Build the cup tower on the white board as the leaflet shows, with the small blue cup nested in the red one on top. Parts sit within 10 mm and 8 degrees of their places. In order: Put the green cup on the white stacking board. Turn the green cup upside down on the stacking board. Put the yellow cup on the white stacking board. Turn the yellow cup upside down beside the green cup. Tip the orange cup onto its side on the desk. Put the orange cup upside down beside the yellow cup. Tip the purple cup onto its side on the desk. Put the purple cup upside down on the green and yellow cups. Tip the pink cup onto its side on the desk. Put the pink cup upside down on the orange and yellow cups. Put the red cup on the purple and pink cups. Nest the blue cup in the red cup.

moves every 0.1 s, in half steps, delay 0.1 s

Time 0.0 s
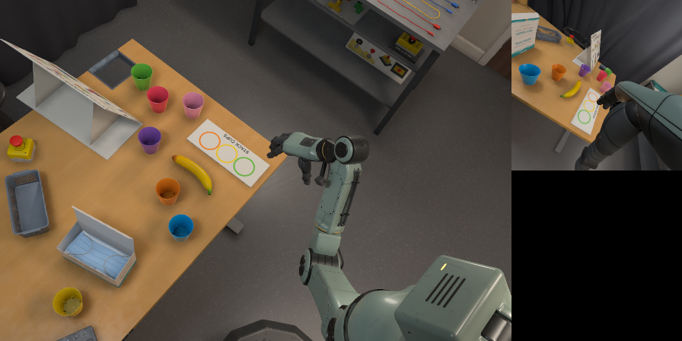C562 R573791409500600500423500564115t519487648i527625649m505626650r484626645e592793333

hold
B501500498
B504500491
B509500482
B513500474
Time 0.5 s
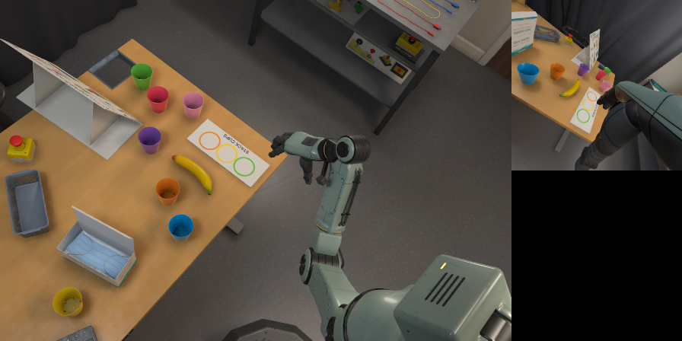C562 R576791411500600500425500566115t519487648i527625649m505626650r484626645e592793334

R499502502 B517499466
B520499458
R502500501 B524499453
R502500501 B526499448
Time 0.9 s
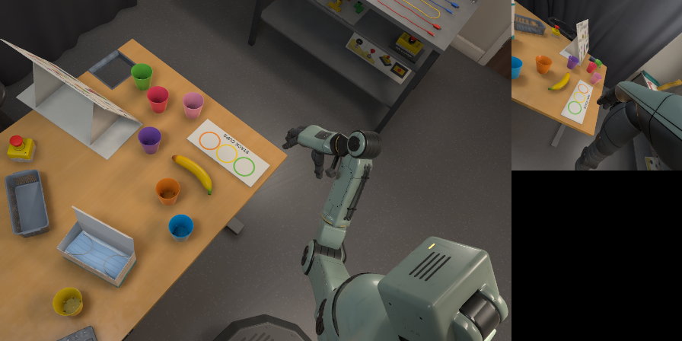C562 R586791418500600500432500573115t519487648i527625649m505626650r484626645e594793339

B528499443
B530498439
B532498436
R502500501 B532498436
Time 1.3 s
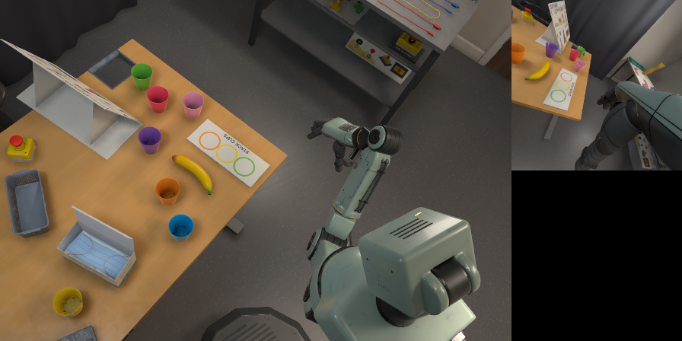C562 R608791428500600500448500586115t519487648i527625649m505626650r484626645e600793349

B532498437
B531498437
B530498440
B528498444
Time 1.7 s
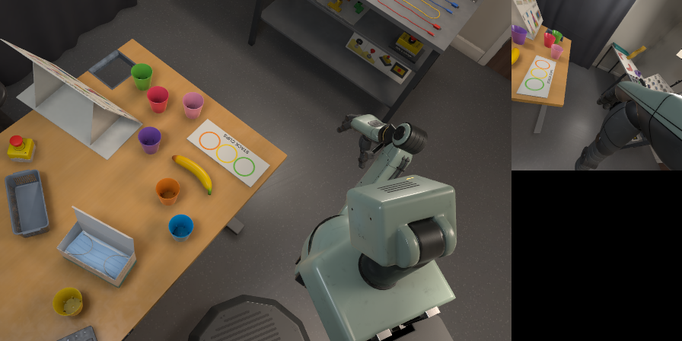C562 R630791433500600500466500594115t519487648i527625649m505626650r484626645e607793358

B526499449
B523499455
B520499460
B516499466
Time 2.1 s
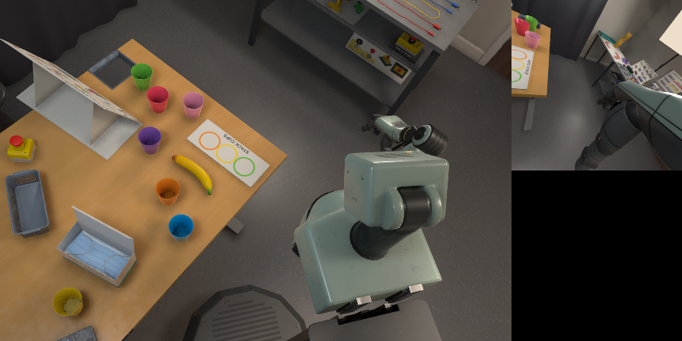C562 R647791434500600500480500598115t519487648i527625649m505626650r484626645e613793363

R498498499 B512499475
B508499484
R496500499 B504500492
B507500498
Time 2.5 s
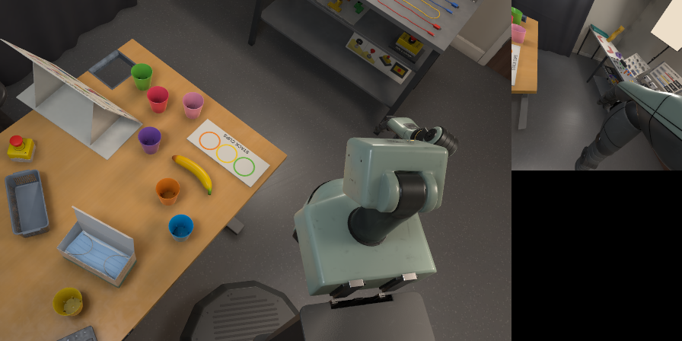C562 R653791434500600500485500599115t519487648i527625649m505626650r484626645e616793364

R498498499 B518500500
B530500501
B539500502
B541500502
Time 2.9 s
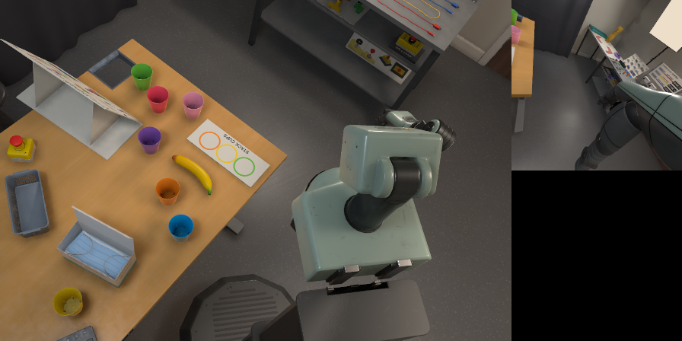C562 R652791445500600500486500599115t519487648i527625649m505626650r484626645e614793376

B536500502
B524500501
R502496490
hold
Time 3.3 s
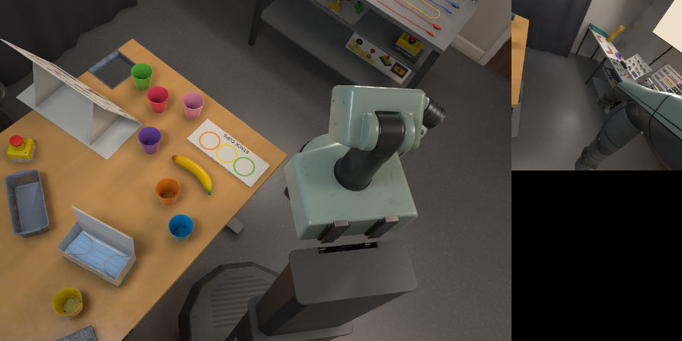C562 R649791458500600499485501599115t519487648i527625649m505626650r484626645e612793388

hold
hold
hold
hold
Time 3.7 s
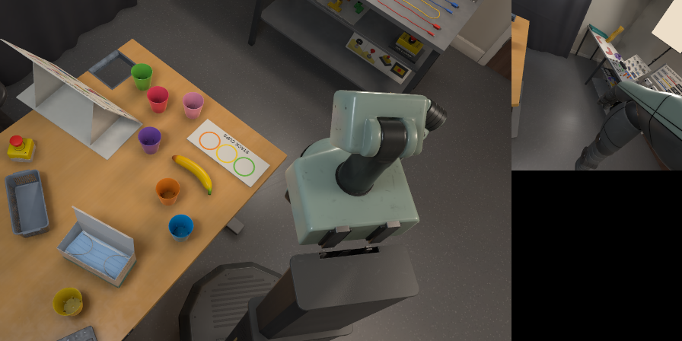C562 R650791456500600500485500599115t519487648i527625649m505626650r484626645e612793387

hold
hold
hold
hold
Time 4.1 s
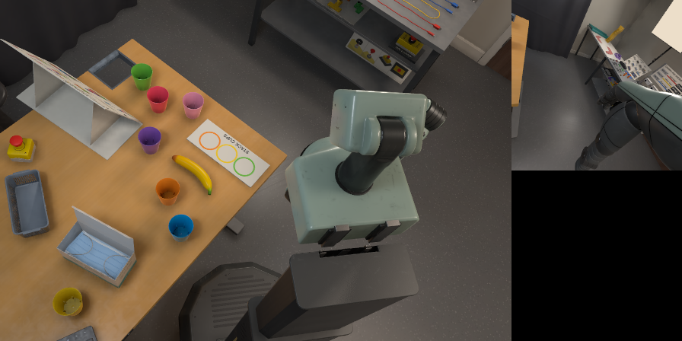C562 R650791456500600500485500599115t519487648i527625649m505626650r484626645e612793387

hold
Ri501500500r500497500
Ri502500500m501500500r500471500
Ri503500500m502500500r501436480
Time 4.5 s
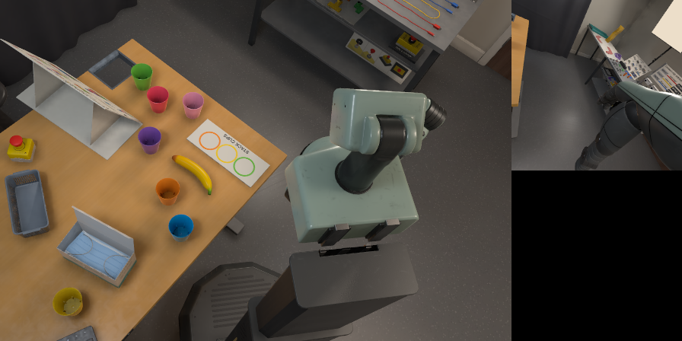C562 R650791456500600500485500599115t519487648i528625649m505626650r484616646e612793387

Rm503500500r502433450
Rr503459443
Rr502488462
hold
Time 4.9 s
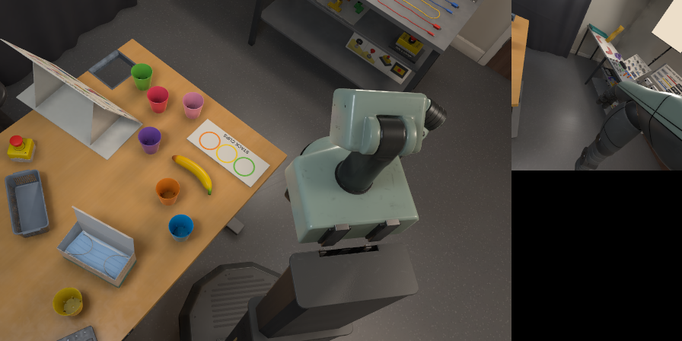C562 R650791457500600500485500599115t519487647i530625649m508626650r487548587e612793387

Rr500500493
R497500501500502500500t500502501i500496501m500498500
R484498507499508504500t500505501i500493501m500494500
R469496513500514506500t500506501i500494500m500491500r500500499
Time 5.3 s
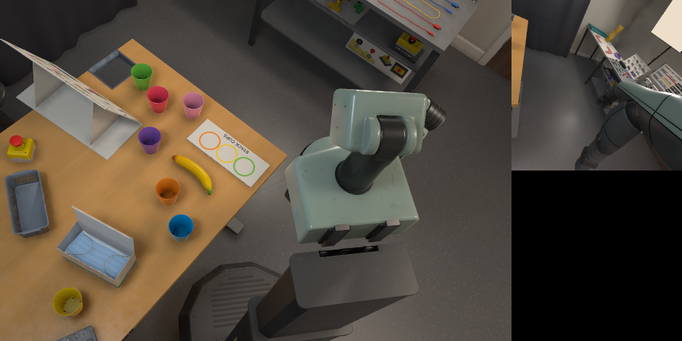C562 R648791457499600500488500599114t520489648i530620650m508623650r487548580e612793387

R450498523500516506500i500496500m500495500
R434504530500514506500i500497500m500495500
R421508537500514506500
R408512541499512508500
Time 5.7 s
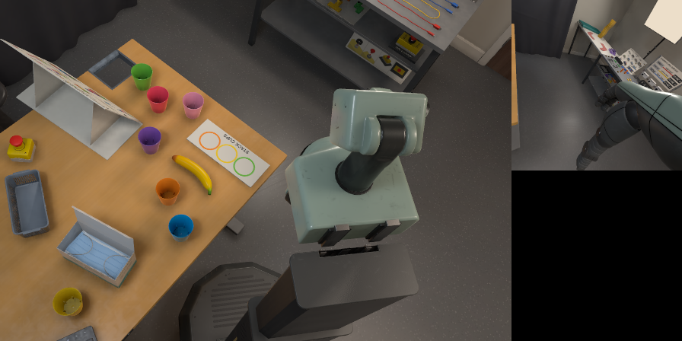C562 R634791464494600500500500600103t519493649i530615650m508615650r487548580e604796389

R404514542501510509500
R404514542502510507500t500496499
R405514540502510507500t500501500i500497500m500497500r500500499
R403518539502508507500t500501500i500499500m500499500r500501500
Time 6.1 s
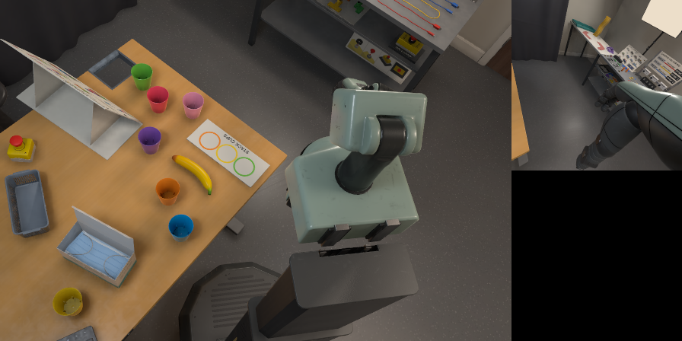C562 R615794472489599500507501600104t519492649i530615650m508615650r487548580e595799390

R403518539502508507500t500505500m500501500
R403518539502508507500t500502500
R404518537502506507500t500502501i500499500m500499500r500500499
R404520535502506507500t500501500i500501500m500501500r500499500
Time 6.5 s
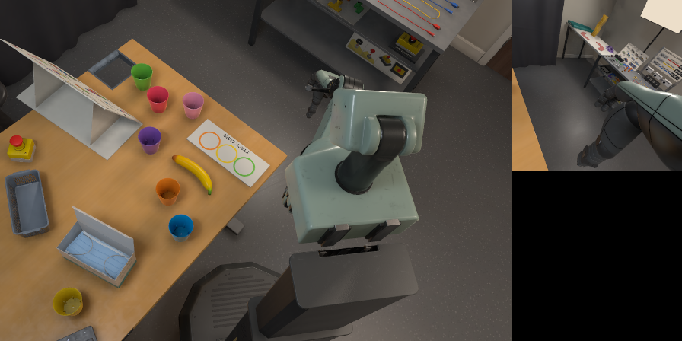C562 R591799482483599501514501599099t520496649i530614650m508614650r487549580e582801391

R404522535503508508500i501500500m500499500
R402522534503508508500t500505500i500498500m500497500r500500498
R401520534503506508500t500508501i500495501m500495500r500500496
R401520532502506507500t500499500i500501500m500502500r500500501
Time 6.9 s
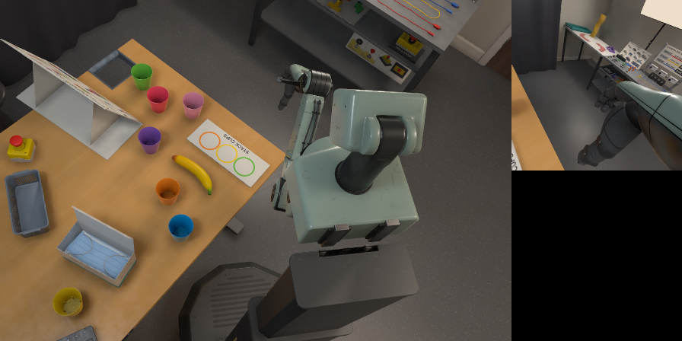C562 R568803490478597504520501598091t520501650i531612650m508611650r487548577e573802390

R403522533502506507500t500496499
R403522533503506508500m500503500r500500502
R401520532503506508500
R402518530503506508500
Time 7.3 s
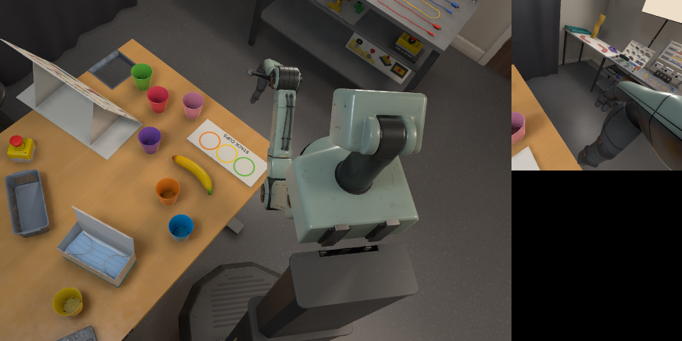C562 R546808497473596506524501597097t520498649i531614650m508615650r487548580e565801392

R402518530503506508500
R400518529503506508500
R400516529505506509500
R401516527505504509500
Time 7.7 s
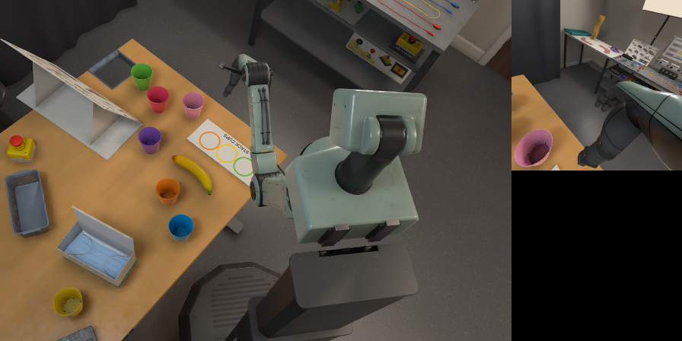C562 R527812503469595508528501596098t520497649i531614650m508615650r487548580e559800394

R402516526504504510500
R399512527504506510500
R399512527503506510500
R400510525504506510500
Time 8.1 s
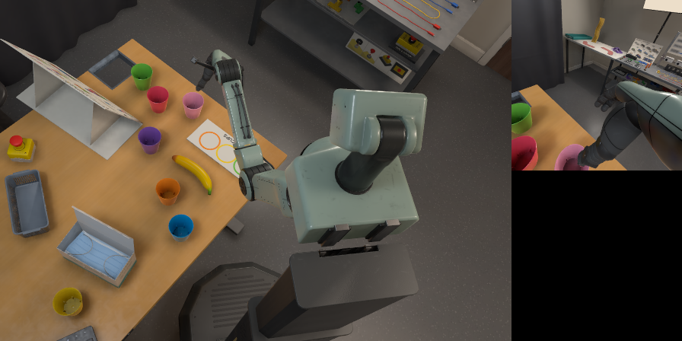C562 R501815510462592512532501595098t520497649i531614650m508615650r487548580e548796399

R400508525504506510500
R401506523506506511500
R401504523506506513500
R401504523506506513500
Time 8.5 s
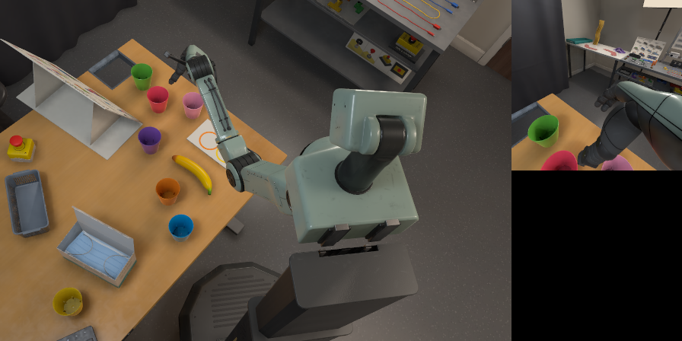C562 R478817515455588517536501593098t520497649i531614650m508615650r487548580e537790403

R406502521507506516500
R415504518509506516500
R432504514507506514500
R451502509504504510500
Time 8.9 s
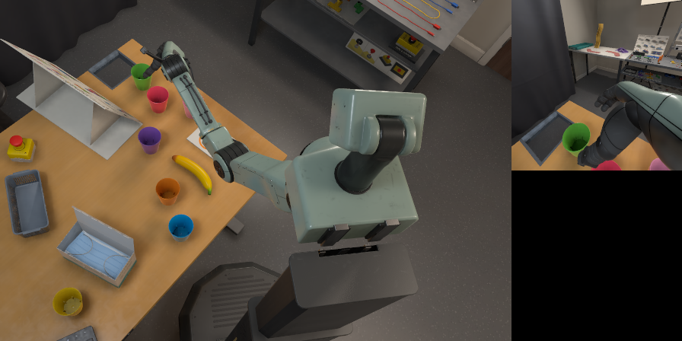C562 R460818519448582522539500592098t520497649i531614650m508615650r487548580e530785406

R478500506503502508500
R497500503
hold
hold
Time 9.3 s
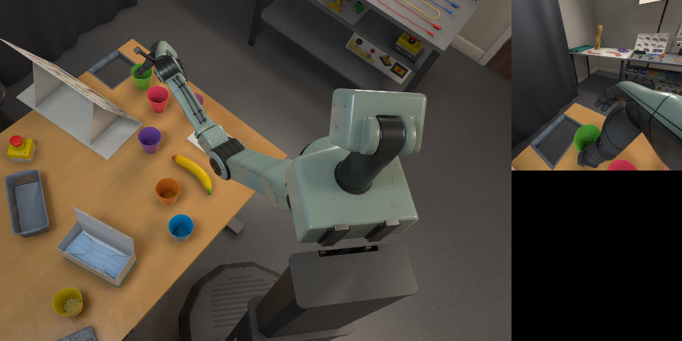C562 R455818520445580524541500591098t520497649i531614650m508615650r487548580e527782407

hold
hold
R500506500
R500520500e497516501
R500536500e498534499
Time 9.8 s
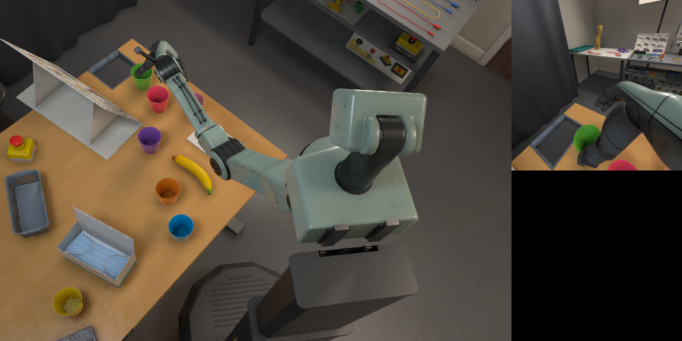C562 R455819520445580524541500591098t520497649i531614650m508615650r487548580e527784407

R500544500e500542500
R499544502e500540500
R500540500e500540500
R500526500e500538500
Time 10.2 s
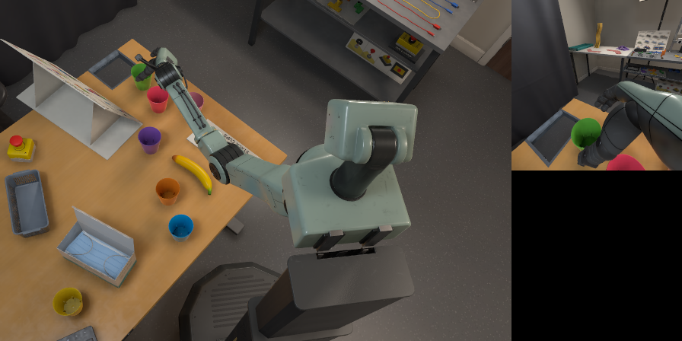C562 R455829520445580524541500591098t520497649i531614650m508615650r487548580e527793407

hold
hold
hold
hold
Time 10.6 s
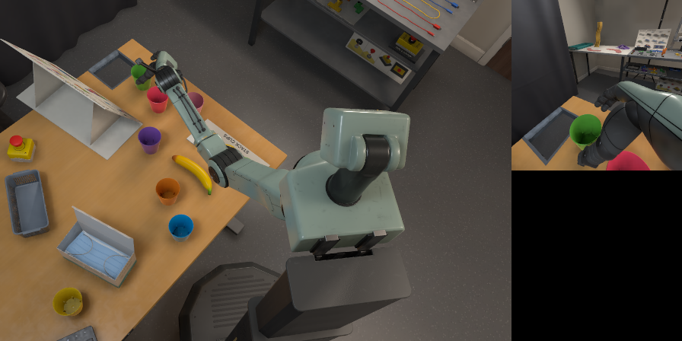C562 R455831520444580524541500591098t520497649i531614650m508615650r487548580e527795407

hold
R494518504
R486534507t500502500i500499500m500498500
R482542508501500498500t500505500i500496500m500495500
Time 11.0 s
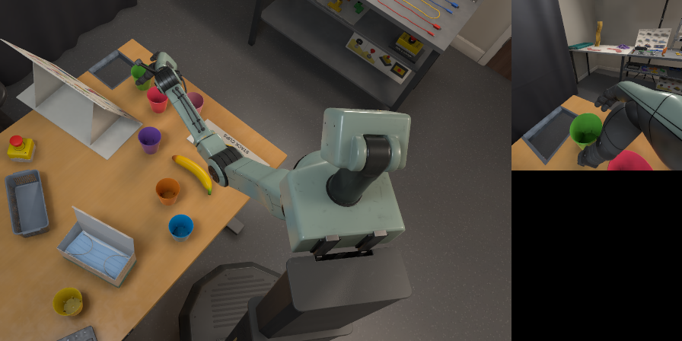C562 R454834521445580524541501591098t520497649i531614650m508614650r487548580e527795408

R481542510501502498500t500507500i500494500m500494500
R484536509t500508500i500492500m500492500
R489526506t500505500i500496500m500495500
R495514502t500505500i500496500m500495500
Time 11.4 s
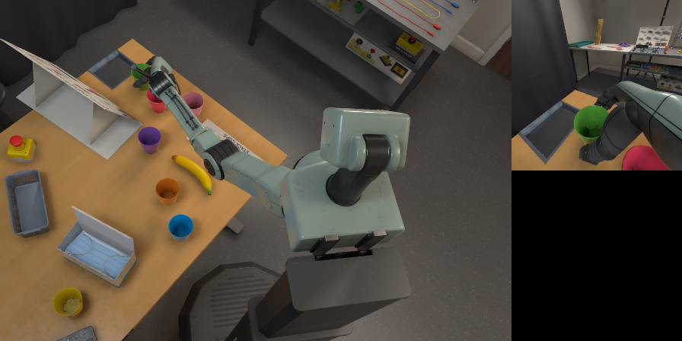C562 R450843523445580525541500591080t520507649i531606650m508605650r487548580e523789411

Rt500501500i500499500m500499500
Rt500505500i500497500m500498500r500500499
Rt500502500i500498500m500498500r500500501
Rt500502500i500499500r500501500
Rr500500501
Rt500504500i500496500m500496500
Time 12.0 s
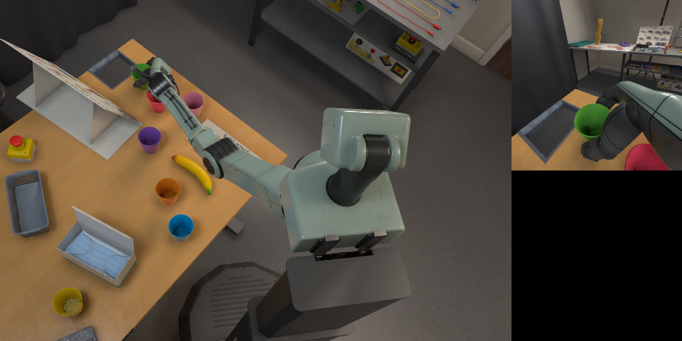C562 R449843523445580525541500591072t520511649i531603650m508602650r487549580e522789411

Rm500495500
Rt500504500i500496500m500495500
Rt499500500i500500499m500495500
Rt500501500m500499500
Rt500506500i500498500m500499500r500500498
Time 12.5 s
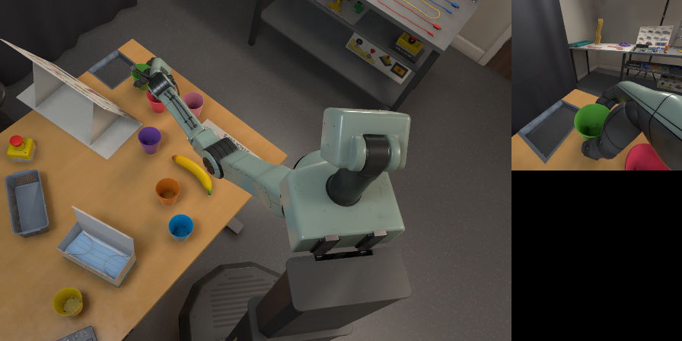C562 R449843523445580525541500591067t520513649i531600649m508597650r487548580e522789411

Rt500510499i500496500m500497499r500500496
Rt500511499i500495500m500496499
R500498500t501511499i500494500m500494499r500500496
R500488500r500500497
R500476500i499494500r500500497
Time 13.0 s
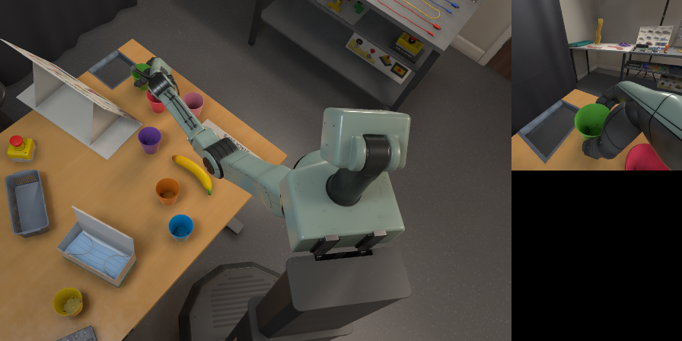C562 R449843523445580525541500591064t520515649i531599650m508597650r487548575e522789411

R500468500m500494499r500501497
R500464500
R500476500r500501497
hold
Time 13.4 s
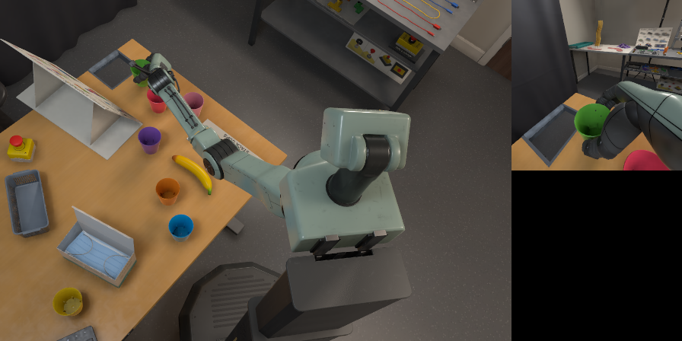C562 R449836523445580525541500591064t520515649i531599650m508597650r487549572e523790411

R500500500r500501497
hold
hold
R500490500r500502499e500492500
R500474500e500476500
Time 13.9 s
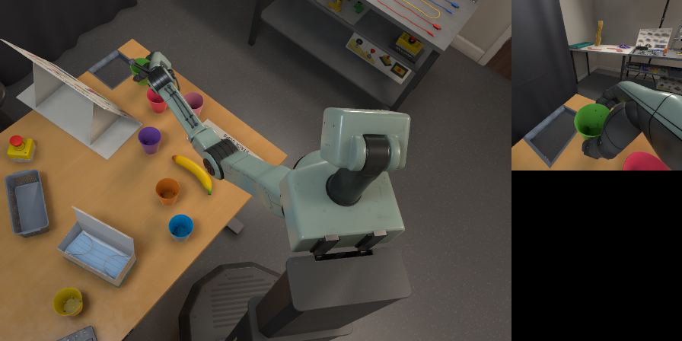C562 R449836523445580525541500591064t520515649i531599650m508597650r487550568e523789411

R500458500e500462500
R501450498e500458500
R501450498e500458500
R500454500e500458500
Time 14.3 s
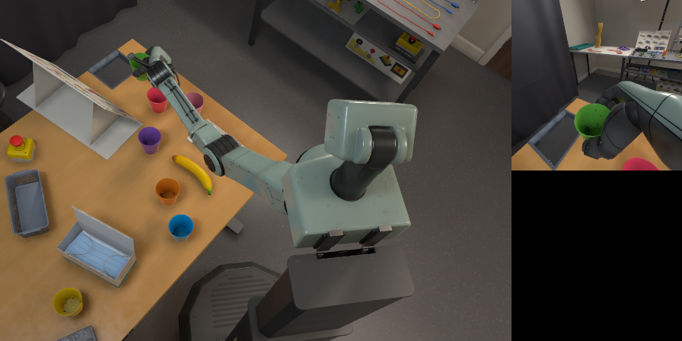C562 R449827523445580525541500591064t520515649i531599650m508597650r487552567e523783411

R500458500e500458500
R500462500e500458500
R500468500e500458500
R502482501e500470500
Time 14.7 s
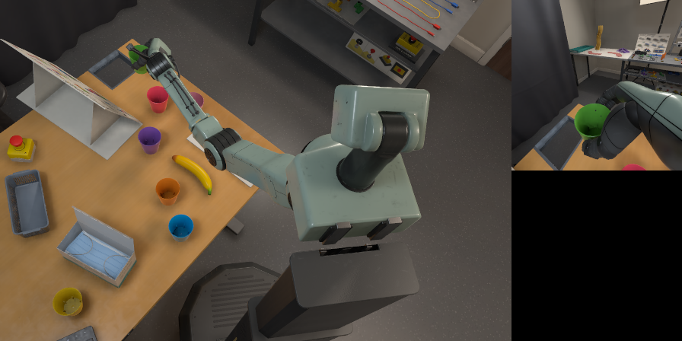C562 R449817523445580525541500591064t520515649i531599650m508597650r487552567e523771411

hold
R500502500
hold
hold
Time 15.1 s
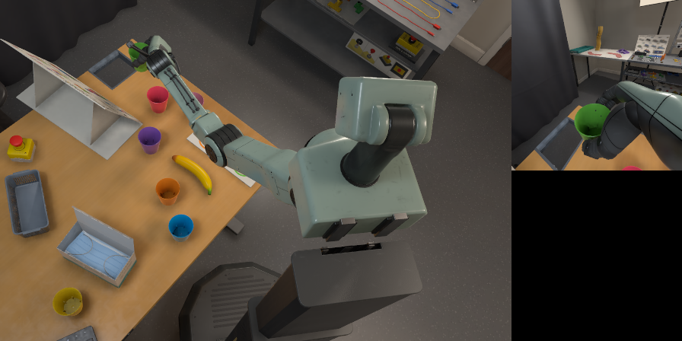C562 R449816523445580525541500591064t520515649i531599650m508597650r487552567e523769411

R501482496498498495500
R505468493496496490500
R510462487492492482500
R518466477489490474500
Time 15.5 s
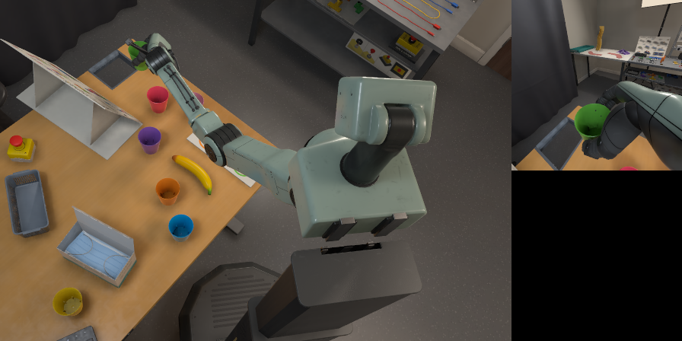C562 R450812522450584522539500592064t520515649i531599650m508597650r487552567e522769411

R527472464488488470500
R536484454487486467500
R546496445487486467500
R554504440489486468500
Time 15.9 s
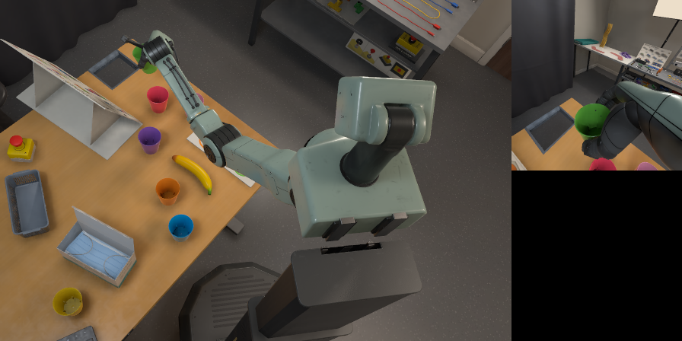C562 R458807513469594510531500595064t520515649i531599650m508597650r487552567e523771409

R560510436490488466500
R563512433490488466500
R566514431490486466500
R568518432492486465500
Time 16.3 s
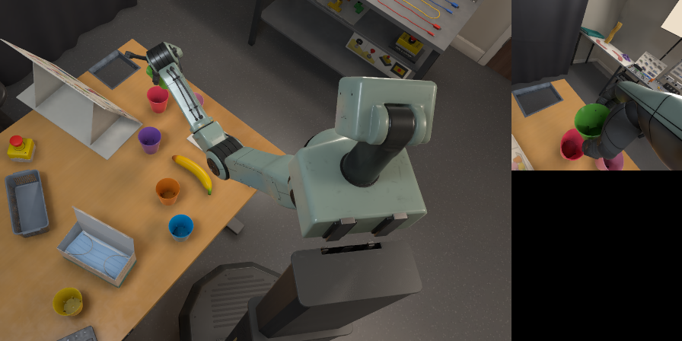C562 R472809498492600502521499598064t520515649i531599650m508597650r487552567e527779401

R571522434492488465500
R573526436492488465500
R572530438494488465500
R571538440494488465500
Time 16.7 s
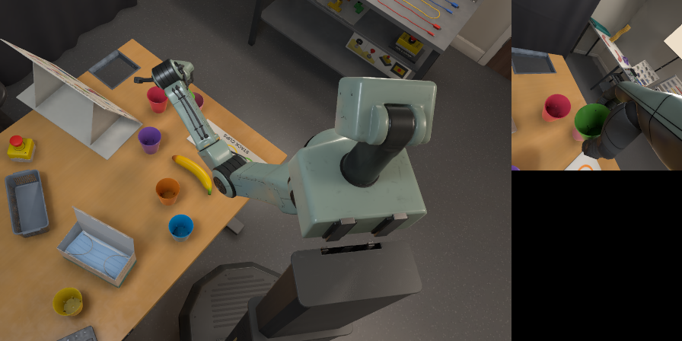C562 R487813485514599499512499599064t520515649i531599650m508597650r487552567e531786393

R572546443497488464500
R571552446497486464500
R564558452497486464500
R555564459499488465500
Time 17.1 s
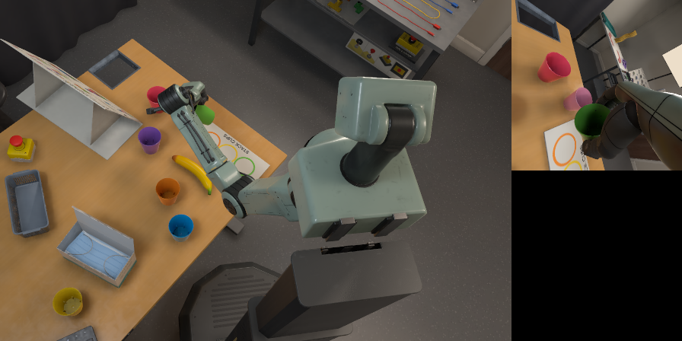C562 R504822472539592499502500600064t520515649i531599650m508597650r487552567e539794381

R543570468501488466500
R534572475502488468500
R519562484502490473500
R507548492502492479500
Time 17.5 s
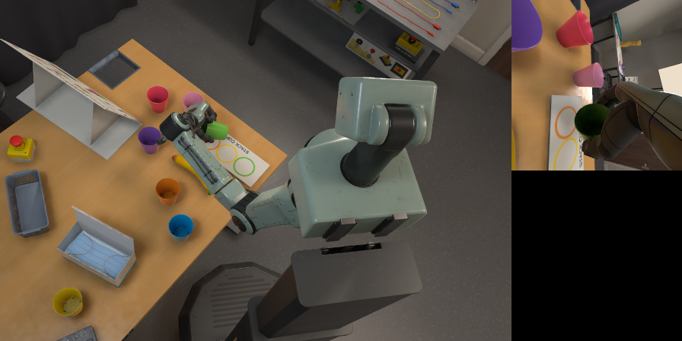C562 R515839464563577505492500600064t520515649i531599650m508597650r487552567e546799371

R501528496
R501510498499498497500
hold
hold
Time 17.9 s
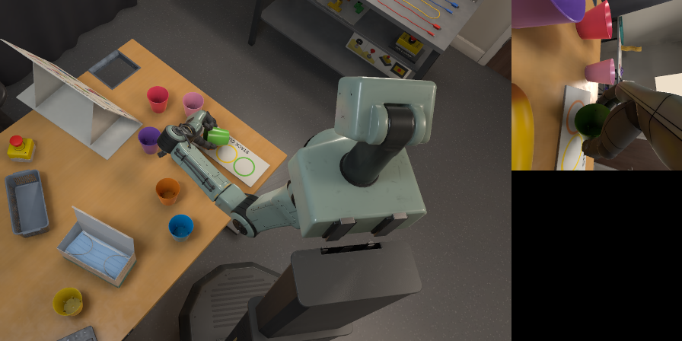C562 R516844464569572507489500599064t520515649i531599650m508597650r487552567e546799371

R502506501
R502514501502500501500
R502514501
R500510500501500498500
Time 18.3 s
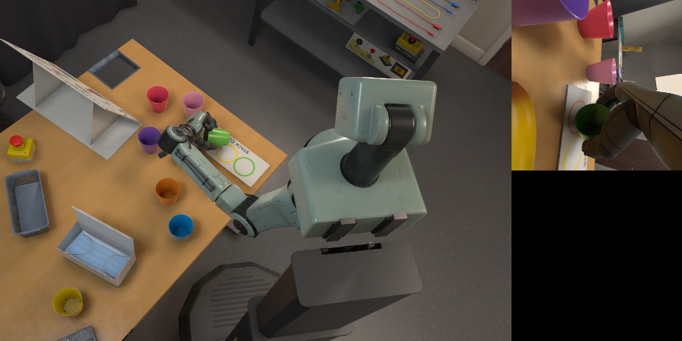C562 R516845464568573508489500599064t520515649i531599650m508597650r487552567e546799371

R500506500
Rt500508500i500496500m500496500
Rt500503500i500499500m500499500
Rt500499500i500501500m500501500
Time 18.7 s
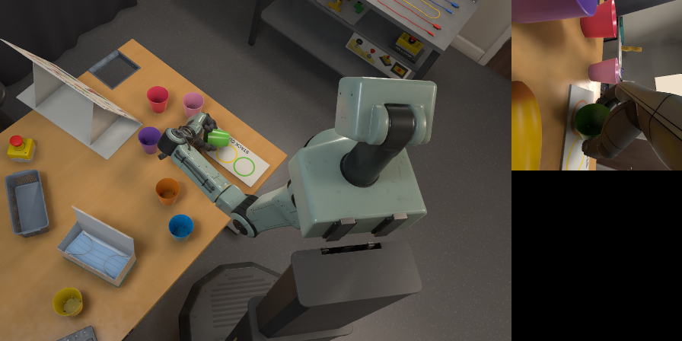C562 R516847464569572508489500599066t520513649i531600650m508598650r487552567e546799371

hold
Rt500499500i500501500m500501500
Ri500501500m500501500
Rt500497500i500503500m500503500
Rt500496500i500504500m500505500r500498503
Rr500497507
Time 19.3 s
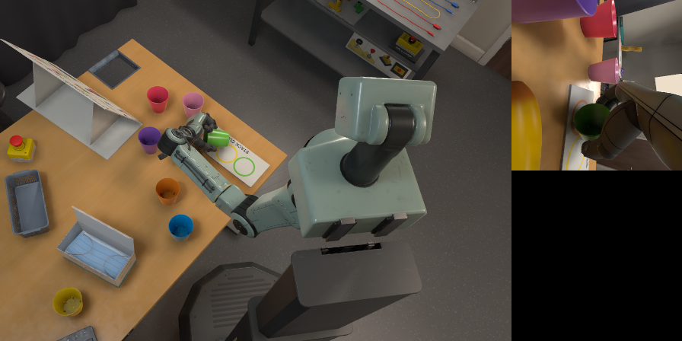C562 R516847464569572508489500599071t520511649i531602650m508600650r487552568e546799371

Ri500501500r500497508
R500500500499500502500t500499500m500501500r500499507
R502496501499500513500t500496500i500503500m500504500r500500505
R506492502497500525500t500493500i500506500m500507500r500500503
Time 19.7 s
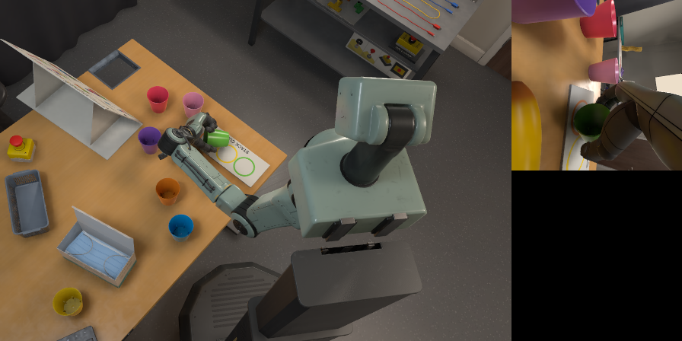C562 R516847464568573508489500599076t520509649i531604650m508604650r487549577e546799371

R508490501496500531500
R511490500497500535500
R510488502497500535500r500500501
R513490501495500535500
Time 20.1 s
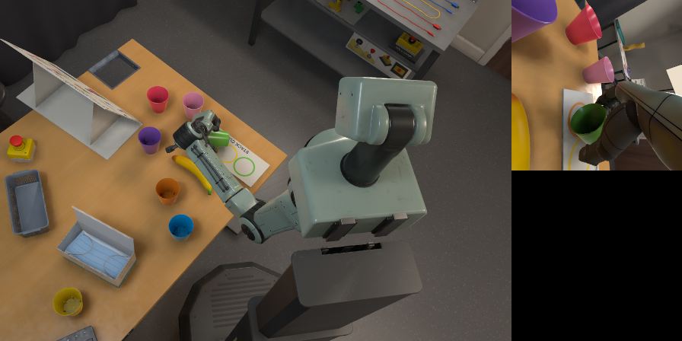C562 R517845464545589505489500599089t520502649i531610650m508610650r487549579e554801366

R514492501497500535500
R514494503496502537500
R514496501496502537500
R516496502497500535500
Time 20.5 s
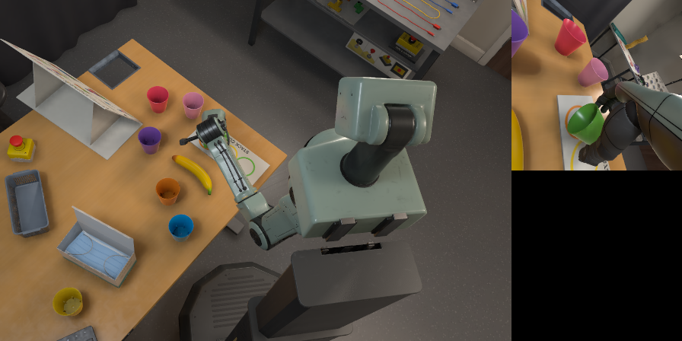C562 R519844464518598502489500599089t520502649i531610650m508610650r487549580e561803362

R516498502497500535500
R516500502497500535500
R518502503497500535500
R516502502497500535500
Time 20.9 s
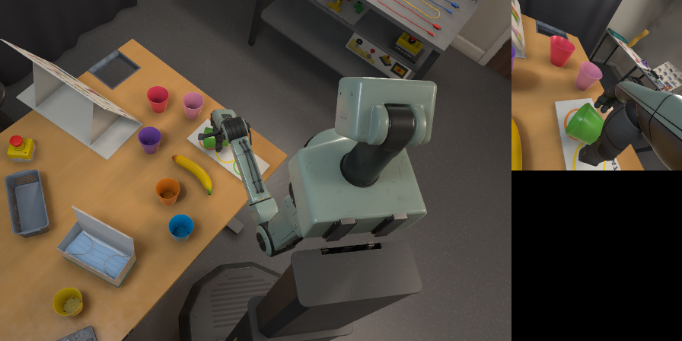C562 R521844465494600500489500599089t520502649i531610650m508610650r487549580e565803358

R516504502497502535500
R516506502495502535500
R516508502494500536500
R514510501496500537500t500502500i500498500m500499500
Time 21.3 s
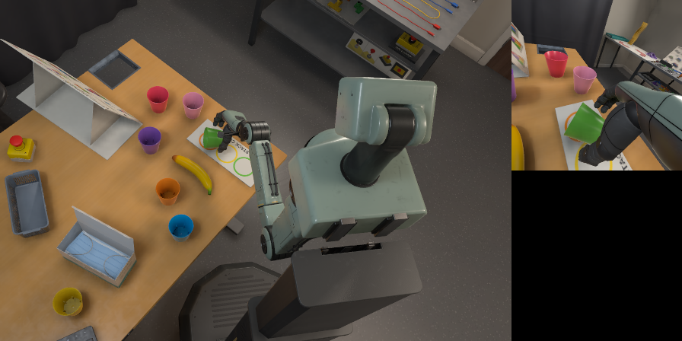C562 R524845465464593495489501599089t520502649i531610650m508610650r487549580e568803354

R513512501497502535500t500505500i500494500m500495500
R513512501497500535500
R510512502497500535500t500505500i500495500m500495500
R508512501497502535500t500501500i500499500m500499500
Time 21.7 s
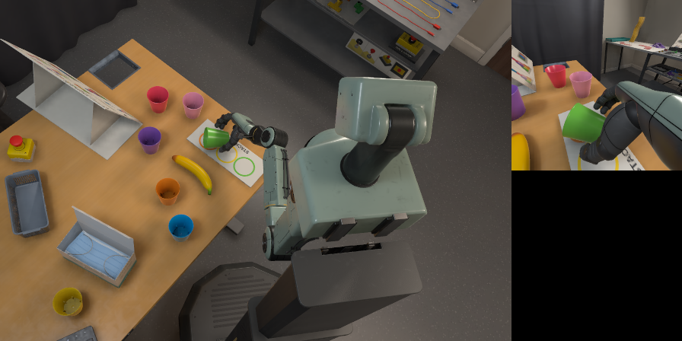C562 R526847465440579493489500599078t520507649i531604650m508605650r487549580e568804354

R508510501496502533500t500505500i500497500m500497499r500500498
R506510500498500527500t499502500i500499500m500498500r500499500
R502506501498500516500t500503500i500498500m500498500
Rt499500500i499500500r500500501
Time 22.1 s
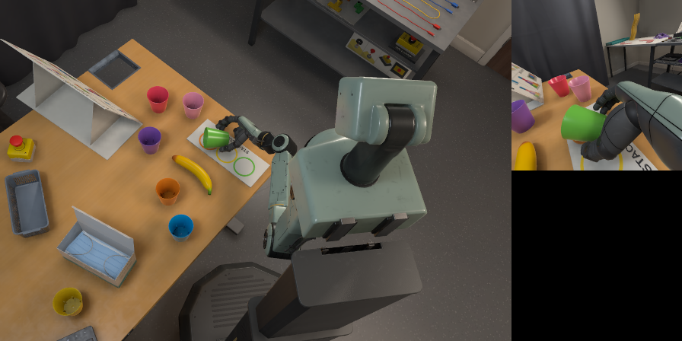C562 R526848465425565492490500599073t520510649i531602650m508602650r487548580e569803355

R500500500500500500500i500501500
Rt500499500i500501500
hold
Rt500502500i500498500m500498500
R498500499t500505500i500495500m500495500
R497500497t500504500i500498500m500498500r500500499
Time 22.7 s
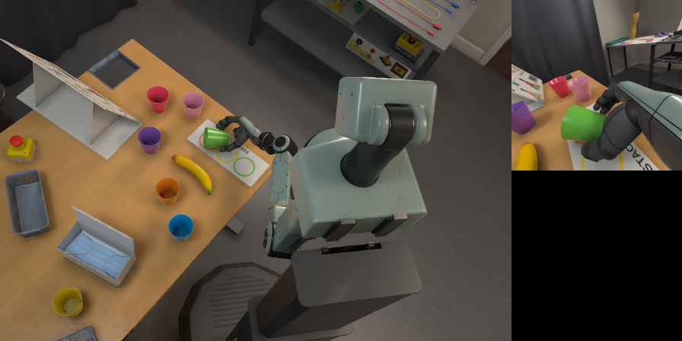C562 R526848465425565492490500599069t519512649i531600650m508600650r487548580e569803355

Rt500501500i500499500m500499500r500500499
Rt500502500i500497500m500497500r500500501
Rt500504500i500495500m500495500r500500501
Rt500504500i500495500m500495500
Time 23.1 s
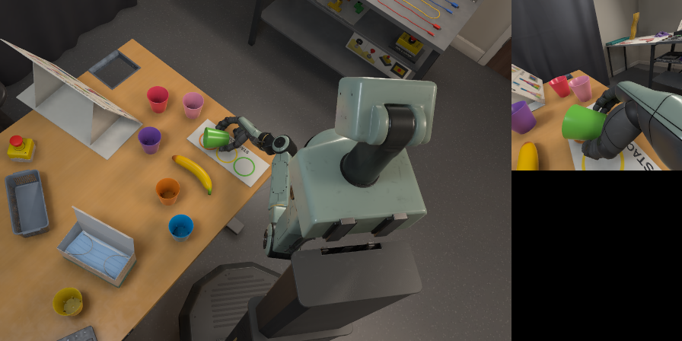C562 R526848465425565492490500599064t519514649i531598650m508597650r487548580e569803355

Rt500504500i500495500m500495500
Rt500499500i500500501m500495500
Ri500501500m500495500
Rt500503500i500498500m500499500r500500499
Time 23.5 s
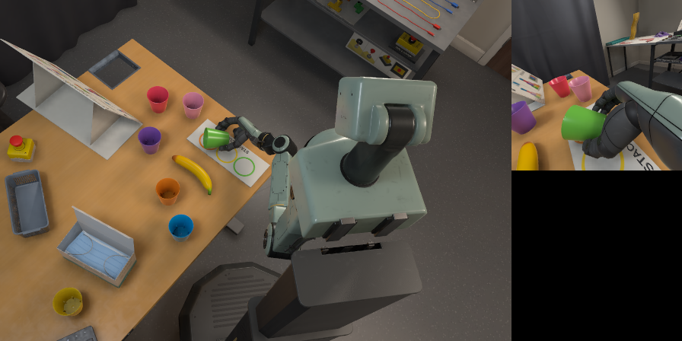C562 R526848465425565492490500599059t519515649i531595650m508591650r487548580e569803355

Rt500509499i500496499m500499499r500500497
Rt501513499i500495500m500498499r500500496
Rm500496499r500500496
R500496500501498498500i499493499m500494499r500500496
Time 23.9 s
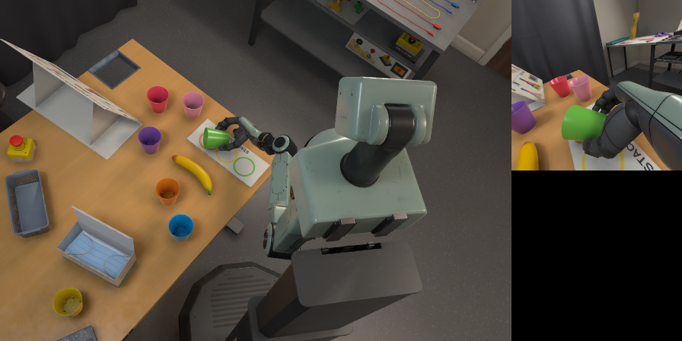C562 R526848465425565492490500599056t519518649i531595650m508592650r487548577e569803355

R498484499501500487500r500500497
R499470497503502477500r500500497
R500462494503504471500t501511499r500501497
R501460492502504467500
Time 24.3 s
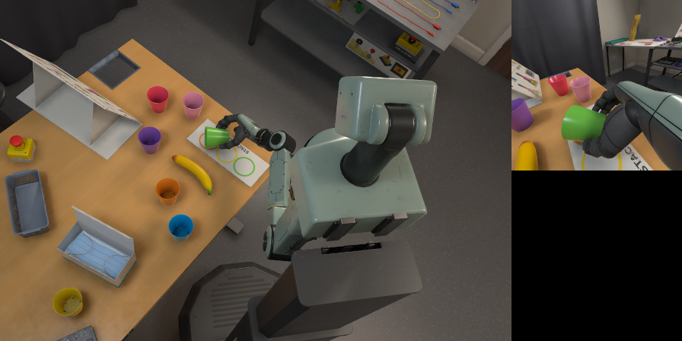C562 R526844465433574494490500600056t519517649i531594650m508591650r487549572e569804353

R503466488503504465500r500501497
R505470487503504465500
R508476486503504465500
R508480484501504464500r500502498
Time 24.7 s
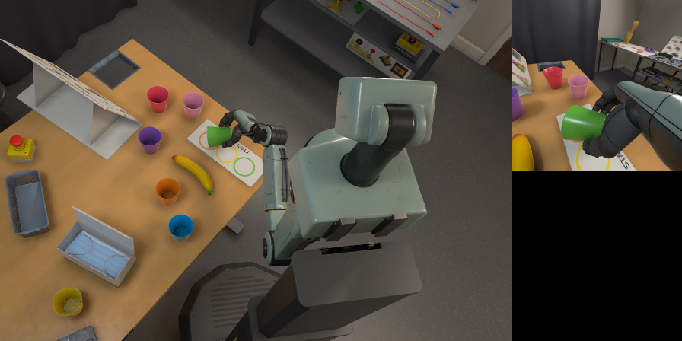C562 R529837462459591498495499600056t519517649i531594650m508591650r487550569e568804349

R510482480501504466500
R511484478501504466500
R511486478500504463500
R513488479500504463500
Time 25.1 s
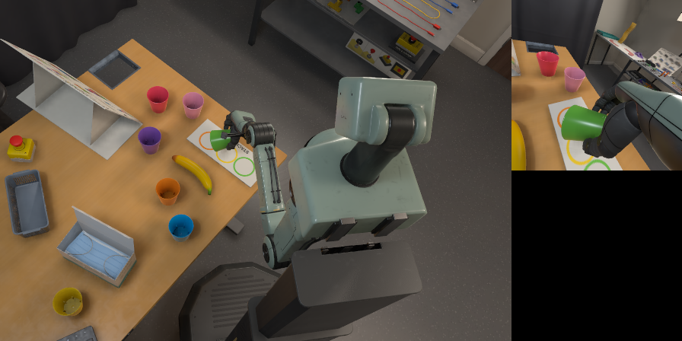C562 R532834458481598500498500600056t519517649i531594650m508591650r487552567e569804348

R513490479499504465500
R513492477499504465500
R515494478499504465500
R515498478497504464500
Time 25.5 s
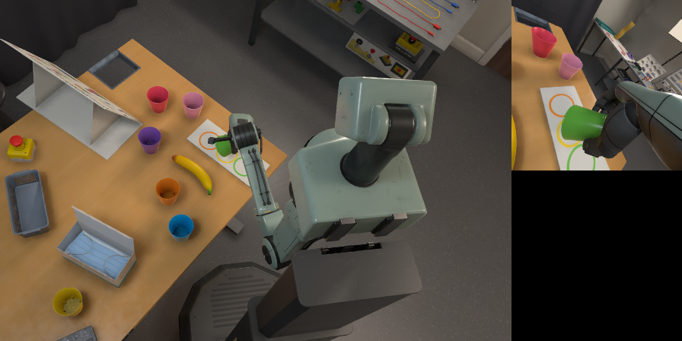C562 R537831452512599500502499600056t520517649i531594650m508591650r487552567e569804349

R515502478497506464500
R515504478497506464500
R513508477497506464500
R513512479497506464500
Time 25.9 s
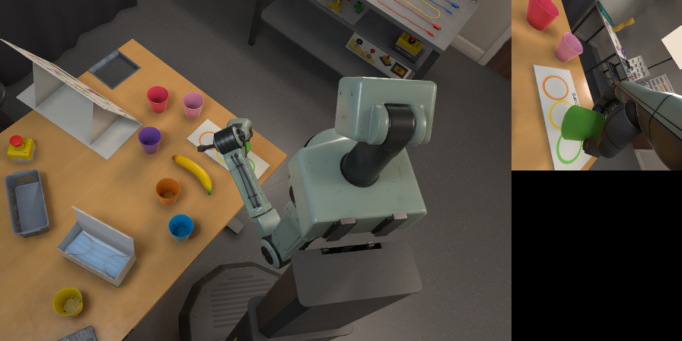C562 R541832447538592498507500600056t520517649i531594650m508591650r487552567e568804351

R514514482497506464500
R513516484494506465500
R510518487494506465500
R506518490494506465500
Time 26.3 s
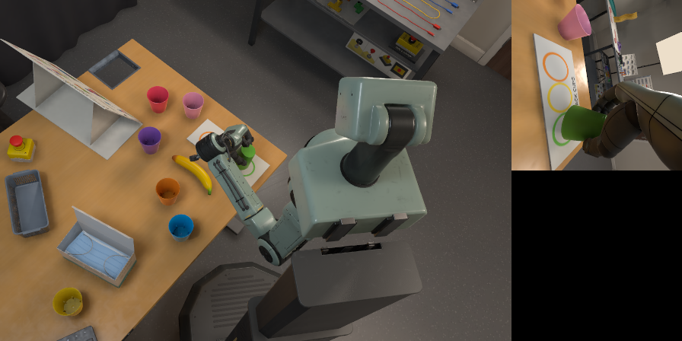C562 R545834443558581493511500599056t520517649i531594650m508591650r487552567e566804352

R503514493495506468500
R501510496495506474500
R500506500497504486500
R500502500
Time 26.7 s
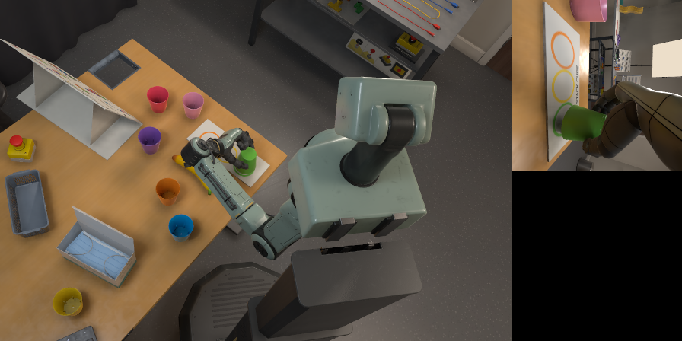C562 R546836442575565488516500599056t520517649i531594650m508591650r487552567e561803357

hold
hold
R499512502
R499522502501498503500
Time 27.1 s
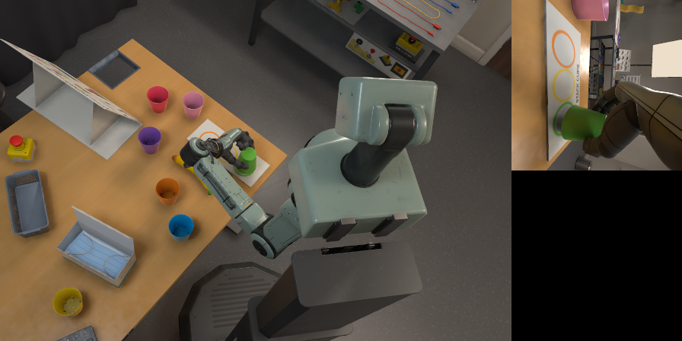C562 R546837442575565488516500599056t520517649i531594650m508591650r487552567e561803357

R499522502500498504500
R500516500
R500510500t500511499i500494500
hold
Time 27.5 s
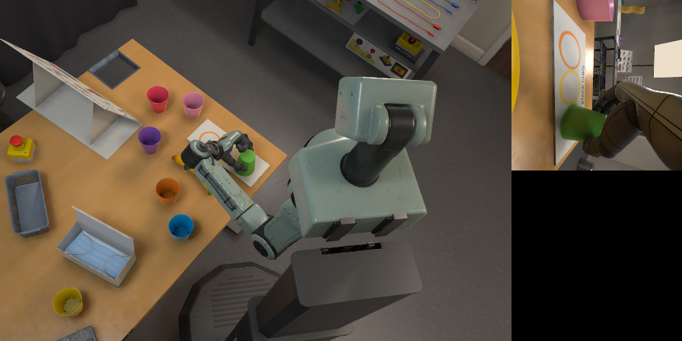C562 R546841442573567488515500599056t520517649i531594650m508591650r487552567e562803357

R500502500
hold
R500500500
hold
Rt500508499i499496499m500496499
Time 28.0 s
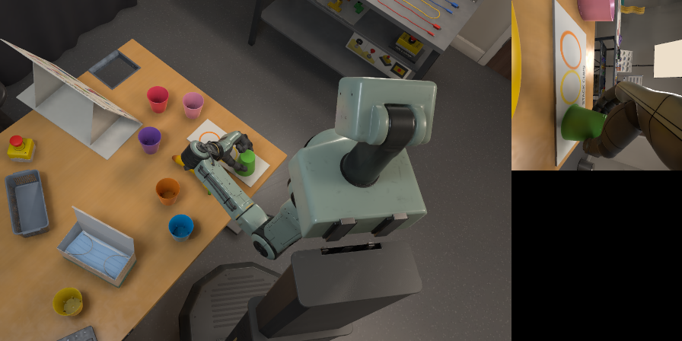C562 R546841442573567489515500599056t519517649i531594650m508591650r487552567e562803357

Rt500503500i500499500m500499500
Rt500499500i500501500m500501500
hold
Ri500501500m500501500
Rt500499500i500501500m500501500
Rt500497500i500503500m500503500
Rt500495500i500505500m500507500r500499503
Rt500497500i500504500r500499506
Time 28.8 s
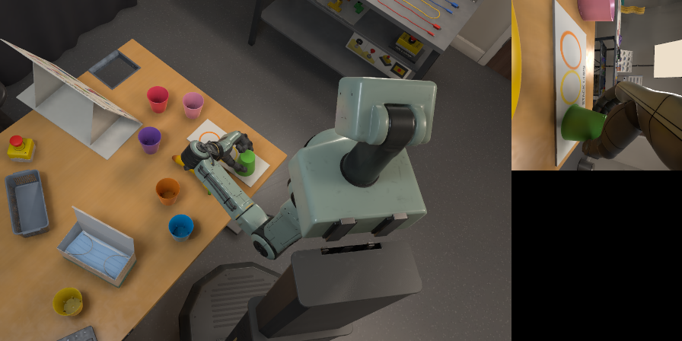C562 R546842442573567489515500599065t519513649i531598650m508596650r487551568e562803357

Rt500499500r500499506
R498498499m500502500r500499507
R491492496500490504500t500497500i500504500m500505500r500499506
R481482494502480507500t500493500i500508500m500508500r500498505
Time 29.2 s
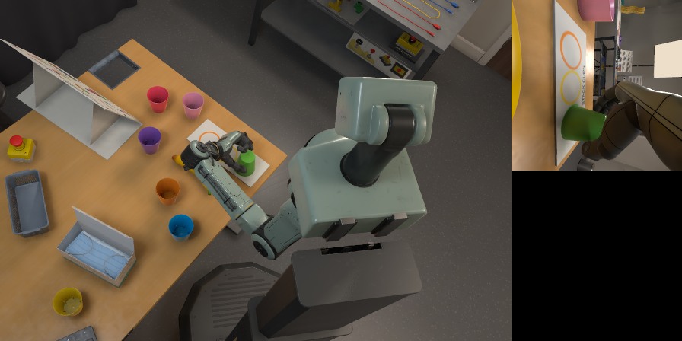C562 R546841442573567489514500599070t519511649i531600650m508600650r487550576e562803357

R468472489501474509500t500490500i500510500m500510500
R452464485499470513500t500489500i500510500m500510500
R435456481499468514500
R422450480499470514500
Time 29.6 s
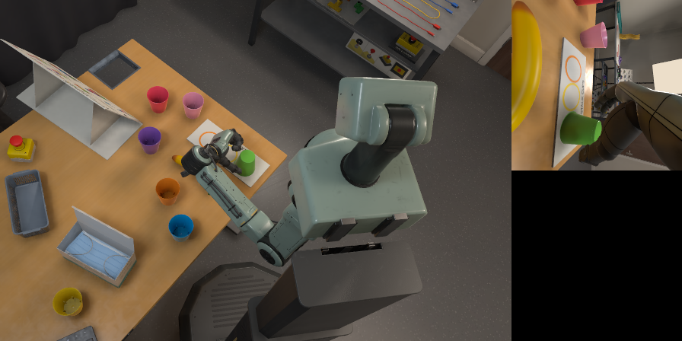C562 R534833440567574507490500599096t519498649i531614650m508613650r487548580e566804351

R417448476497472514500
R416448473497474514500
R415448471497476514500
R416450469495478513500
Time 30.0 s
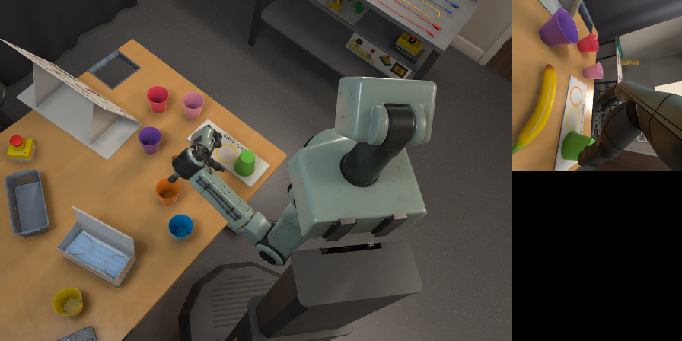C562 R517823435557580518471499596098t519497649i531614650m508614650r487548580e565804352

R414452466493478512500
R416452462492480514500
R417454459492480514500
R416456456492480514500
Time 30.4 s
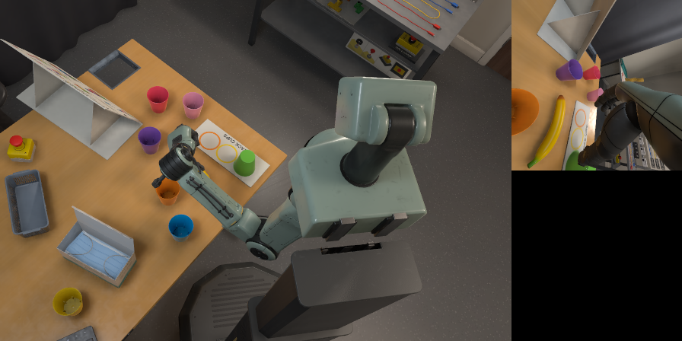C562 R496811426544587524454499589098t519497649i531614650m508614650r487548580e555803356

R419458450490482513500
R420460447490482513500
R421462445490482515500
R422464441488482515500
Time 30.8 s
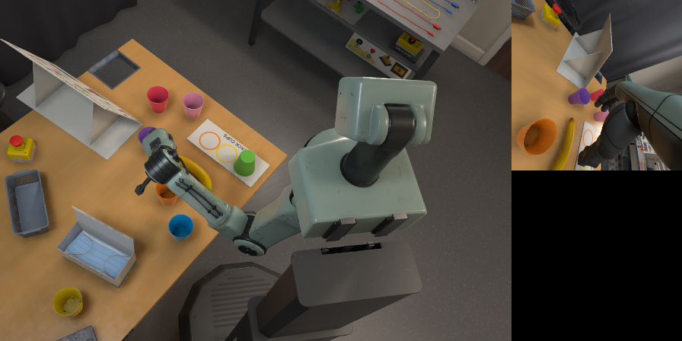C562 R477803415531592524441499581098t519497649i531614650m508614650r487548580e545801357

R426466438486482514500
R430468433486482514500
R431472430486484514500
R434474429485484516500
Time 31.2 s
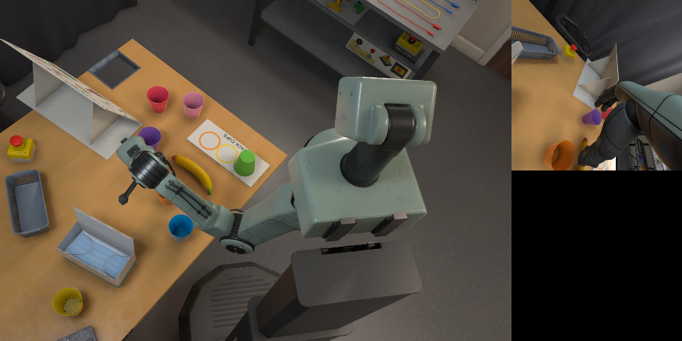C562 R461796400519596518431500572098t519497649i531614650m508614650r487548580e535798357

R435474425483484515500
R438478422483484515500
R444482420483484515500
R447484417481484514500
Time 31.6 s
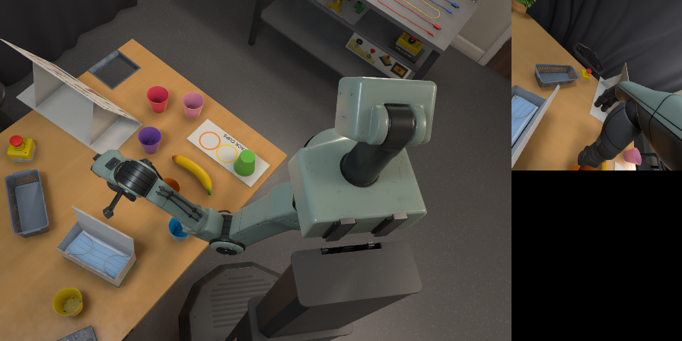C562 R447791382507599509422499563098t519497649i531614650m508614650r487548580e528795354

R450486414480486513500
R454488411479486515500
R459494408477486515500
R463500408475486514500
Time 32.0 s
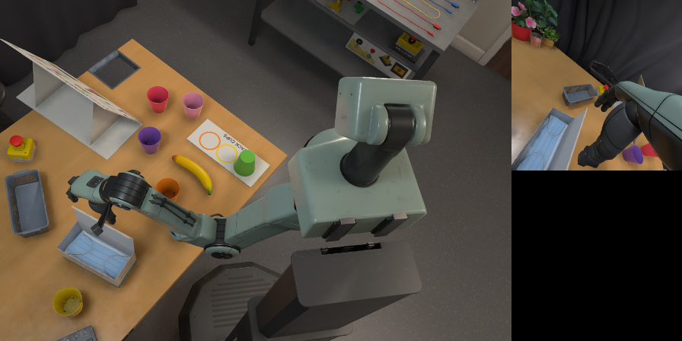C562 R437788364497600496416499555098t519497649i531614650m508614650r487548580e525794352

R466510407475486514500
R470522408475488514500
R473534412473488515500
R477546418473490513500
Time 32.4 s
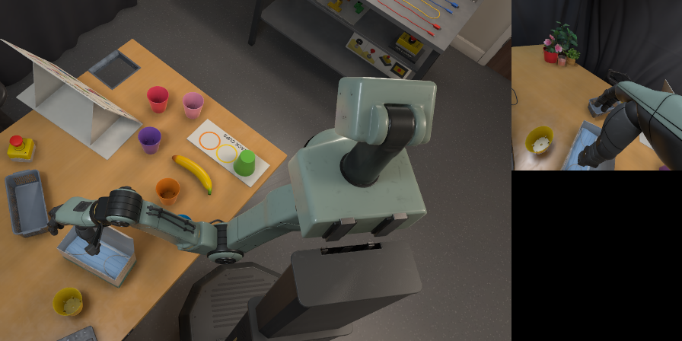C562 R429791342489597478411500546098t519497649i531614650m508614650r487548580e527795348

R481562428479492509500
R482572437486496507500
R485584447
R488592454
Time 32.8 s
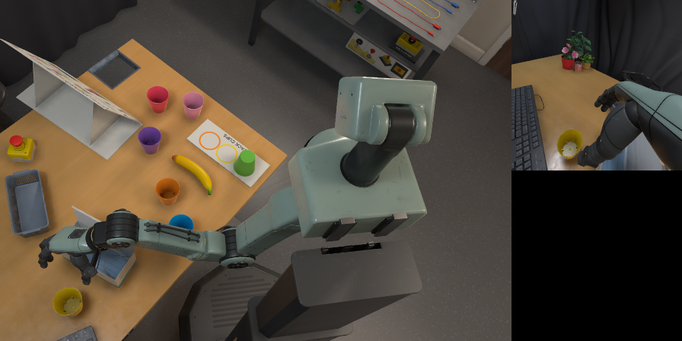C562 R425805326485593465409500541098t519497649i531614650m508614650r487548580e535798346

R491592464497500501500
R494588476
R495576485
R497560492
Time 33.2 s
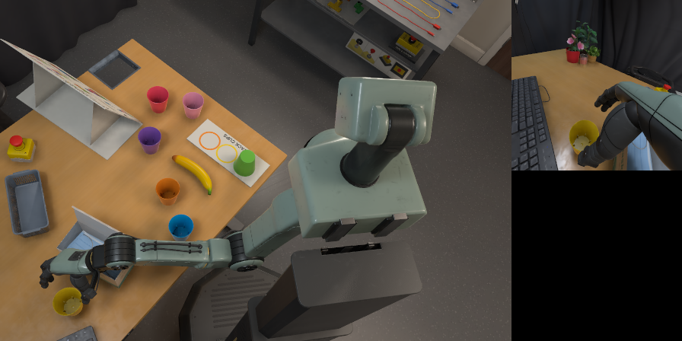C562 R422826318485592464409500540098t519497649i531614650m508614650r487548580e542800345

R499534497
hold
hold
hold
R499516497
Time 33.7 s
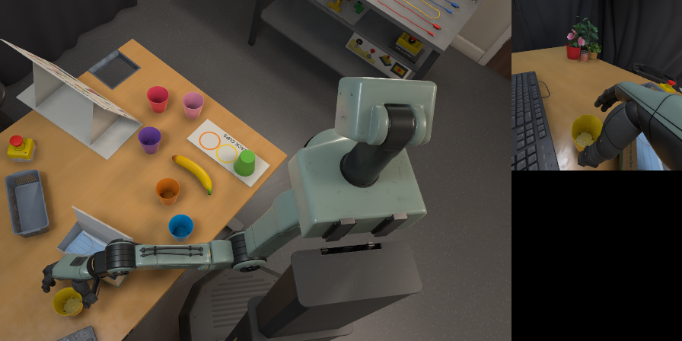C562 R422830318484592464409500541098t519497649i531614650m508614650r487548580e543800345

R498532495t500501500m500499500
R498542493t500504500i500497500m500495500
R497544490t500506500i500495500m500494500
R497538490t500508500i500492500m500492500
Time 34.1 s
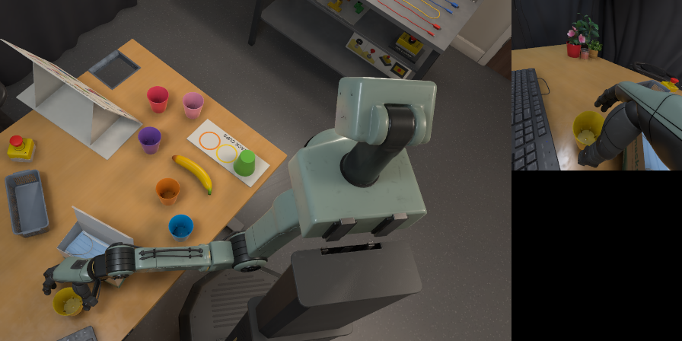C562 R422838317484592464409500541092t519500649i531612650m508611650r487548580e543800345

R498526493t500509500i500491500m500495500
R499512497t500504500i500497500m500495500
Rt500503500i500497500m500496500
Ri499500500m500498500
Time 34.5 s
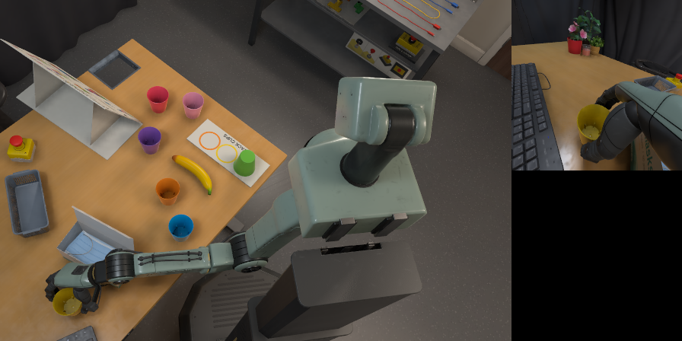C562 R421842315484592464409500541077t519508649i531604650m508605650r487548580e543800344

Rt500506500i499497500m500497500r500501497
Rt500501500i500499500r500501500
Rt500503500i500497500m500495500r500500501
Rt500503500i500497500m500495500
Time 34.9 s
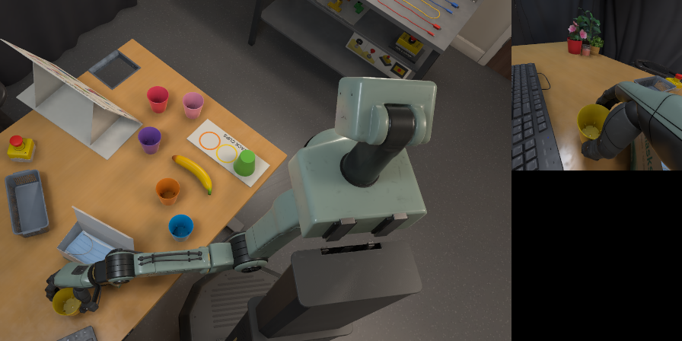C562 R421842315484592464409500541070t519512649i530602650m508600650r487549579e543800344

Ri500496500m500495500
Rt500499500i500496500m500500499
Ri500496500
Rt500502500i500501500m500498500
Rt501508500i500500499m500496500r500500498
Rt501512499i500497499m500494499r500500496
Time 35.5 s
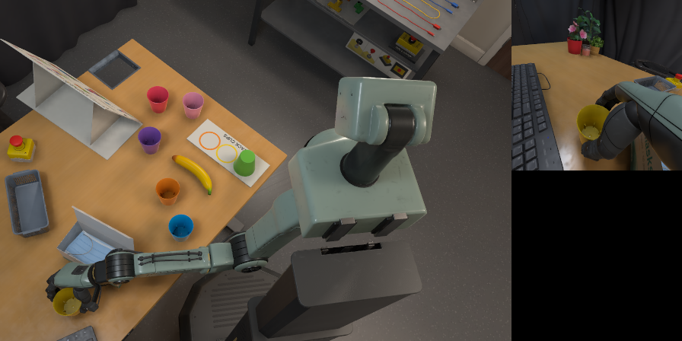C562 R421842315484592464409500541067t519511649i530598650m508597650r487548580e543800344

hold
R500498500t500510499i500495500m500493499r500500496
R500480500r500500497
R500458500r500500497
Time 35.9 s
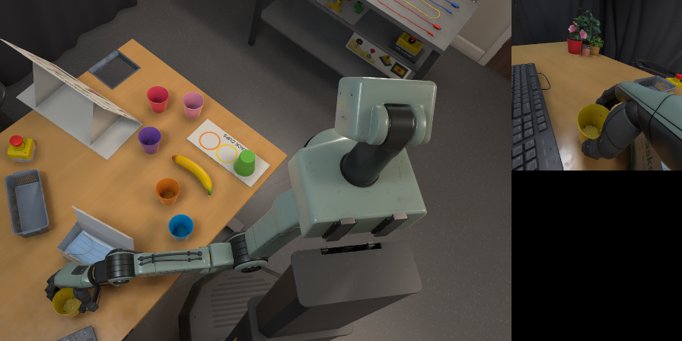C562 R421842315484592464409500541064t520514649i531598650m508596650r487548575e543800344

R499436502r500501497
R500420506
R497406512t500511499r500501497
R495396517
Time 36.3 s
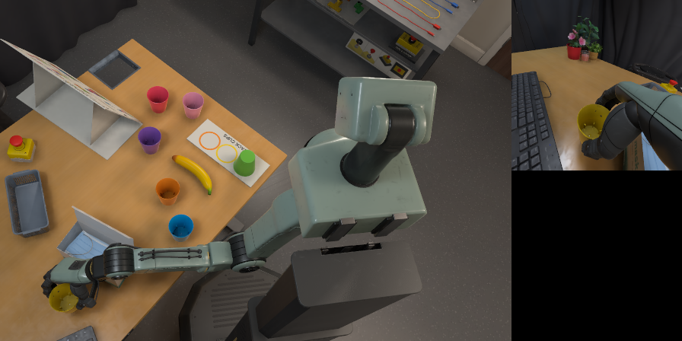C562 R421826316484592464409500541064t520514649i531598650m508596650r487549571e540799344

R494394526r500501497
R495396535
R494402547
R493406555501500498500r500501499
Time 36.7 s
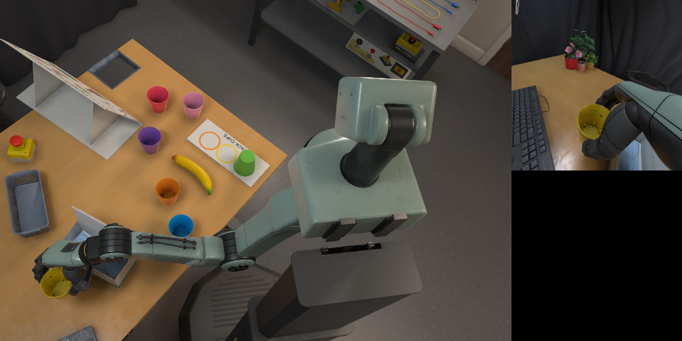C562 R420806322483592464409500541064t519514648i531598650m508596650r487550568e533797344

R491416565505502498500
R491426576510506496500
R492436585516510491500
R494446590522512487500
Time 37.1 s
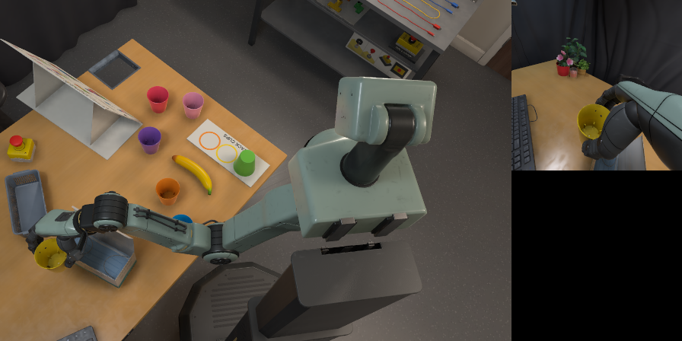C562 R419786339484594470410499544064t519514648i531598650m508596650r487551567e519791349

R497458595523512485500
R501468601523512485500
R504478605523514485500
R508484604523514485500
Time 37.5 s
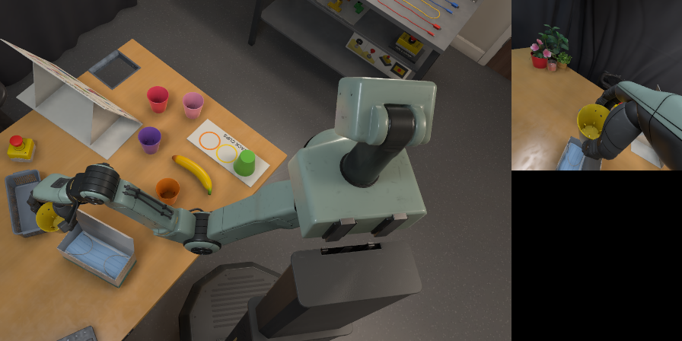C562 R419778361492599487415500553064t519514648i531598650m508596650r487551567e509784354

R515490603523514485500
R521494603523514485500
R527498601523512485500
R531500601521512485500
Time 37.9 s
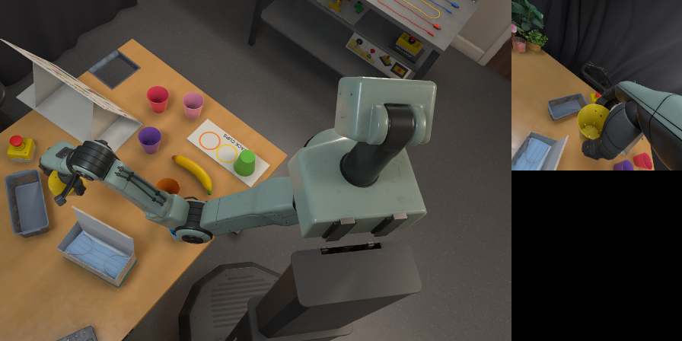C562 R423776385503600503421500561064t519514648i531598650m508596650r487551567e506781360

R538504599520514482500
R542508596520514482500
R547510592520514482500
R553512590520514482500
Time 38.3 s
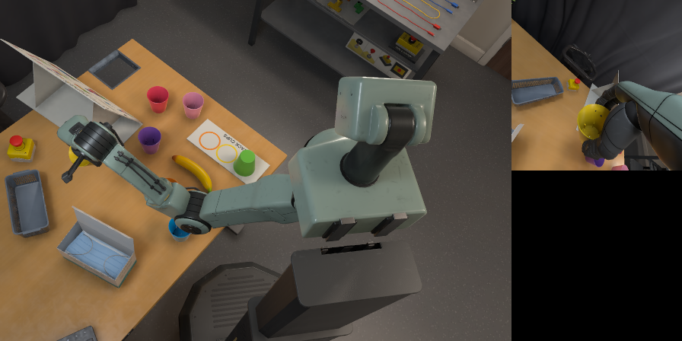C562 R432777407517597517428501569064t519514648i531598650m508596650r487551567e507781366

R558516587520514482500
R561518584518514481500
R565520580518512481500
R569524577518512481500
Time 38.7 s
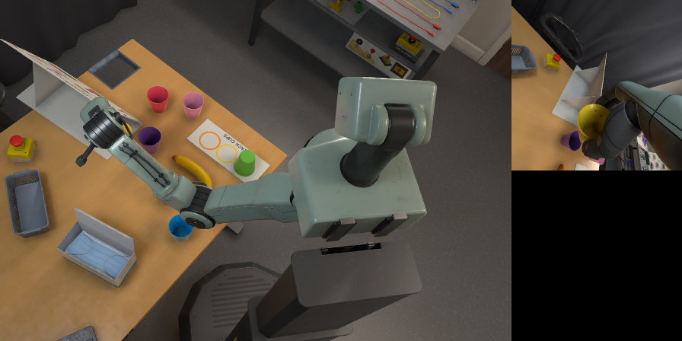C562 R446780426532591526436500577064t519514648i531598650m508596650r487551567e512784370

R573526572516514481500
R579526568514514480500
R580528564515514478500
R582532560515514478500
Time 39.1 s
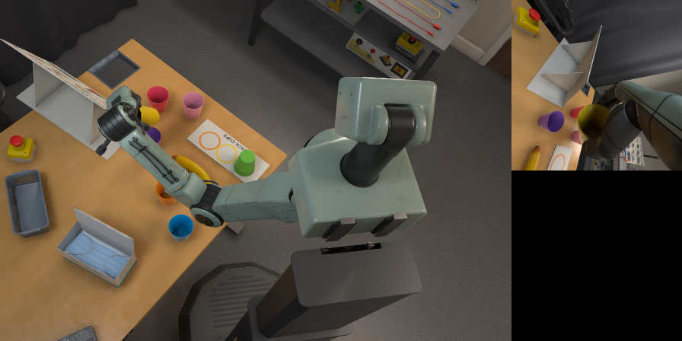C562 R463785442548582532444500583064t519514648i531598650m508596650r487551567e519788373

R584534555514512480500
R586538549513512479500
R586546545513514477500
R582556543513514477500
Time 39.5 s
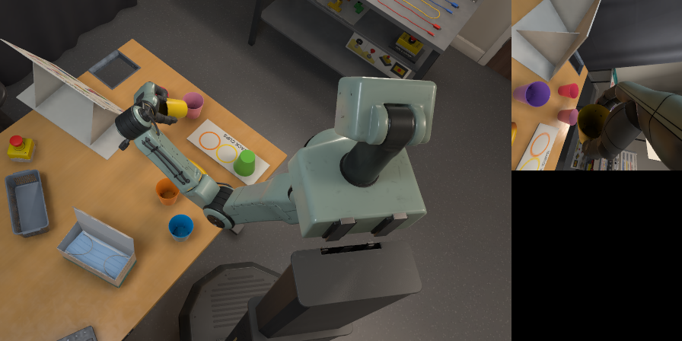C562 R483793454563570534453500588064t519514648i531598650m508596650r487551567e529793373

R577566539511514477500
R573574533511512478500
R564582528508510484500
R554588521504506489500
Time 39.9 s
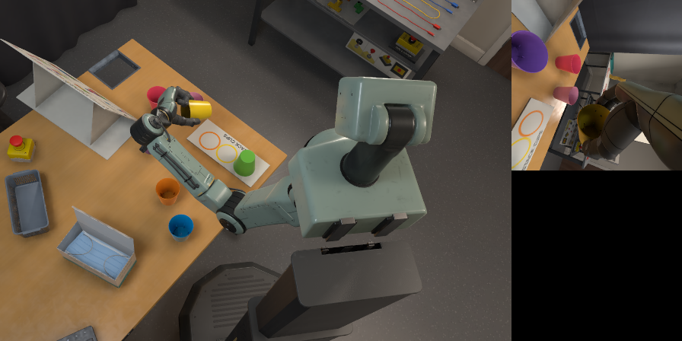C562 R500807462577556531463500593064t519514648i531598650m508596650r487551567e538797371

R543596515502502494500
R534602511
R523600507
R516592504
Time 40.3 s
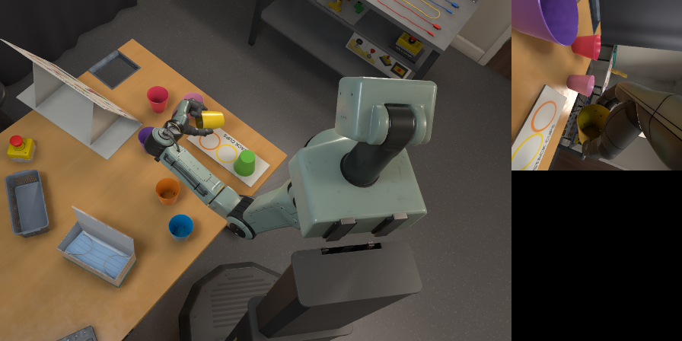C562 R510828466580552530465500594064t519514648i531598650m508596650r487551567e545799368

R508576501
R503556499
R500530500
R498508499
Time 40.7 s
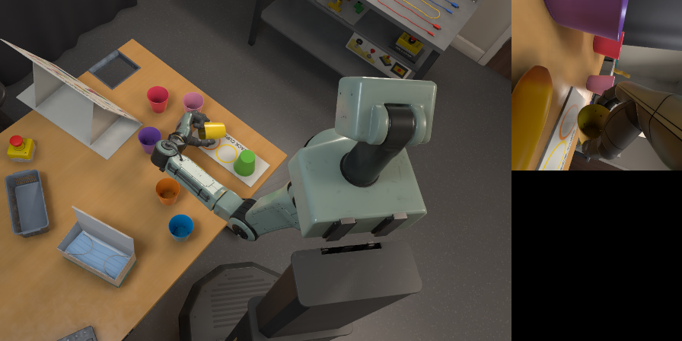C562 R511843466580552530465500593064t519514648i531598650m508596650r487551567e545799368

hold
R500500500
R500502500
R501508498501500498500
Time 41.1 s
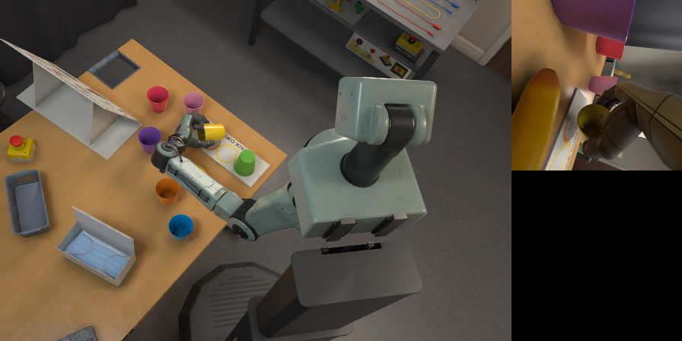C562 R511844466580552530464500593064t519514648i531598650m508596650r487551567e545799368

R501514498501498496500
R500514500501498496500t501510500i499495500m500493498
R500512500501498496500
R500506500
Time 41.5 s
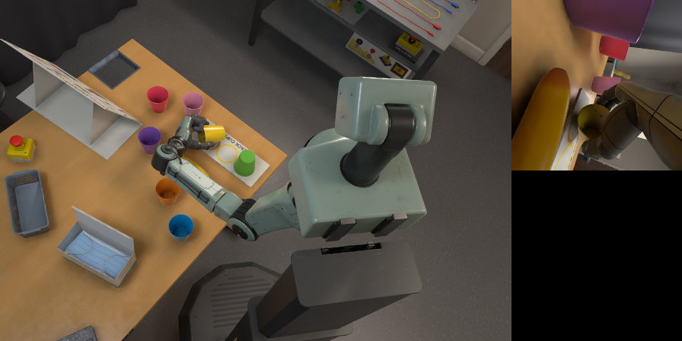C562 R511846466581550532463500593064t520513649i531598650m508596649r487551567e545799368

R501504498t501509500i499497500m500495499
Rt500503500i500499500m500499500
Rt500500499i500501500m500501500
Rt500499500
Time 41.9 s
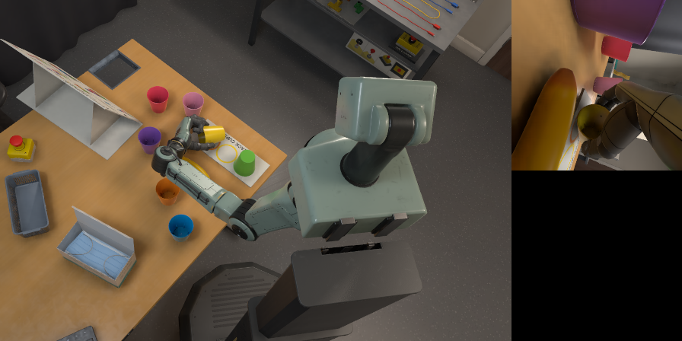C562 R511847466581549532463500593065t520513649i530598650m508596650r487551567e545799368

Ri500501500m500501500
Rt500499500i500501500m500501500
R500500500t500497500i500503500m500503500
Rt500496500i500504500m500505500
Rt500497500m500503500
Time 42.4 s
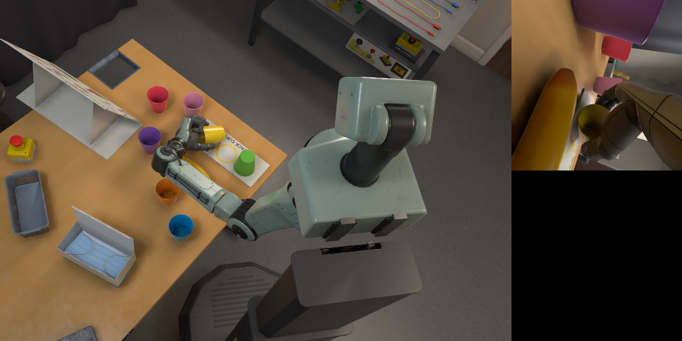C562 R511847466581549532463500593070t520510649i530600650m508598650r487551567e545799368

Rt500499500m500503500r500498505
R500498500499500502500i500502500m500503500r500497507
R502496501496500511500t500496500i500505500m500506500r500498509
R504492501491500522500t500494500i500507500m500508500r500499507
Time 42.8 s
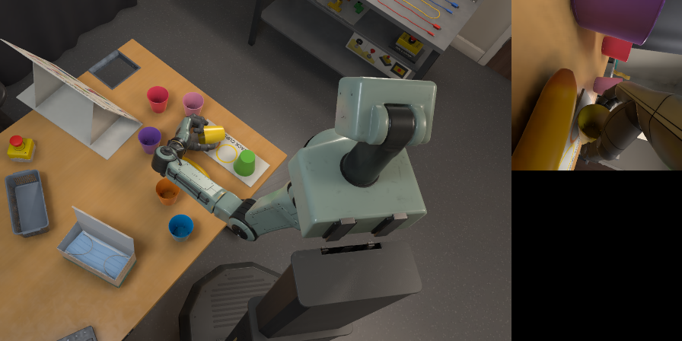C562 R511847466580551532463500593077t520508649i530604650m508604649r487549573e546799368

R506488502490502530500r500500505
R507488503487502532500
R509488504487500533500
R509490504487500533500
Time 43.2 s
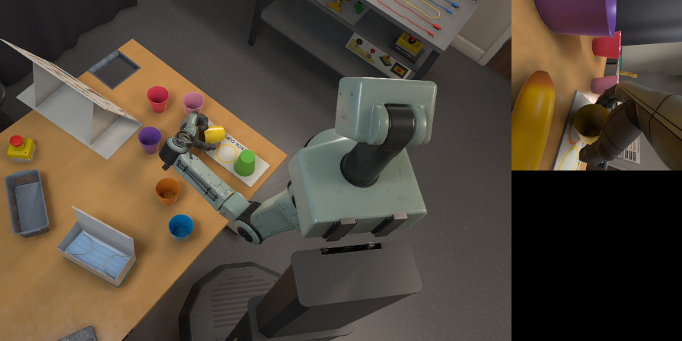C562 R512845466566570526464500593089t520502649i530610650m508611649r487548579e552801366

R511490504487500533500
R513492505487500533500
R513492505489500534500
R513494505489500534500
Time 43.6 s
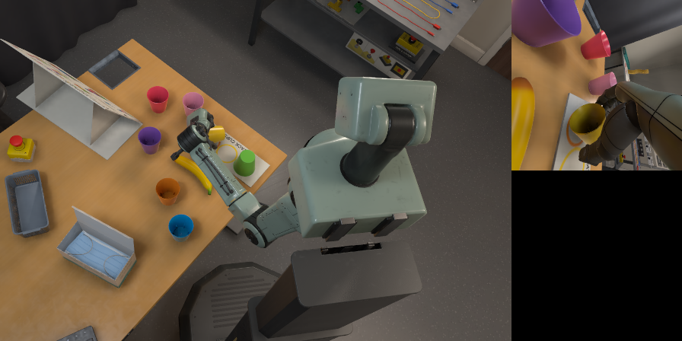C562 R513844467548586519463500593089t520502649i530610650m508611649r487549579e556802364

R513496505487502533500
R515496506487502533500
R515498506487500533500
R515500506487500533500
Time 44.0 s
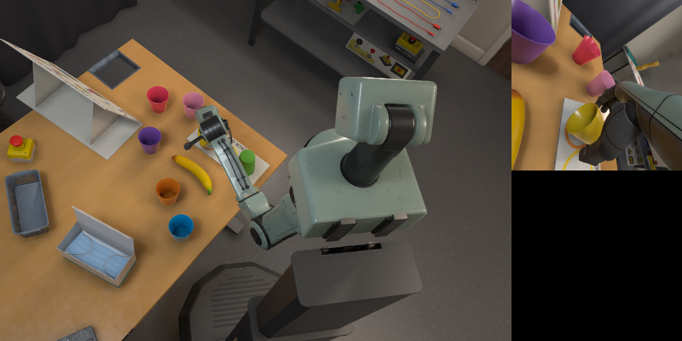C562 R515844468521598508464500593089t520502649i530610650m508611649r487549579e561802363

R517500507487500533500
R517500507487500533500
R515502506487502533500
R514504508487502533500
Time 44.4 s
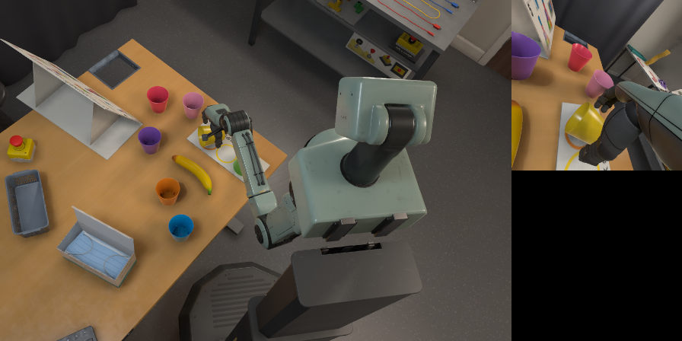C562 R518844468495600498464500593089t520502649i530610650m508611649r487549579e564803364

R514506508489500534500
R513506505489500534500
R514508503487500533500
R513508505487500533500t500502500i500499500m500498500
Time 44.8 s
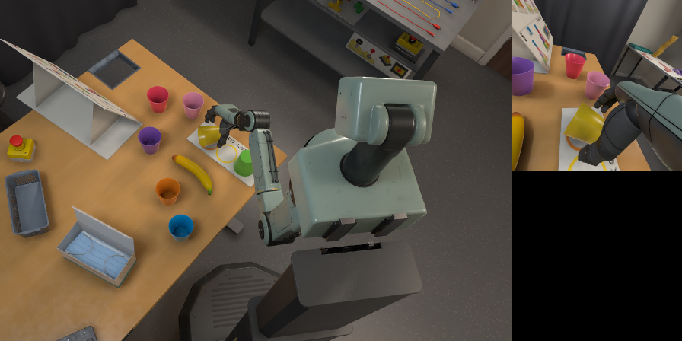C562 R519845469469594489464499593089t520502649i530610650m508611649r487549579e566802366

R511510504487502533500t500505500i500495500m500495500
R511510504487502533500t500505500m500495500
R509510504487500533500t500505500i500495500m500495500
R507512503487500532500t500502500i500499500m500499500
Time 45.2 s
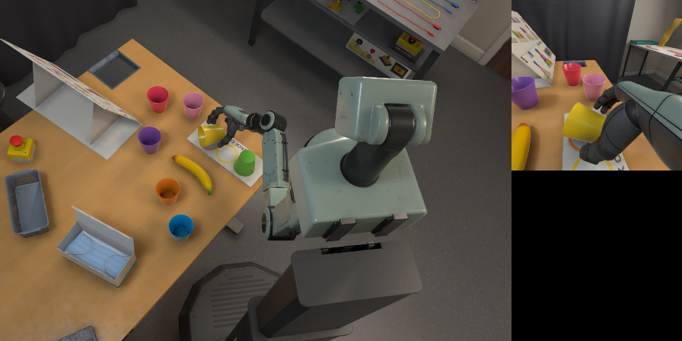C562 R521846470448583481465500594081t520506649i530606650m508607649r487549579e568802368

R507512503488500530500t500506500i500497500m500497500r500500499
R506508502490500526500t500502500r500500501
R503506499494500515500t500502500r500500501
Rt500499500
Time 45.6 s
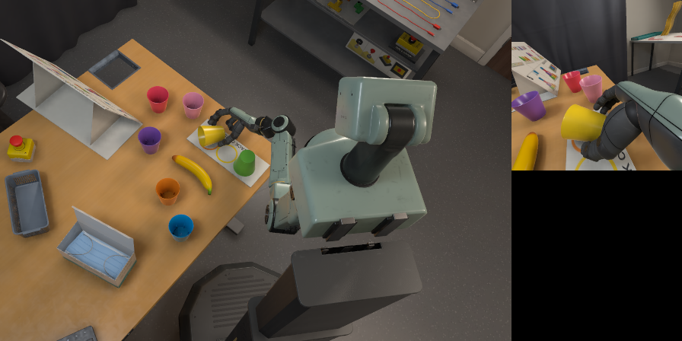C562 R521848470431567474464500593073t520511649i530603650m508603650r487548579e570801373

hold
hold
R497498501t500501500i500498500m500498500
Rt500505500i500495500m500495500
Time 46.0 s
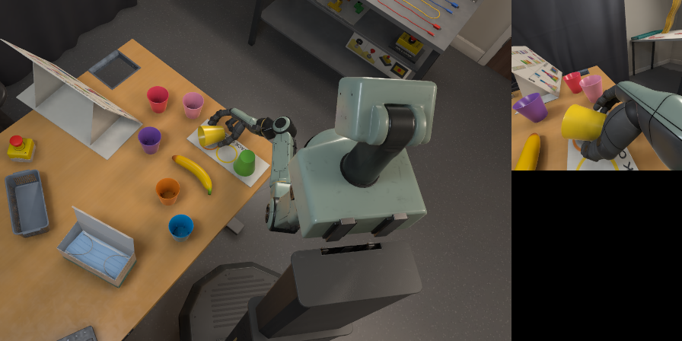C562 R521848470430566473464500593073t520510649i530602650m508603650r487549580e570801374

hold
Rt500504500i500495500m500495500
Rt500504500i500495500m500495500
Rt500504500i500495500m500495500
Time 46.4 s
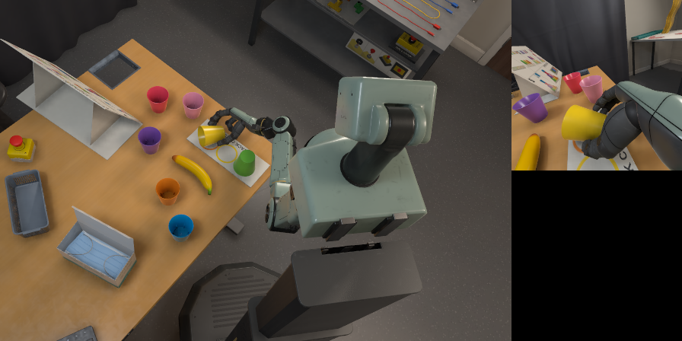C562 R521848470430566473464500593062t520515649i530596650m508596650r487549580e570801374

Rt500499500i501500500m500495500
Rm500495500
Rt499500500i500499500m500501500
Rt500506500i499497500m501500500r500500499
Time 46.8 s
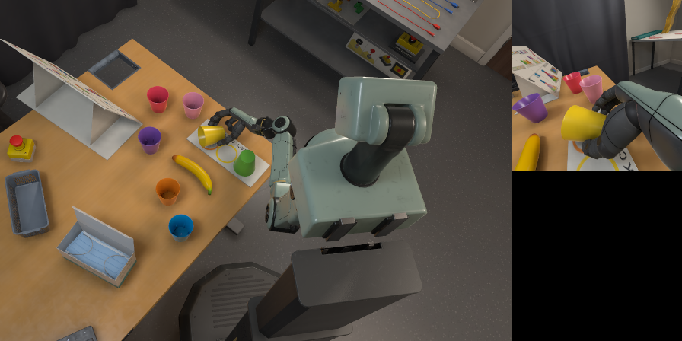C562 R521848470430566473464500593060t520514649i531595650m508591650r487549580e570801374

Rt500510499i499495499m500498499r500500497
R500498500t501511499i500495499m500495499r500500496
R499486497504502489500r500500496
R497474497507504477500t501510499i500493500m500494499r500500497
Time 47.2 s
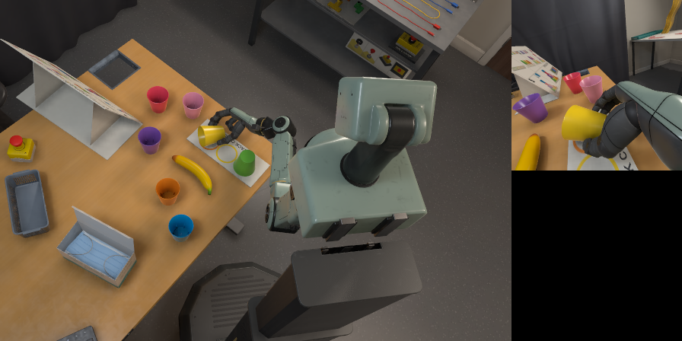C562 R521847470432569475465500594056t520517649i531594650m508592649r487549576e570801372

R497468492509504471500r500500497
R497468490513504468500r500500497
R500474489513504468500i499494499r500501497
R503478488511504468500r500501497
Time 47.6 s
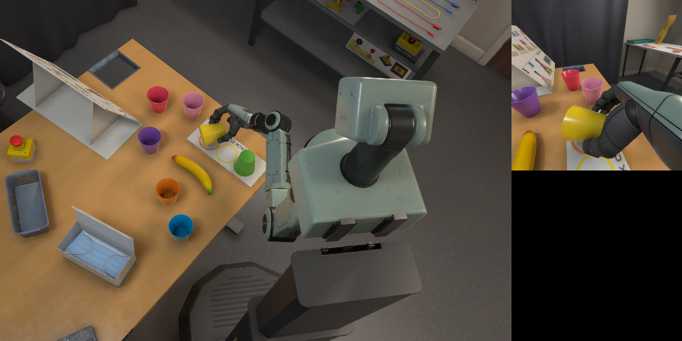C562 R522841469449585483468500595056t520517649i531593650m508591649r487549572e568802365

R503482486509506467500
R501484486509506467500m500496499r500501497
R500488483511504468500
R502490484511504466500
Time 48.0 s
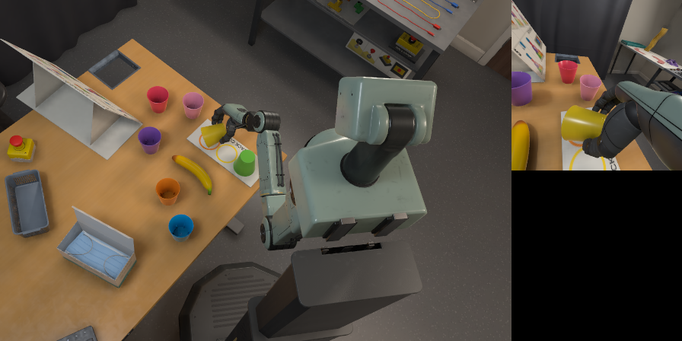C562 R523838466472596492473500596056t520517649i531593650m508591649r487550568e567803360

R504490484510504465500r500501499
R502490484507504466500
R502490484507506466500
R502492484507506466500
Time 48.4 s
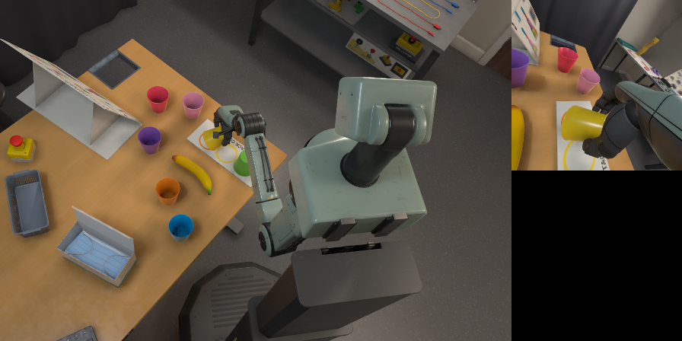C562 R525836463495600499476500597056t520517649i531593650m508591649r487551567e566803357

R502492484507504466500
R502494484508504464500
R504494484508504464500
R504496484507504466500
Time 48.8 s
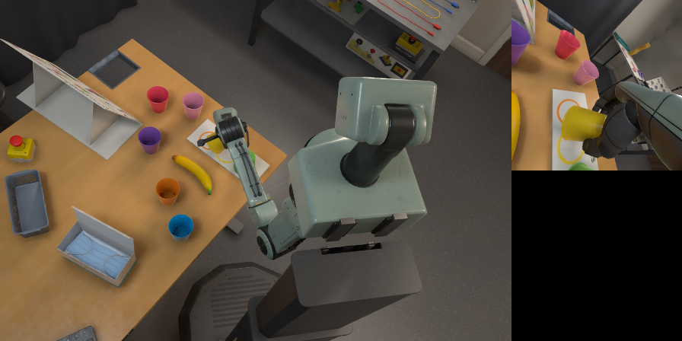C562 R527834459522598505480500598056t520517649i531593650m508591649r487551567e565803356

R501498486505506465500
R501500486505506465500
R501502487505506465500
R501506487503506465500
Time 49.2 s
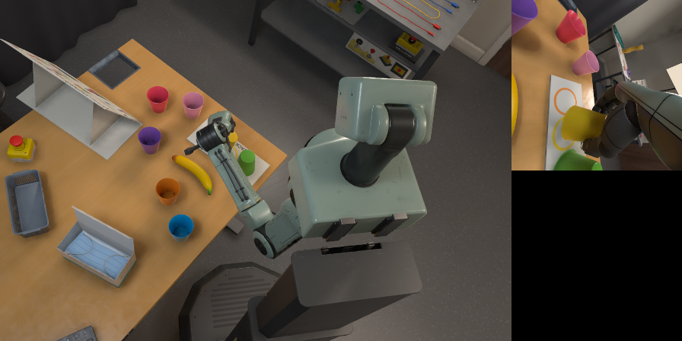C562 R529834456550586508485499599056t520517649i531593650m508591649r487551567e562803358

R499510491503504465500
R498512495505504465500
R498516495504504469500
R497516497502504473500
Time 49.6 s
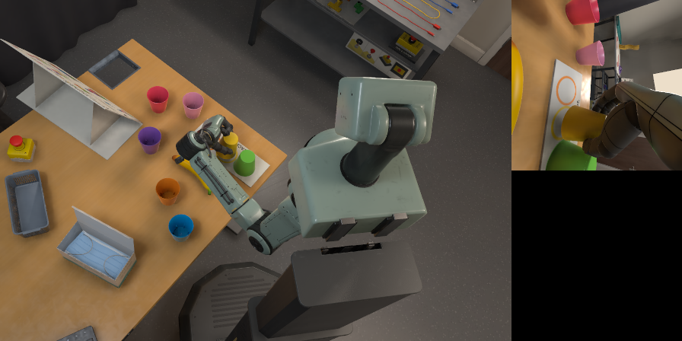C562 R530835454569572509488499599056t520517649i531593650m508591649r487551567e558803360

R500510500
R500504500500500496500
hold
hold
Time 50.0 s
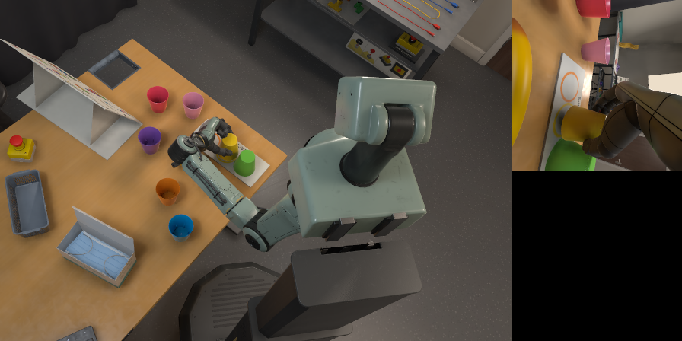C562 R530837454576565508490500599056t520517649i531593650m508591649r487551567e555802362

R499510502501500503500
R499520502500500504500
R500520500500500506500
R500516500
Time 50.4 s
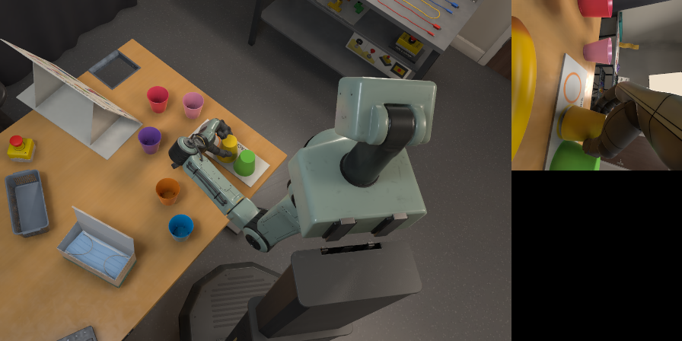C562 R530840454574567508490499599056t520517649i531593650m508591649r487551567e556802361

R502510501501500503500
R500504500
R500502500
hold
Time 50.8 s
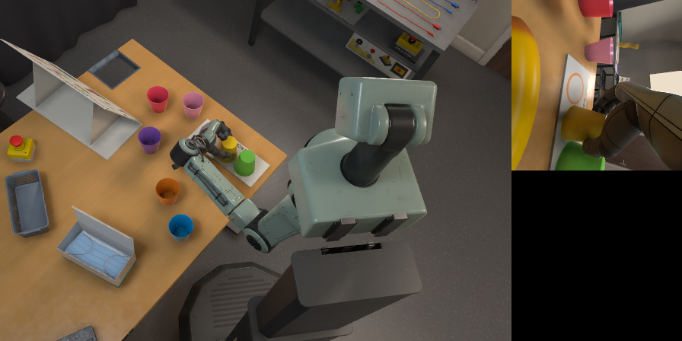C562 R530841454573568508490499599056t520517649i531593650m508591649r487551567e556802361

hold
Rt500508499i500496499m500497499
Rt500503500i500499500m500499500
Rt500499500i500501500m500501500
hold
Rt500499500i500501500m500501500
Rt500499500i500501500m500501500
Rt500497500i500503500m500503500
Rt500496500i500505500m500507500r500499503
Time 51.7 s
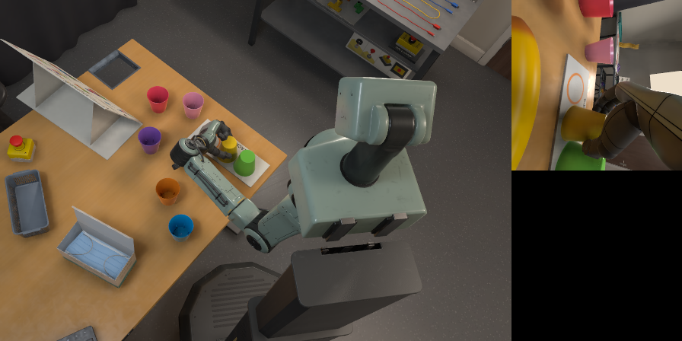C562 R530842454573568508490499599062t519514649i531596650m508594650r487551567e556802361

Rt500498500r500497507
Rr500497508
Rr500499507
R498494499498494510500t500496500i500504500m500504500r500500505
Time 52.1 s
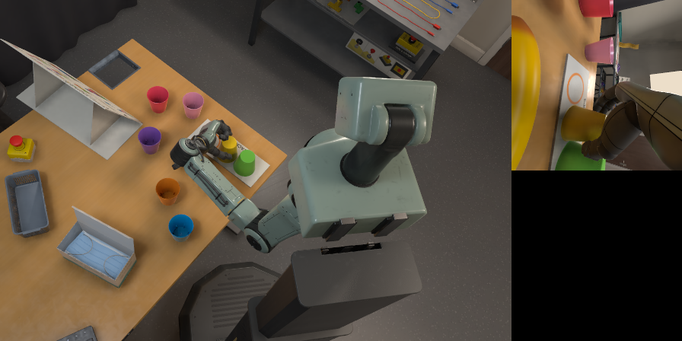C562 R530842454573568508490499599069t519512649i531600650m508600649r487548576e556802361

R495486496498488521500t500493500i500508500m500508500
R490482492496484526500t500490500i500510500m500510500r500500502
R487482490495482528500t500489500i500510500m500511500
R480484490493482529500i500507500
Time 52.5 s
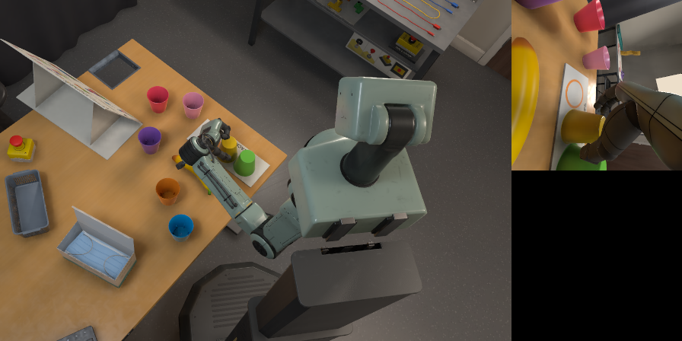C562 R527839454560579513480499598087t519503649i531609650m508609650r487548579e561803357

R477486489493482529500
R473486487493482529500
R470486484491482529500
R469486481489482528500
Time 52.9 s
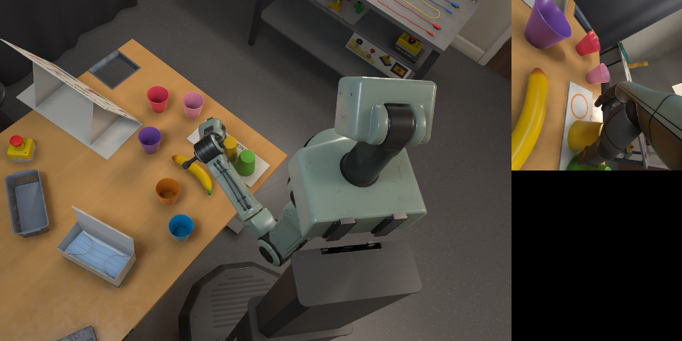C562 R521836451539591515467498594098t519497649i531615650m508615650r487548580e566804352

R468488479486482529500
R466488478486482529500
R467488476485482526500
R467490474485482526500
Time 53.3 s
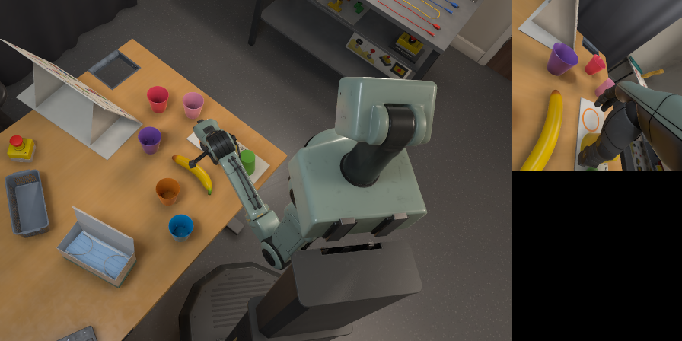C562 R511833445514599509452499588098t519497649i531615650m508615650r487548580e569804349

R467490474483482528500
R468490472482482525500
R468490472482482525500
R469490470482482525500
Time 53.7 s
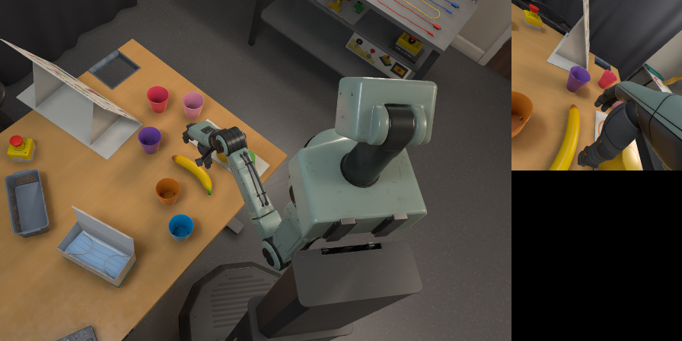C562 R504831439497600498442499581098t519497649i531615650m508615650r487548580e569804349

R471490469480482524500
R471492469478480523500
R473492470478480523500
R476494469477482521500
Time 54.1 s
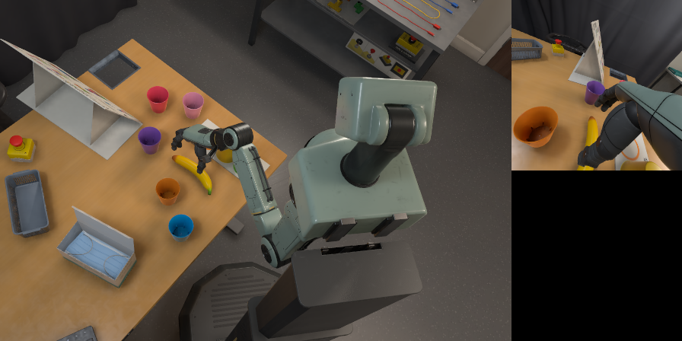C562 R496829431480596482430499572098t519497649i531615650m508615650r487548580e568804350

R476494469475482520500
R478496470476482518500
R481498473476482518500
R482502476474482518500
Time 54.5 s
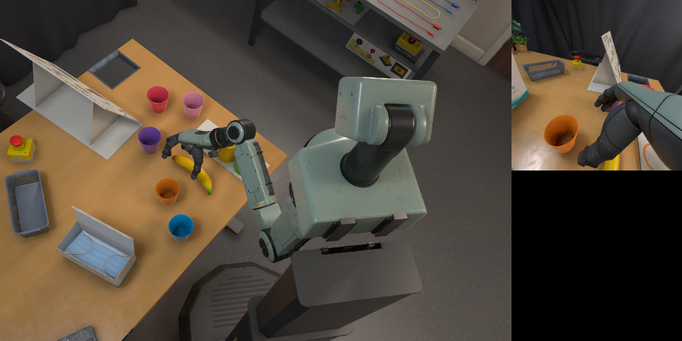C562 R491827423470587462421500561098t519497649i531615650m508615650r487548580e567803354

R484504476474482518500
R487510480474480516500
R490514483473480515500
R492516488473484513500
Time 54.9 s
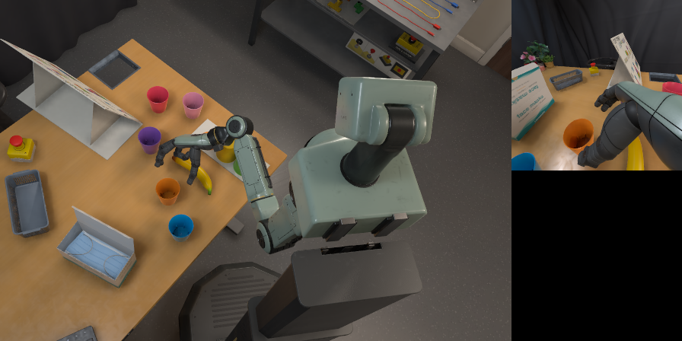C562 R487829417467571438412500547098t519497649i531615650m508615650r487548580e564803362

R494518493479486509500
R497512497490492504500
hold
R501500498500500500500
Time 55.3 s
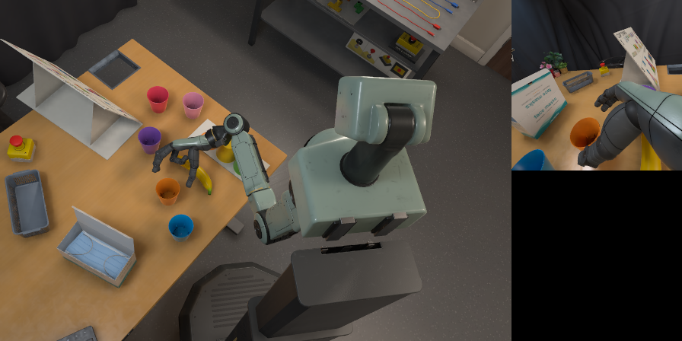C562 R486831416469563429409500541098t519497649i531615650m508615650r487548580e562802366

hold
R500502500
R497516492
R492530482t500502500i500498500m500498500
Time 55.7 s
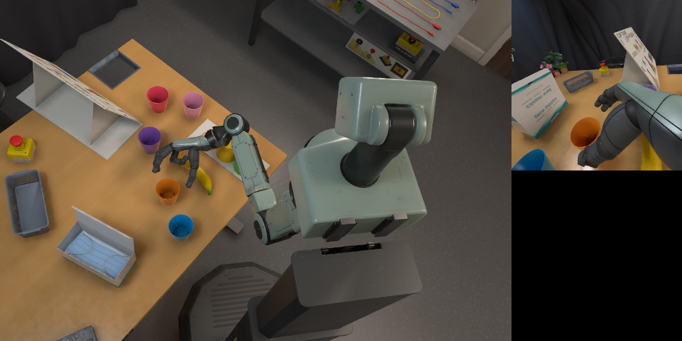C562 R486832415469563429409500541098t519497649i531615650m508615650r487548580e563802366

R490540472t500505500i500495500m500495500
R487546469t500506500i500494500m500493500
R489540474t500508500i500492500
R493526484t500504500i500495500m500495500
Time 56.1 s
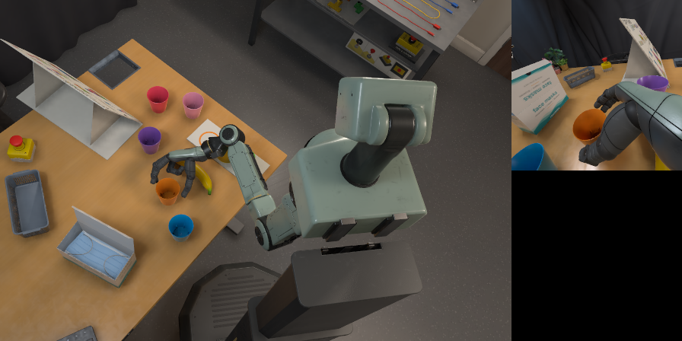C562 R483840409469563429409500540087t519503649i531609650m508609650r487548580e563803362

R497514492t500504500i500495500m500495500
R499504497t500504500m500495500
Rt500501500i500499500m500499500
Rt500505500i500497500m500498500r500500499
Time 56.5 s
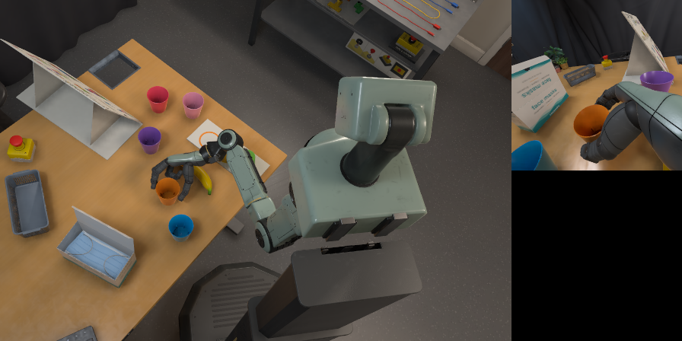C562 R483843408469563429409500541075t519509649i531603650m508603650r487548580e564803361

Rt500502500m500497500r500500501
Rt500504500i500495500m500495500r500500501
Rt500504500i500495500m500495500
Rt500504500i500495500m500495500
Rt500499500i500501500m500495500
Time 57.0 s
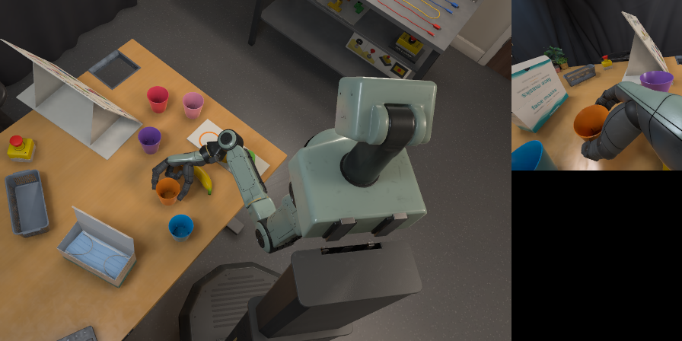C562 R483843408469563429409500541067t519512649i531599650m508598650r487548580e564803360

Rt500501500i500499500m499500500
Rt500506500i499498500m500499500r500500498
Rt501511500i499495500m500498500r500500496
R500498500t501512499m500496499
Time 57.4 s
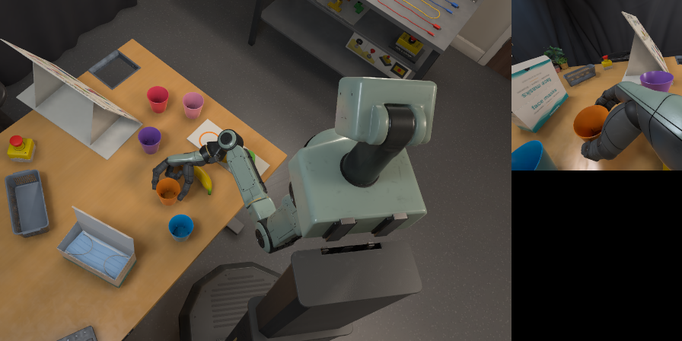C562 R483843408469563429409500541066t519512649i531598650m508597650r487548579e564803360

R496492499505500498500t500510499i500494499r500500496
R493484497513500494500t500510499i500493499m500494499r500500497
R489482496523498490500r500500497
R485482494531496487500r500500497
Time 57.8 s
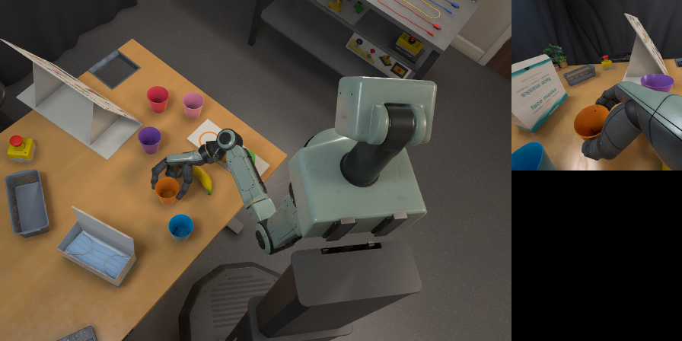C562 R482841408471569434409500541065t519513649i531597650m508596650r487548574e564803358

R482482491534496485500
R480482490535496488500i499495500m500496499r500501497
R478484491535494488500
R476488490533494487500r500501497
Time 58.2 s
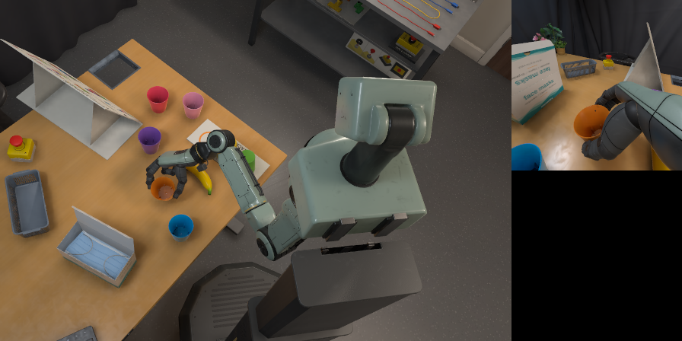C562 R478838407481587454407500537065t519513649i531598650m508596650r487549570e565803355

R475492488533494487500
R474494485535494488500i500494500r500501498
R472498483537494489500
R471500482536494491500r500502499
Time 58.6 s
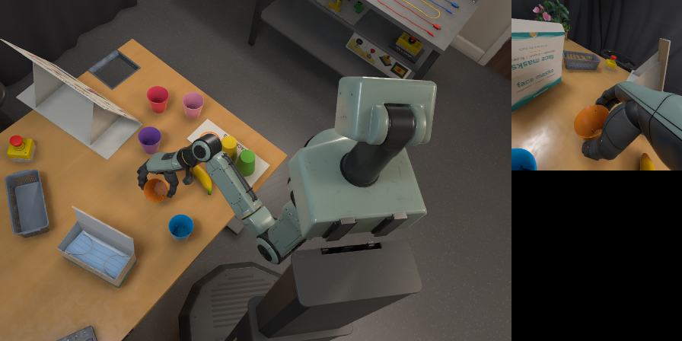C562 R473837405491596475406500534065t519513648i531598650m508596650r487550568e565804353

R471504482534494490500
R471508480534494490500
R472510478536492491500
R473512476536492491500
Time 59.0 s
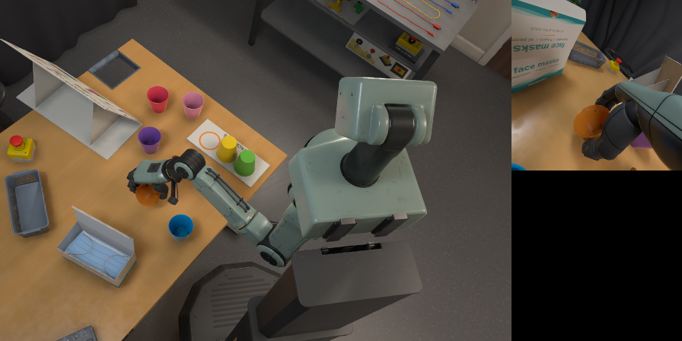C562 R467838402500600502404500529065t519513648i531598650m508596650r487552567e566804351

R474514474535492492500
R474516474535492492500
R475516475535490492500
R477516476533490494500
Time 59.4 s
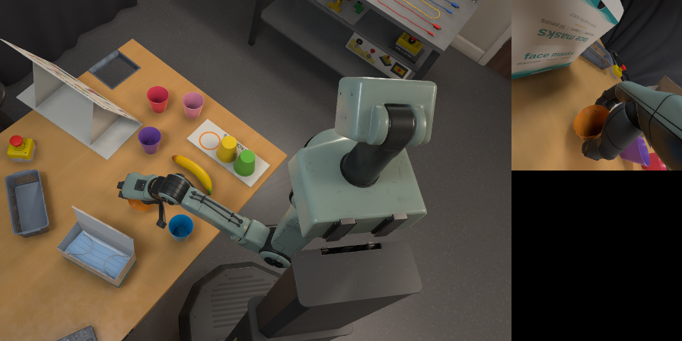C562 R461841398507594533403500522065t519513648i531597650m508596650r487552567e567804350

R483518478527492496500
R489516485520492497500
R495508491
R499502497
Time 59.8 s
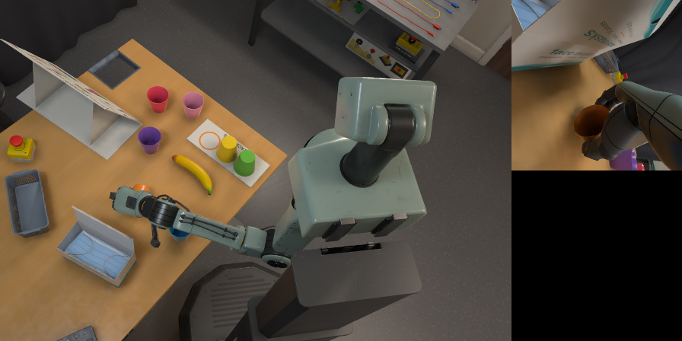C562 R457844395508586550401500517065t519513648i531597650m508596650r487552567e567804350

hold
hold
R502508501
R502518501498502499500
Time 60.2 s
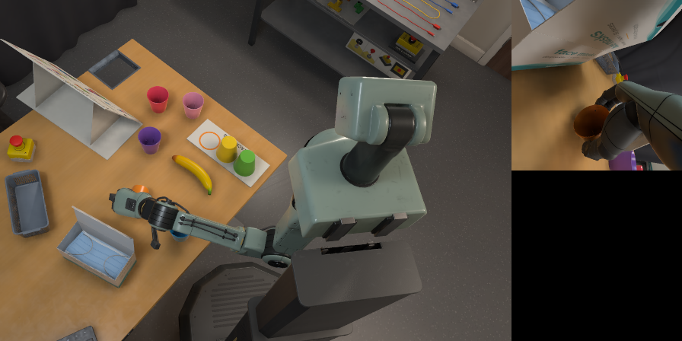C562 R457844394508586550401499516065t519513648i531597650m508596650r487552567e567804350

R502518501
R499512502
R500508500
R500504500t501508500i499496500m500496500
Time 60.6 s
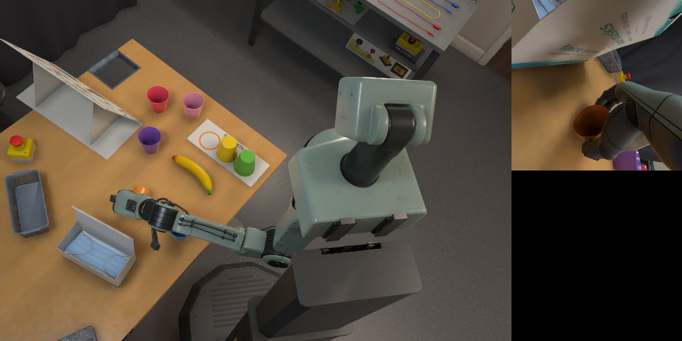C562 R458848394509587549401500517065t519513648i531597650m508596650r487552567e567804350

Rt500503500i500499500m500499500
Rt500499500i500501500m500501500
hold
Rt500499500i500501500m500501500
Ri500501500m500501500
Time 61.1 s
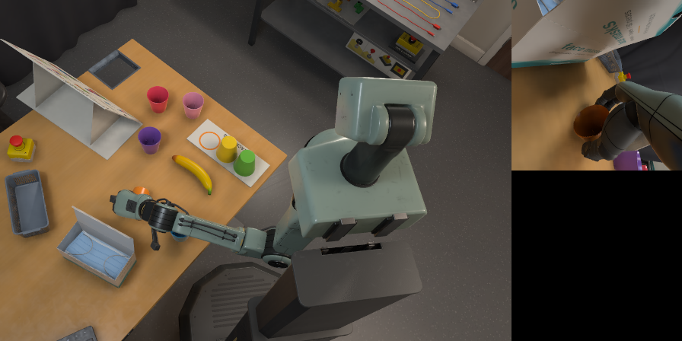C562 R457848394508587549401500517068t519511649i531599650m508597650r487552567e567804350

Rt500497500i500503500m500503500
Rt500496500i500504500m500504500
Rt500497500m500505500r500499503
Rt501500500r500498506
R500498500497500501500t501500500i500502500m500503500r500499506
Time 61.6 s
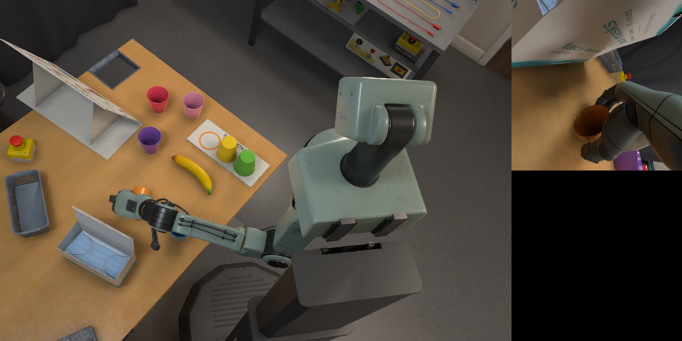C562 R458849394508587549401500517076t519508649i531603650m508603650r487551569e567804350

R501494503487500501500t500497500i500505500m500505500r500499507
R502492507475500503500t500494500i500507500m500507500r500499506
R501490509467500506500r500498505
R502488512465500506500
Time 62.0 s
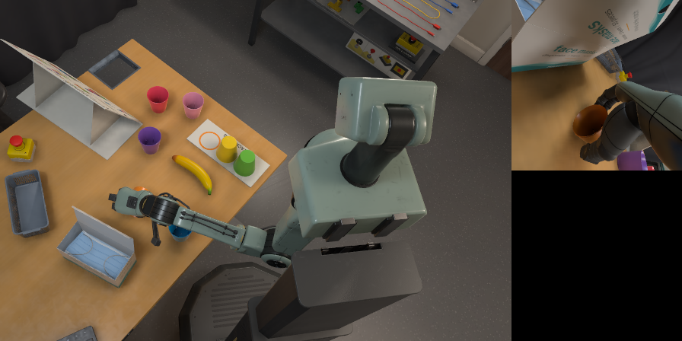C562 R458848395507591541401500517084t519505649i531608650m508608650r487549577e567804350

R501488513465500506500
R502492516463500507500
R503494519463500507500
R503494519464500505500
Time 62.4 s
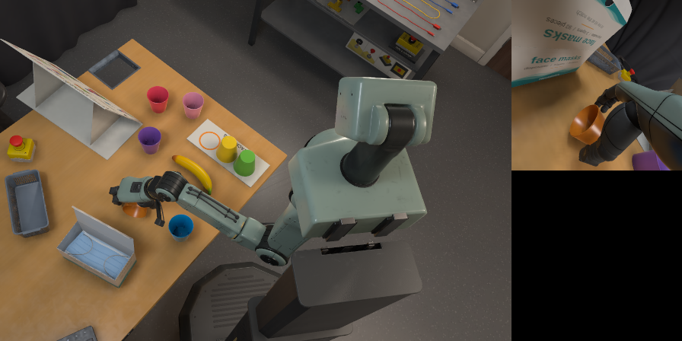C562 R458846396502599514401500517089t519502649i531610650m508610650r487548579e564803352

R503498519464500505500
R501500520463500507500
R503502519463500507500
R503504519464500505500
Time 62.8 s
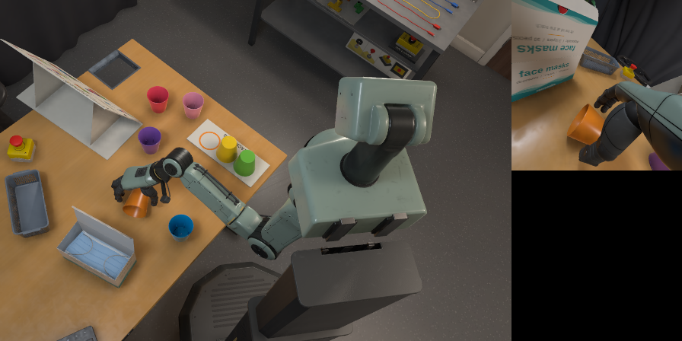C562 R458845400497598482401500516089t519502649i531610650m508610650r487548579e557803359

R503506519464500505500
R502508518464500505500t500503500i500499500m500498500
R502510518464500505500t500506500i500496500m500495500
R502510516464500505500t500506500i500495500m500495500
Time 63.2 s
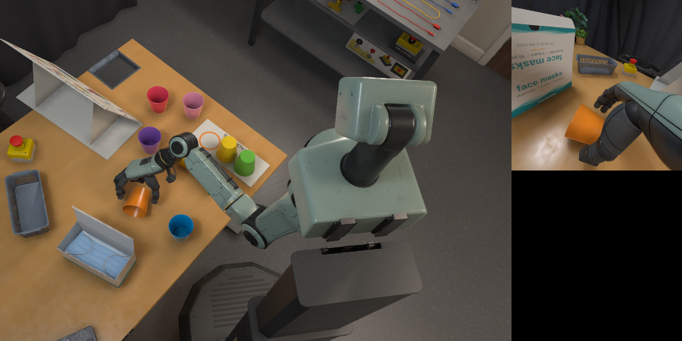C562 R459846402493591458401500516088t519503649i531610650m508610650r487548579e553801365

R503512514465500506500t500505500i500495500m500495500
R502514512465502506500t500501500i499500500m500499500
R501514509468500505500t500505500i499498500m500498500r500500499
R502512507473500504500t500501500i500499500r500500501
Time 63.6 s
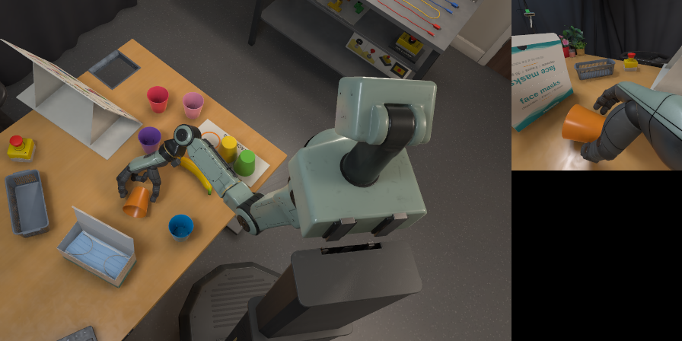C562 R459848404489575435401500516077t519509649i531605650m508604650r487548579e549799374

R500506504484500502500t500501500i500499500
R500502500496500500500t500499500i500498500m500499500r500500501
hold
hold
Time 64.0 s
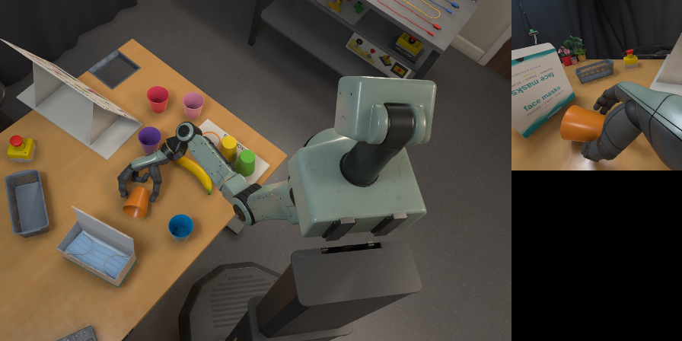C562 R459850404488565425401500516073t520510649i530603650m508603650r487548580e546797379

R503500499t500504500i500498500m500497500
R503500497500502500500i500495500m500495500
Rt500501500i501500500m500499500
Rt500504500i500498500m500498500r500500499
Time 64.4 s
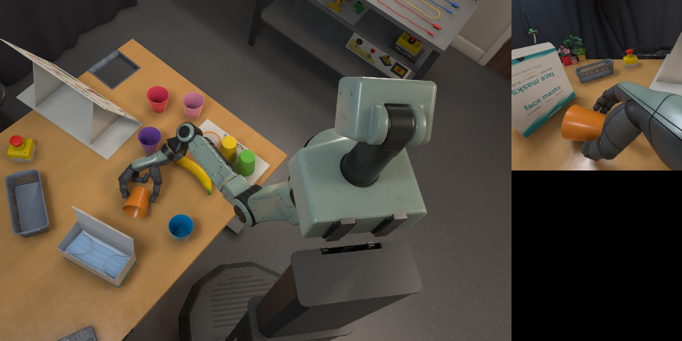C562 R459850404488566426401500517067t520513649i530599650m508599650r487548580e547797378

Rt500501500
Rt500504500i500495500m500495500
Rt500504500i500495500m500495500
Rt500504500i500495500m500495500r500500501
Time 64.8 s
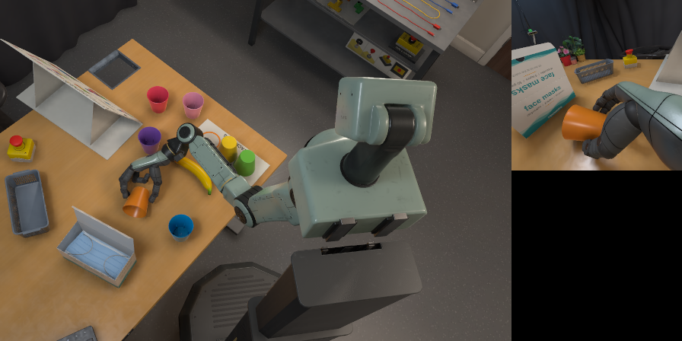C562 R459850404487566426401500517063t520515649i531598650m508597650r487548579e547797378

Rt500499500i500500499m500495500
Rm500495500
Rt500502500i500499500m501500500
Rt500508500i500497501m500500499r500501498
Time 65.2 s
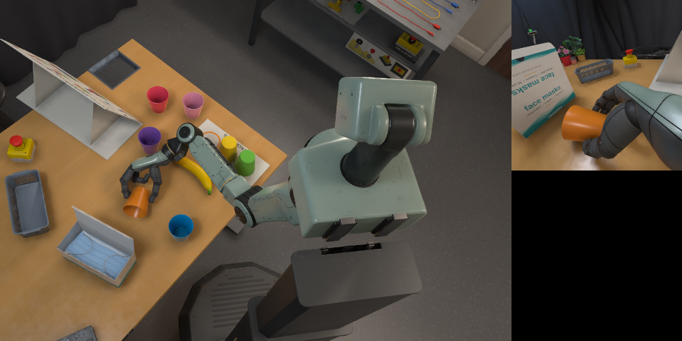C562 R459850404487566426401500517059t520515649i531596649m508591650r487548580e547797378

Rt500512499i500495500m500498499r500500496
R500490500503498499500i500495500m499496499
R500470500504498500500t501510499i499493499m500494499r500500496
R500448500509496499500r500500497
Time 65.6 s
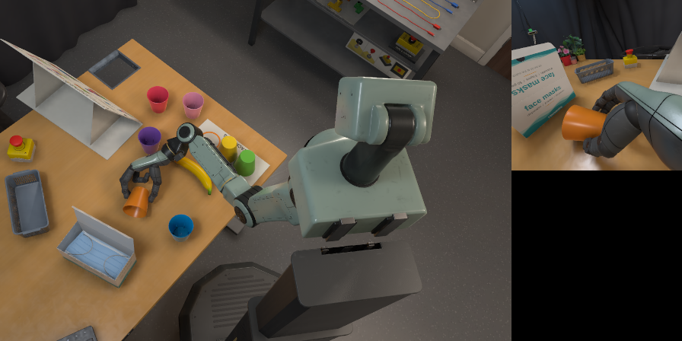C562 R459849404488566426401500516056t519518649i531595650m508593650r487548577e547797378

R499430502512492498500r500500497
R500414506516490498500r500501497
R499402514522488498500
R499404523527484498500t501511499r500501497
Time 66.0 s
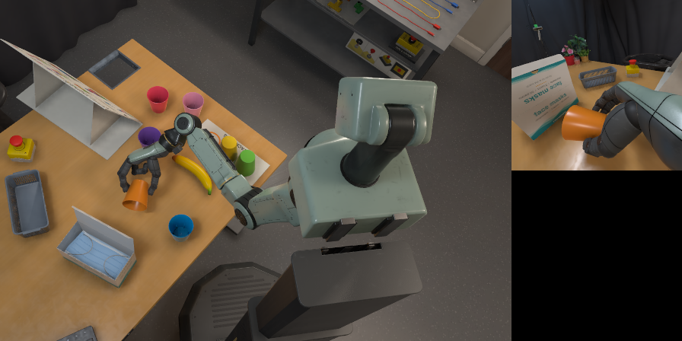C562 R459834405492573432401500511056t520518649i531594650m508592650r487549573e547798377

R501414535529482498500
R504432545530480499500r500501497
R506454550530480499500
R511472554532480502500
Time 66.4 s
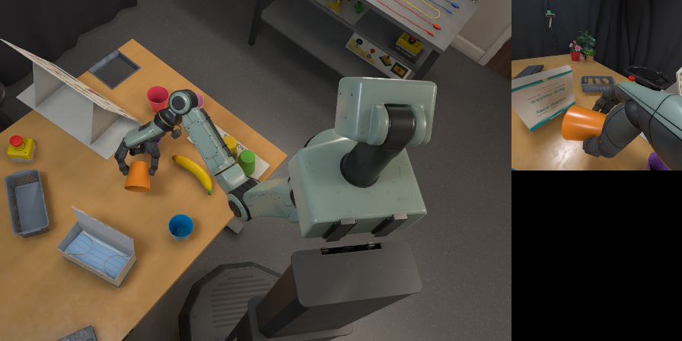C562 R460815414501588453400500497056t520518649i531594650m508592650r487550569e540793385

R514484557531480504500r500501499
R518494559531482504500
R523500561533482504500
R528502559532480506500
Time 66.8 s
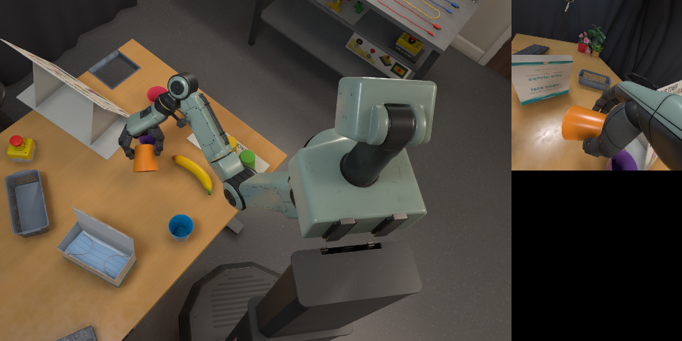C562 R463812427504596473401500484056t520518649i531594650m508592650r487551568e539791389

R534500554531480508500
R539502554531482508500
R544504552530482510500
R548506547530480512500
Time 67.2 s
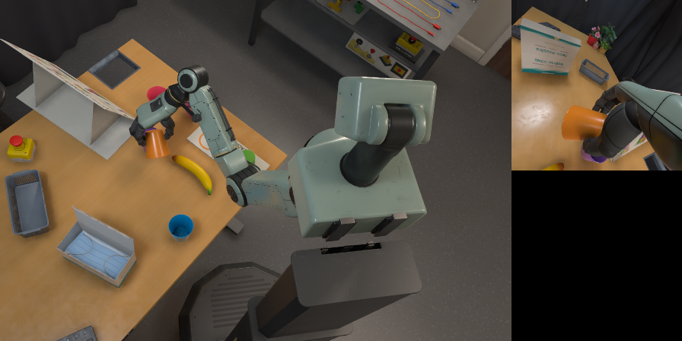C562 R472813442499600501405500468056t520518649i531594650m508592650r487551567e543791391

R551510544528480511500
R556512544528482511500
R559518541529482514500
R563524536528480516500
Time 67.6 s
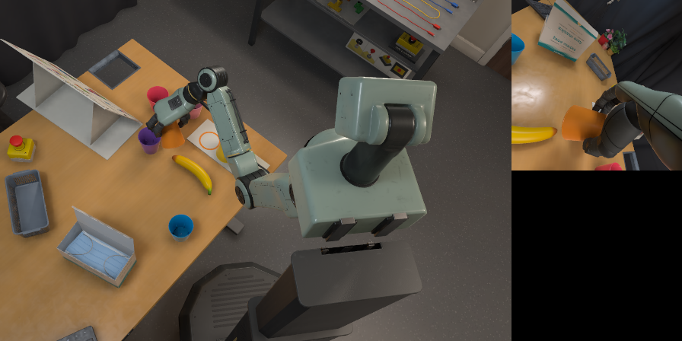C562 R483815453488597522411499454056t520518649i531594650m508592650r487551567e551794388

R565530530526480515500
R567534527526480515500
R568540523526480517500
R567544520525480518500
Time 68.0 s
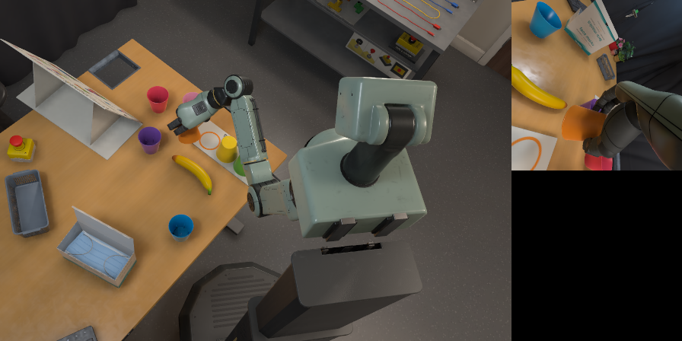C562 R497822460471588538420499440056t520518649i531594650m508592650r487551567e560798382

R564546517524480520500
R559544515522480520500
R552542510522480520500
R542536508519484518500
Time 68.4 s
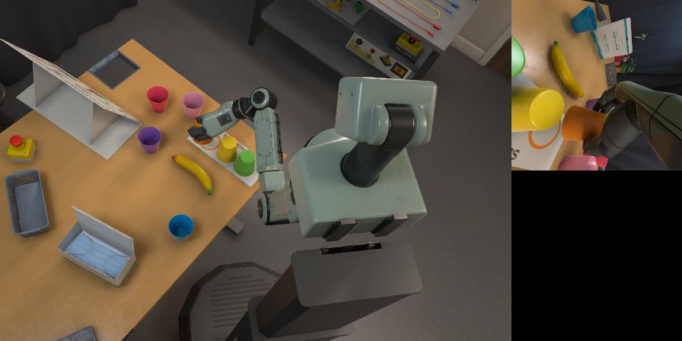C562 R510831464451574546431499428056t520518649i531594650m508592650r487551567e566799378

R531532504513488511500
R519520501509492506500
R508508501
R502502501500500500500
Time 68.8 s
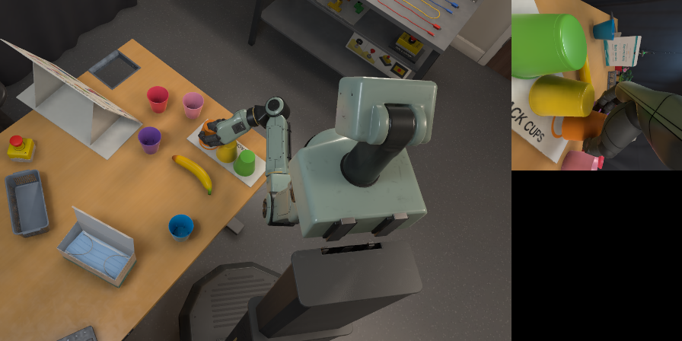C562 R516837465441565548437500422056t520518649i531594650m508592650r487551567e568800378

hold
hold
R499510502498500499500
R499522502496500499500
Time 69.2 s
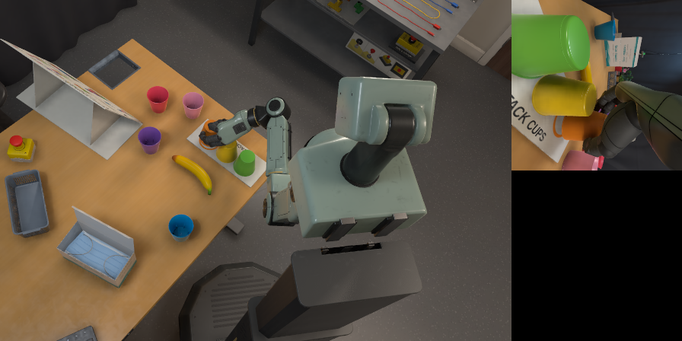C562 R516837465441565548437500423056t520518649i531594650m508592650r487551567e568800378

R499522502496500499500
R500516500
R500510500498500499500
R500504500
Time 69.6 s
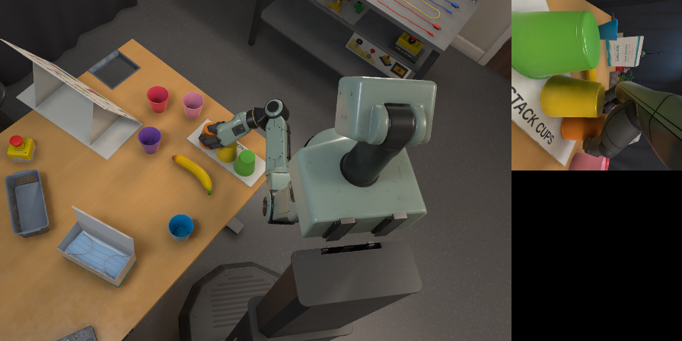C562 R516842465441566546437498422056t520518649i531594650m508592650r487551567e568799379

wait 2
Rt500505500i500497500m500498500
Rt501500500i500499500m500499500
Rt500499500i500501500m500501500
hold
Rt500499500i500501500m500501500
Ri500502500m500501500
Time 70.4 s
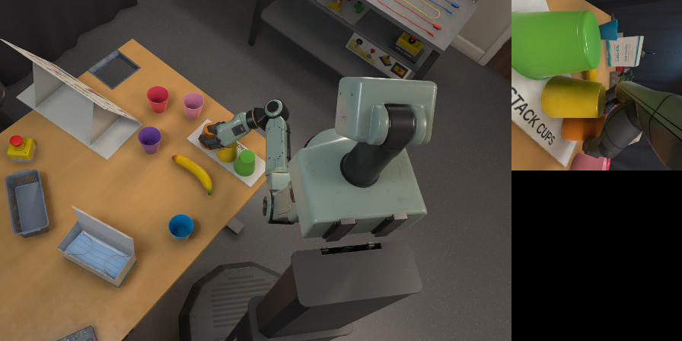C562 R516842465442567546437498423060t519516649i531596650m508594650r487551567e568799380

Rt500495500i500505500m500506500r500500501
Rt500496500r500498506
Rt500498500i500502500r500499506
Rr500499507
R501492498t500498500i500502500m500503500r500499506
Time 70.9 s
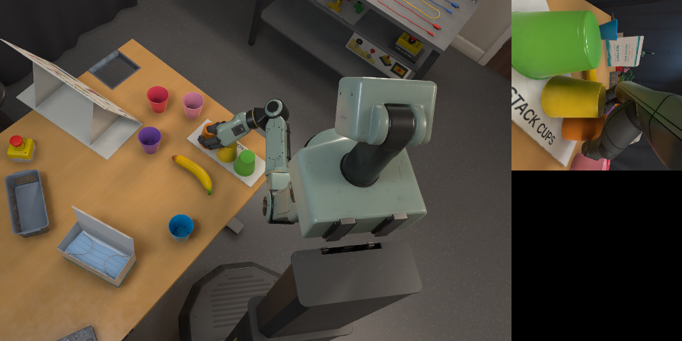C562 R516842466442567546437498423068t519512649i531600650m508599650r487550573e568799380

R504476495t500494500i500506500m500507500r500499505
R498458488t500491500i500509500m500510500r500499503
R484444481t500489500i500510500m500510500
R458444475500504500500t500491500i500508500m500508500
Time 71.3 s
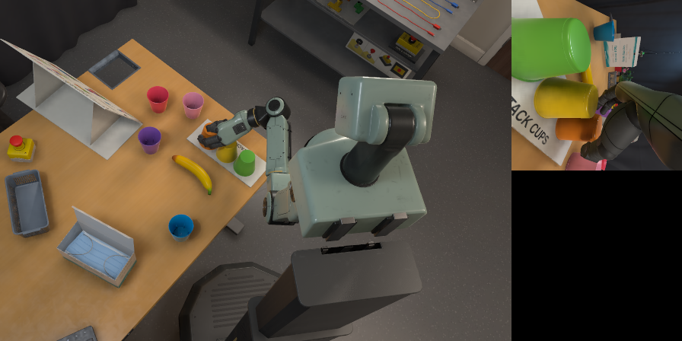C562 R516835464442567546437498423084t519505649i531608650m508608650r487548579e568800377

R430454470498508499500i500505500
R410466466498512499500
R402478465499514497500
R400490465499514497500
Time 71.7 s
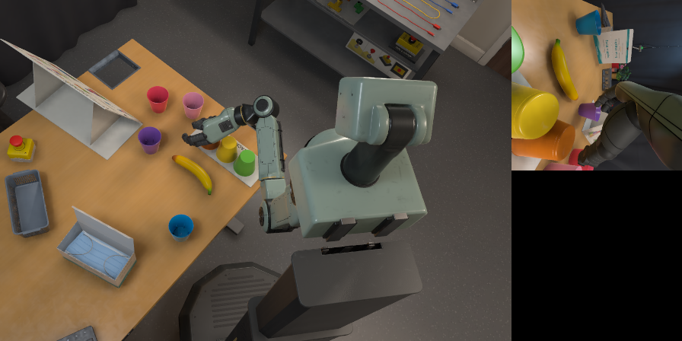C562 R500826457447568550431499428097t519497649i531614650m509614650r487548579e564801370

R402500465498512499500
R406508467498512499500
R411516469498512499500
R424522474498512499500
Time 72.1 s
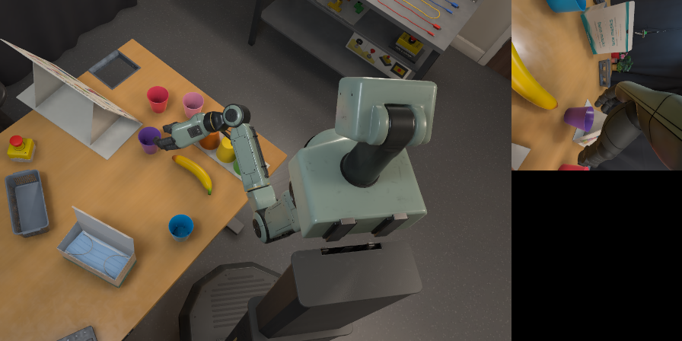C562 R481826451453570554425500434098t519497649i531614650m509614650r487548579e561802367

R443524482498512499500
R463520490498510499500
hold
R498502499
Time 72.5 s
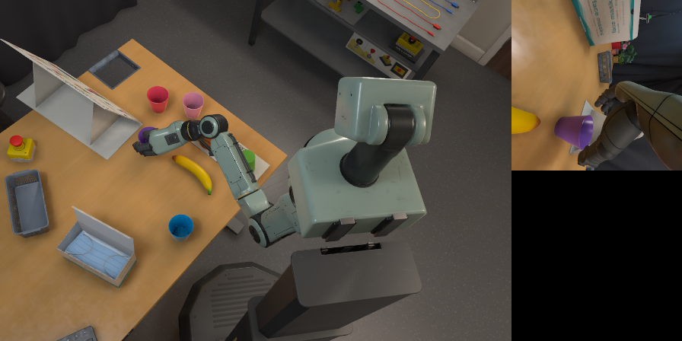C562 R468830447460572556419500442098t519498649i531614650m509614650r487548579e559802365

hold
hold
R494518509
R488534519i500499500m500498500
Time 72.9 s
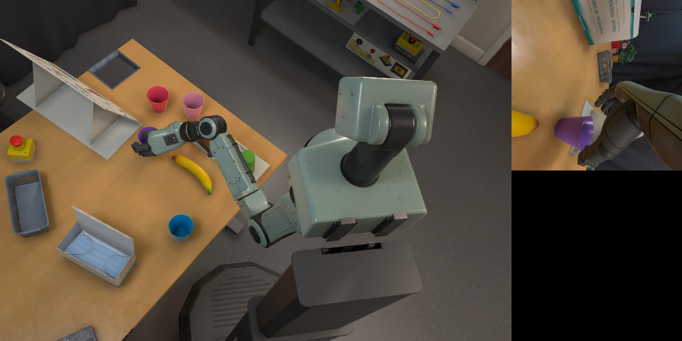C562 R467831447459572556419500442098t519498649i531614650m509614650r487548579e559802365

R486542525t500504500i500495500m500495500
R486544525t500505500i500494500m500494500
R486538518t500508500i500492500m500495500
R490526513t500509500i500495500m500495500
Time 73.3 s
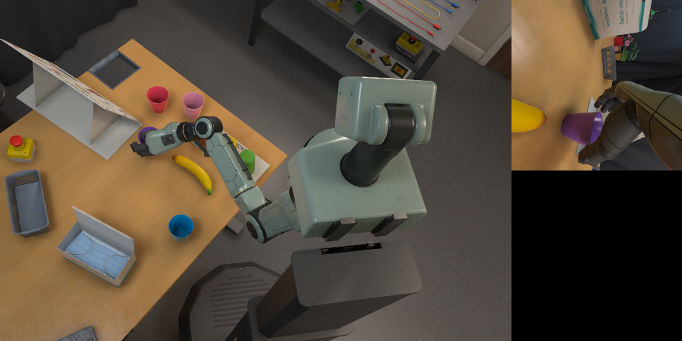C562 R464839452459572556419500442089t519501649i531610650m508610650r487548579e556801368

R495512507t500503500i500495500m500495500
Rt500503500i500496500m500495500
Rt500499500i500499500m500499500
Rt500505500i500498500m500498500r500500499
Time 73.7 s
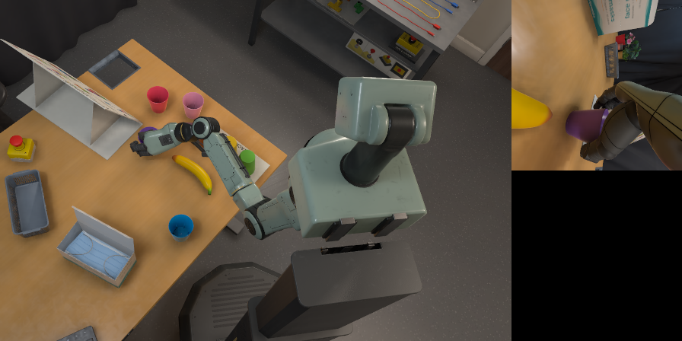C562 R463843454459572556419500442076t519508649i531603650m508603650r487548579e555801370

Rt500501500i500498500m500497500r500500501
Rt500503500i500495500m500495500r500500501
Rt500503500i500495500m500495500
Ri500495500m500495500
Rt500498500i500495500m500499500
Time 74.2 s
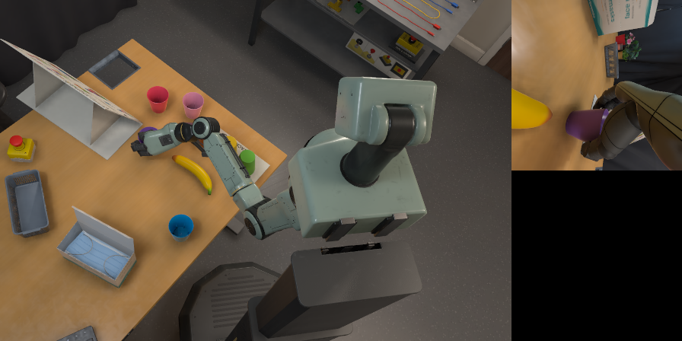C562 R463843453459572556419500442068t520511649i531597650m508598650r487548580e555801370

Ri500495500m500501500
Rt500503500i500499500m500498500r500500499
Rt500509499m500496499r500500497
Rt501513499i499498499m500494499r500500496
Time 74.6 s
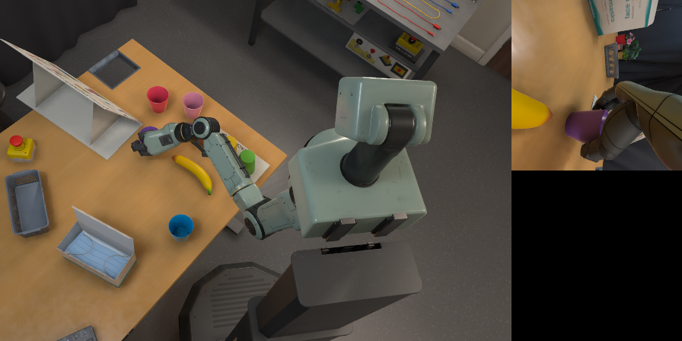C562 R463843453459572556419500442067t519510649i531595650m508597650r487548579e555801370

Ri499496499r500500496
R500500500498500499500t500511500i499493500m500493499r500500496
R500494500491506494500r500500497
R498486499485514490500i500494500r500500497
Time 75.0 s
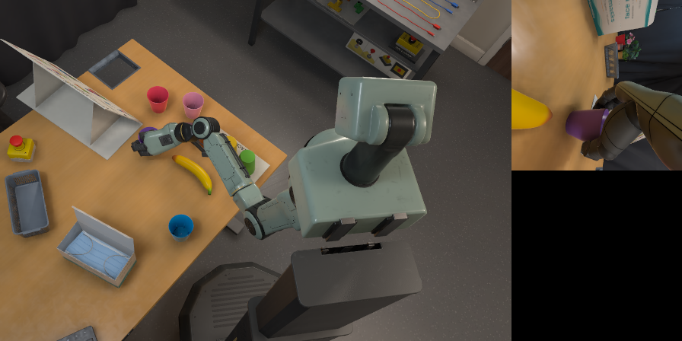C562 R463843453460573556418500442065t520512649i530595650m508596650r487548574e555800371

R497482497480520486500r500501497
R496482494475520486500
R497480492473522487500r500501497
R499480491473522487500
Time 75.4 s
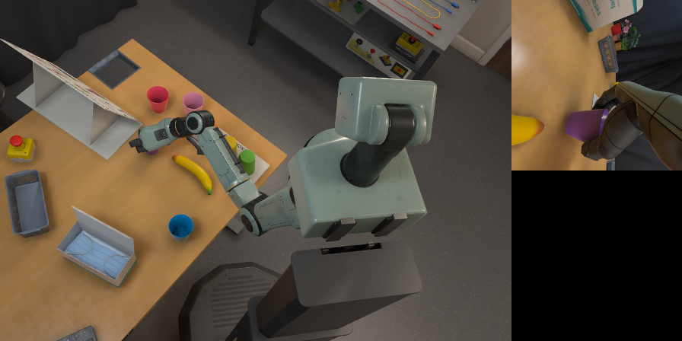C562 R463839452476585547411499455065t519511649i531594650m508596650r487549571e551799374

R500480489475520488500
R499482487474520490500r500502499
R499486487471522491500
R498490488471522493500
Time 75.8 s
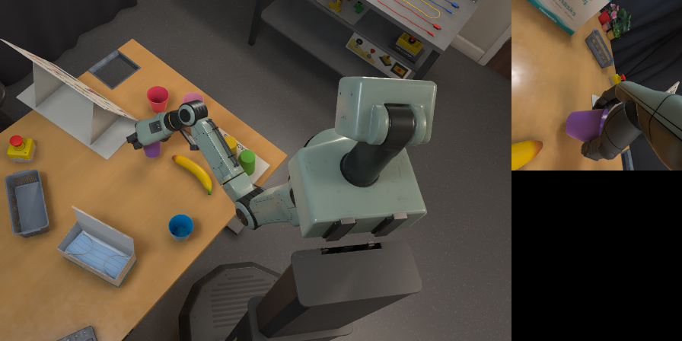C562 R464836449490594531405500470065t519511649i531594650m508596650r487551568e547797378

R496494488471520493500
R496496488472520493500
R497498486472522495500
R495500485471522497500
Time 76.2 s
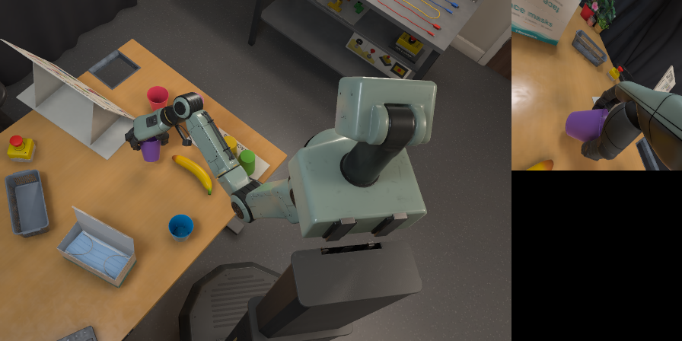C562 R463835445499599511401500487065t519511649i531594650m508596650r487552568e544795382

R496502488470520499500
R496504490470520499500
R494504489471522502500
R496504490471522502500
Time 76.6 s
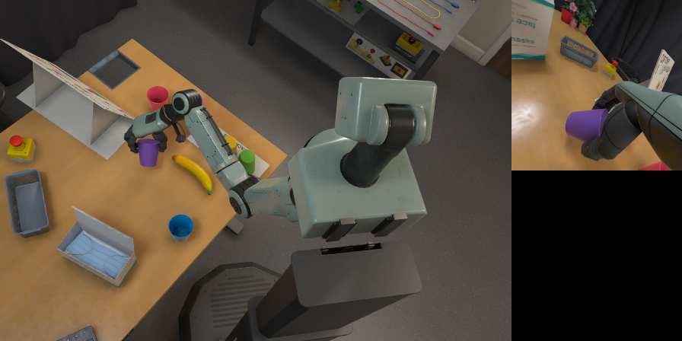C562 R462836441500599488400500503065t519511649i531594650m508596650r487552568e543794384

R496506490471520503500
R495506491472520506500
R495510491472522506500
R497514492472522506500
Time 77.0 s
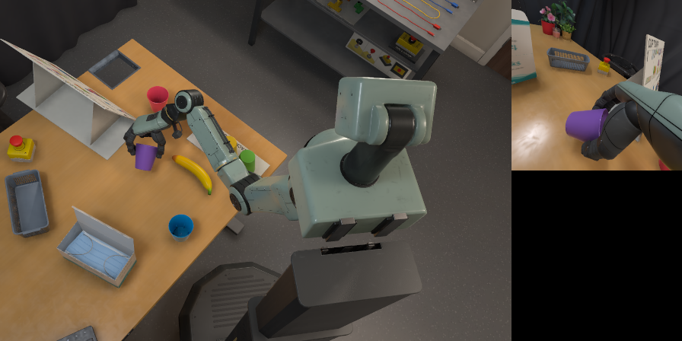C562 R461837438493594466402499520065t519511649i531594650m508596650r487552568e544794386

R498522495473522509500
R499526497473520509500
R501532498475518509500
R502532501479516509500
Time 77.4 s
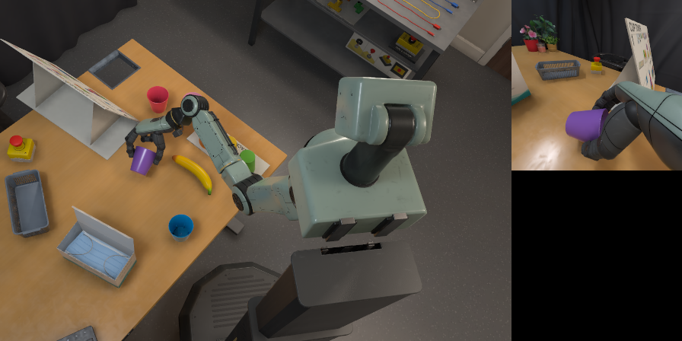C562 R460841436481584449406500535065t519511649i531594650m508596650r487552568e546794386

R503520499490510504500
R500506500497504501500
Rt502512499r500500499
hold
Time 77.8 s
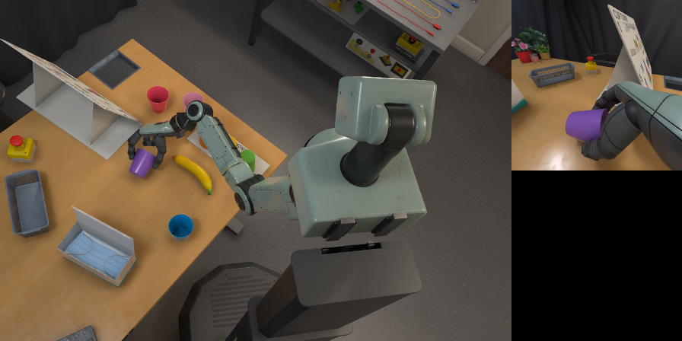C562 R460845436475579444409500541065t519511649i531594650m508596650r487552568e547794386

hold
R499508502497500501500
R499514502495502502500
R499516502495502502500
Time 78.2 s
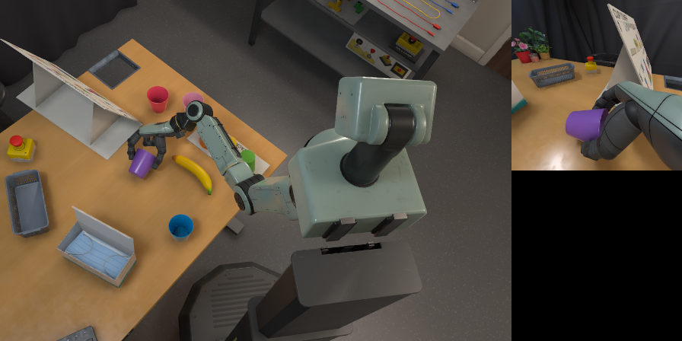C562 R459846436475579444409500541064t521512649i531595650m508596650r487552567e547794386

R500512500497500503500
R500508500t500511499
R500504500498500499500t500508500i499496500m500496500
Rt500503500i500499500m500499500
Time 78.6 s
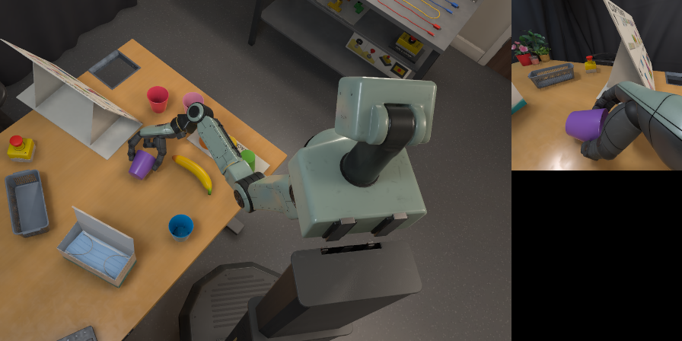C562 R459849436473576441409500541065t520512649i531595650m508596650r487552567e546794388

Rt500499500i500501500m500501500
hold
Ri500501500m500501500
Rt500499500i500501500m500501500
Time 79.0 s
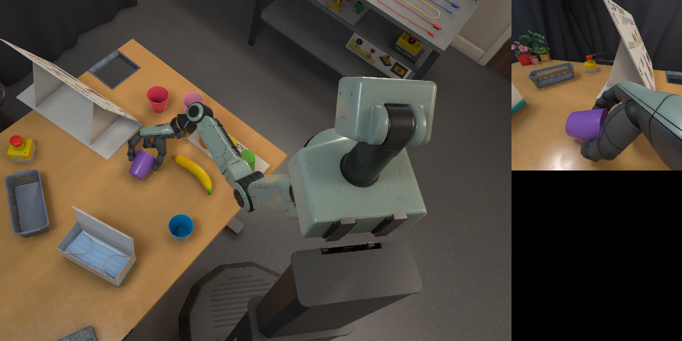C562 R459849436473576441409500541068t520510649i531596650m508598650r487552567e546794388

Rt500497500i500503500m500503500
Rt500495500i500507500m500506500r500499504
Rt500497500r500498506
Rt499500500r500499506
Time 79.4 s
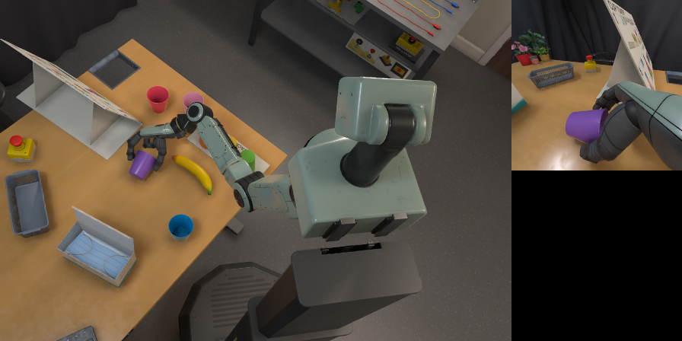C562 R459849436473576441409500541076t520506649i531601650m509602650r487551570e546794388

R500500500503500499500t499501500i500503500m500502500r500499507
R499496497510500496500t499497500i500506500m500505500r500499506
R498492495521500491500t500495500i500507500m500507500
R499490491529500488500r500499502
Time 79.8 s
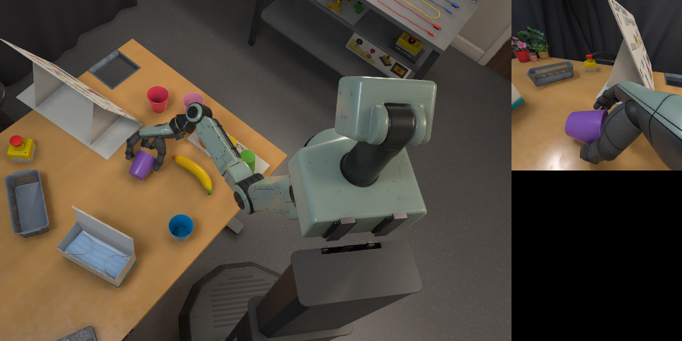C562 R459848436476582448409500541086t519504649i531609651m509608650r487549578e547795385

R496488490531500487500
R494490487531500487500
R494492487532500485500
R494492487532498485500
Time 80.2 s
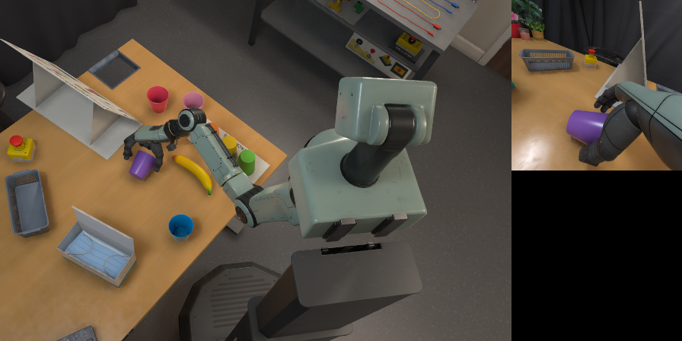C562 R459846435484593467409500542090t519502649i531611650m509611650r487548579e548797378

R493492486531498487500
R493496484531500487500
R494498483532500485500
R494500483532500485500
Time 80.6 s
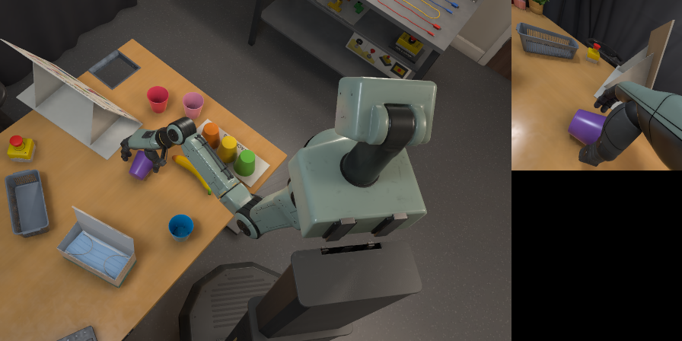C562 R458845432497600493409500541090t520502649i531611650m509611650r487548579e549800368

R491500484531500487500
R491502484531498487500
R494506483532498485500
R494506483534500485500
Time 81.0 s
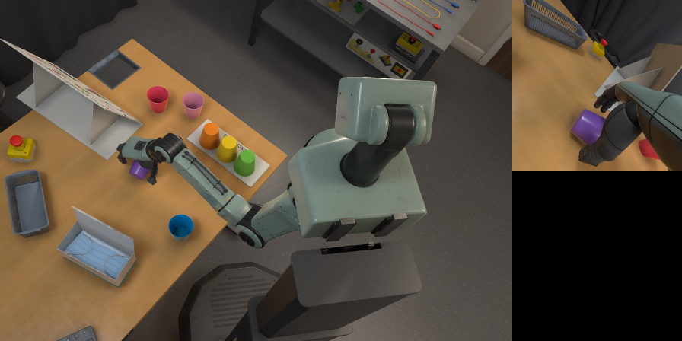C562 R457846430508598518409500541090t520502649i531611650m509611650r487548579e550801362

R493508484533500487500t500503500m500499500
R494510487531500487500t500506500i500497500m500495500
R494510487532500485500i500493500
R496512488532500485500t500505500i500497500m500495500
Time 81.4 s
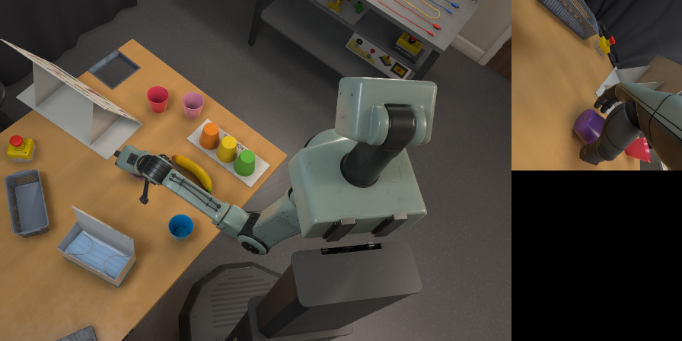C562 R456847428519589542409500541081t520507649i531607650m509607650r487548579e551802358

R496512490531500487500i500497500m500496500
R497512492529498488500i500497500
R498510495524498488500
R499506497516500493500t500502500i500501499m500499499
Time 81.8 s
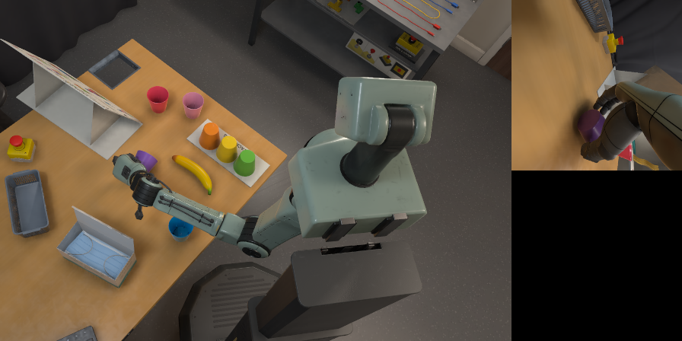C562 R455849427526577558409500541075t520509649i531604650m509603650r487548579e551802356

Rt500507500i499500499m500496499r500500498
Rt499500500i500501500m499500500r500500501
Rt500498500i500498500m500501500r500500501
Rt500501500i500497500m500499500
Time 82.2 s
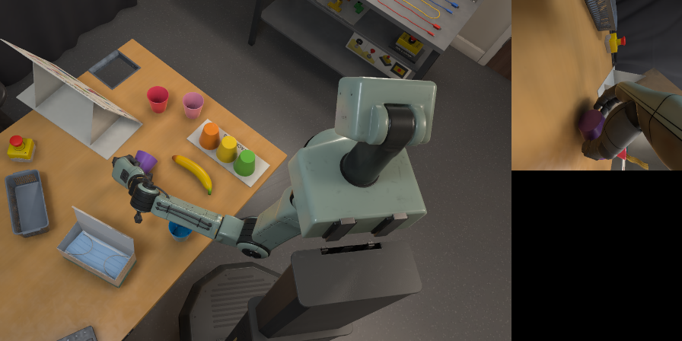C562 R455849427527574562409500541071t519512649i531604650m508602650r487548579e550802356

R503500499i500495500m500495500
Rt500505500i500494500
R503500499497500501500t500504500i500495500m500495500
Rt500504500i500495500m500495500
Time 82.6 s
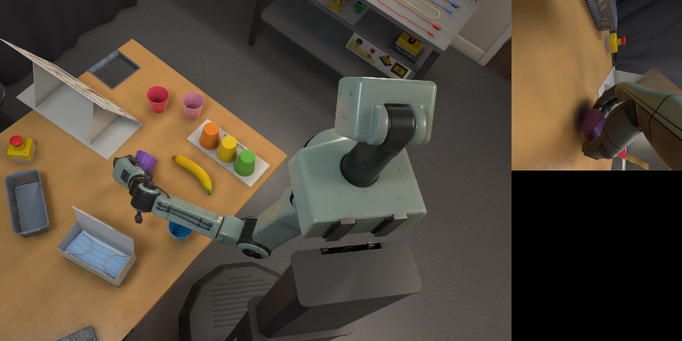C562 R456849427527574561409500541062t520516649i531597650m508597650r487548580e551802355

R500500500500500500500t500504500i500495500m500495500
Rt500499500i500495500m500501500
Ri500495500
Ri500495500m500501500
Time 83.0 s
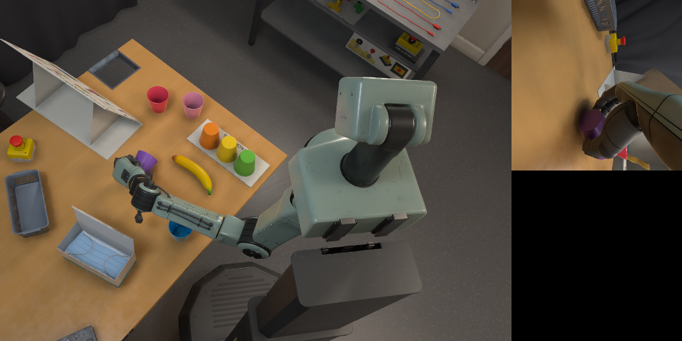C562 R456849427527574561409500541059t519515649i531591650m508596650r487548580e550802355

Rt500505500i499500500m500497500
Rt501510500i500499500m500495500r500501497
Rt501513499i500498499m500495499r500500496
R502496501t501510499i500496499
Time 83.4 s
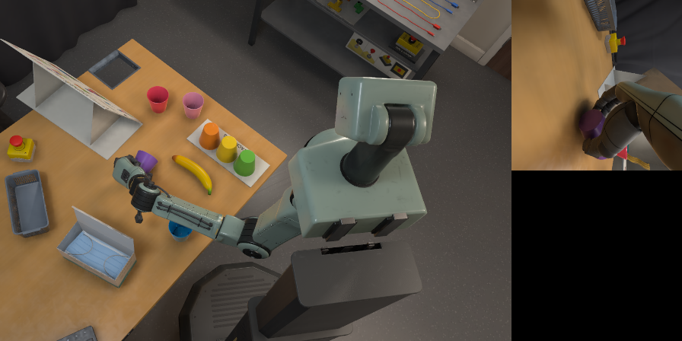C562 R456849427527574561409500541057t520517649i531592650m508595650r487549578e550802355

R505482504490504504500t500511499i499494500m500494499r500500497
R510464506479508509500t500510499i499494500r500500497
R521448506473508513500r500500497
R536438508470510516500i500494499r500501497
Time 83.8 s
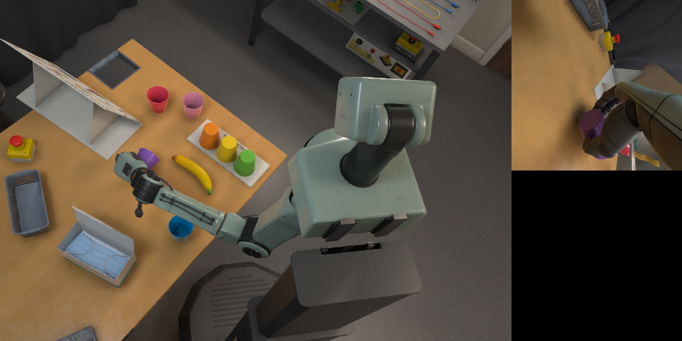C562 R458843427524583549411500545056t520518649i530591650m508594650r487548573e552802356

R549434511468510515500r500501497
R558432512468510515500
R568434514469512518500t500511499r500501497
R573436516469512518500
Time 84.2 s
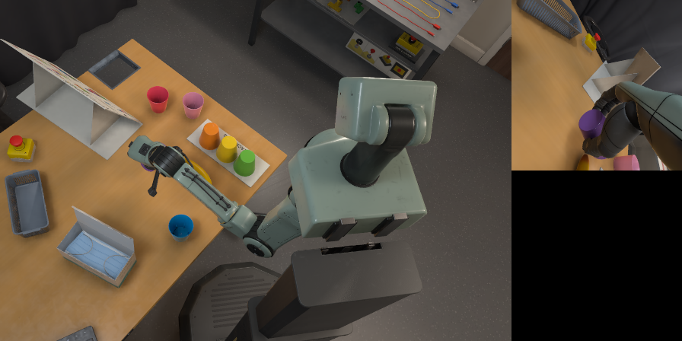C562 R470828428515595526414499552056t520517649i531591650m508594650r487550570e557803357

R578440520469512518500
R584448522470512516500r499502499
R582456522472512517500
R580464521474510518500
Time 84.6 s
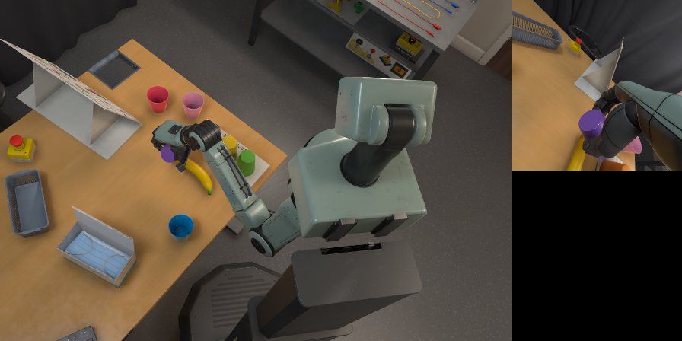C562 R487816432501600504419499559056t519517649i531591650m508594650r486552568e561803359

R579470523474510516500
R578474525474510516500
R578480527476510518500
R578486527476510518500
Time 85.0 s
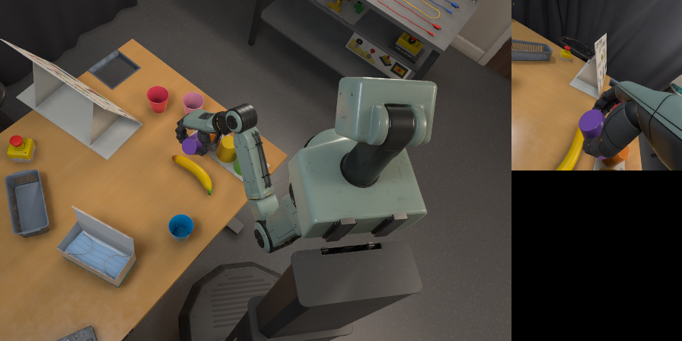C562 R502811435488599488423499563056t519517649i531591650m508594650r486552568e563803361

R578488527476510518500
R578492527476510518500
R579496529475510520500
R578500531474512522500
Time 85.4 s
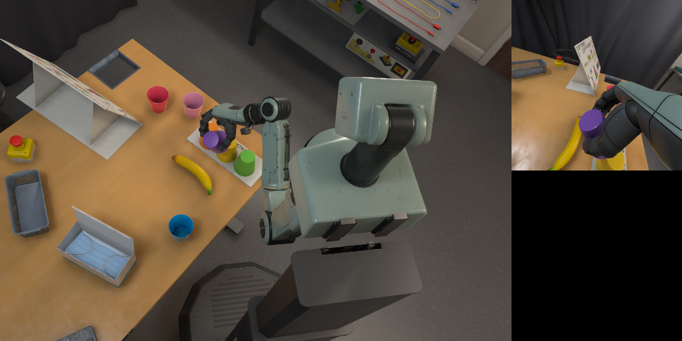C562 R520808441469590470428499570056t519517649i531591650m508594650r486552568e567802367

R576506530473512524500
R571512528475510525500
R561516526477510525500
R549522522477512525500
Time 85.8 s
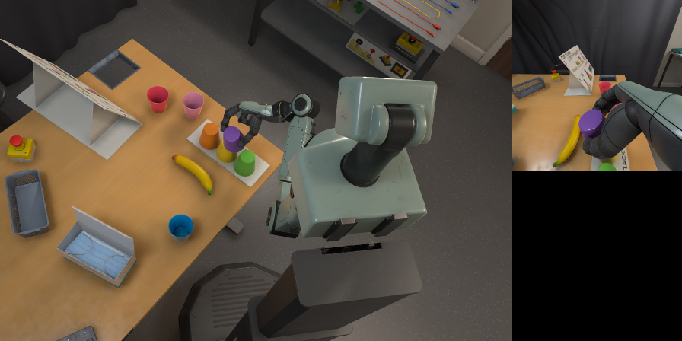C562 R533809446452577459434499575056t519517649i531591650m508594650r486552568e571801371

R541530516478512523500
R528534511480510522500
R515532506484508519500
R506520502491504512500
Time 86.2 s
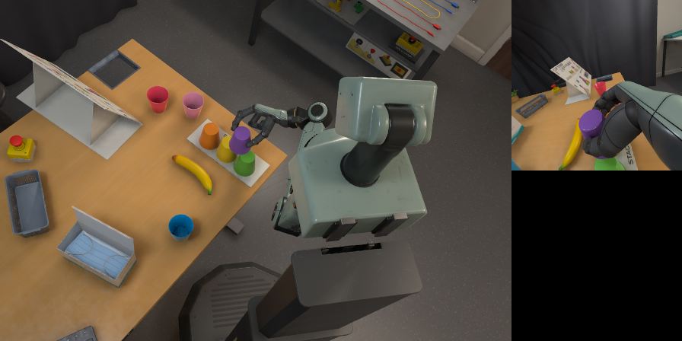C562 R541816449433557451441500581056t519517649i531591650m508594650r486552568e575801373

R502508501
hold
hold
R498510499t502511499
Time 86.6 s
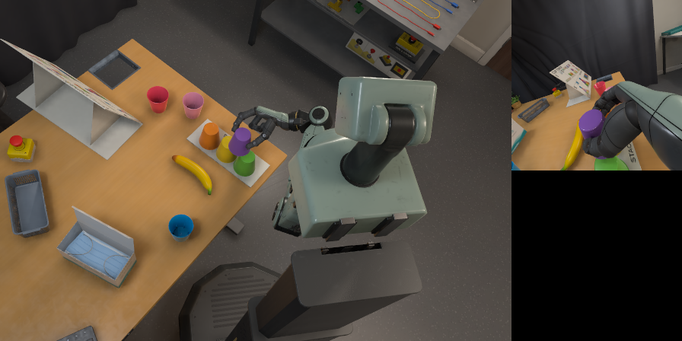C562 R541816449432555451441500581056t519517649i531591650m508594650r486552568e575801373

R497520501501500498500
R497520501
R498516499
R500510500
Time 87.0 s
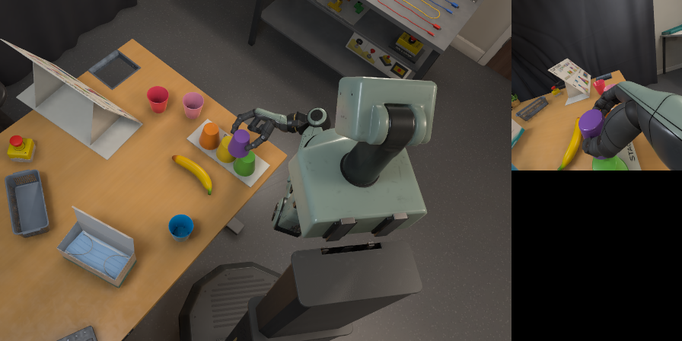C562 R540821449433556451441500581056t520517649i531591650m508594650r486552568e575801372

hold
hold
R500500500
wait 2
Rt500506500i500498500m500497500
Rt500499500i500499500m500499500
Ri500501500m500501500
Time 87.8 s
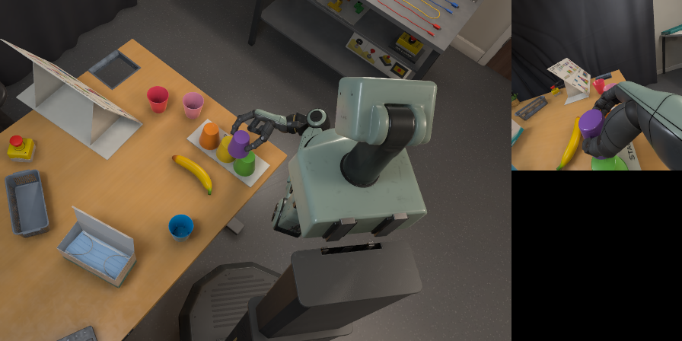C562 R541821449433556451441500581058t520516649i531591650m508594650r486552568e575801372

hold
Rt500500499i500501500m500502500
Rt500499500i500502500
Rt500495500i500505500m500505500r500500501
Rt500496500i500507500m500504500r500498505
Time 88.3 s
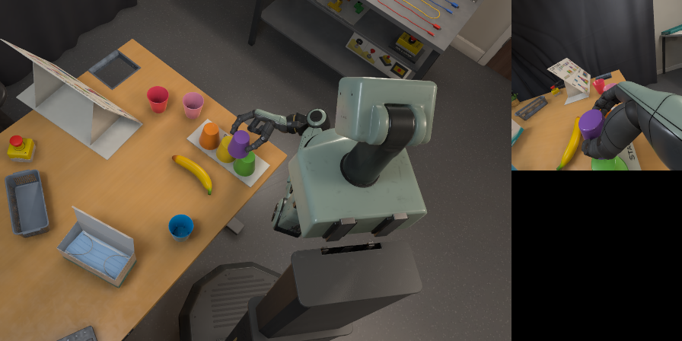C562 R541821449433556451441500581063t520513649i531594650m508597650r486552568e575801372

Rt499499500m500502500r500499506
Rr500499506
R501492503t499499500i500503500m500503500r501499506
R506476507t500495500i500506500m500506500r501498505
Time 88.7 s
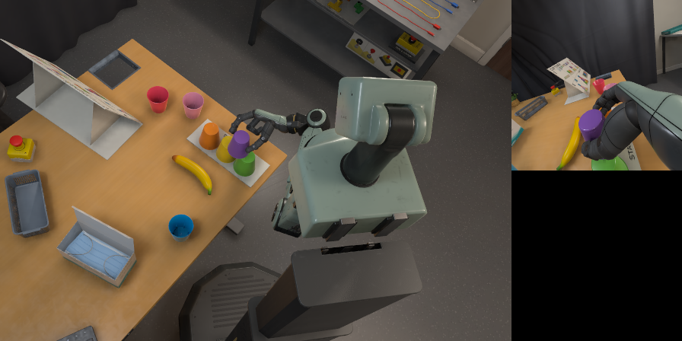C562 R541820449433556451441500581069t519512649i531600650m508600650r486550576e575801372

R503460519500502500500t500491500i500509500m500509500r500498504
R496448533500504500500t500490500i500510500m500510500r500499502
R478452549501506498500t500490500i500509500m500509500
R456468567501510496500t500494500
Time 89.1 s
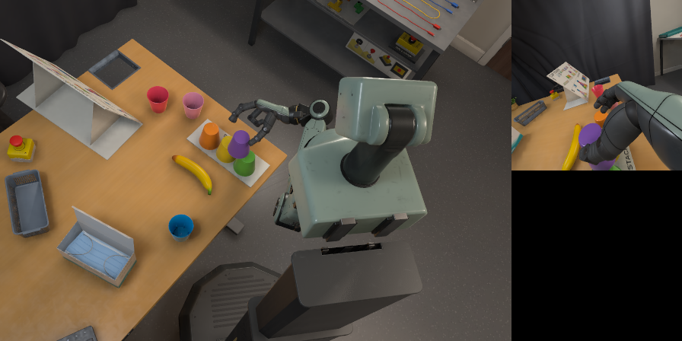C562 R539810457432557454444500583092t519500649i531612650m509612650r487548580e576799379

R441488578501512496500
R436502580503512497500
R436516580503512497500
R439528579503514497500
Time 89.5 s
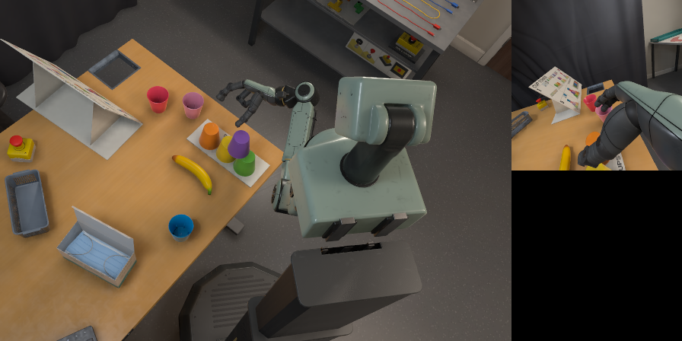C562 R526810474430559460450500587098t519498649i531614650m509614650r487548580e573796389

R442538576503514497500
R445548573503512497500
R449554568503512497500
R455558560501514496500
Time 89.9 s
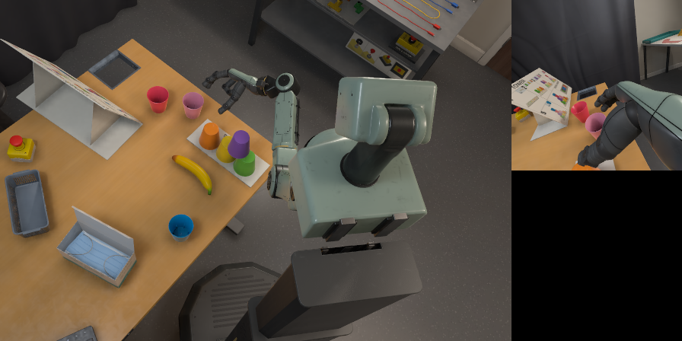C562 R513820491428561466457500590098t519498649i531614650m509614650r487548580e569791399

R464556548501514496500
R473548535503512497500
R484534519503508497500
R494516509
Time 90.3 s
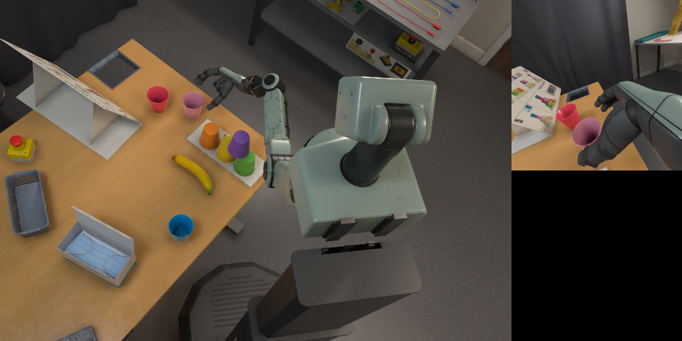C562 R507829499427562471463501593098t519498649i531614650m509614650r487548580e567788403

R499506502
hold
hold
R489516496
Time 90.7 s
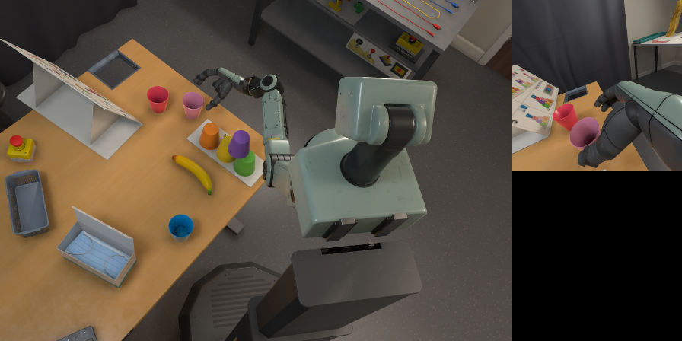C562 R507831500427563472464500593098t519498649i531614650m509614650r487548580e566788404

R478532491t500501500i499499500m500499500
R470542488500502500500t500504500i499496500m500495500
R470546488t500506500i500495500m500494500
R476540490t500508500i500493500m500492500
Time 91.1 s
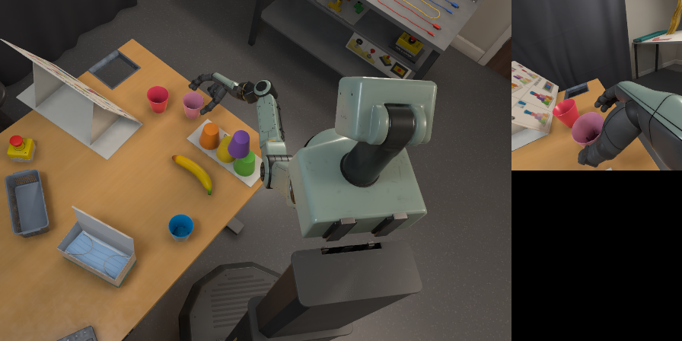C562 R502838498427563472465500594092t519500649i530612650m509611650r487548580e564788403

R481526493t500504500i500491500m500495500
R491512496t500504500i500496500m500495500
Rt500504500i500497500m500496500
hold
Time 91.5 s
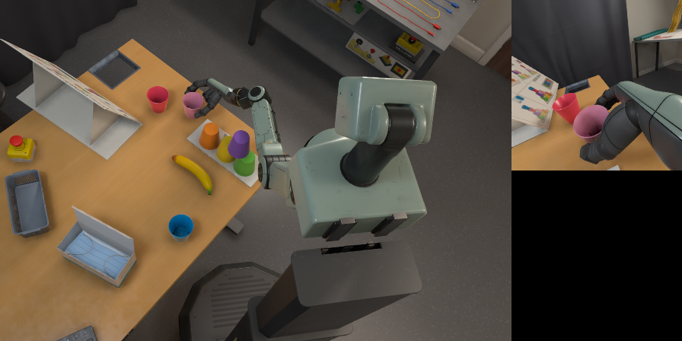C562 R498843497427563473465500594078t519507649i531604650m508604650r487548580e563788403

Rt500501500i500499500
Rm500499500
Rt500503500i500497500m500495500
Rt500504500i500496500m500495500
Rt500504500i500496500m500495500
Rt500504500i500496500m500494500
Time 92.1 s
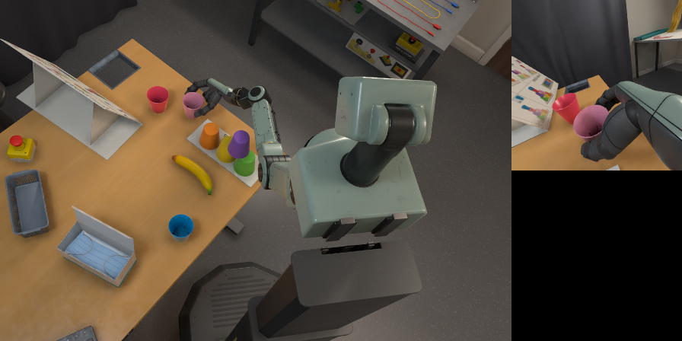C562 R498843497427563473465500594068t520511649i530599650m508597650r487548580e563789403

Rt500501500i500500499m500499500
Rt500505500i500499500m500498499r500500499
Rt500510500i500498500m500497499r500500496
R500500500501500498500t500511499i500496500m500496499
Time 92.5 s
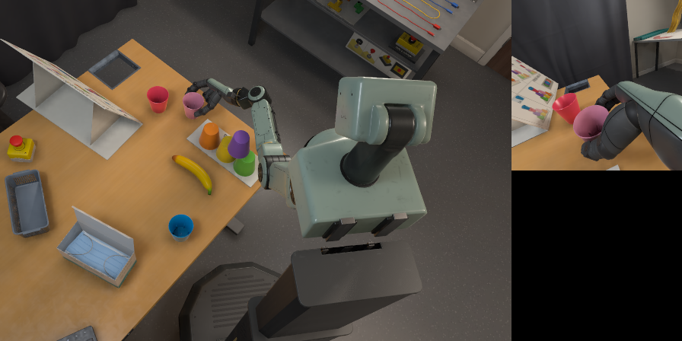C562 R498843497427563473465500594066t520512649i531599650m508597650r487548578e563789403

R498494499504500489500i500494500m500494499r500500496
R496488500509500478500t500510499m500493499r500500497
R496488500511500472500r500500497
R496490500512500470500r500501497
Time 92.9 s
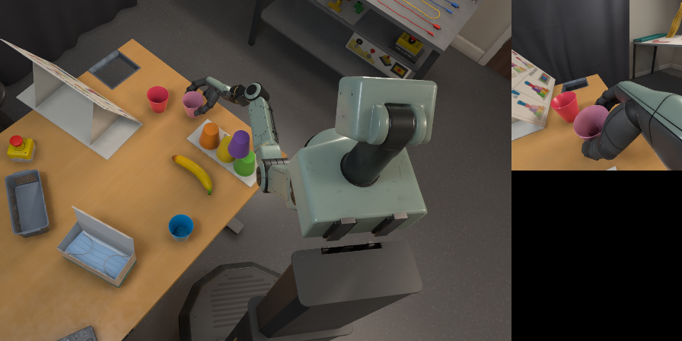C562 R498842497437574477465500594065t519513649i531598650m509596650r487548573e561790399

R492490503513500468500
R494492504511500466500t501511500r500501497
R494494504511498466500
R493496506513498468500r500501497
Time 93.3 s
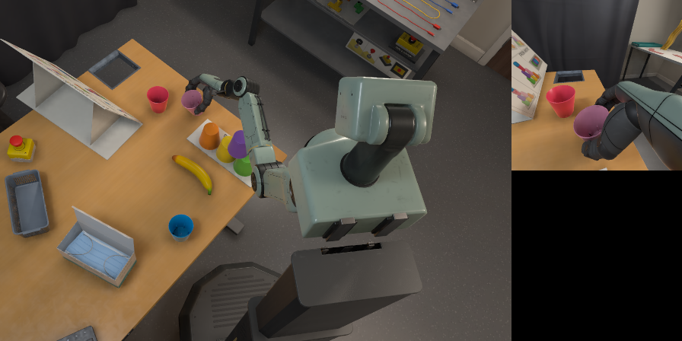C562 R498841498458589484465500594065t519512649i531598650m509596650r487550570e557791397

R491496507513500468500
R491496505513500467500
R491498505513500467500t501511499r500501499
R491498507513500468500
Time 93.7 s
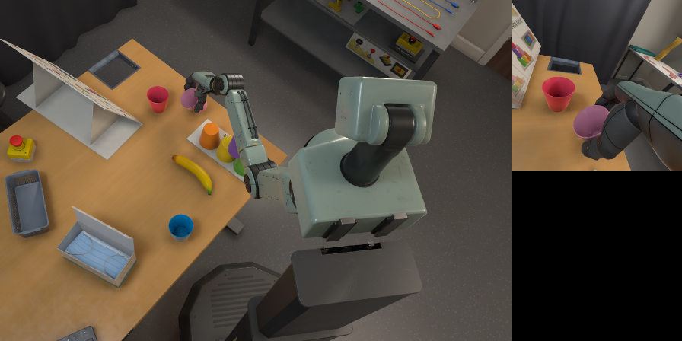C562 R497840500478597492465500594065t520512649i531598650m509596650r487551568e553791397

R491500507513500468500
R493502506513500467500
R493502506513500467500
R491502505513500467500
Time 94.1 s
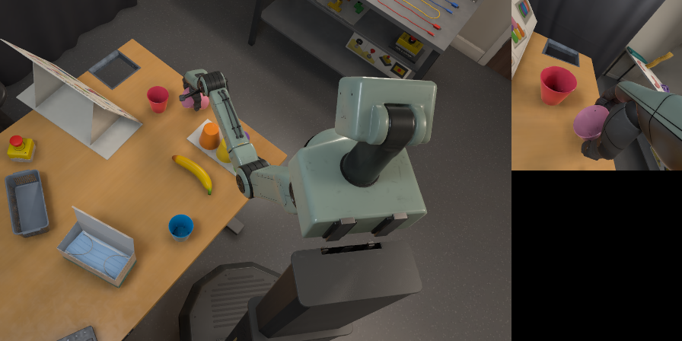C562 R497841502503600502465500594065t520513649i531598650m509596650r487551567e547790396

R492506503511500466500
R492508503511498468500
R492510503513498468500
R493514502513500467500
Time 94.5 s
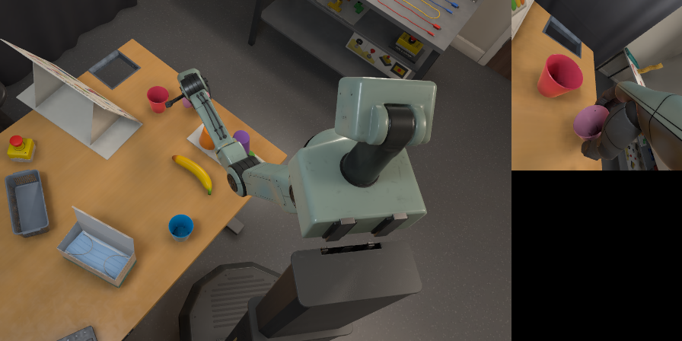C562 R496842503531594512464500593065t520513649i531598650m509596650r487551567e539787397

R494514500512500470500
R494514500510500476500
R496510499506500485500
hold
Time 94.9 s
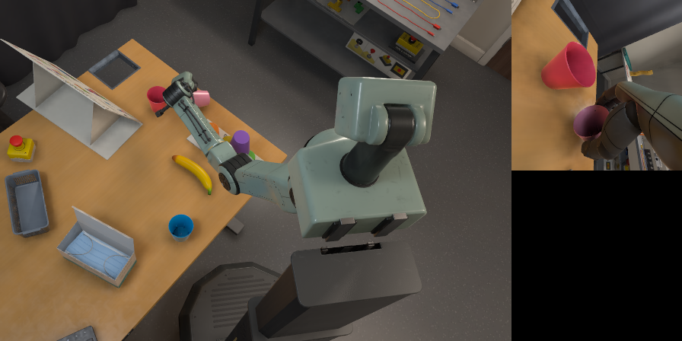C562 R496845504548586518465500594065t520513649i531598650m509596650r487551567e534785397

hold
hold
R502508501
R502516501501500498500
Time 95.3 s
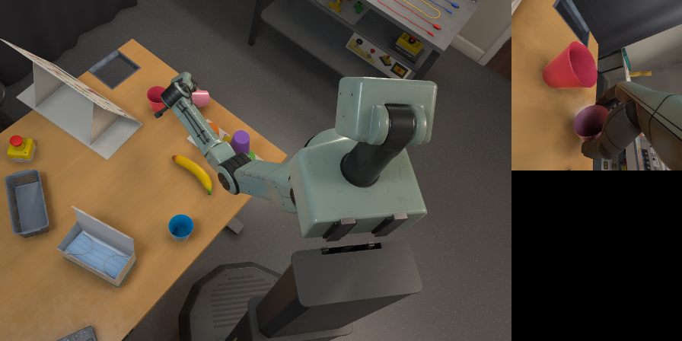C562 R496845504548586518464500593065t520513649i531598650m509596650r487551567e534785397

R500516500
R500510500
R500506500
Rt500508500i499496500m500496500
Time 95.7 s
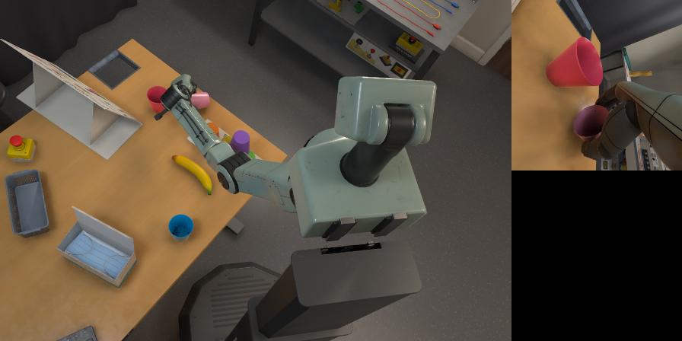C562 R496848504548586518464500593065t520513649i531598650m509596650r487551567e533784398

Rt500503500i500499500m500499500
R500500500t500499500i500501500m500500499
Rm500501500
Rt500499500i500501500m500501500
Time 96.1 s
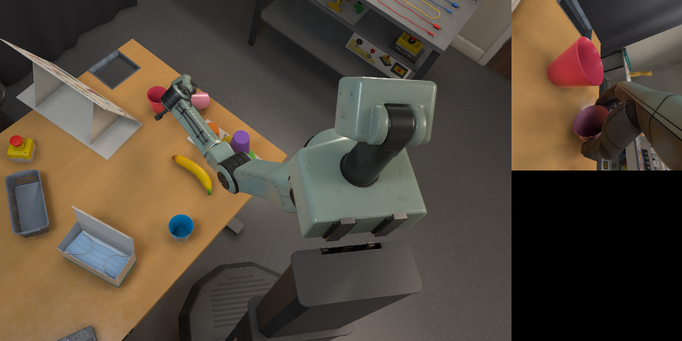C562 R496848504548586518464500593068t520511649i531599650m509597650r487551567e533784398

Ri500501500m500501500
Rt500497500i500503500m500503500
Rt500496500i500504500m500506500r500499503
Rt500498500r500497507
Rr500498509
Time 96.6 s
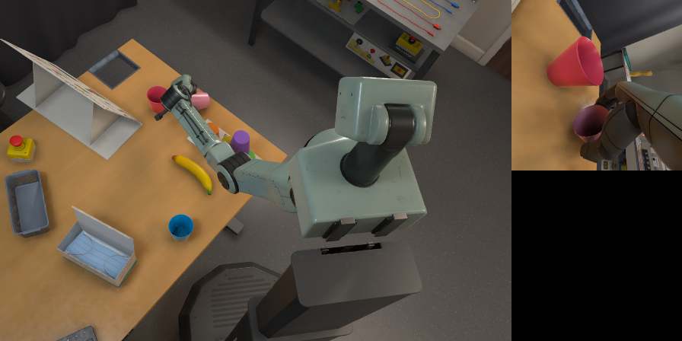C562 R496848504548586518464500593076t520508649i531603650m509603650r487550571e533784398

R500500500499500502500t500499500i500502500m500503500r500499507
R503496499496500511500t500496500i500505500m499505500r500500505
R506492500492500520500t500494500i500507500m499507500
R509490504489500528500r500500502
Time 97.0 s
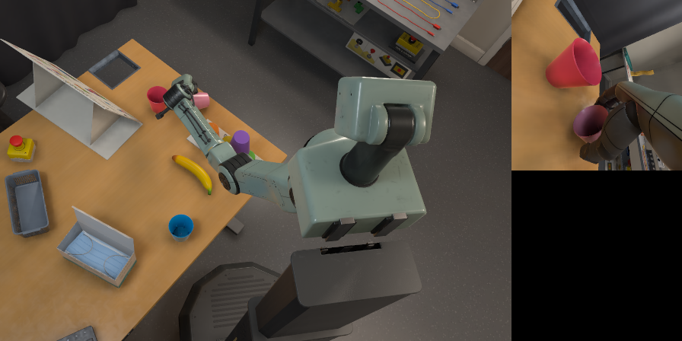C562 R496848504541590516464500593085t520504649i531608650m508608650r487549579e536786397

R511488504487500532500
R513490505487500532500
R515492506489500532500
R517494507489500534500
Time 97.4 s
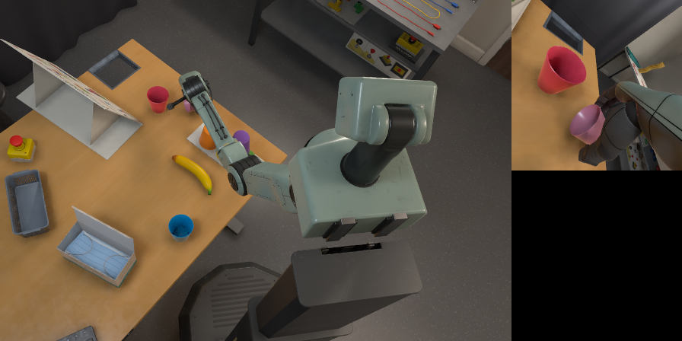C562 R498846504518598507464500593090t520502649i531611650m508611650r487549580e543788398

R517496507487500533500
R517496507487500532500
R519498507487500532500
R519502507487500533500
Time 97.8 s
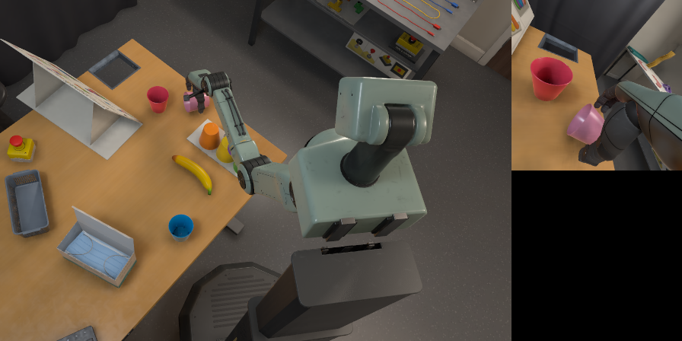C562 R501845505494600498464500593090t520502649i531611650m508611650r487549580e550789400

R516504508487502533500
R517506507487502532500
R517508505487500532500t500502500m500498500
R517510505489500534500t500505500i500496500m500495500
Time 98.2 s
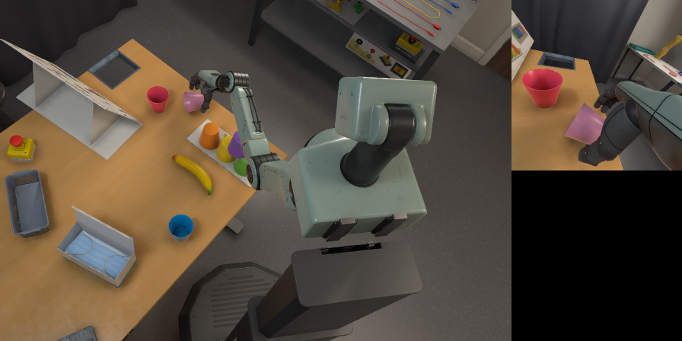C562 R503846506469594488464500593089t520502649i531611650m508610650r487549580e556787403

R515510506489500534500
R513512505487500532500t499505500i500496500m500495500
R511512504487500532500t499504500i500496500m500496500
R509514504488500530500
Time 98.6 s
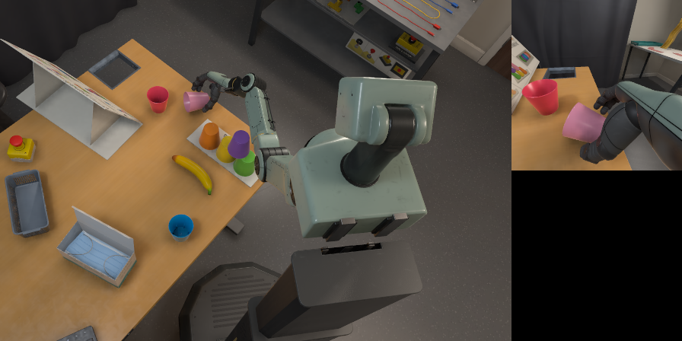C562 R505848507449584481464500593079t520507649i531606650m508605650r487549580e560785407

R506510502490500524500t500501500i500501500
R504504501495502513500t500505500i500499500m500497500r500500498
R502502501499502504500t500501500i500498500m501500500r500499500
Rt500503500i500498500m500498500r500499500
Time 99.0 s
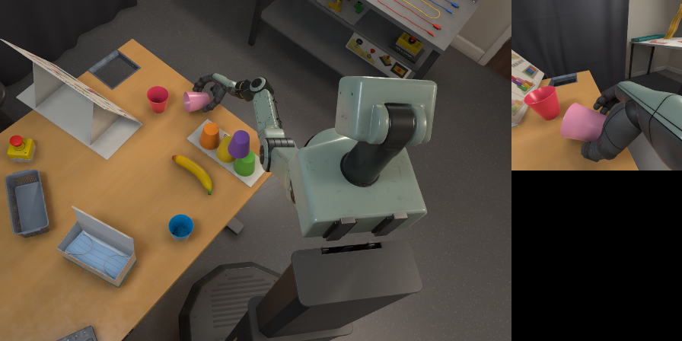C562 R506849507437574476465500594072t519512649i531604650m508602650r487548579e563781413

Rt500498500i500499500m500501500r500500501
Rt500501500m500498500
R500500500t500503500i500496500m500496500
R501498498500502500500t500504500m500495500
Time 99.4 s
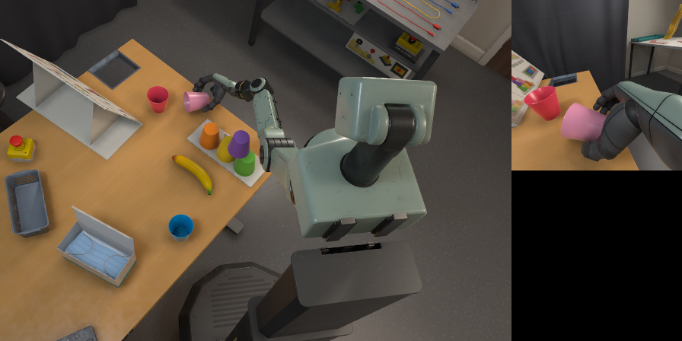C562 R506849507438574476465500594069t519512649i531602650m508600650r487548580e563781413

Rt500504500i500496500m500495500
Rt500504500i500496500m500495500
Rt500504500i500495500m500495500
Rt500504500i500495500m500494500
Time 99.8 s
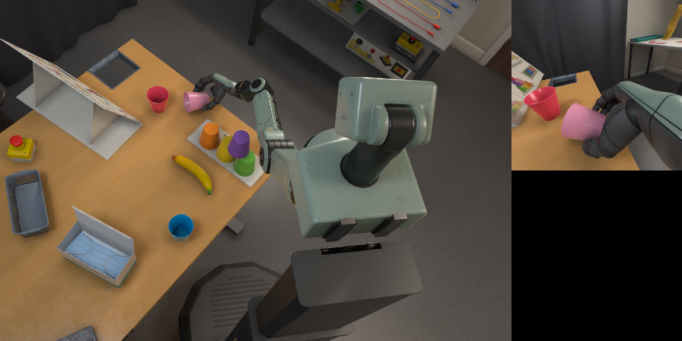C562 R506849507437575477466500594059t519517649i531596650m508594650r487548580e563782412

Rt500499500i500499500m500499500
Rt500503499i500499499m500499499
Rt500508499i499498499m500497499r500500497
R498498499501500498500t501511499i499496500m500495499r500500496
R499486497503502493500
R500470494507502483500t501511499i500494500m500494499r500500497
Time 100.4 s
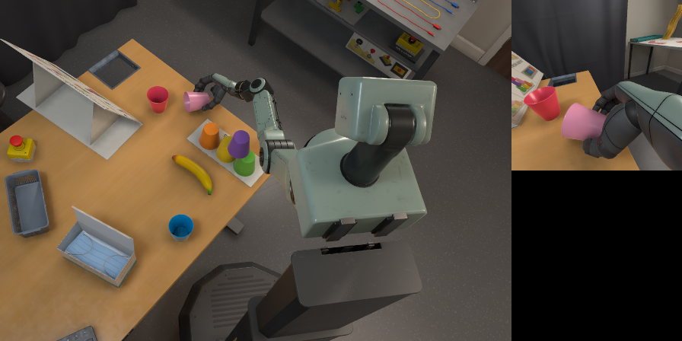C562 R505849507438575477466500594057t519518648i530595650m508592650r487548577e563782412

R500460489510502476500r500500497
R501458486508504473500r500500497
R504456478509504471500r500501497
R507454472511504468500r500501497
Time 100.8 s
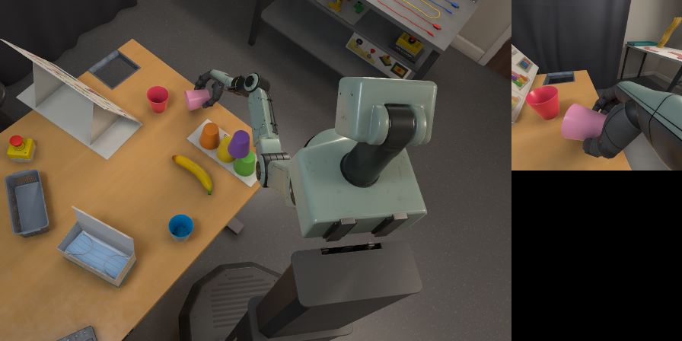C562 R506842505450585484468500595056t520518648i531595650m508592650r487548573e561788403

R508452469510504465500
R510450463510504465500r500501497
R511450461510504465500
R512452458508504464500
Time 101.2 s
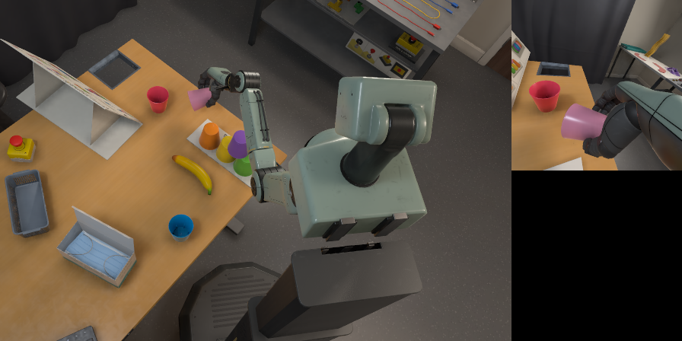C562 R509831499473596493472499596056t520518648i531595650m508592650r487550570e558793393

R511452455508504464500t500511499r500502499
R511452455508504464500
R510456452506504464500
R510458452506504464500
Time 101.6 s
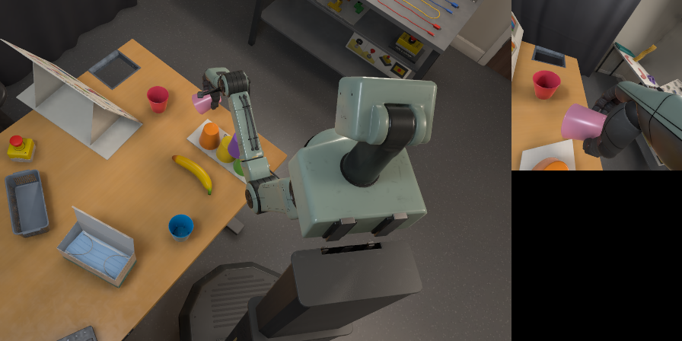C562 R513820489499600501476499597056t519518649i531594650m508592650r487552568e554796386

R510462452506504464500
R508468452506504464500
R508474454504504463500
R508478454504504463500
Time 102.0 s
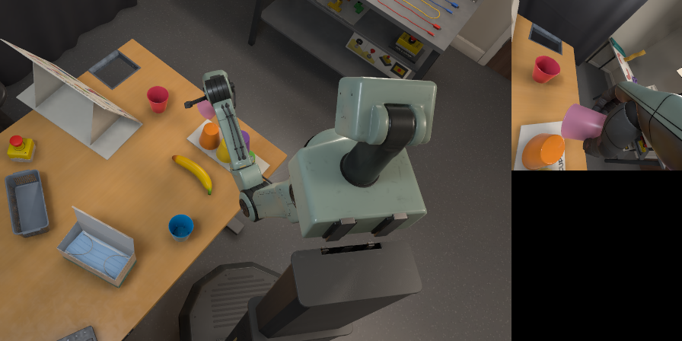C562 R517812479526596507480498598056t519518649i531594650m508592650r487552568e550797381

R505484455504504463500
R504492457504504463500
R503502460504506463500
R501510464504506463500
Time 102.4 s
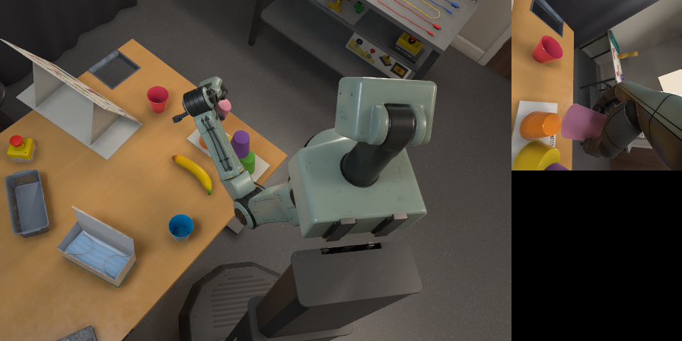C562 R520807468554584510484499599056t519518649i531594650m508592650r487552568e546798375

R501520470504504463500
R501530477504504463500
R498536482503506465500
R498540488501506470500
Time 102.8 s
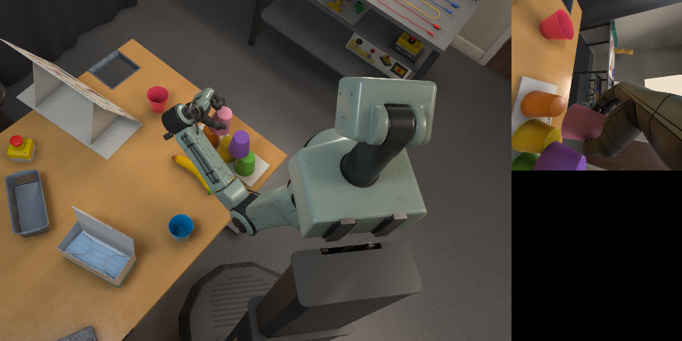C562 R521811462573568510487499599056t519518649i531594650m508592650r487552568e545798372

R498532495501502481500
R500514500501500492500
R500502500
hold
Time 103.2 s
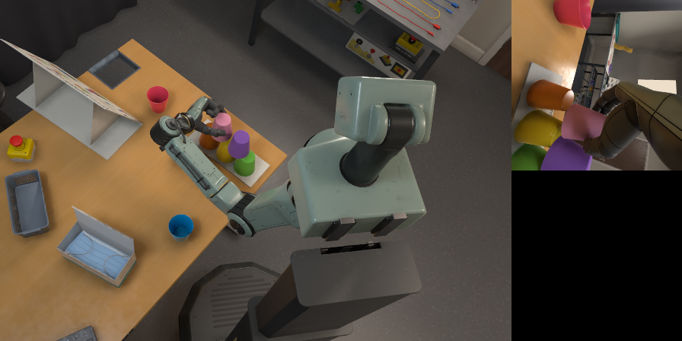C562 R521816461583555509489500599056t519518649i531594650m508592650r487552568e543798371

hold
R500506500499500502500
R498518499499500504500
R499522497500500504500
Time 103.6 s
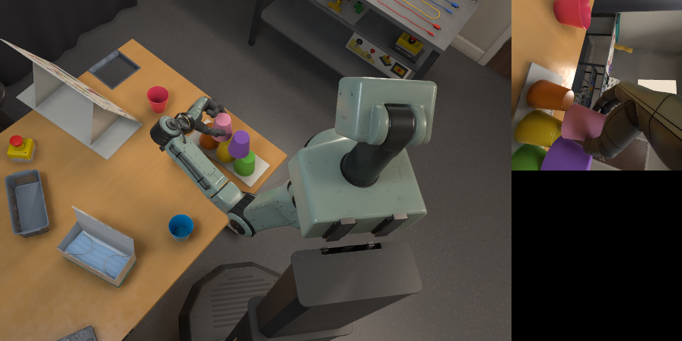C562 R521817461583556509489500599056t519518649i531594650m508592650r487552568e543798371

R499518497
R501512498501500503500
R500508500
hold
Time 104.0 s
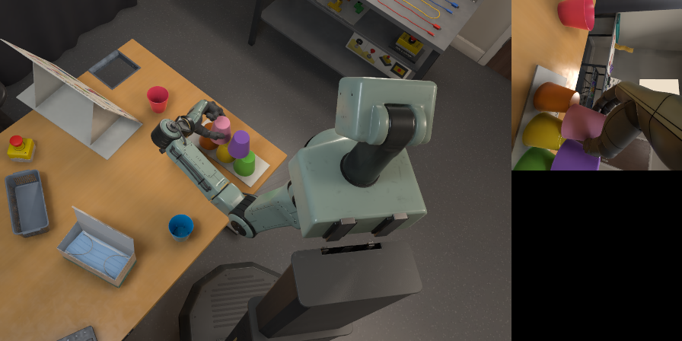C562 R521821460581558509489499599056t519518649i531594650m508592650r487552568e544799370

hold
Rt502510499
Rt501505500i500498500m500497500
Rt499500500i500501500m500501500
Rt500499500
Ri500501500m500501500
Rt500499500i500501500m500501500
Rt500499500i500502500m500502500
Rt501495500i500505500m500506500r500499501
Rt501496500i500504500r500498505
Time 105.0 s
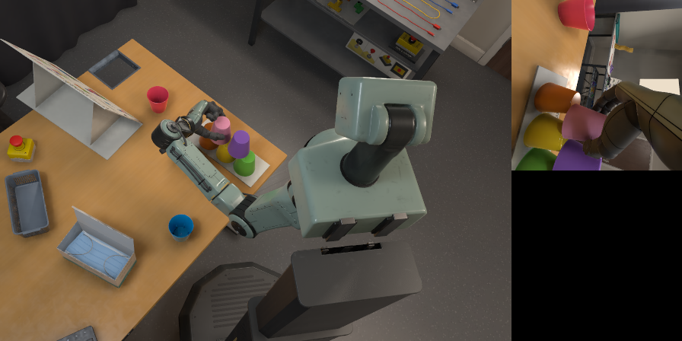C562 R521821460581558509489499599064t519514649i531598650m508596650r487552568e545799370

Rt501498500i500502500r500499506
Rr500499507
Rr500499506
Rr500498505
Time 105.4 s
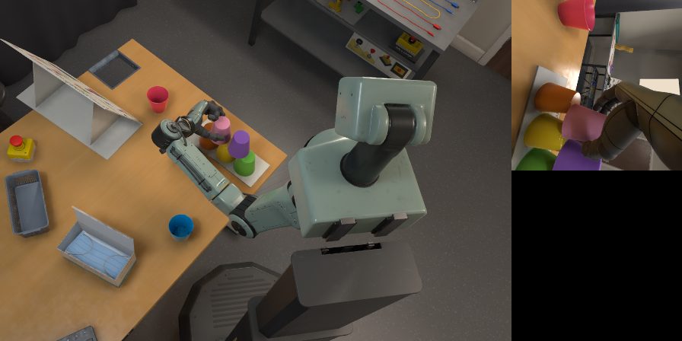C562 R521821460581558509489499599068t519512649i531600650m508600650r487550576e545799370

Rr500499503
hold
hold
R500494500
R500480500e499482502
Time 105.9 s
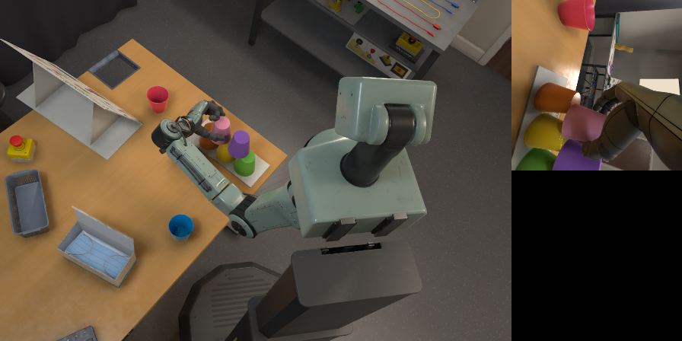C562 R521821460581558509489499599068t519512649i531600650m508600650r487549579e544799370

R500464500e499464502
R500454500e499456502
R501452498e499458502
R500454500e499458502
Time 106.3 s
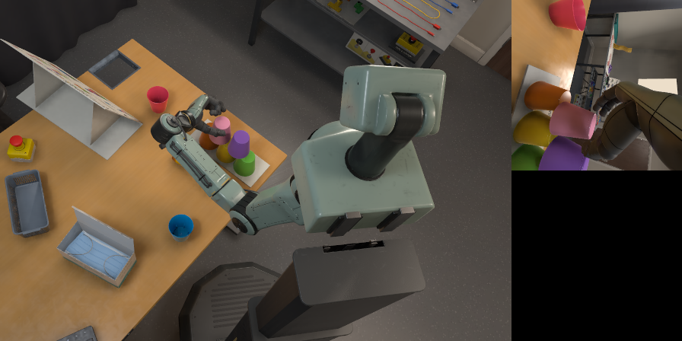C562 R521811460581558509489499599068t519512649i531600650m508600650r487549579e544790370

R500464500e500458500
R500482500e501468498
hold
hold
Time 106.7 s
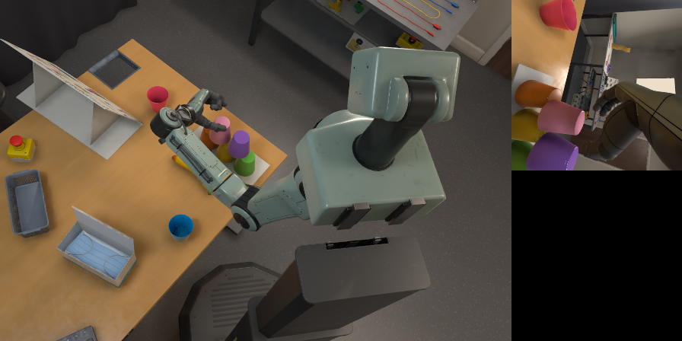C562 R521806460581558509490499599068t519512649i531600650m508600650r487549579e544783370

hold
hold
R500496500
R493486502500492506500t500496500i500503500m500504500
R481480505499484514500t500493500i500507500m500508500
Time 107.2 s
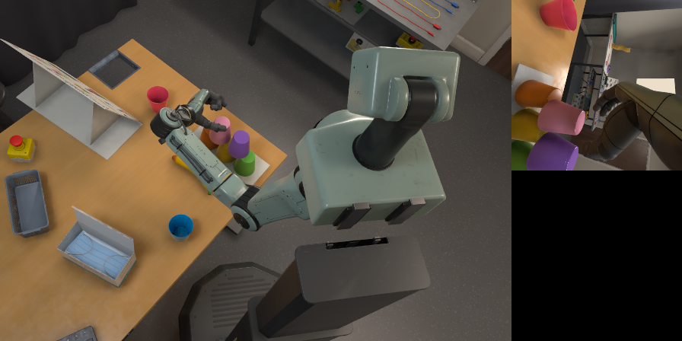C562 R521806460581558509489499599068t519512649i531600650m508600650r487549579e544784370

R466486515497480518500t500490500i500510500m500510500
R453496527494476519500t500489500i500510500m500510500
R440508537494474521500i500507500m500507500
R431518544493476523500
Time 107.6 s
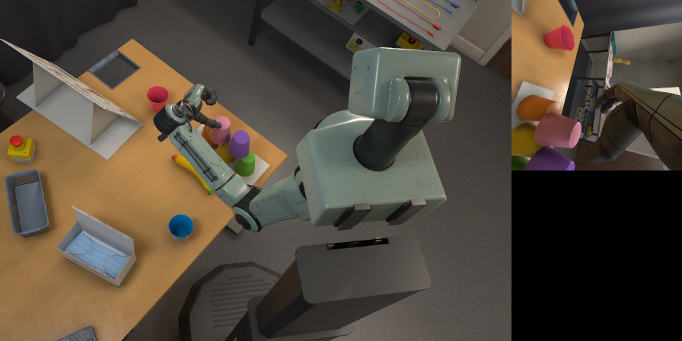C562 R513804464571568519475499597090t519502649i531611650m508611650r487549579e545784370

R425524548491476522500
R424524550492476520500
R426526550492476520500
R426528550492476520500
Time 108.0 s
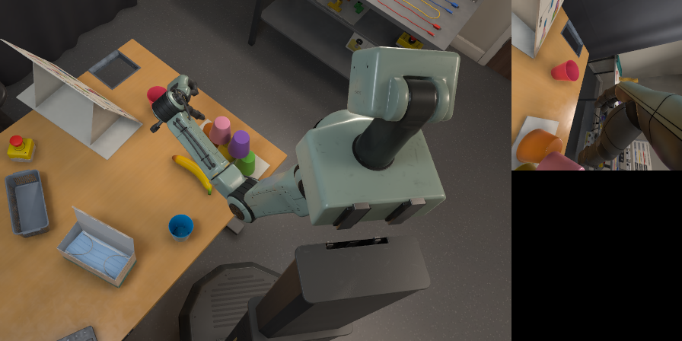C562 R494810476554580526456500590097t519498649i531614650m508614650r487549579e539780378

R426530550490476520500
R427534549488476519500
R429538549488474519500
R432542546487474521500
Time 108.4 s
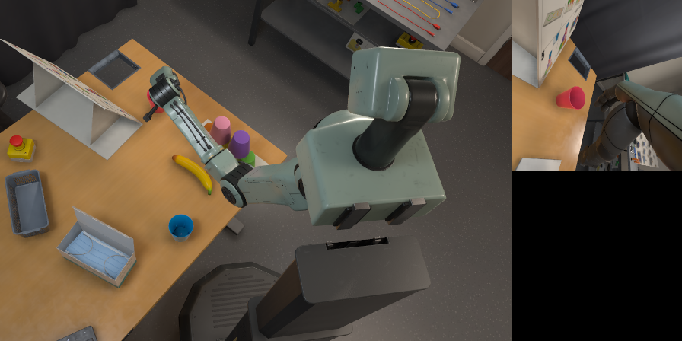C562 R479816486540588527442501582097t519498649i531614650m508614650r487549579e535776386

R441542541486474520500
R454542535486476518500
R471536525488480515500
R485530516490484513500
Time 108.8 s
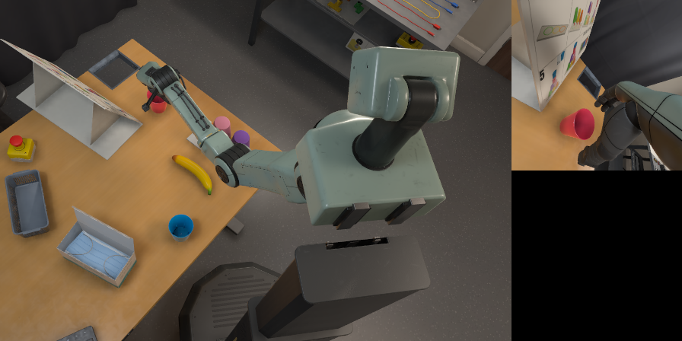C562 R464827495522595522427501568097t519498649i531614650m508614650r487549579e530767399

R494516509494490509500
hold
hold
hold
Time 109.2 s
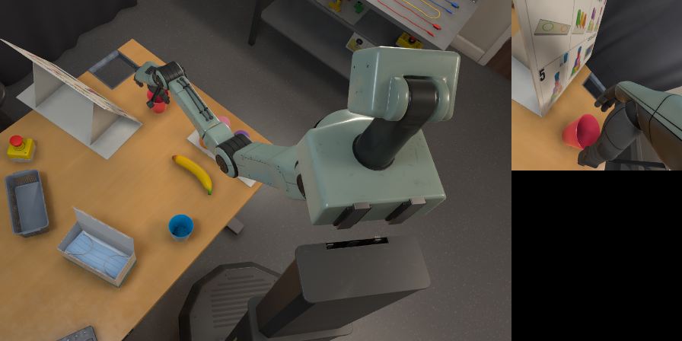C562 R463830497517596520422500563097t519498649i531614650m508614650r487549579e530766401

R504516501
R507532505t500502500m500499499
R508538507t500505500i500497499m500496499
R507538509t500507500i500495500m500494500
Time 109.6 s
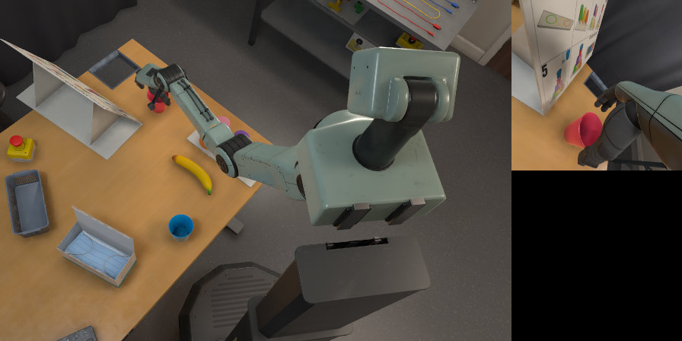C562 R464834498517596520423500563095t519499649i531614650m508613650r487549579e530765402

R506534507i500493500m500495500
R503524503t500505500m500495500
R502510501t500505500i500496500m500495500
Ri500496500m500496500
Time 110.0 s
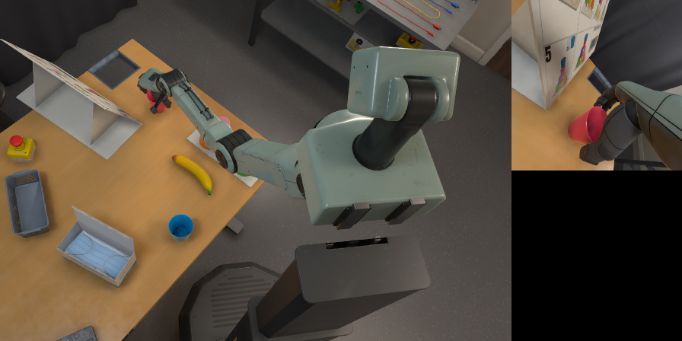C562 R465841499517597520423500563081t519506649i531606650m508606650r487549579e530764404

Rt500503500i500499500m500498500
R500500500t500501500m500499500
Rt500502500i500497500m500498500
Rt500505500i500496500m500495500
Ri500496500m500495500
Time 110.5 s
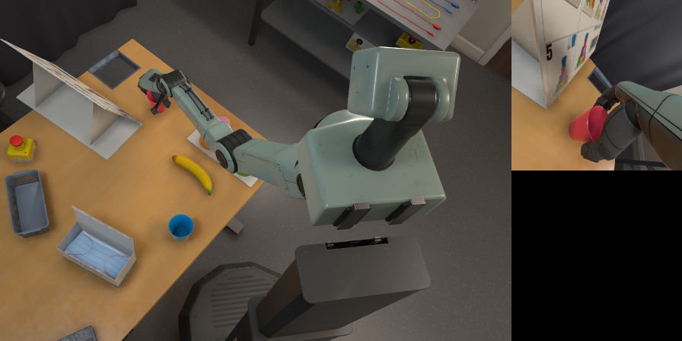C562 R465841499517597520423500563073t520510649i531603650m508602650r487549579e530764404

Rt500505500i500496500m500495500
Rt500499500i500495500m500501500
Rm500501500
Rt500503500i499500500m500498500
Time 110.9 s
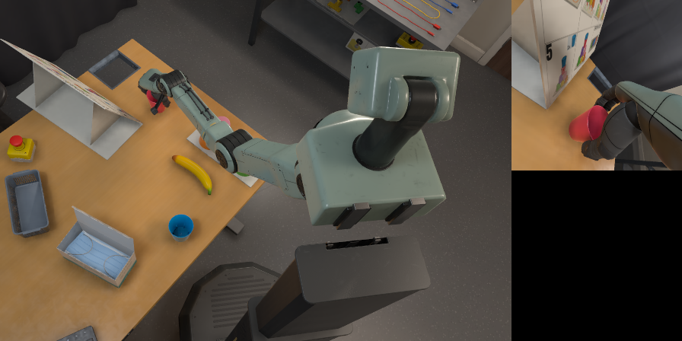C562 R465841499517597520423500563068t520512649i531599650m508599650r487549579e530764404

Rt500509500i499500500m500496500r500500498
Rt501513499i500497499m500494499r500500496
hold
R500496500t500510499i500494500m500493499r500500497
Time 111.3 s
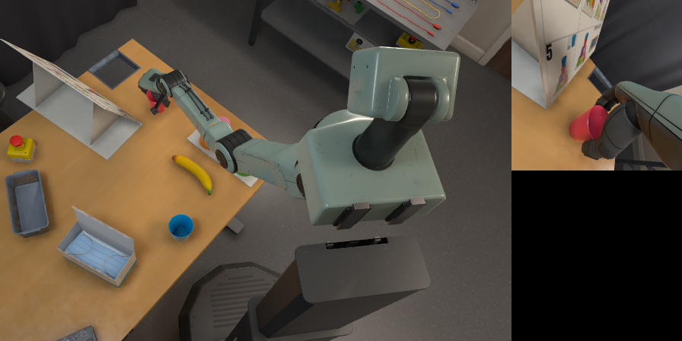C562 R465841499517596520423500563066t520514649i531599650m508599650r487549576e530764404

R503482499r500500497
R509466495r500500497
R520452487500498500500m500494499r500501497
R532442478500496500500r500501497
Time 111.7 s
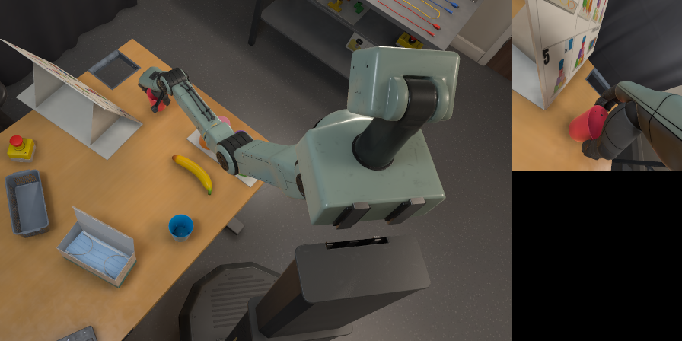C562 R465837499516596520423500563065t520514648i531598650m508598650r487549573e531766402

R543440472500494500500
R552442467498494499500r500501497
R560442463498494499500
R565438461498492499500
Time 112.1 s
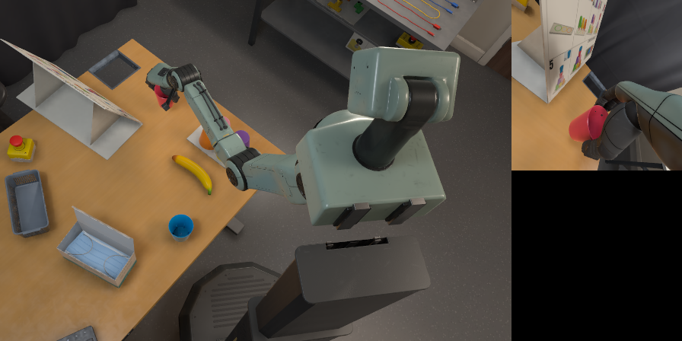C562 R476822491515596522420499559065t520514648i531598650m508598650r487550569e542776392

R569434456498492499500r500501499
R570432453498494499500
R572434453497494497500
R572436453497494497500
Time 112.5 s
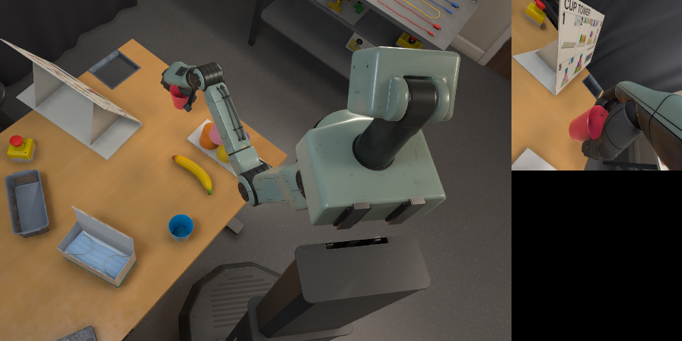C562 R489809483513596523417498555065t520514648i531598650m508598650r487551568e549780385

R573440451496494499500
R576446449496494499500
R581452448499492497500
R584464445499492497500
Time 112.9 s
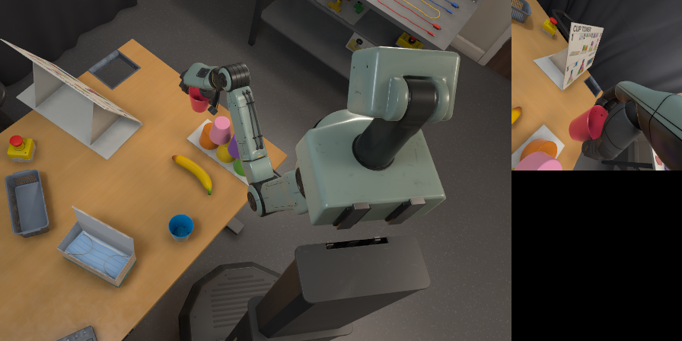C562 R505796472512597523414499551065t520514648i531598650m508598650r487551568e556783379

R583480443496492499500
R580496446496492499500
R568510454497492497500
R550518466499492497500
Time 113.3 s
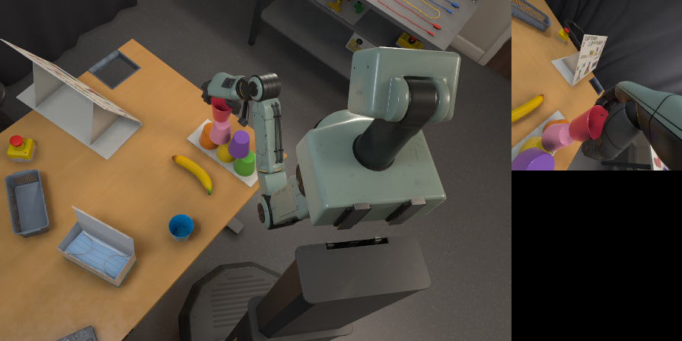C562 R523790459510596524411498545065t520514648i531598650m508598650r487551568e563786370

R532518478499494497500
R514510491
R503504499498500499500
hold
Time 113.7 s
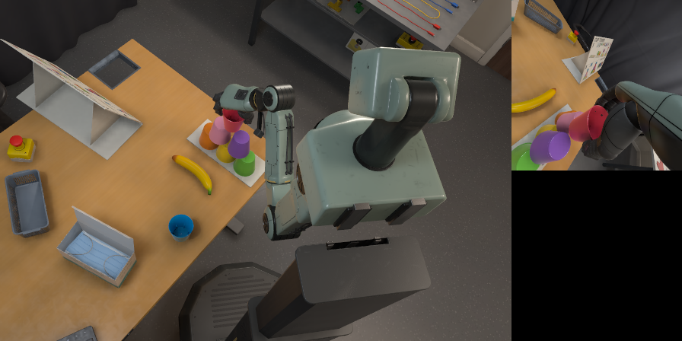C562 R531793454510596524409500541065t520514648i531598650m508598650r487551568e566788364

hold
R502512501498500499500
R503524499
R503526499
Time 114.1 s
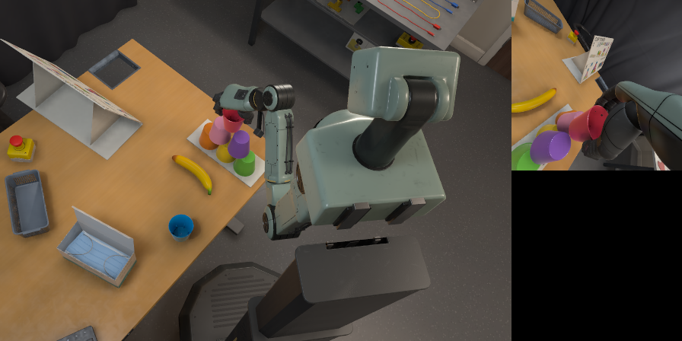C562 R531795454511597524409500541065t520514648i531598650m508598650r487551568e566788364

R500520500
R500512500
hold
hold
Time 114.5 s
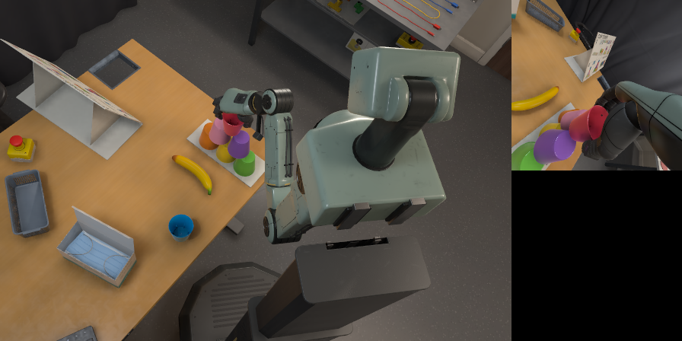C562 R531799454511597523409500541065t520513648i531598650m508598650r487551568e567788361

Rt500506500i500498500m500497500
Rt501500500i500499500m500499500
Rt500499500i500501500m500501500
Ri500501500
Rt500499500i500502500m500501500
Rm500502500
R500500500t500495500i500505500m500505500r500500501
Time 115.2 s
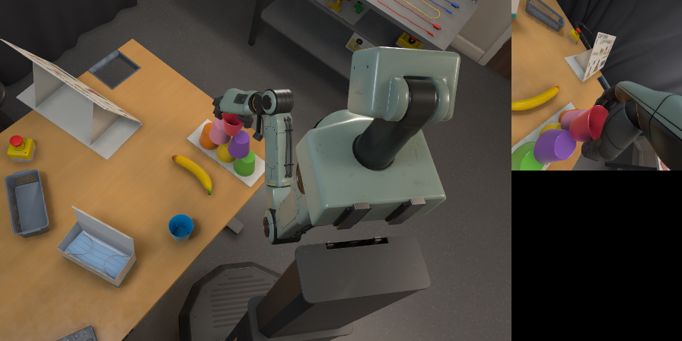C562 R531799454511597523409500541069t520511648i531600650m508600650r487551568e567788361

Rt500494500i500507500m500507500r500498506
Rm500505500r500499506
Rr500499507
Rr500499506
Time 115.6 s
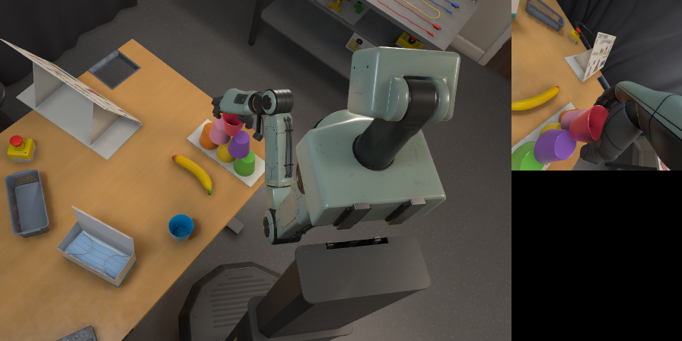C562 R531799454511597523409500541082t520506648i531607650m508606650r487550574e567788361

Rr500499505
R498496495498498499500t500497500i500503500m500503500r500499503
R491488484497496501500t500494500i500506500m500507500
R485486473495488502500t500493500i500507500m500508500
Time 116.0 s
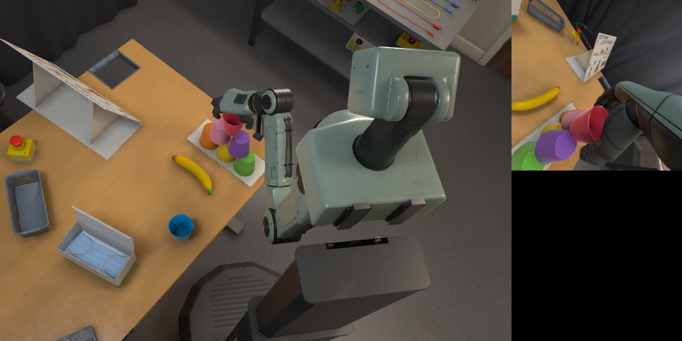C562 R530798452510597523408500540088t519502648i531610650m508610650r487548579e566788361

R478492459490478503500m500505500
R470500445488470504500
R463506431486468503500
R458512421484466502500
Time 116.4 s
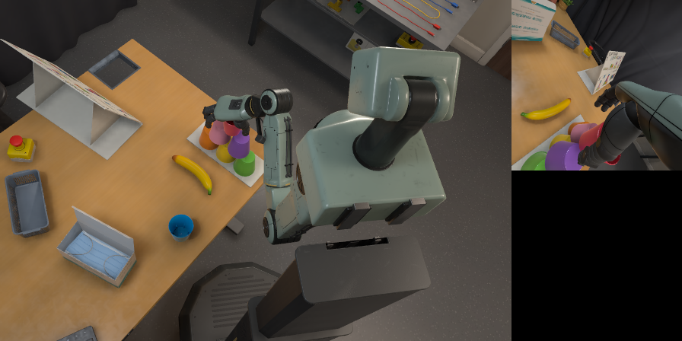C562 R524798440504599516402501520098t519498648i531614650m508615650r487548579e566788360

R455518413481466503500
R452524410482468502500
R452528410482470502500
R454532411482470502500
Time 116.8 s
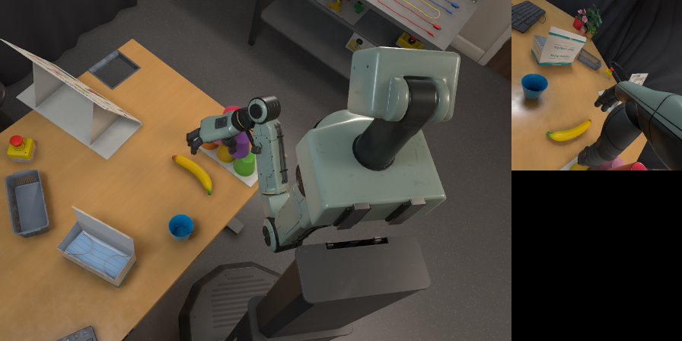C562 R513803420501600505400501495098t519498648i531614650m508615650r487548579e567789355

R454536411483472500500
R453538412484472498500
R455540413484472498500
R456544416482472497500
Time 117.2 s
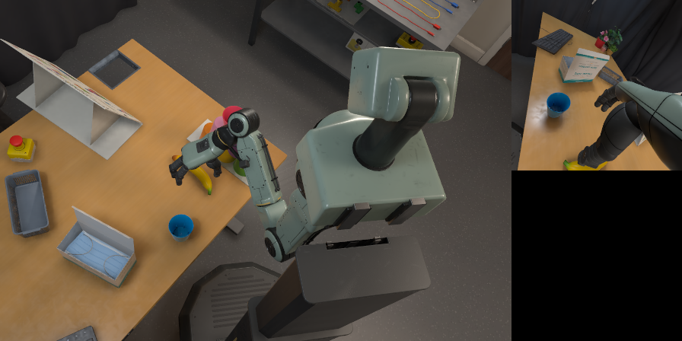C562 R503811400503600494404502474098t519498648i531614650m508615650r487548579e568789350

R456548416480472496500
R460552422481470494500
R465558430481470494500
R474558447481472493500
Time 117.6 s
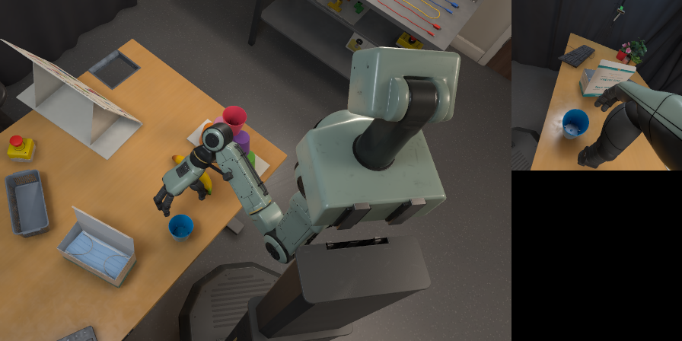C562 R495821385510598483411502455098t519498648i531614650m508615650r487548579e568789350

R485554466483476493500
R494538483489484496500
R498518495494492498500
hold
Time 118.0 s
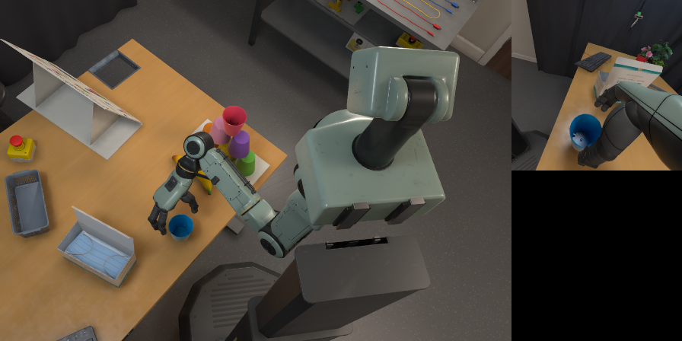C562 R492831378519595475419501441098t519498648i531614650m508615650r487548579e564788354

hold
hold
R505518493t500504500i500498500m500496500
R509536488t500506500i500495500m500494500
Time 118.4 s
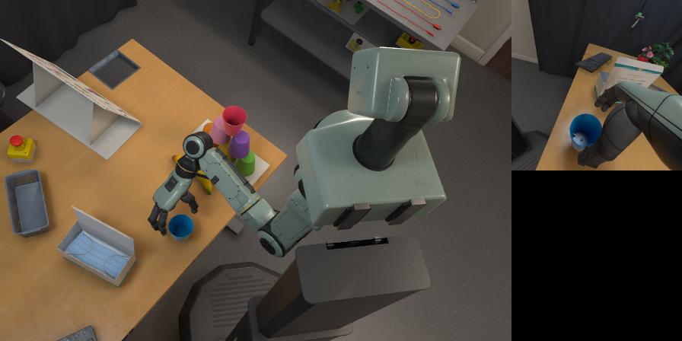C562 R493832377519595475419500441096t520499648i531614650m508614650r487548579e564788353

R511538487t500506500i500492500
R508530490t500506500i500497500m500495500
R505516493499502502500t500505500i500497500m500495500
Rt500503500i499500500m500499500
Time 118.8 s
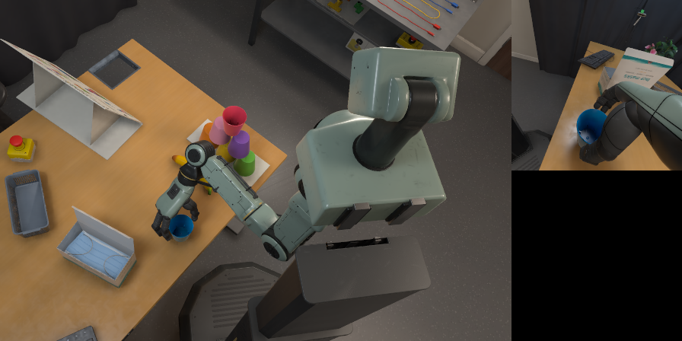C562 R495839375518595474419500441081t520506648i531608650m508606650r487548579e567789351

R500500500t500506501i500497500m500498500r500500499
Rt500501500i500499500r500500501
Rt500501500i500501500m500499500r500500501
Rt500498500i500499500
Rt500501500i500499500m500498500
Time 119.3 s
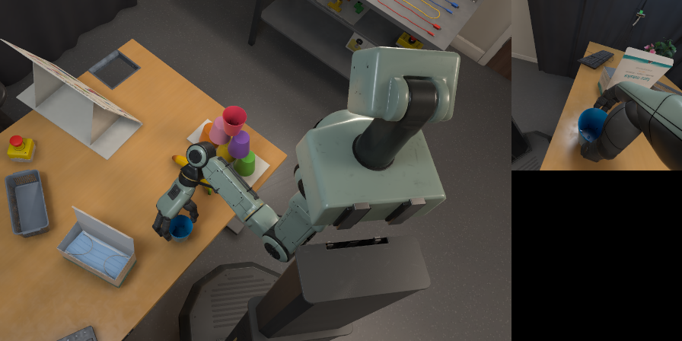C562 R495839375518595474419500442077t520509649i531606650m508605650r487548580e567789351

Rt500504500i500497500m500495500
Ri500496500
Rt500504500m500495500
Rt500499500i500496500m501500500
Ri500496500m500501500
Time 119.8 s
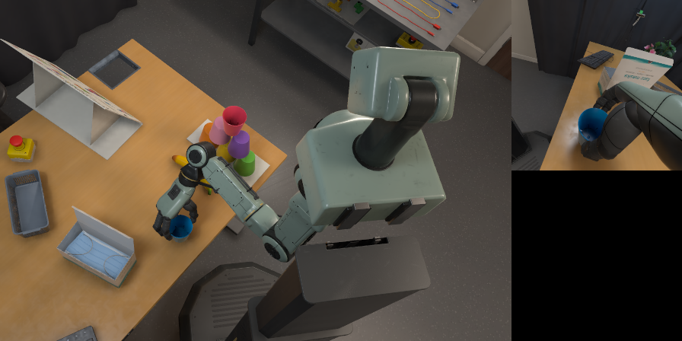C562 R495839375518595474419500442071t520511649i531601650m508601650r487548580e567789351

Ri500496500
Rt500503500i500501500m500498500r500500499
Rt500508500i500500499m500496500r500500497
Rt500512499i500497499m500494499r500500496
R499496502r500500496
R499482504t500511499i499494500m500493499r500500496
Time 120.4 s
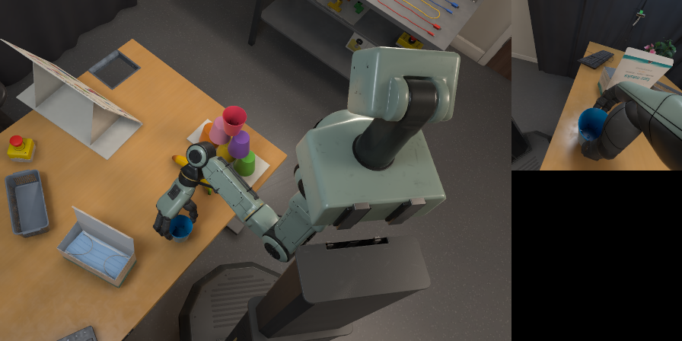C562 R495839375518595474419500442069t520513649i531600650m508600650r487548577e567789351

R498466506r500500497
R494454510500506500500t501510500r500500497
R489448517500514500500r500501497
R484444524501524498500
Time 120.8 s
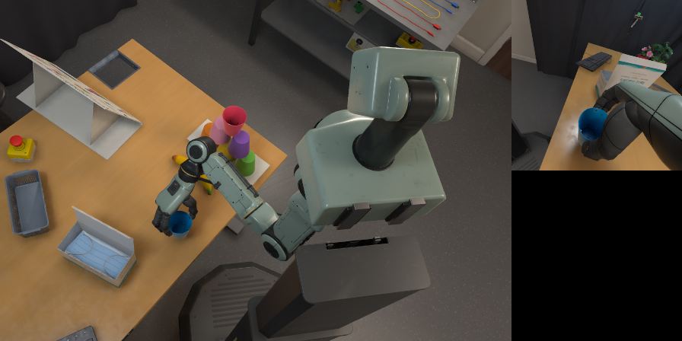C562 R494832376517595474418499443068t519512648i531600650m508600650r487548573e566789352

R482442529501534498500r500501497
R479440537500538500500
R476440544500536500500
R471438551500536500500t500511499i500495500r500501498
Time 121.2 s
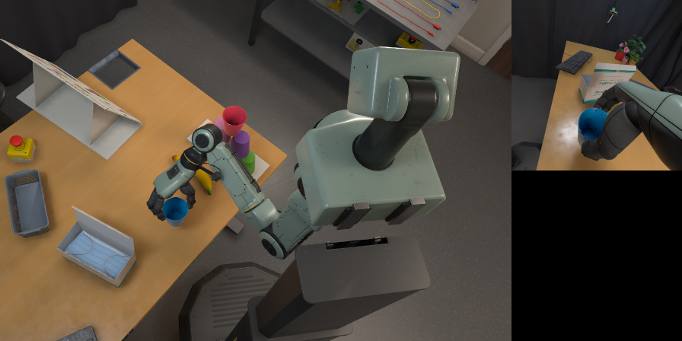C562 R489817384510595471405500468068t520512649i531600650m508600650r487550569e564788354

R470438555500538500500
R470438559500538500500
R472438564500536500500
R473436567500536500500
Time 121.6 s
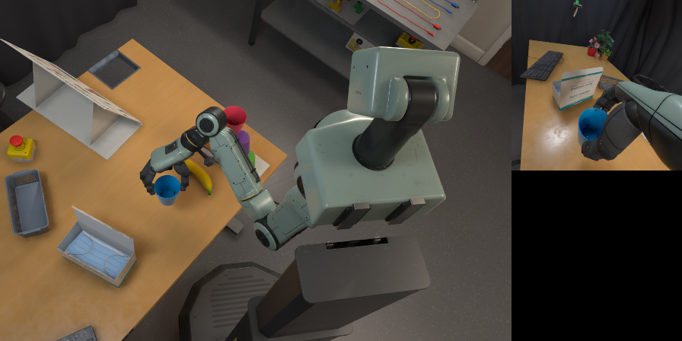C562 R482803397501595469400500496068t520512648i531600650m508600650r487551567e559787362

R477440568500538500500
R483442571502538501500
R489444571502536501500
R496448569500536500500
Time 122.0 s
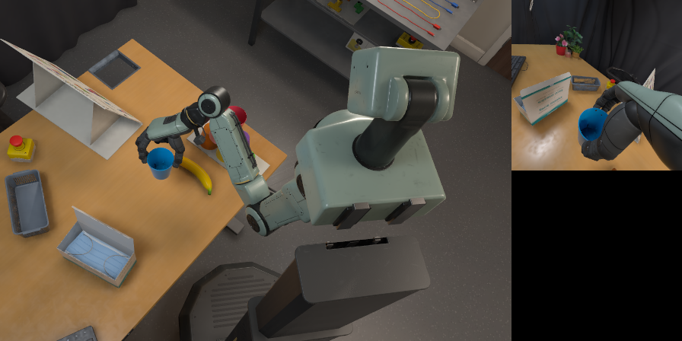C562 R477791411493595469402500522068t520512648i531600650m508600650r487551567e554786369

R504452571500538500500
R513456570502538501500
R524458570502538501500
R536462566503536499500
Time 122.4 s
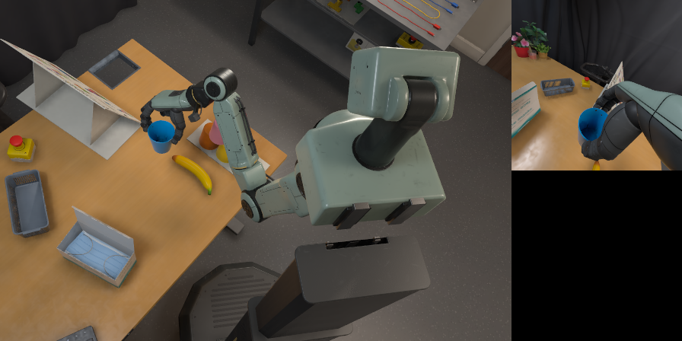C562 R478780427484595472413500549068t520512648i531600650m508600650r487551567e551783377

R548466562501536498500
R564472560500538500500
R577478556502536501500
R589484548501534498500
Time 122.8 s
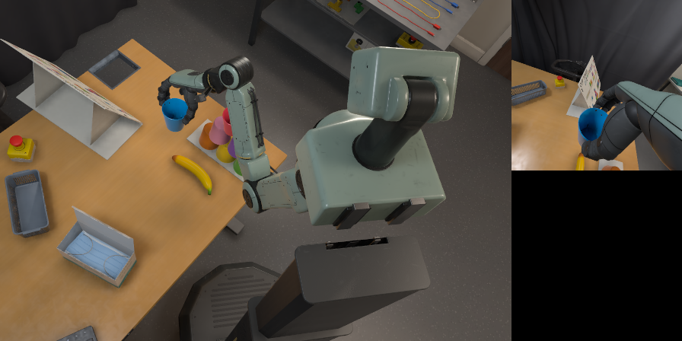C562 R490772443476595479433500574068t520512648i531600650m508600650r487551567e553782383

R599488539501532498500
R604496531501530498500
R604502524501528498500
R598506518501524498500
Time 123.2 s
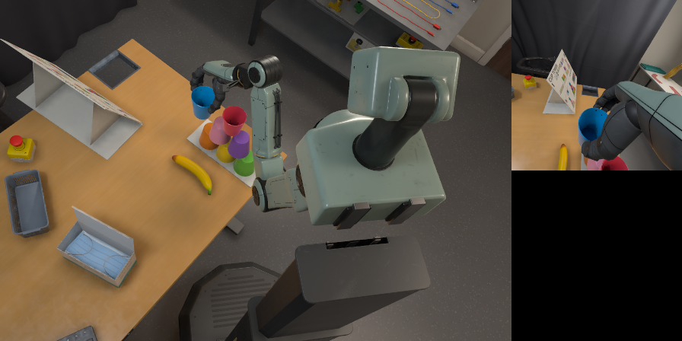C562 R509769451472595485451499587068t520512648i531600650m508600650r487551567e559783383

R590508512499520497500t501511500i499495500r500501500
R570514508499510497500
R548518504
R523514501
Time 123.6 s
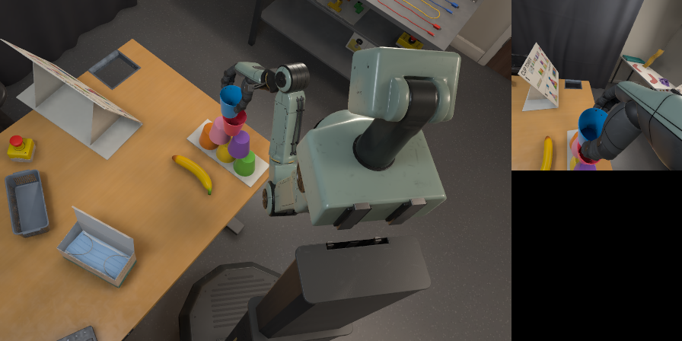C562 R528771455470595489465499594068t520512649i531600650m508600650r487551567e566784379

R506506500
hold
hold
R501514498
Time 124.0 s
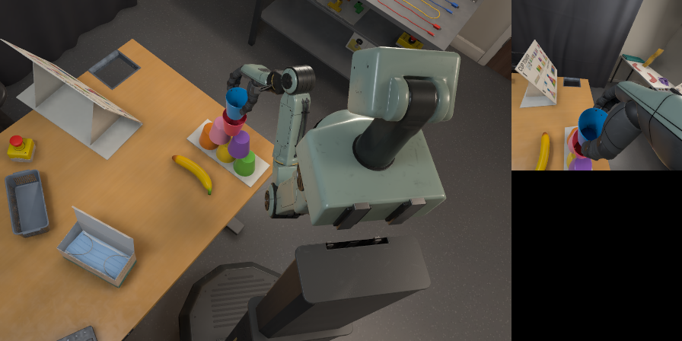C562 R532773455471595489464500593068t520512649i531600650m508600650r487552567e567785378

R499530497501500498500
R499546497
R499554497501502498500
R499552497501502498500
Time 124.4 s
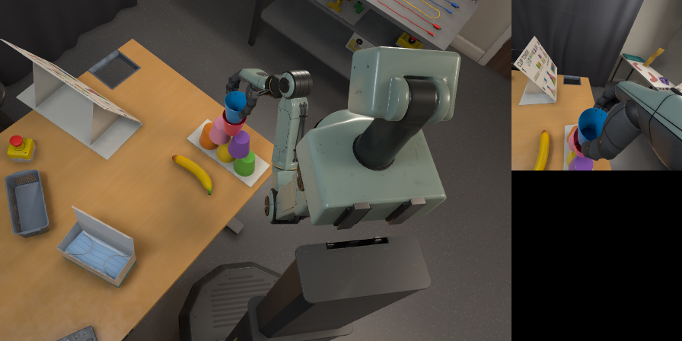C562 R531779455472595489464500593068t520512649i531600650m508600650r487552567e567786373

R499546497501500498500
R501534498501500498500
R500524500
R500514500
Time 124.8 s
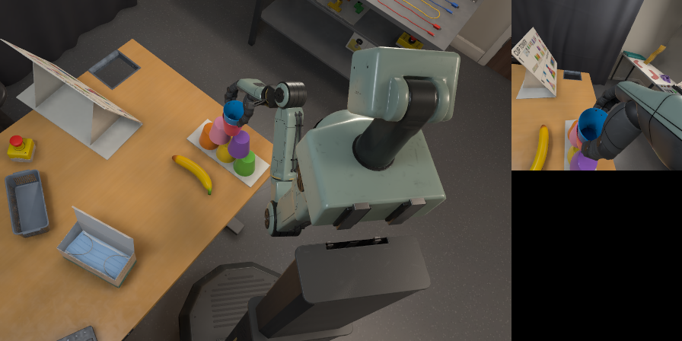C562 R531790454473596489465500593068t520512649i531600650m508600650r487552567e567788365

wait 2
Rt500506500i500498500m500497500
Rt500499500i500499500m500499500
Ri500501500m500501500
hold
Rt501500500i500502500m500501500
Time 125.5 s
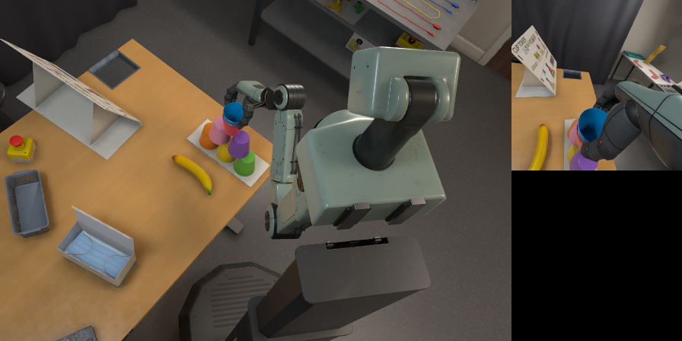C562 R531791454473596490465500594072t520510649i531601650m508601650r487552567e567788364

Rt500499500m500502500
Rt500495500i500505500m500506500r500500501
Rt500494500i500506500m500507500r500498506
Rt500495500i500505500r500497508
R500500500m500502500r500497508
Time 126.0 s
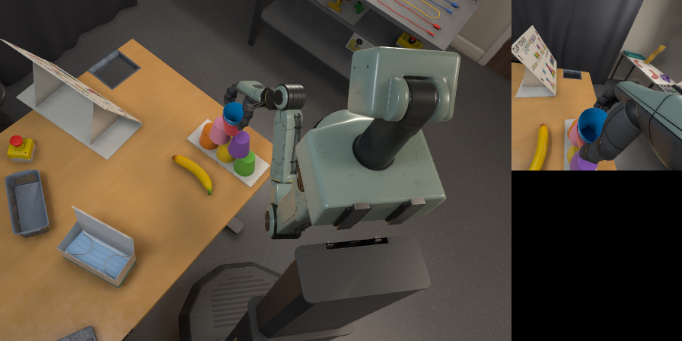C562 R531791454473596490465500594084t520505649i531607650m508608650r487549573e567788364

R500494500t500498500i500503500m500502500r500499506
R500480500499500502500t500495500i500506500m500505500
R494466498499500504500t500494500i500506500m500506500r500500502
R485458494498500506500r500500501
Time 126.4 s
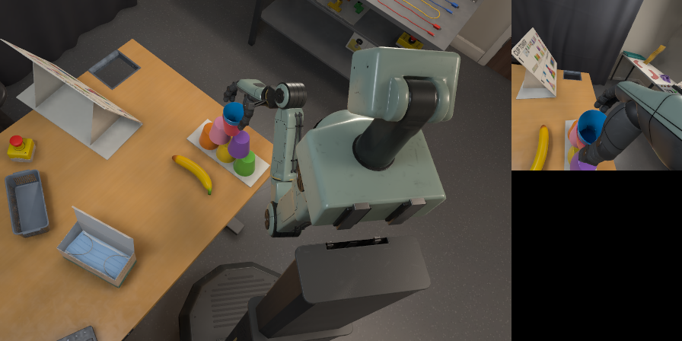C562 R531787454472595489465500594094t520499649i531613650m508613650r487548579e567787367

R471454493497500507500
R452450490496500509500
R442452490496500511500
R439454495496500511500
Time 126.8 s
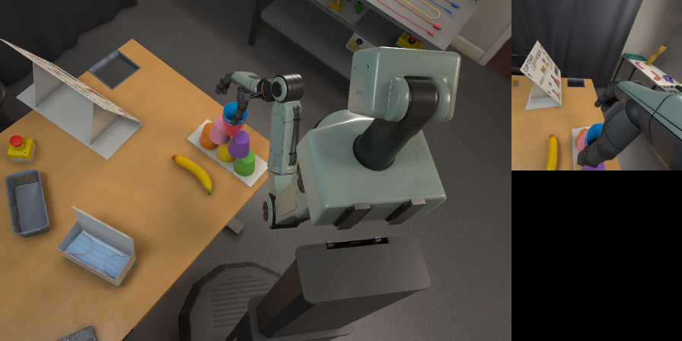C562 R521776452465593487465500594098t520497649i531614650m508614650r487548579e565786373

R444462499496498511500
R454468503496498511500
R471478503496500509500
R488490502
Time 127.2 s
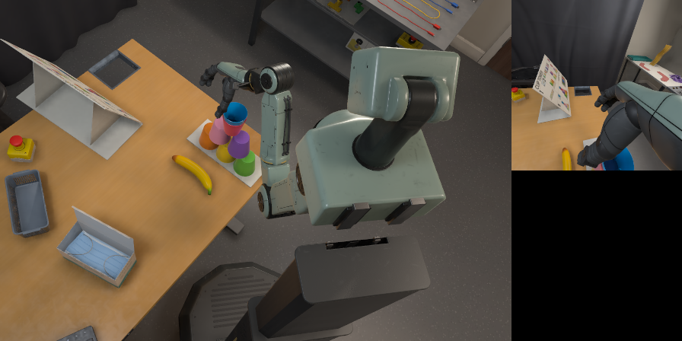C562 R511769452459590484464500593098t520497649i531614650m508614650r487548579e562784379

hold
hold
hold
hold
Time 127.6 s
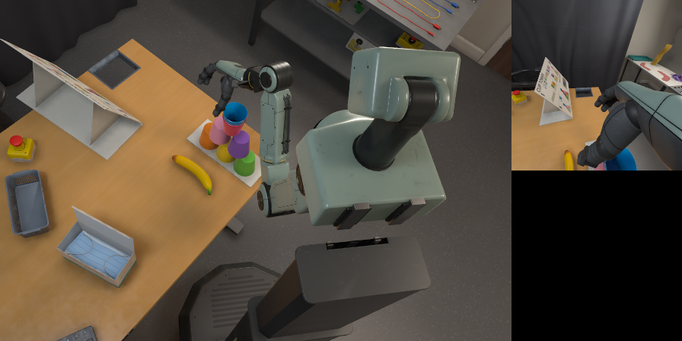C562 R510769452458589484464500593098t520497649i531614650m508614650r487548579e562784380

hold
hold
hold
hold
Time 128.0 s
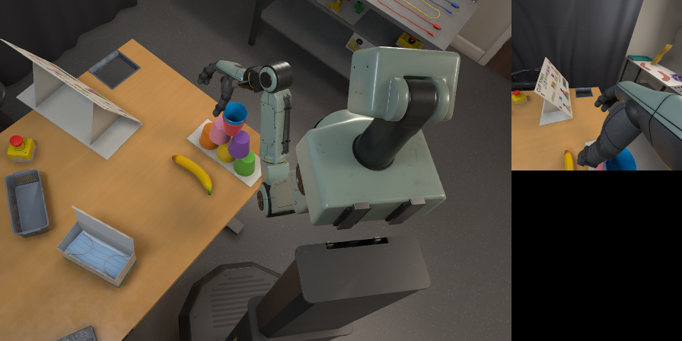C562 R510769452458589484464500593098t520497649i531614650m508614650r487548579e562784379

hold
hold
hold
hold
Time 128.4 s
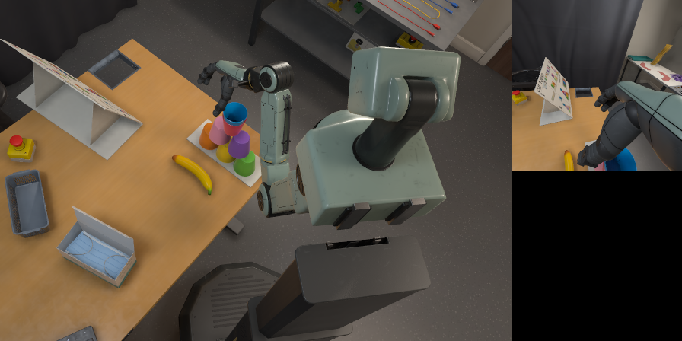C562 R511769452458589484464500593098t520497649i531614650m508614650r487548579e562784379

done
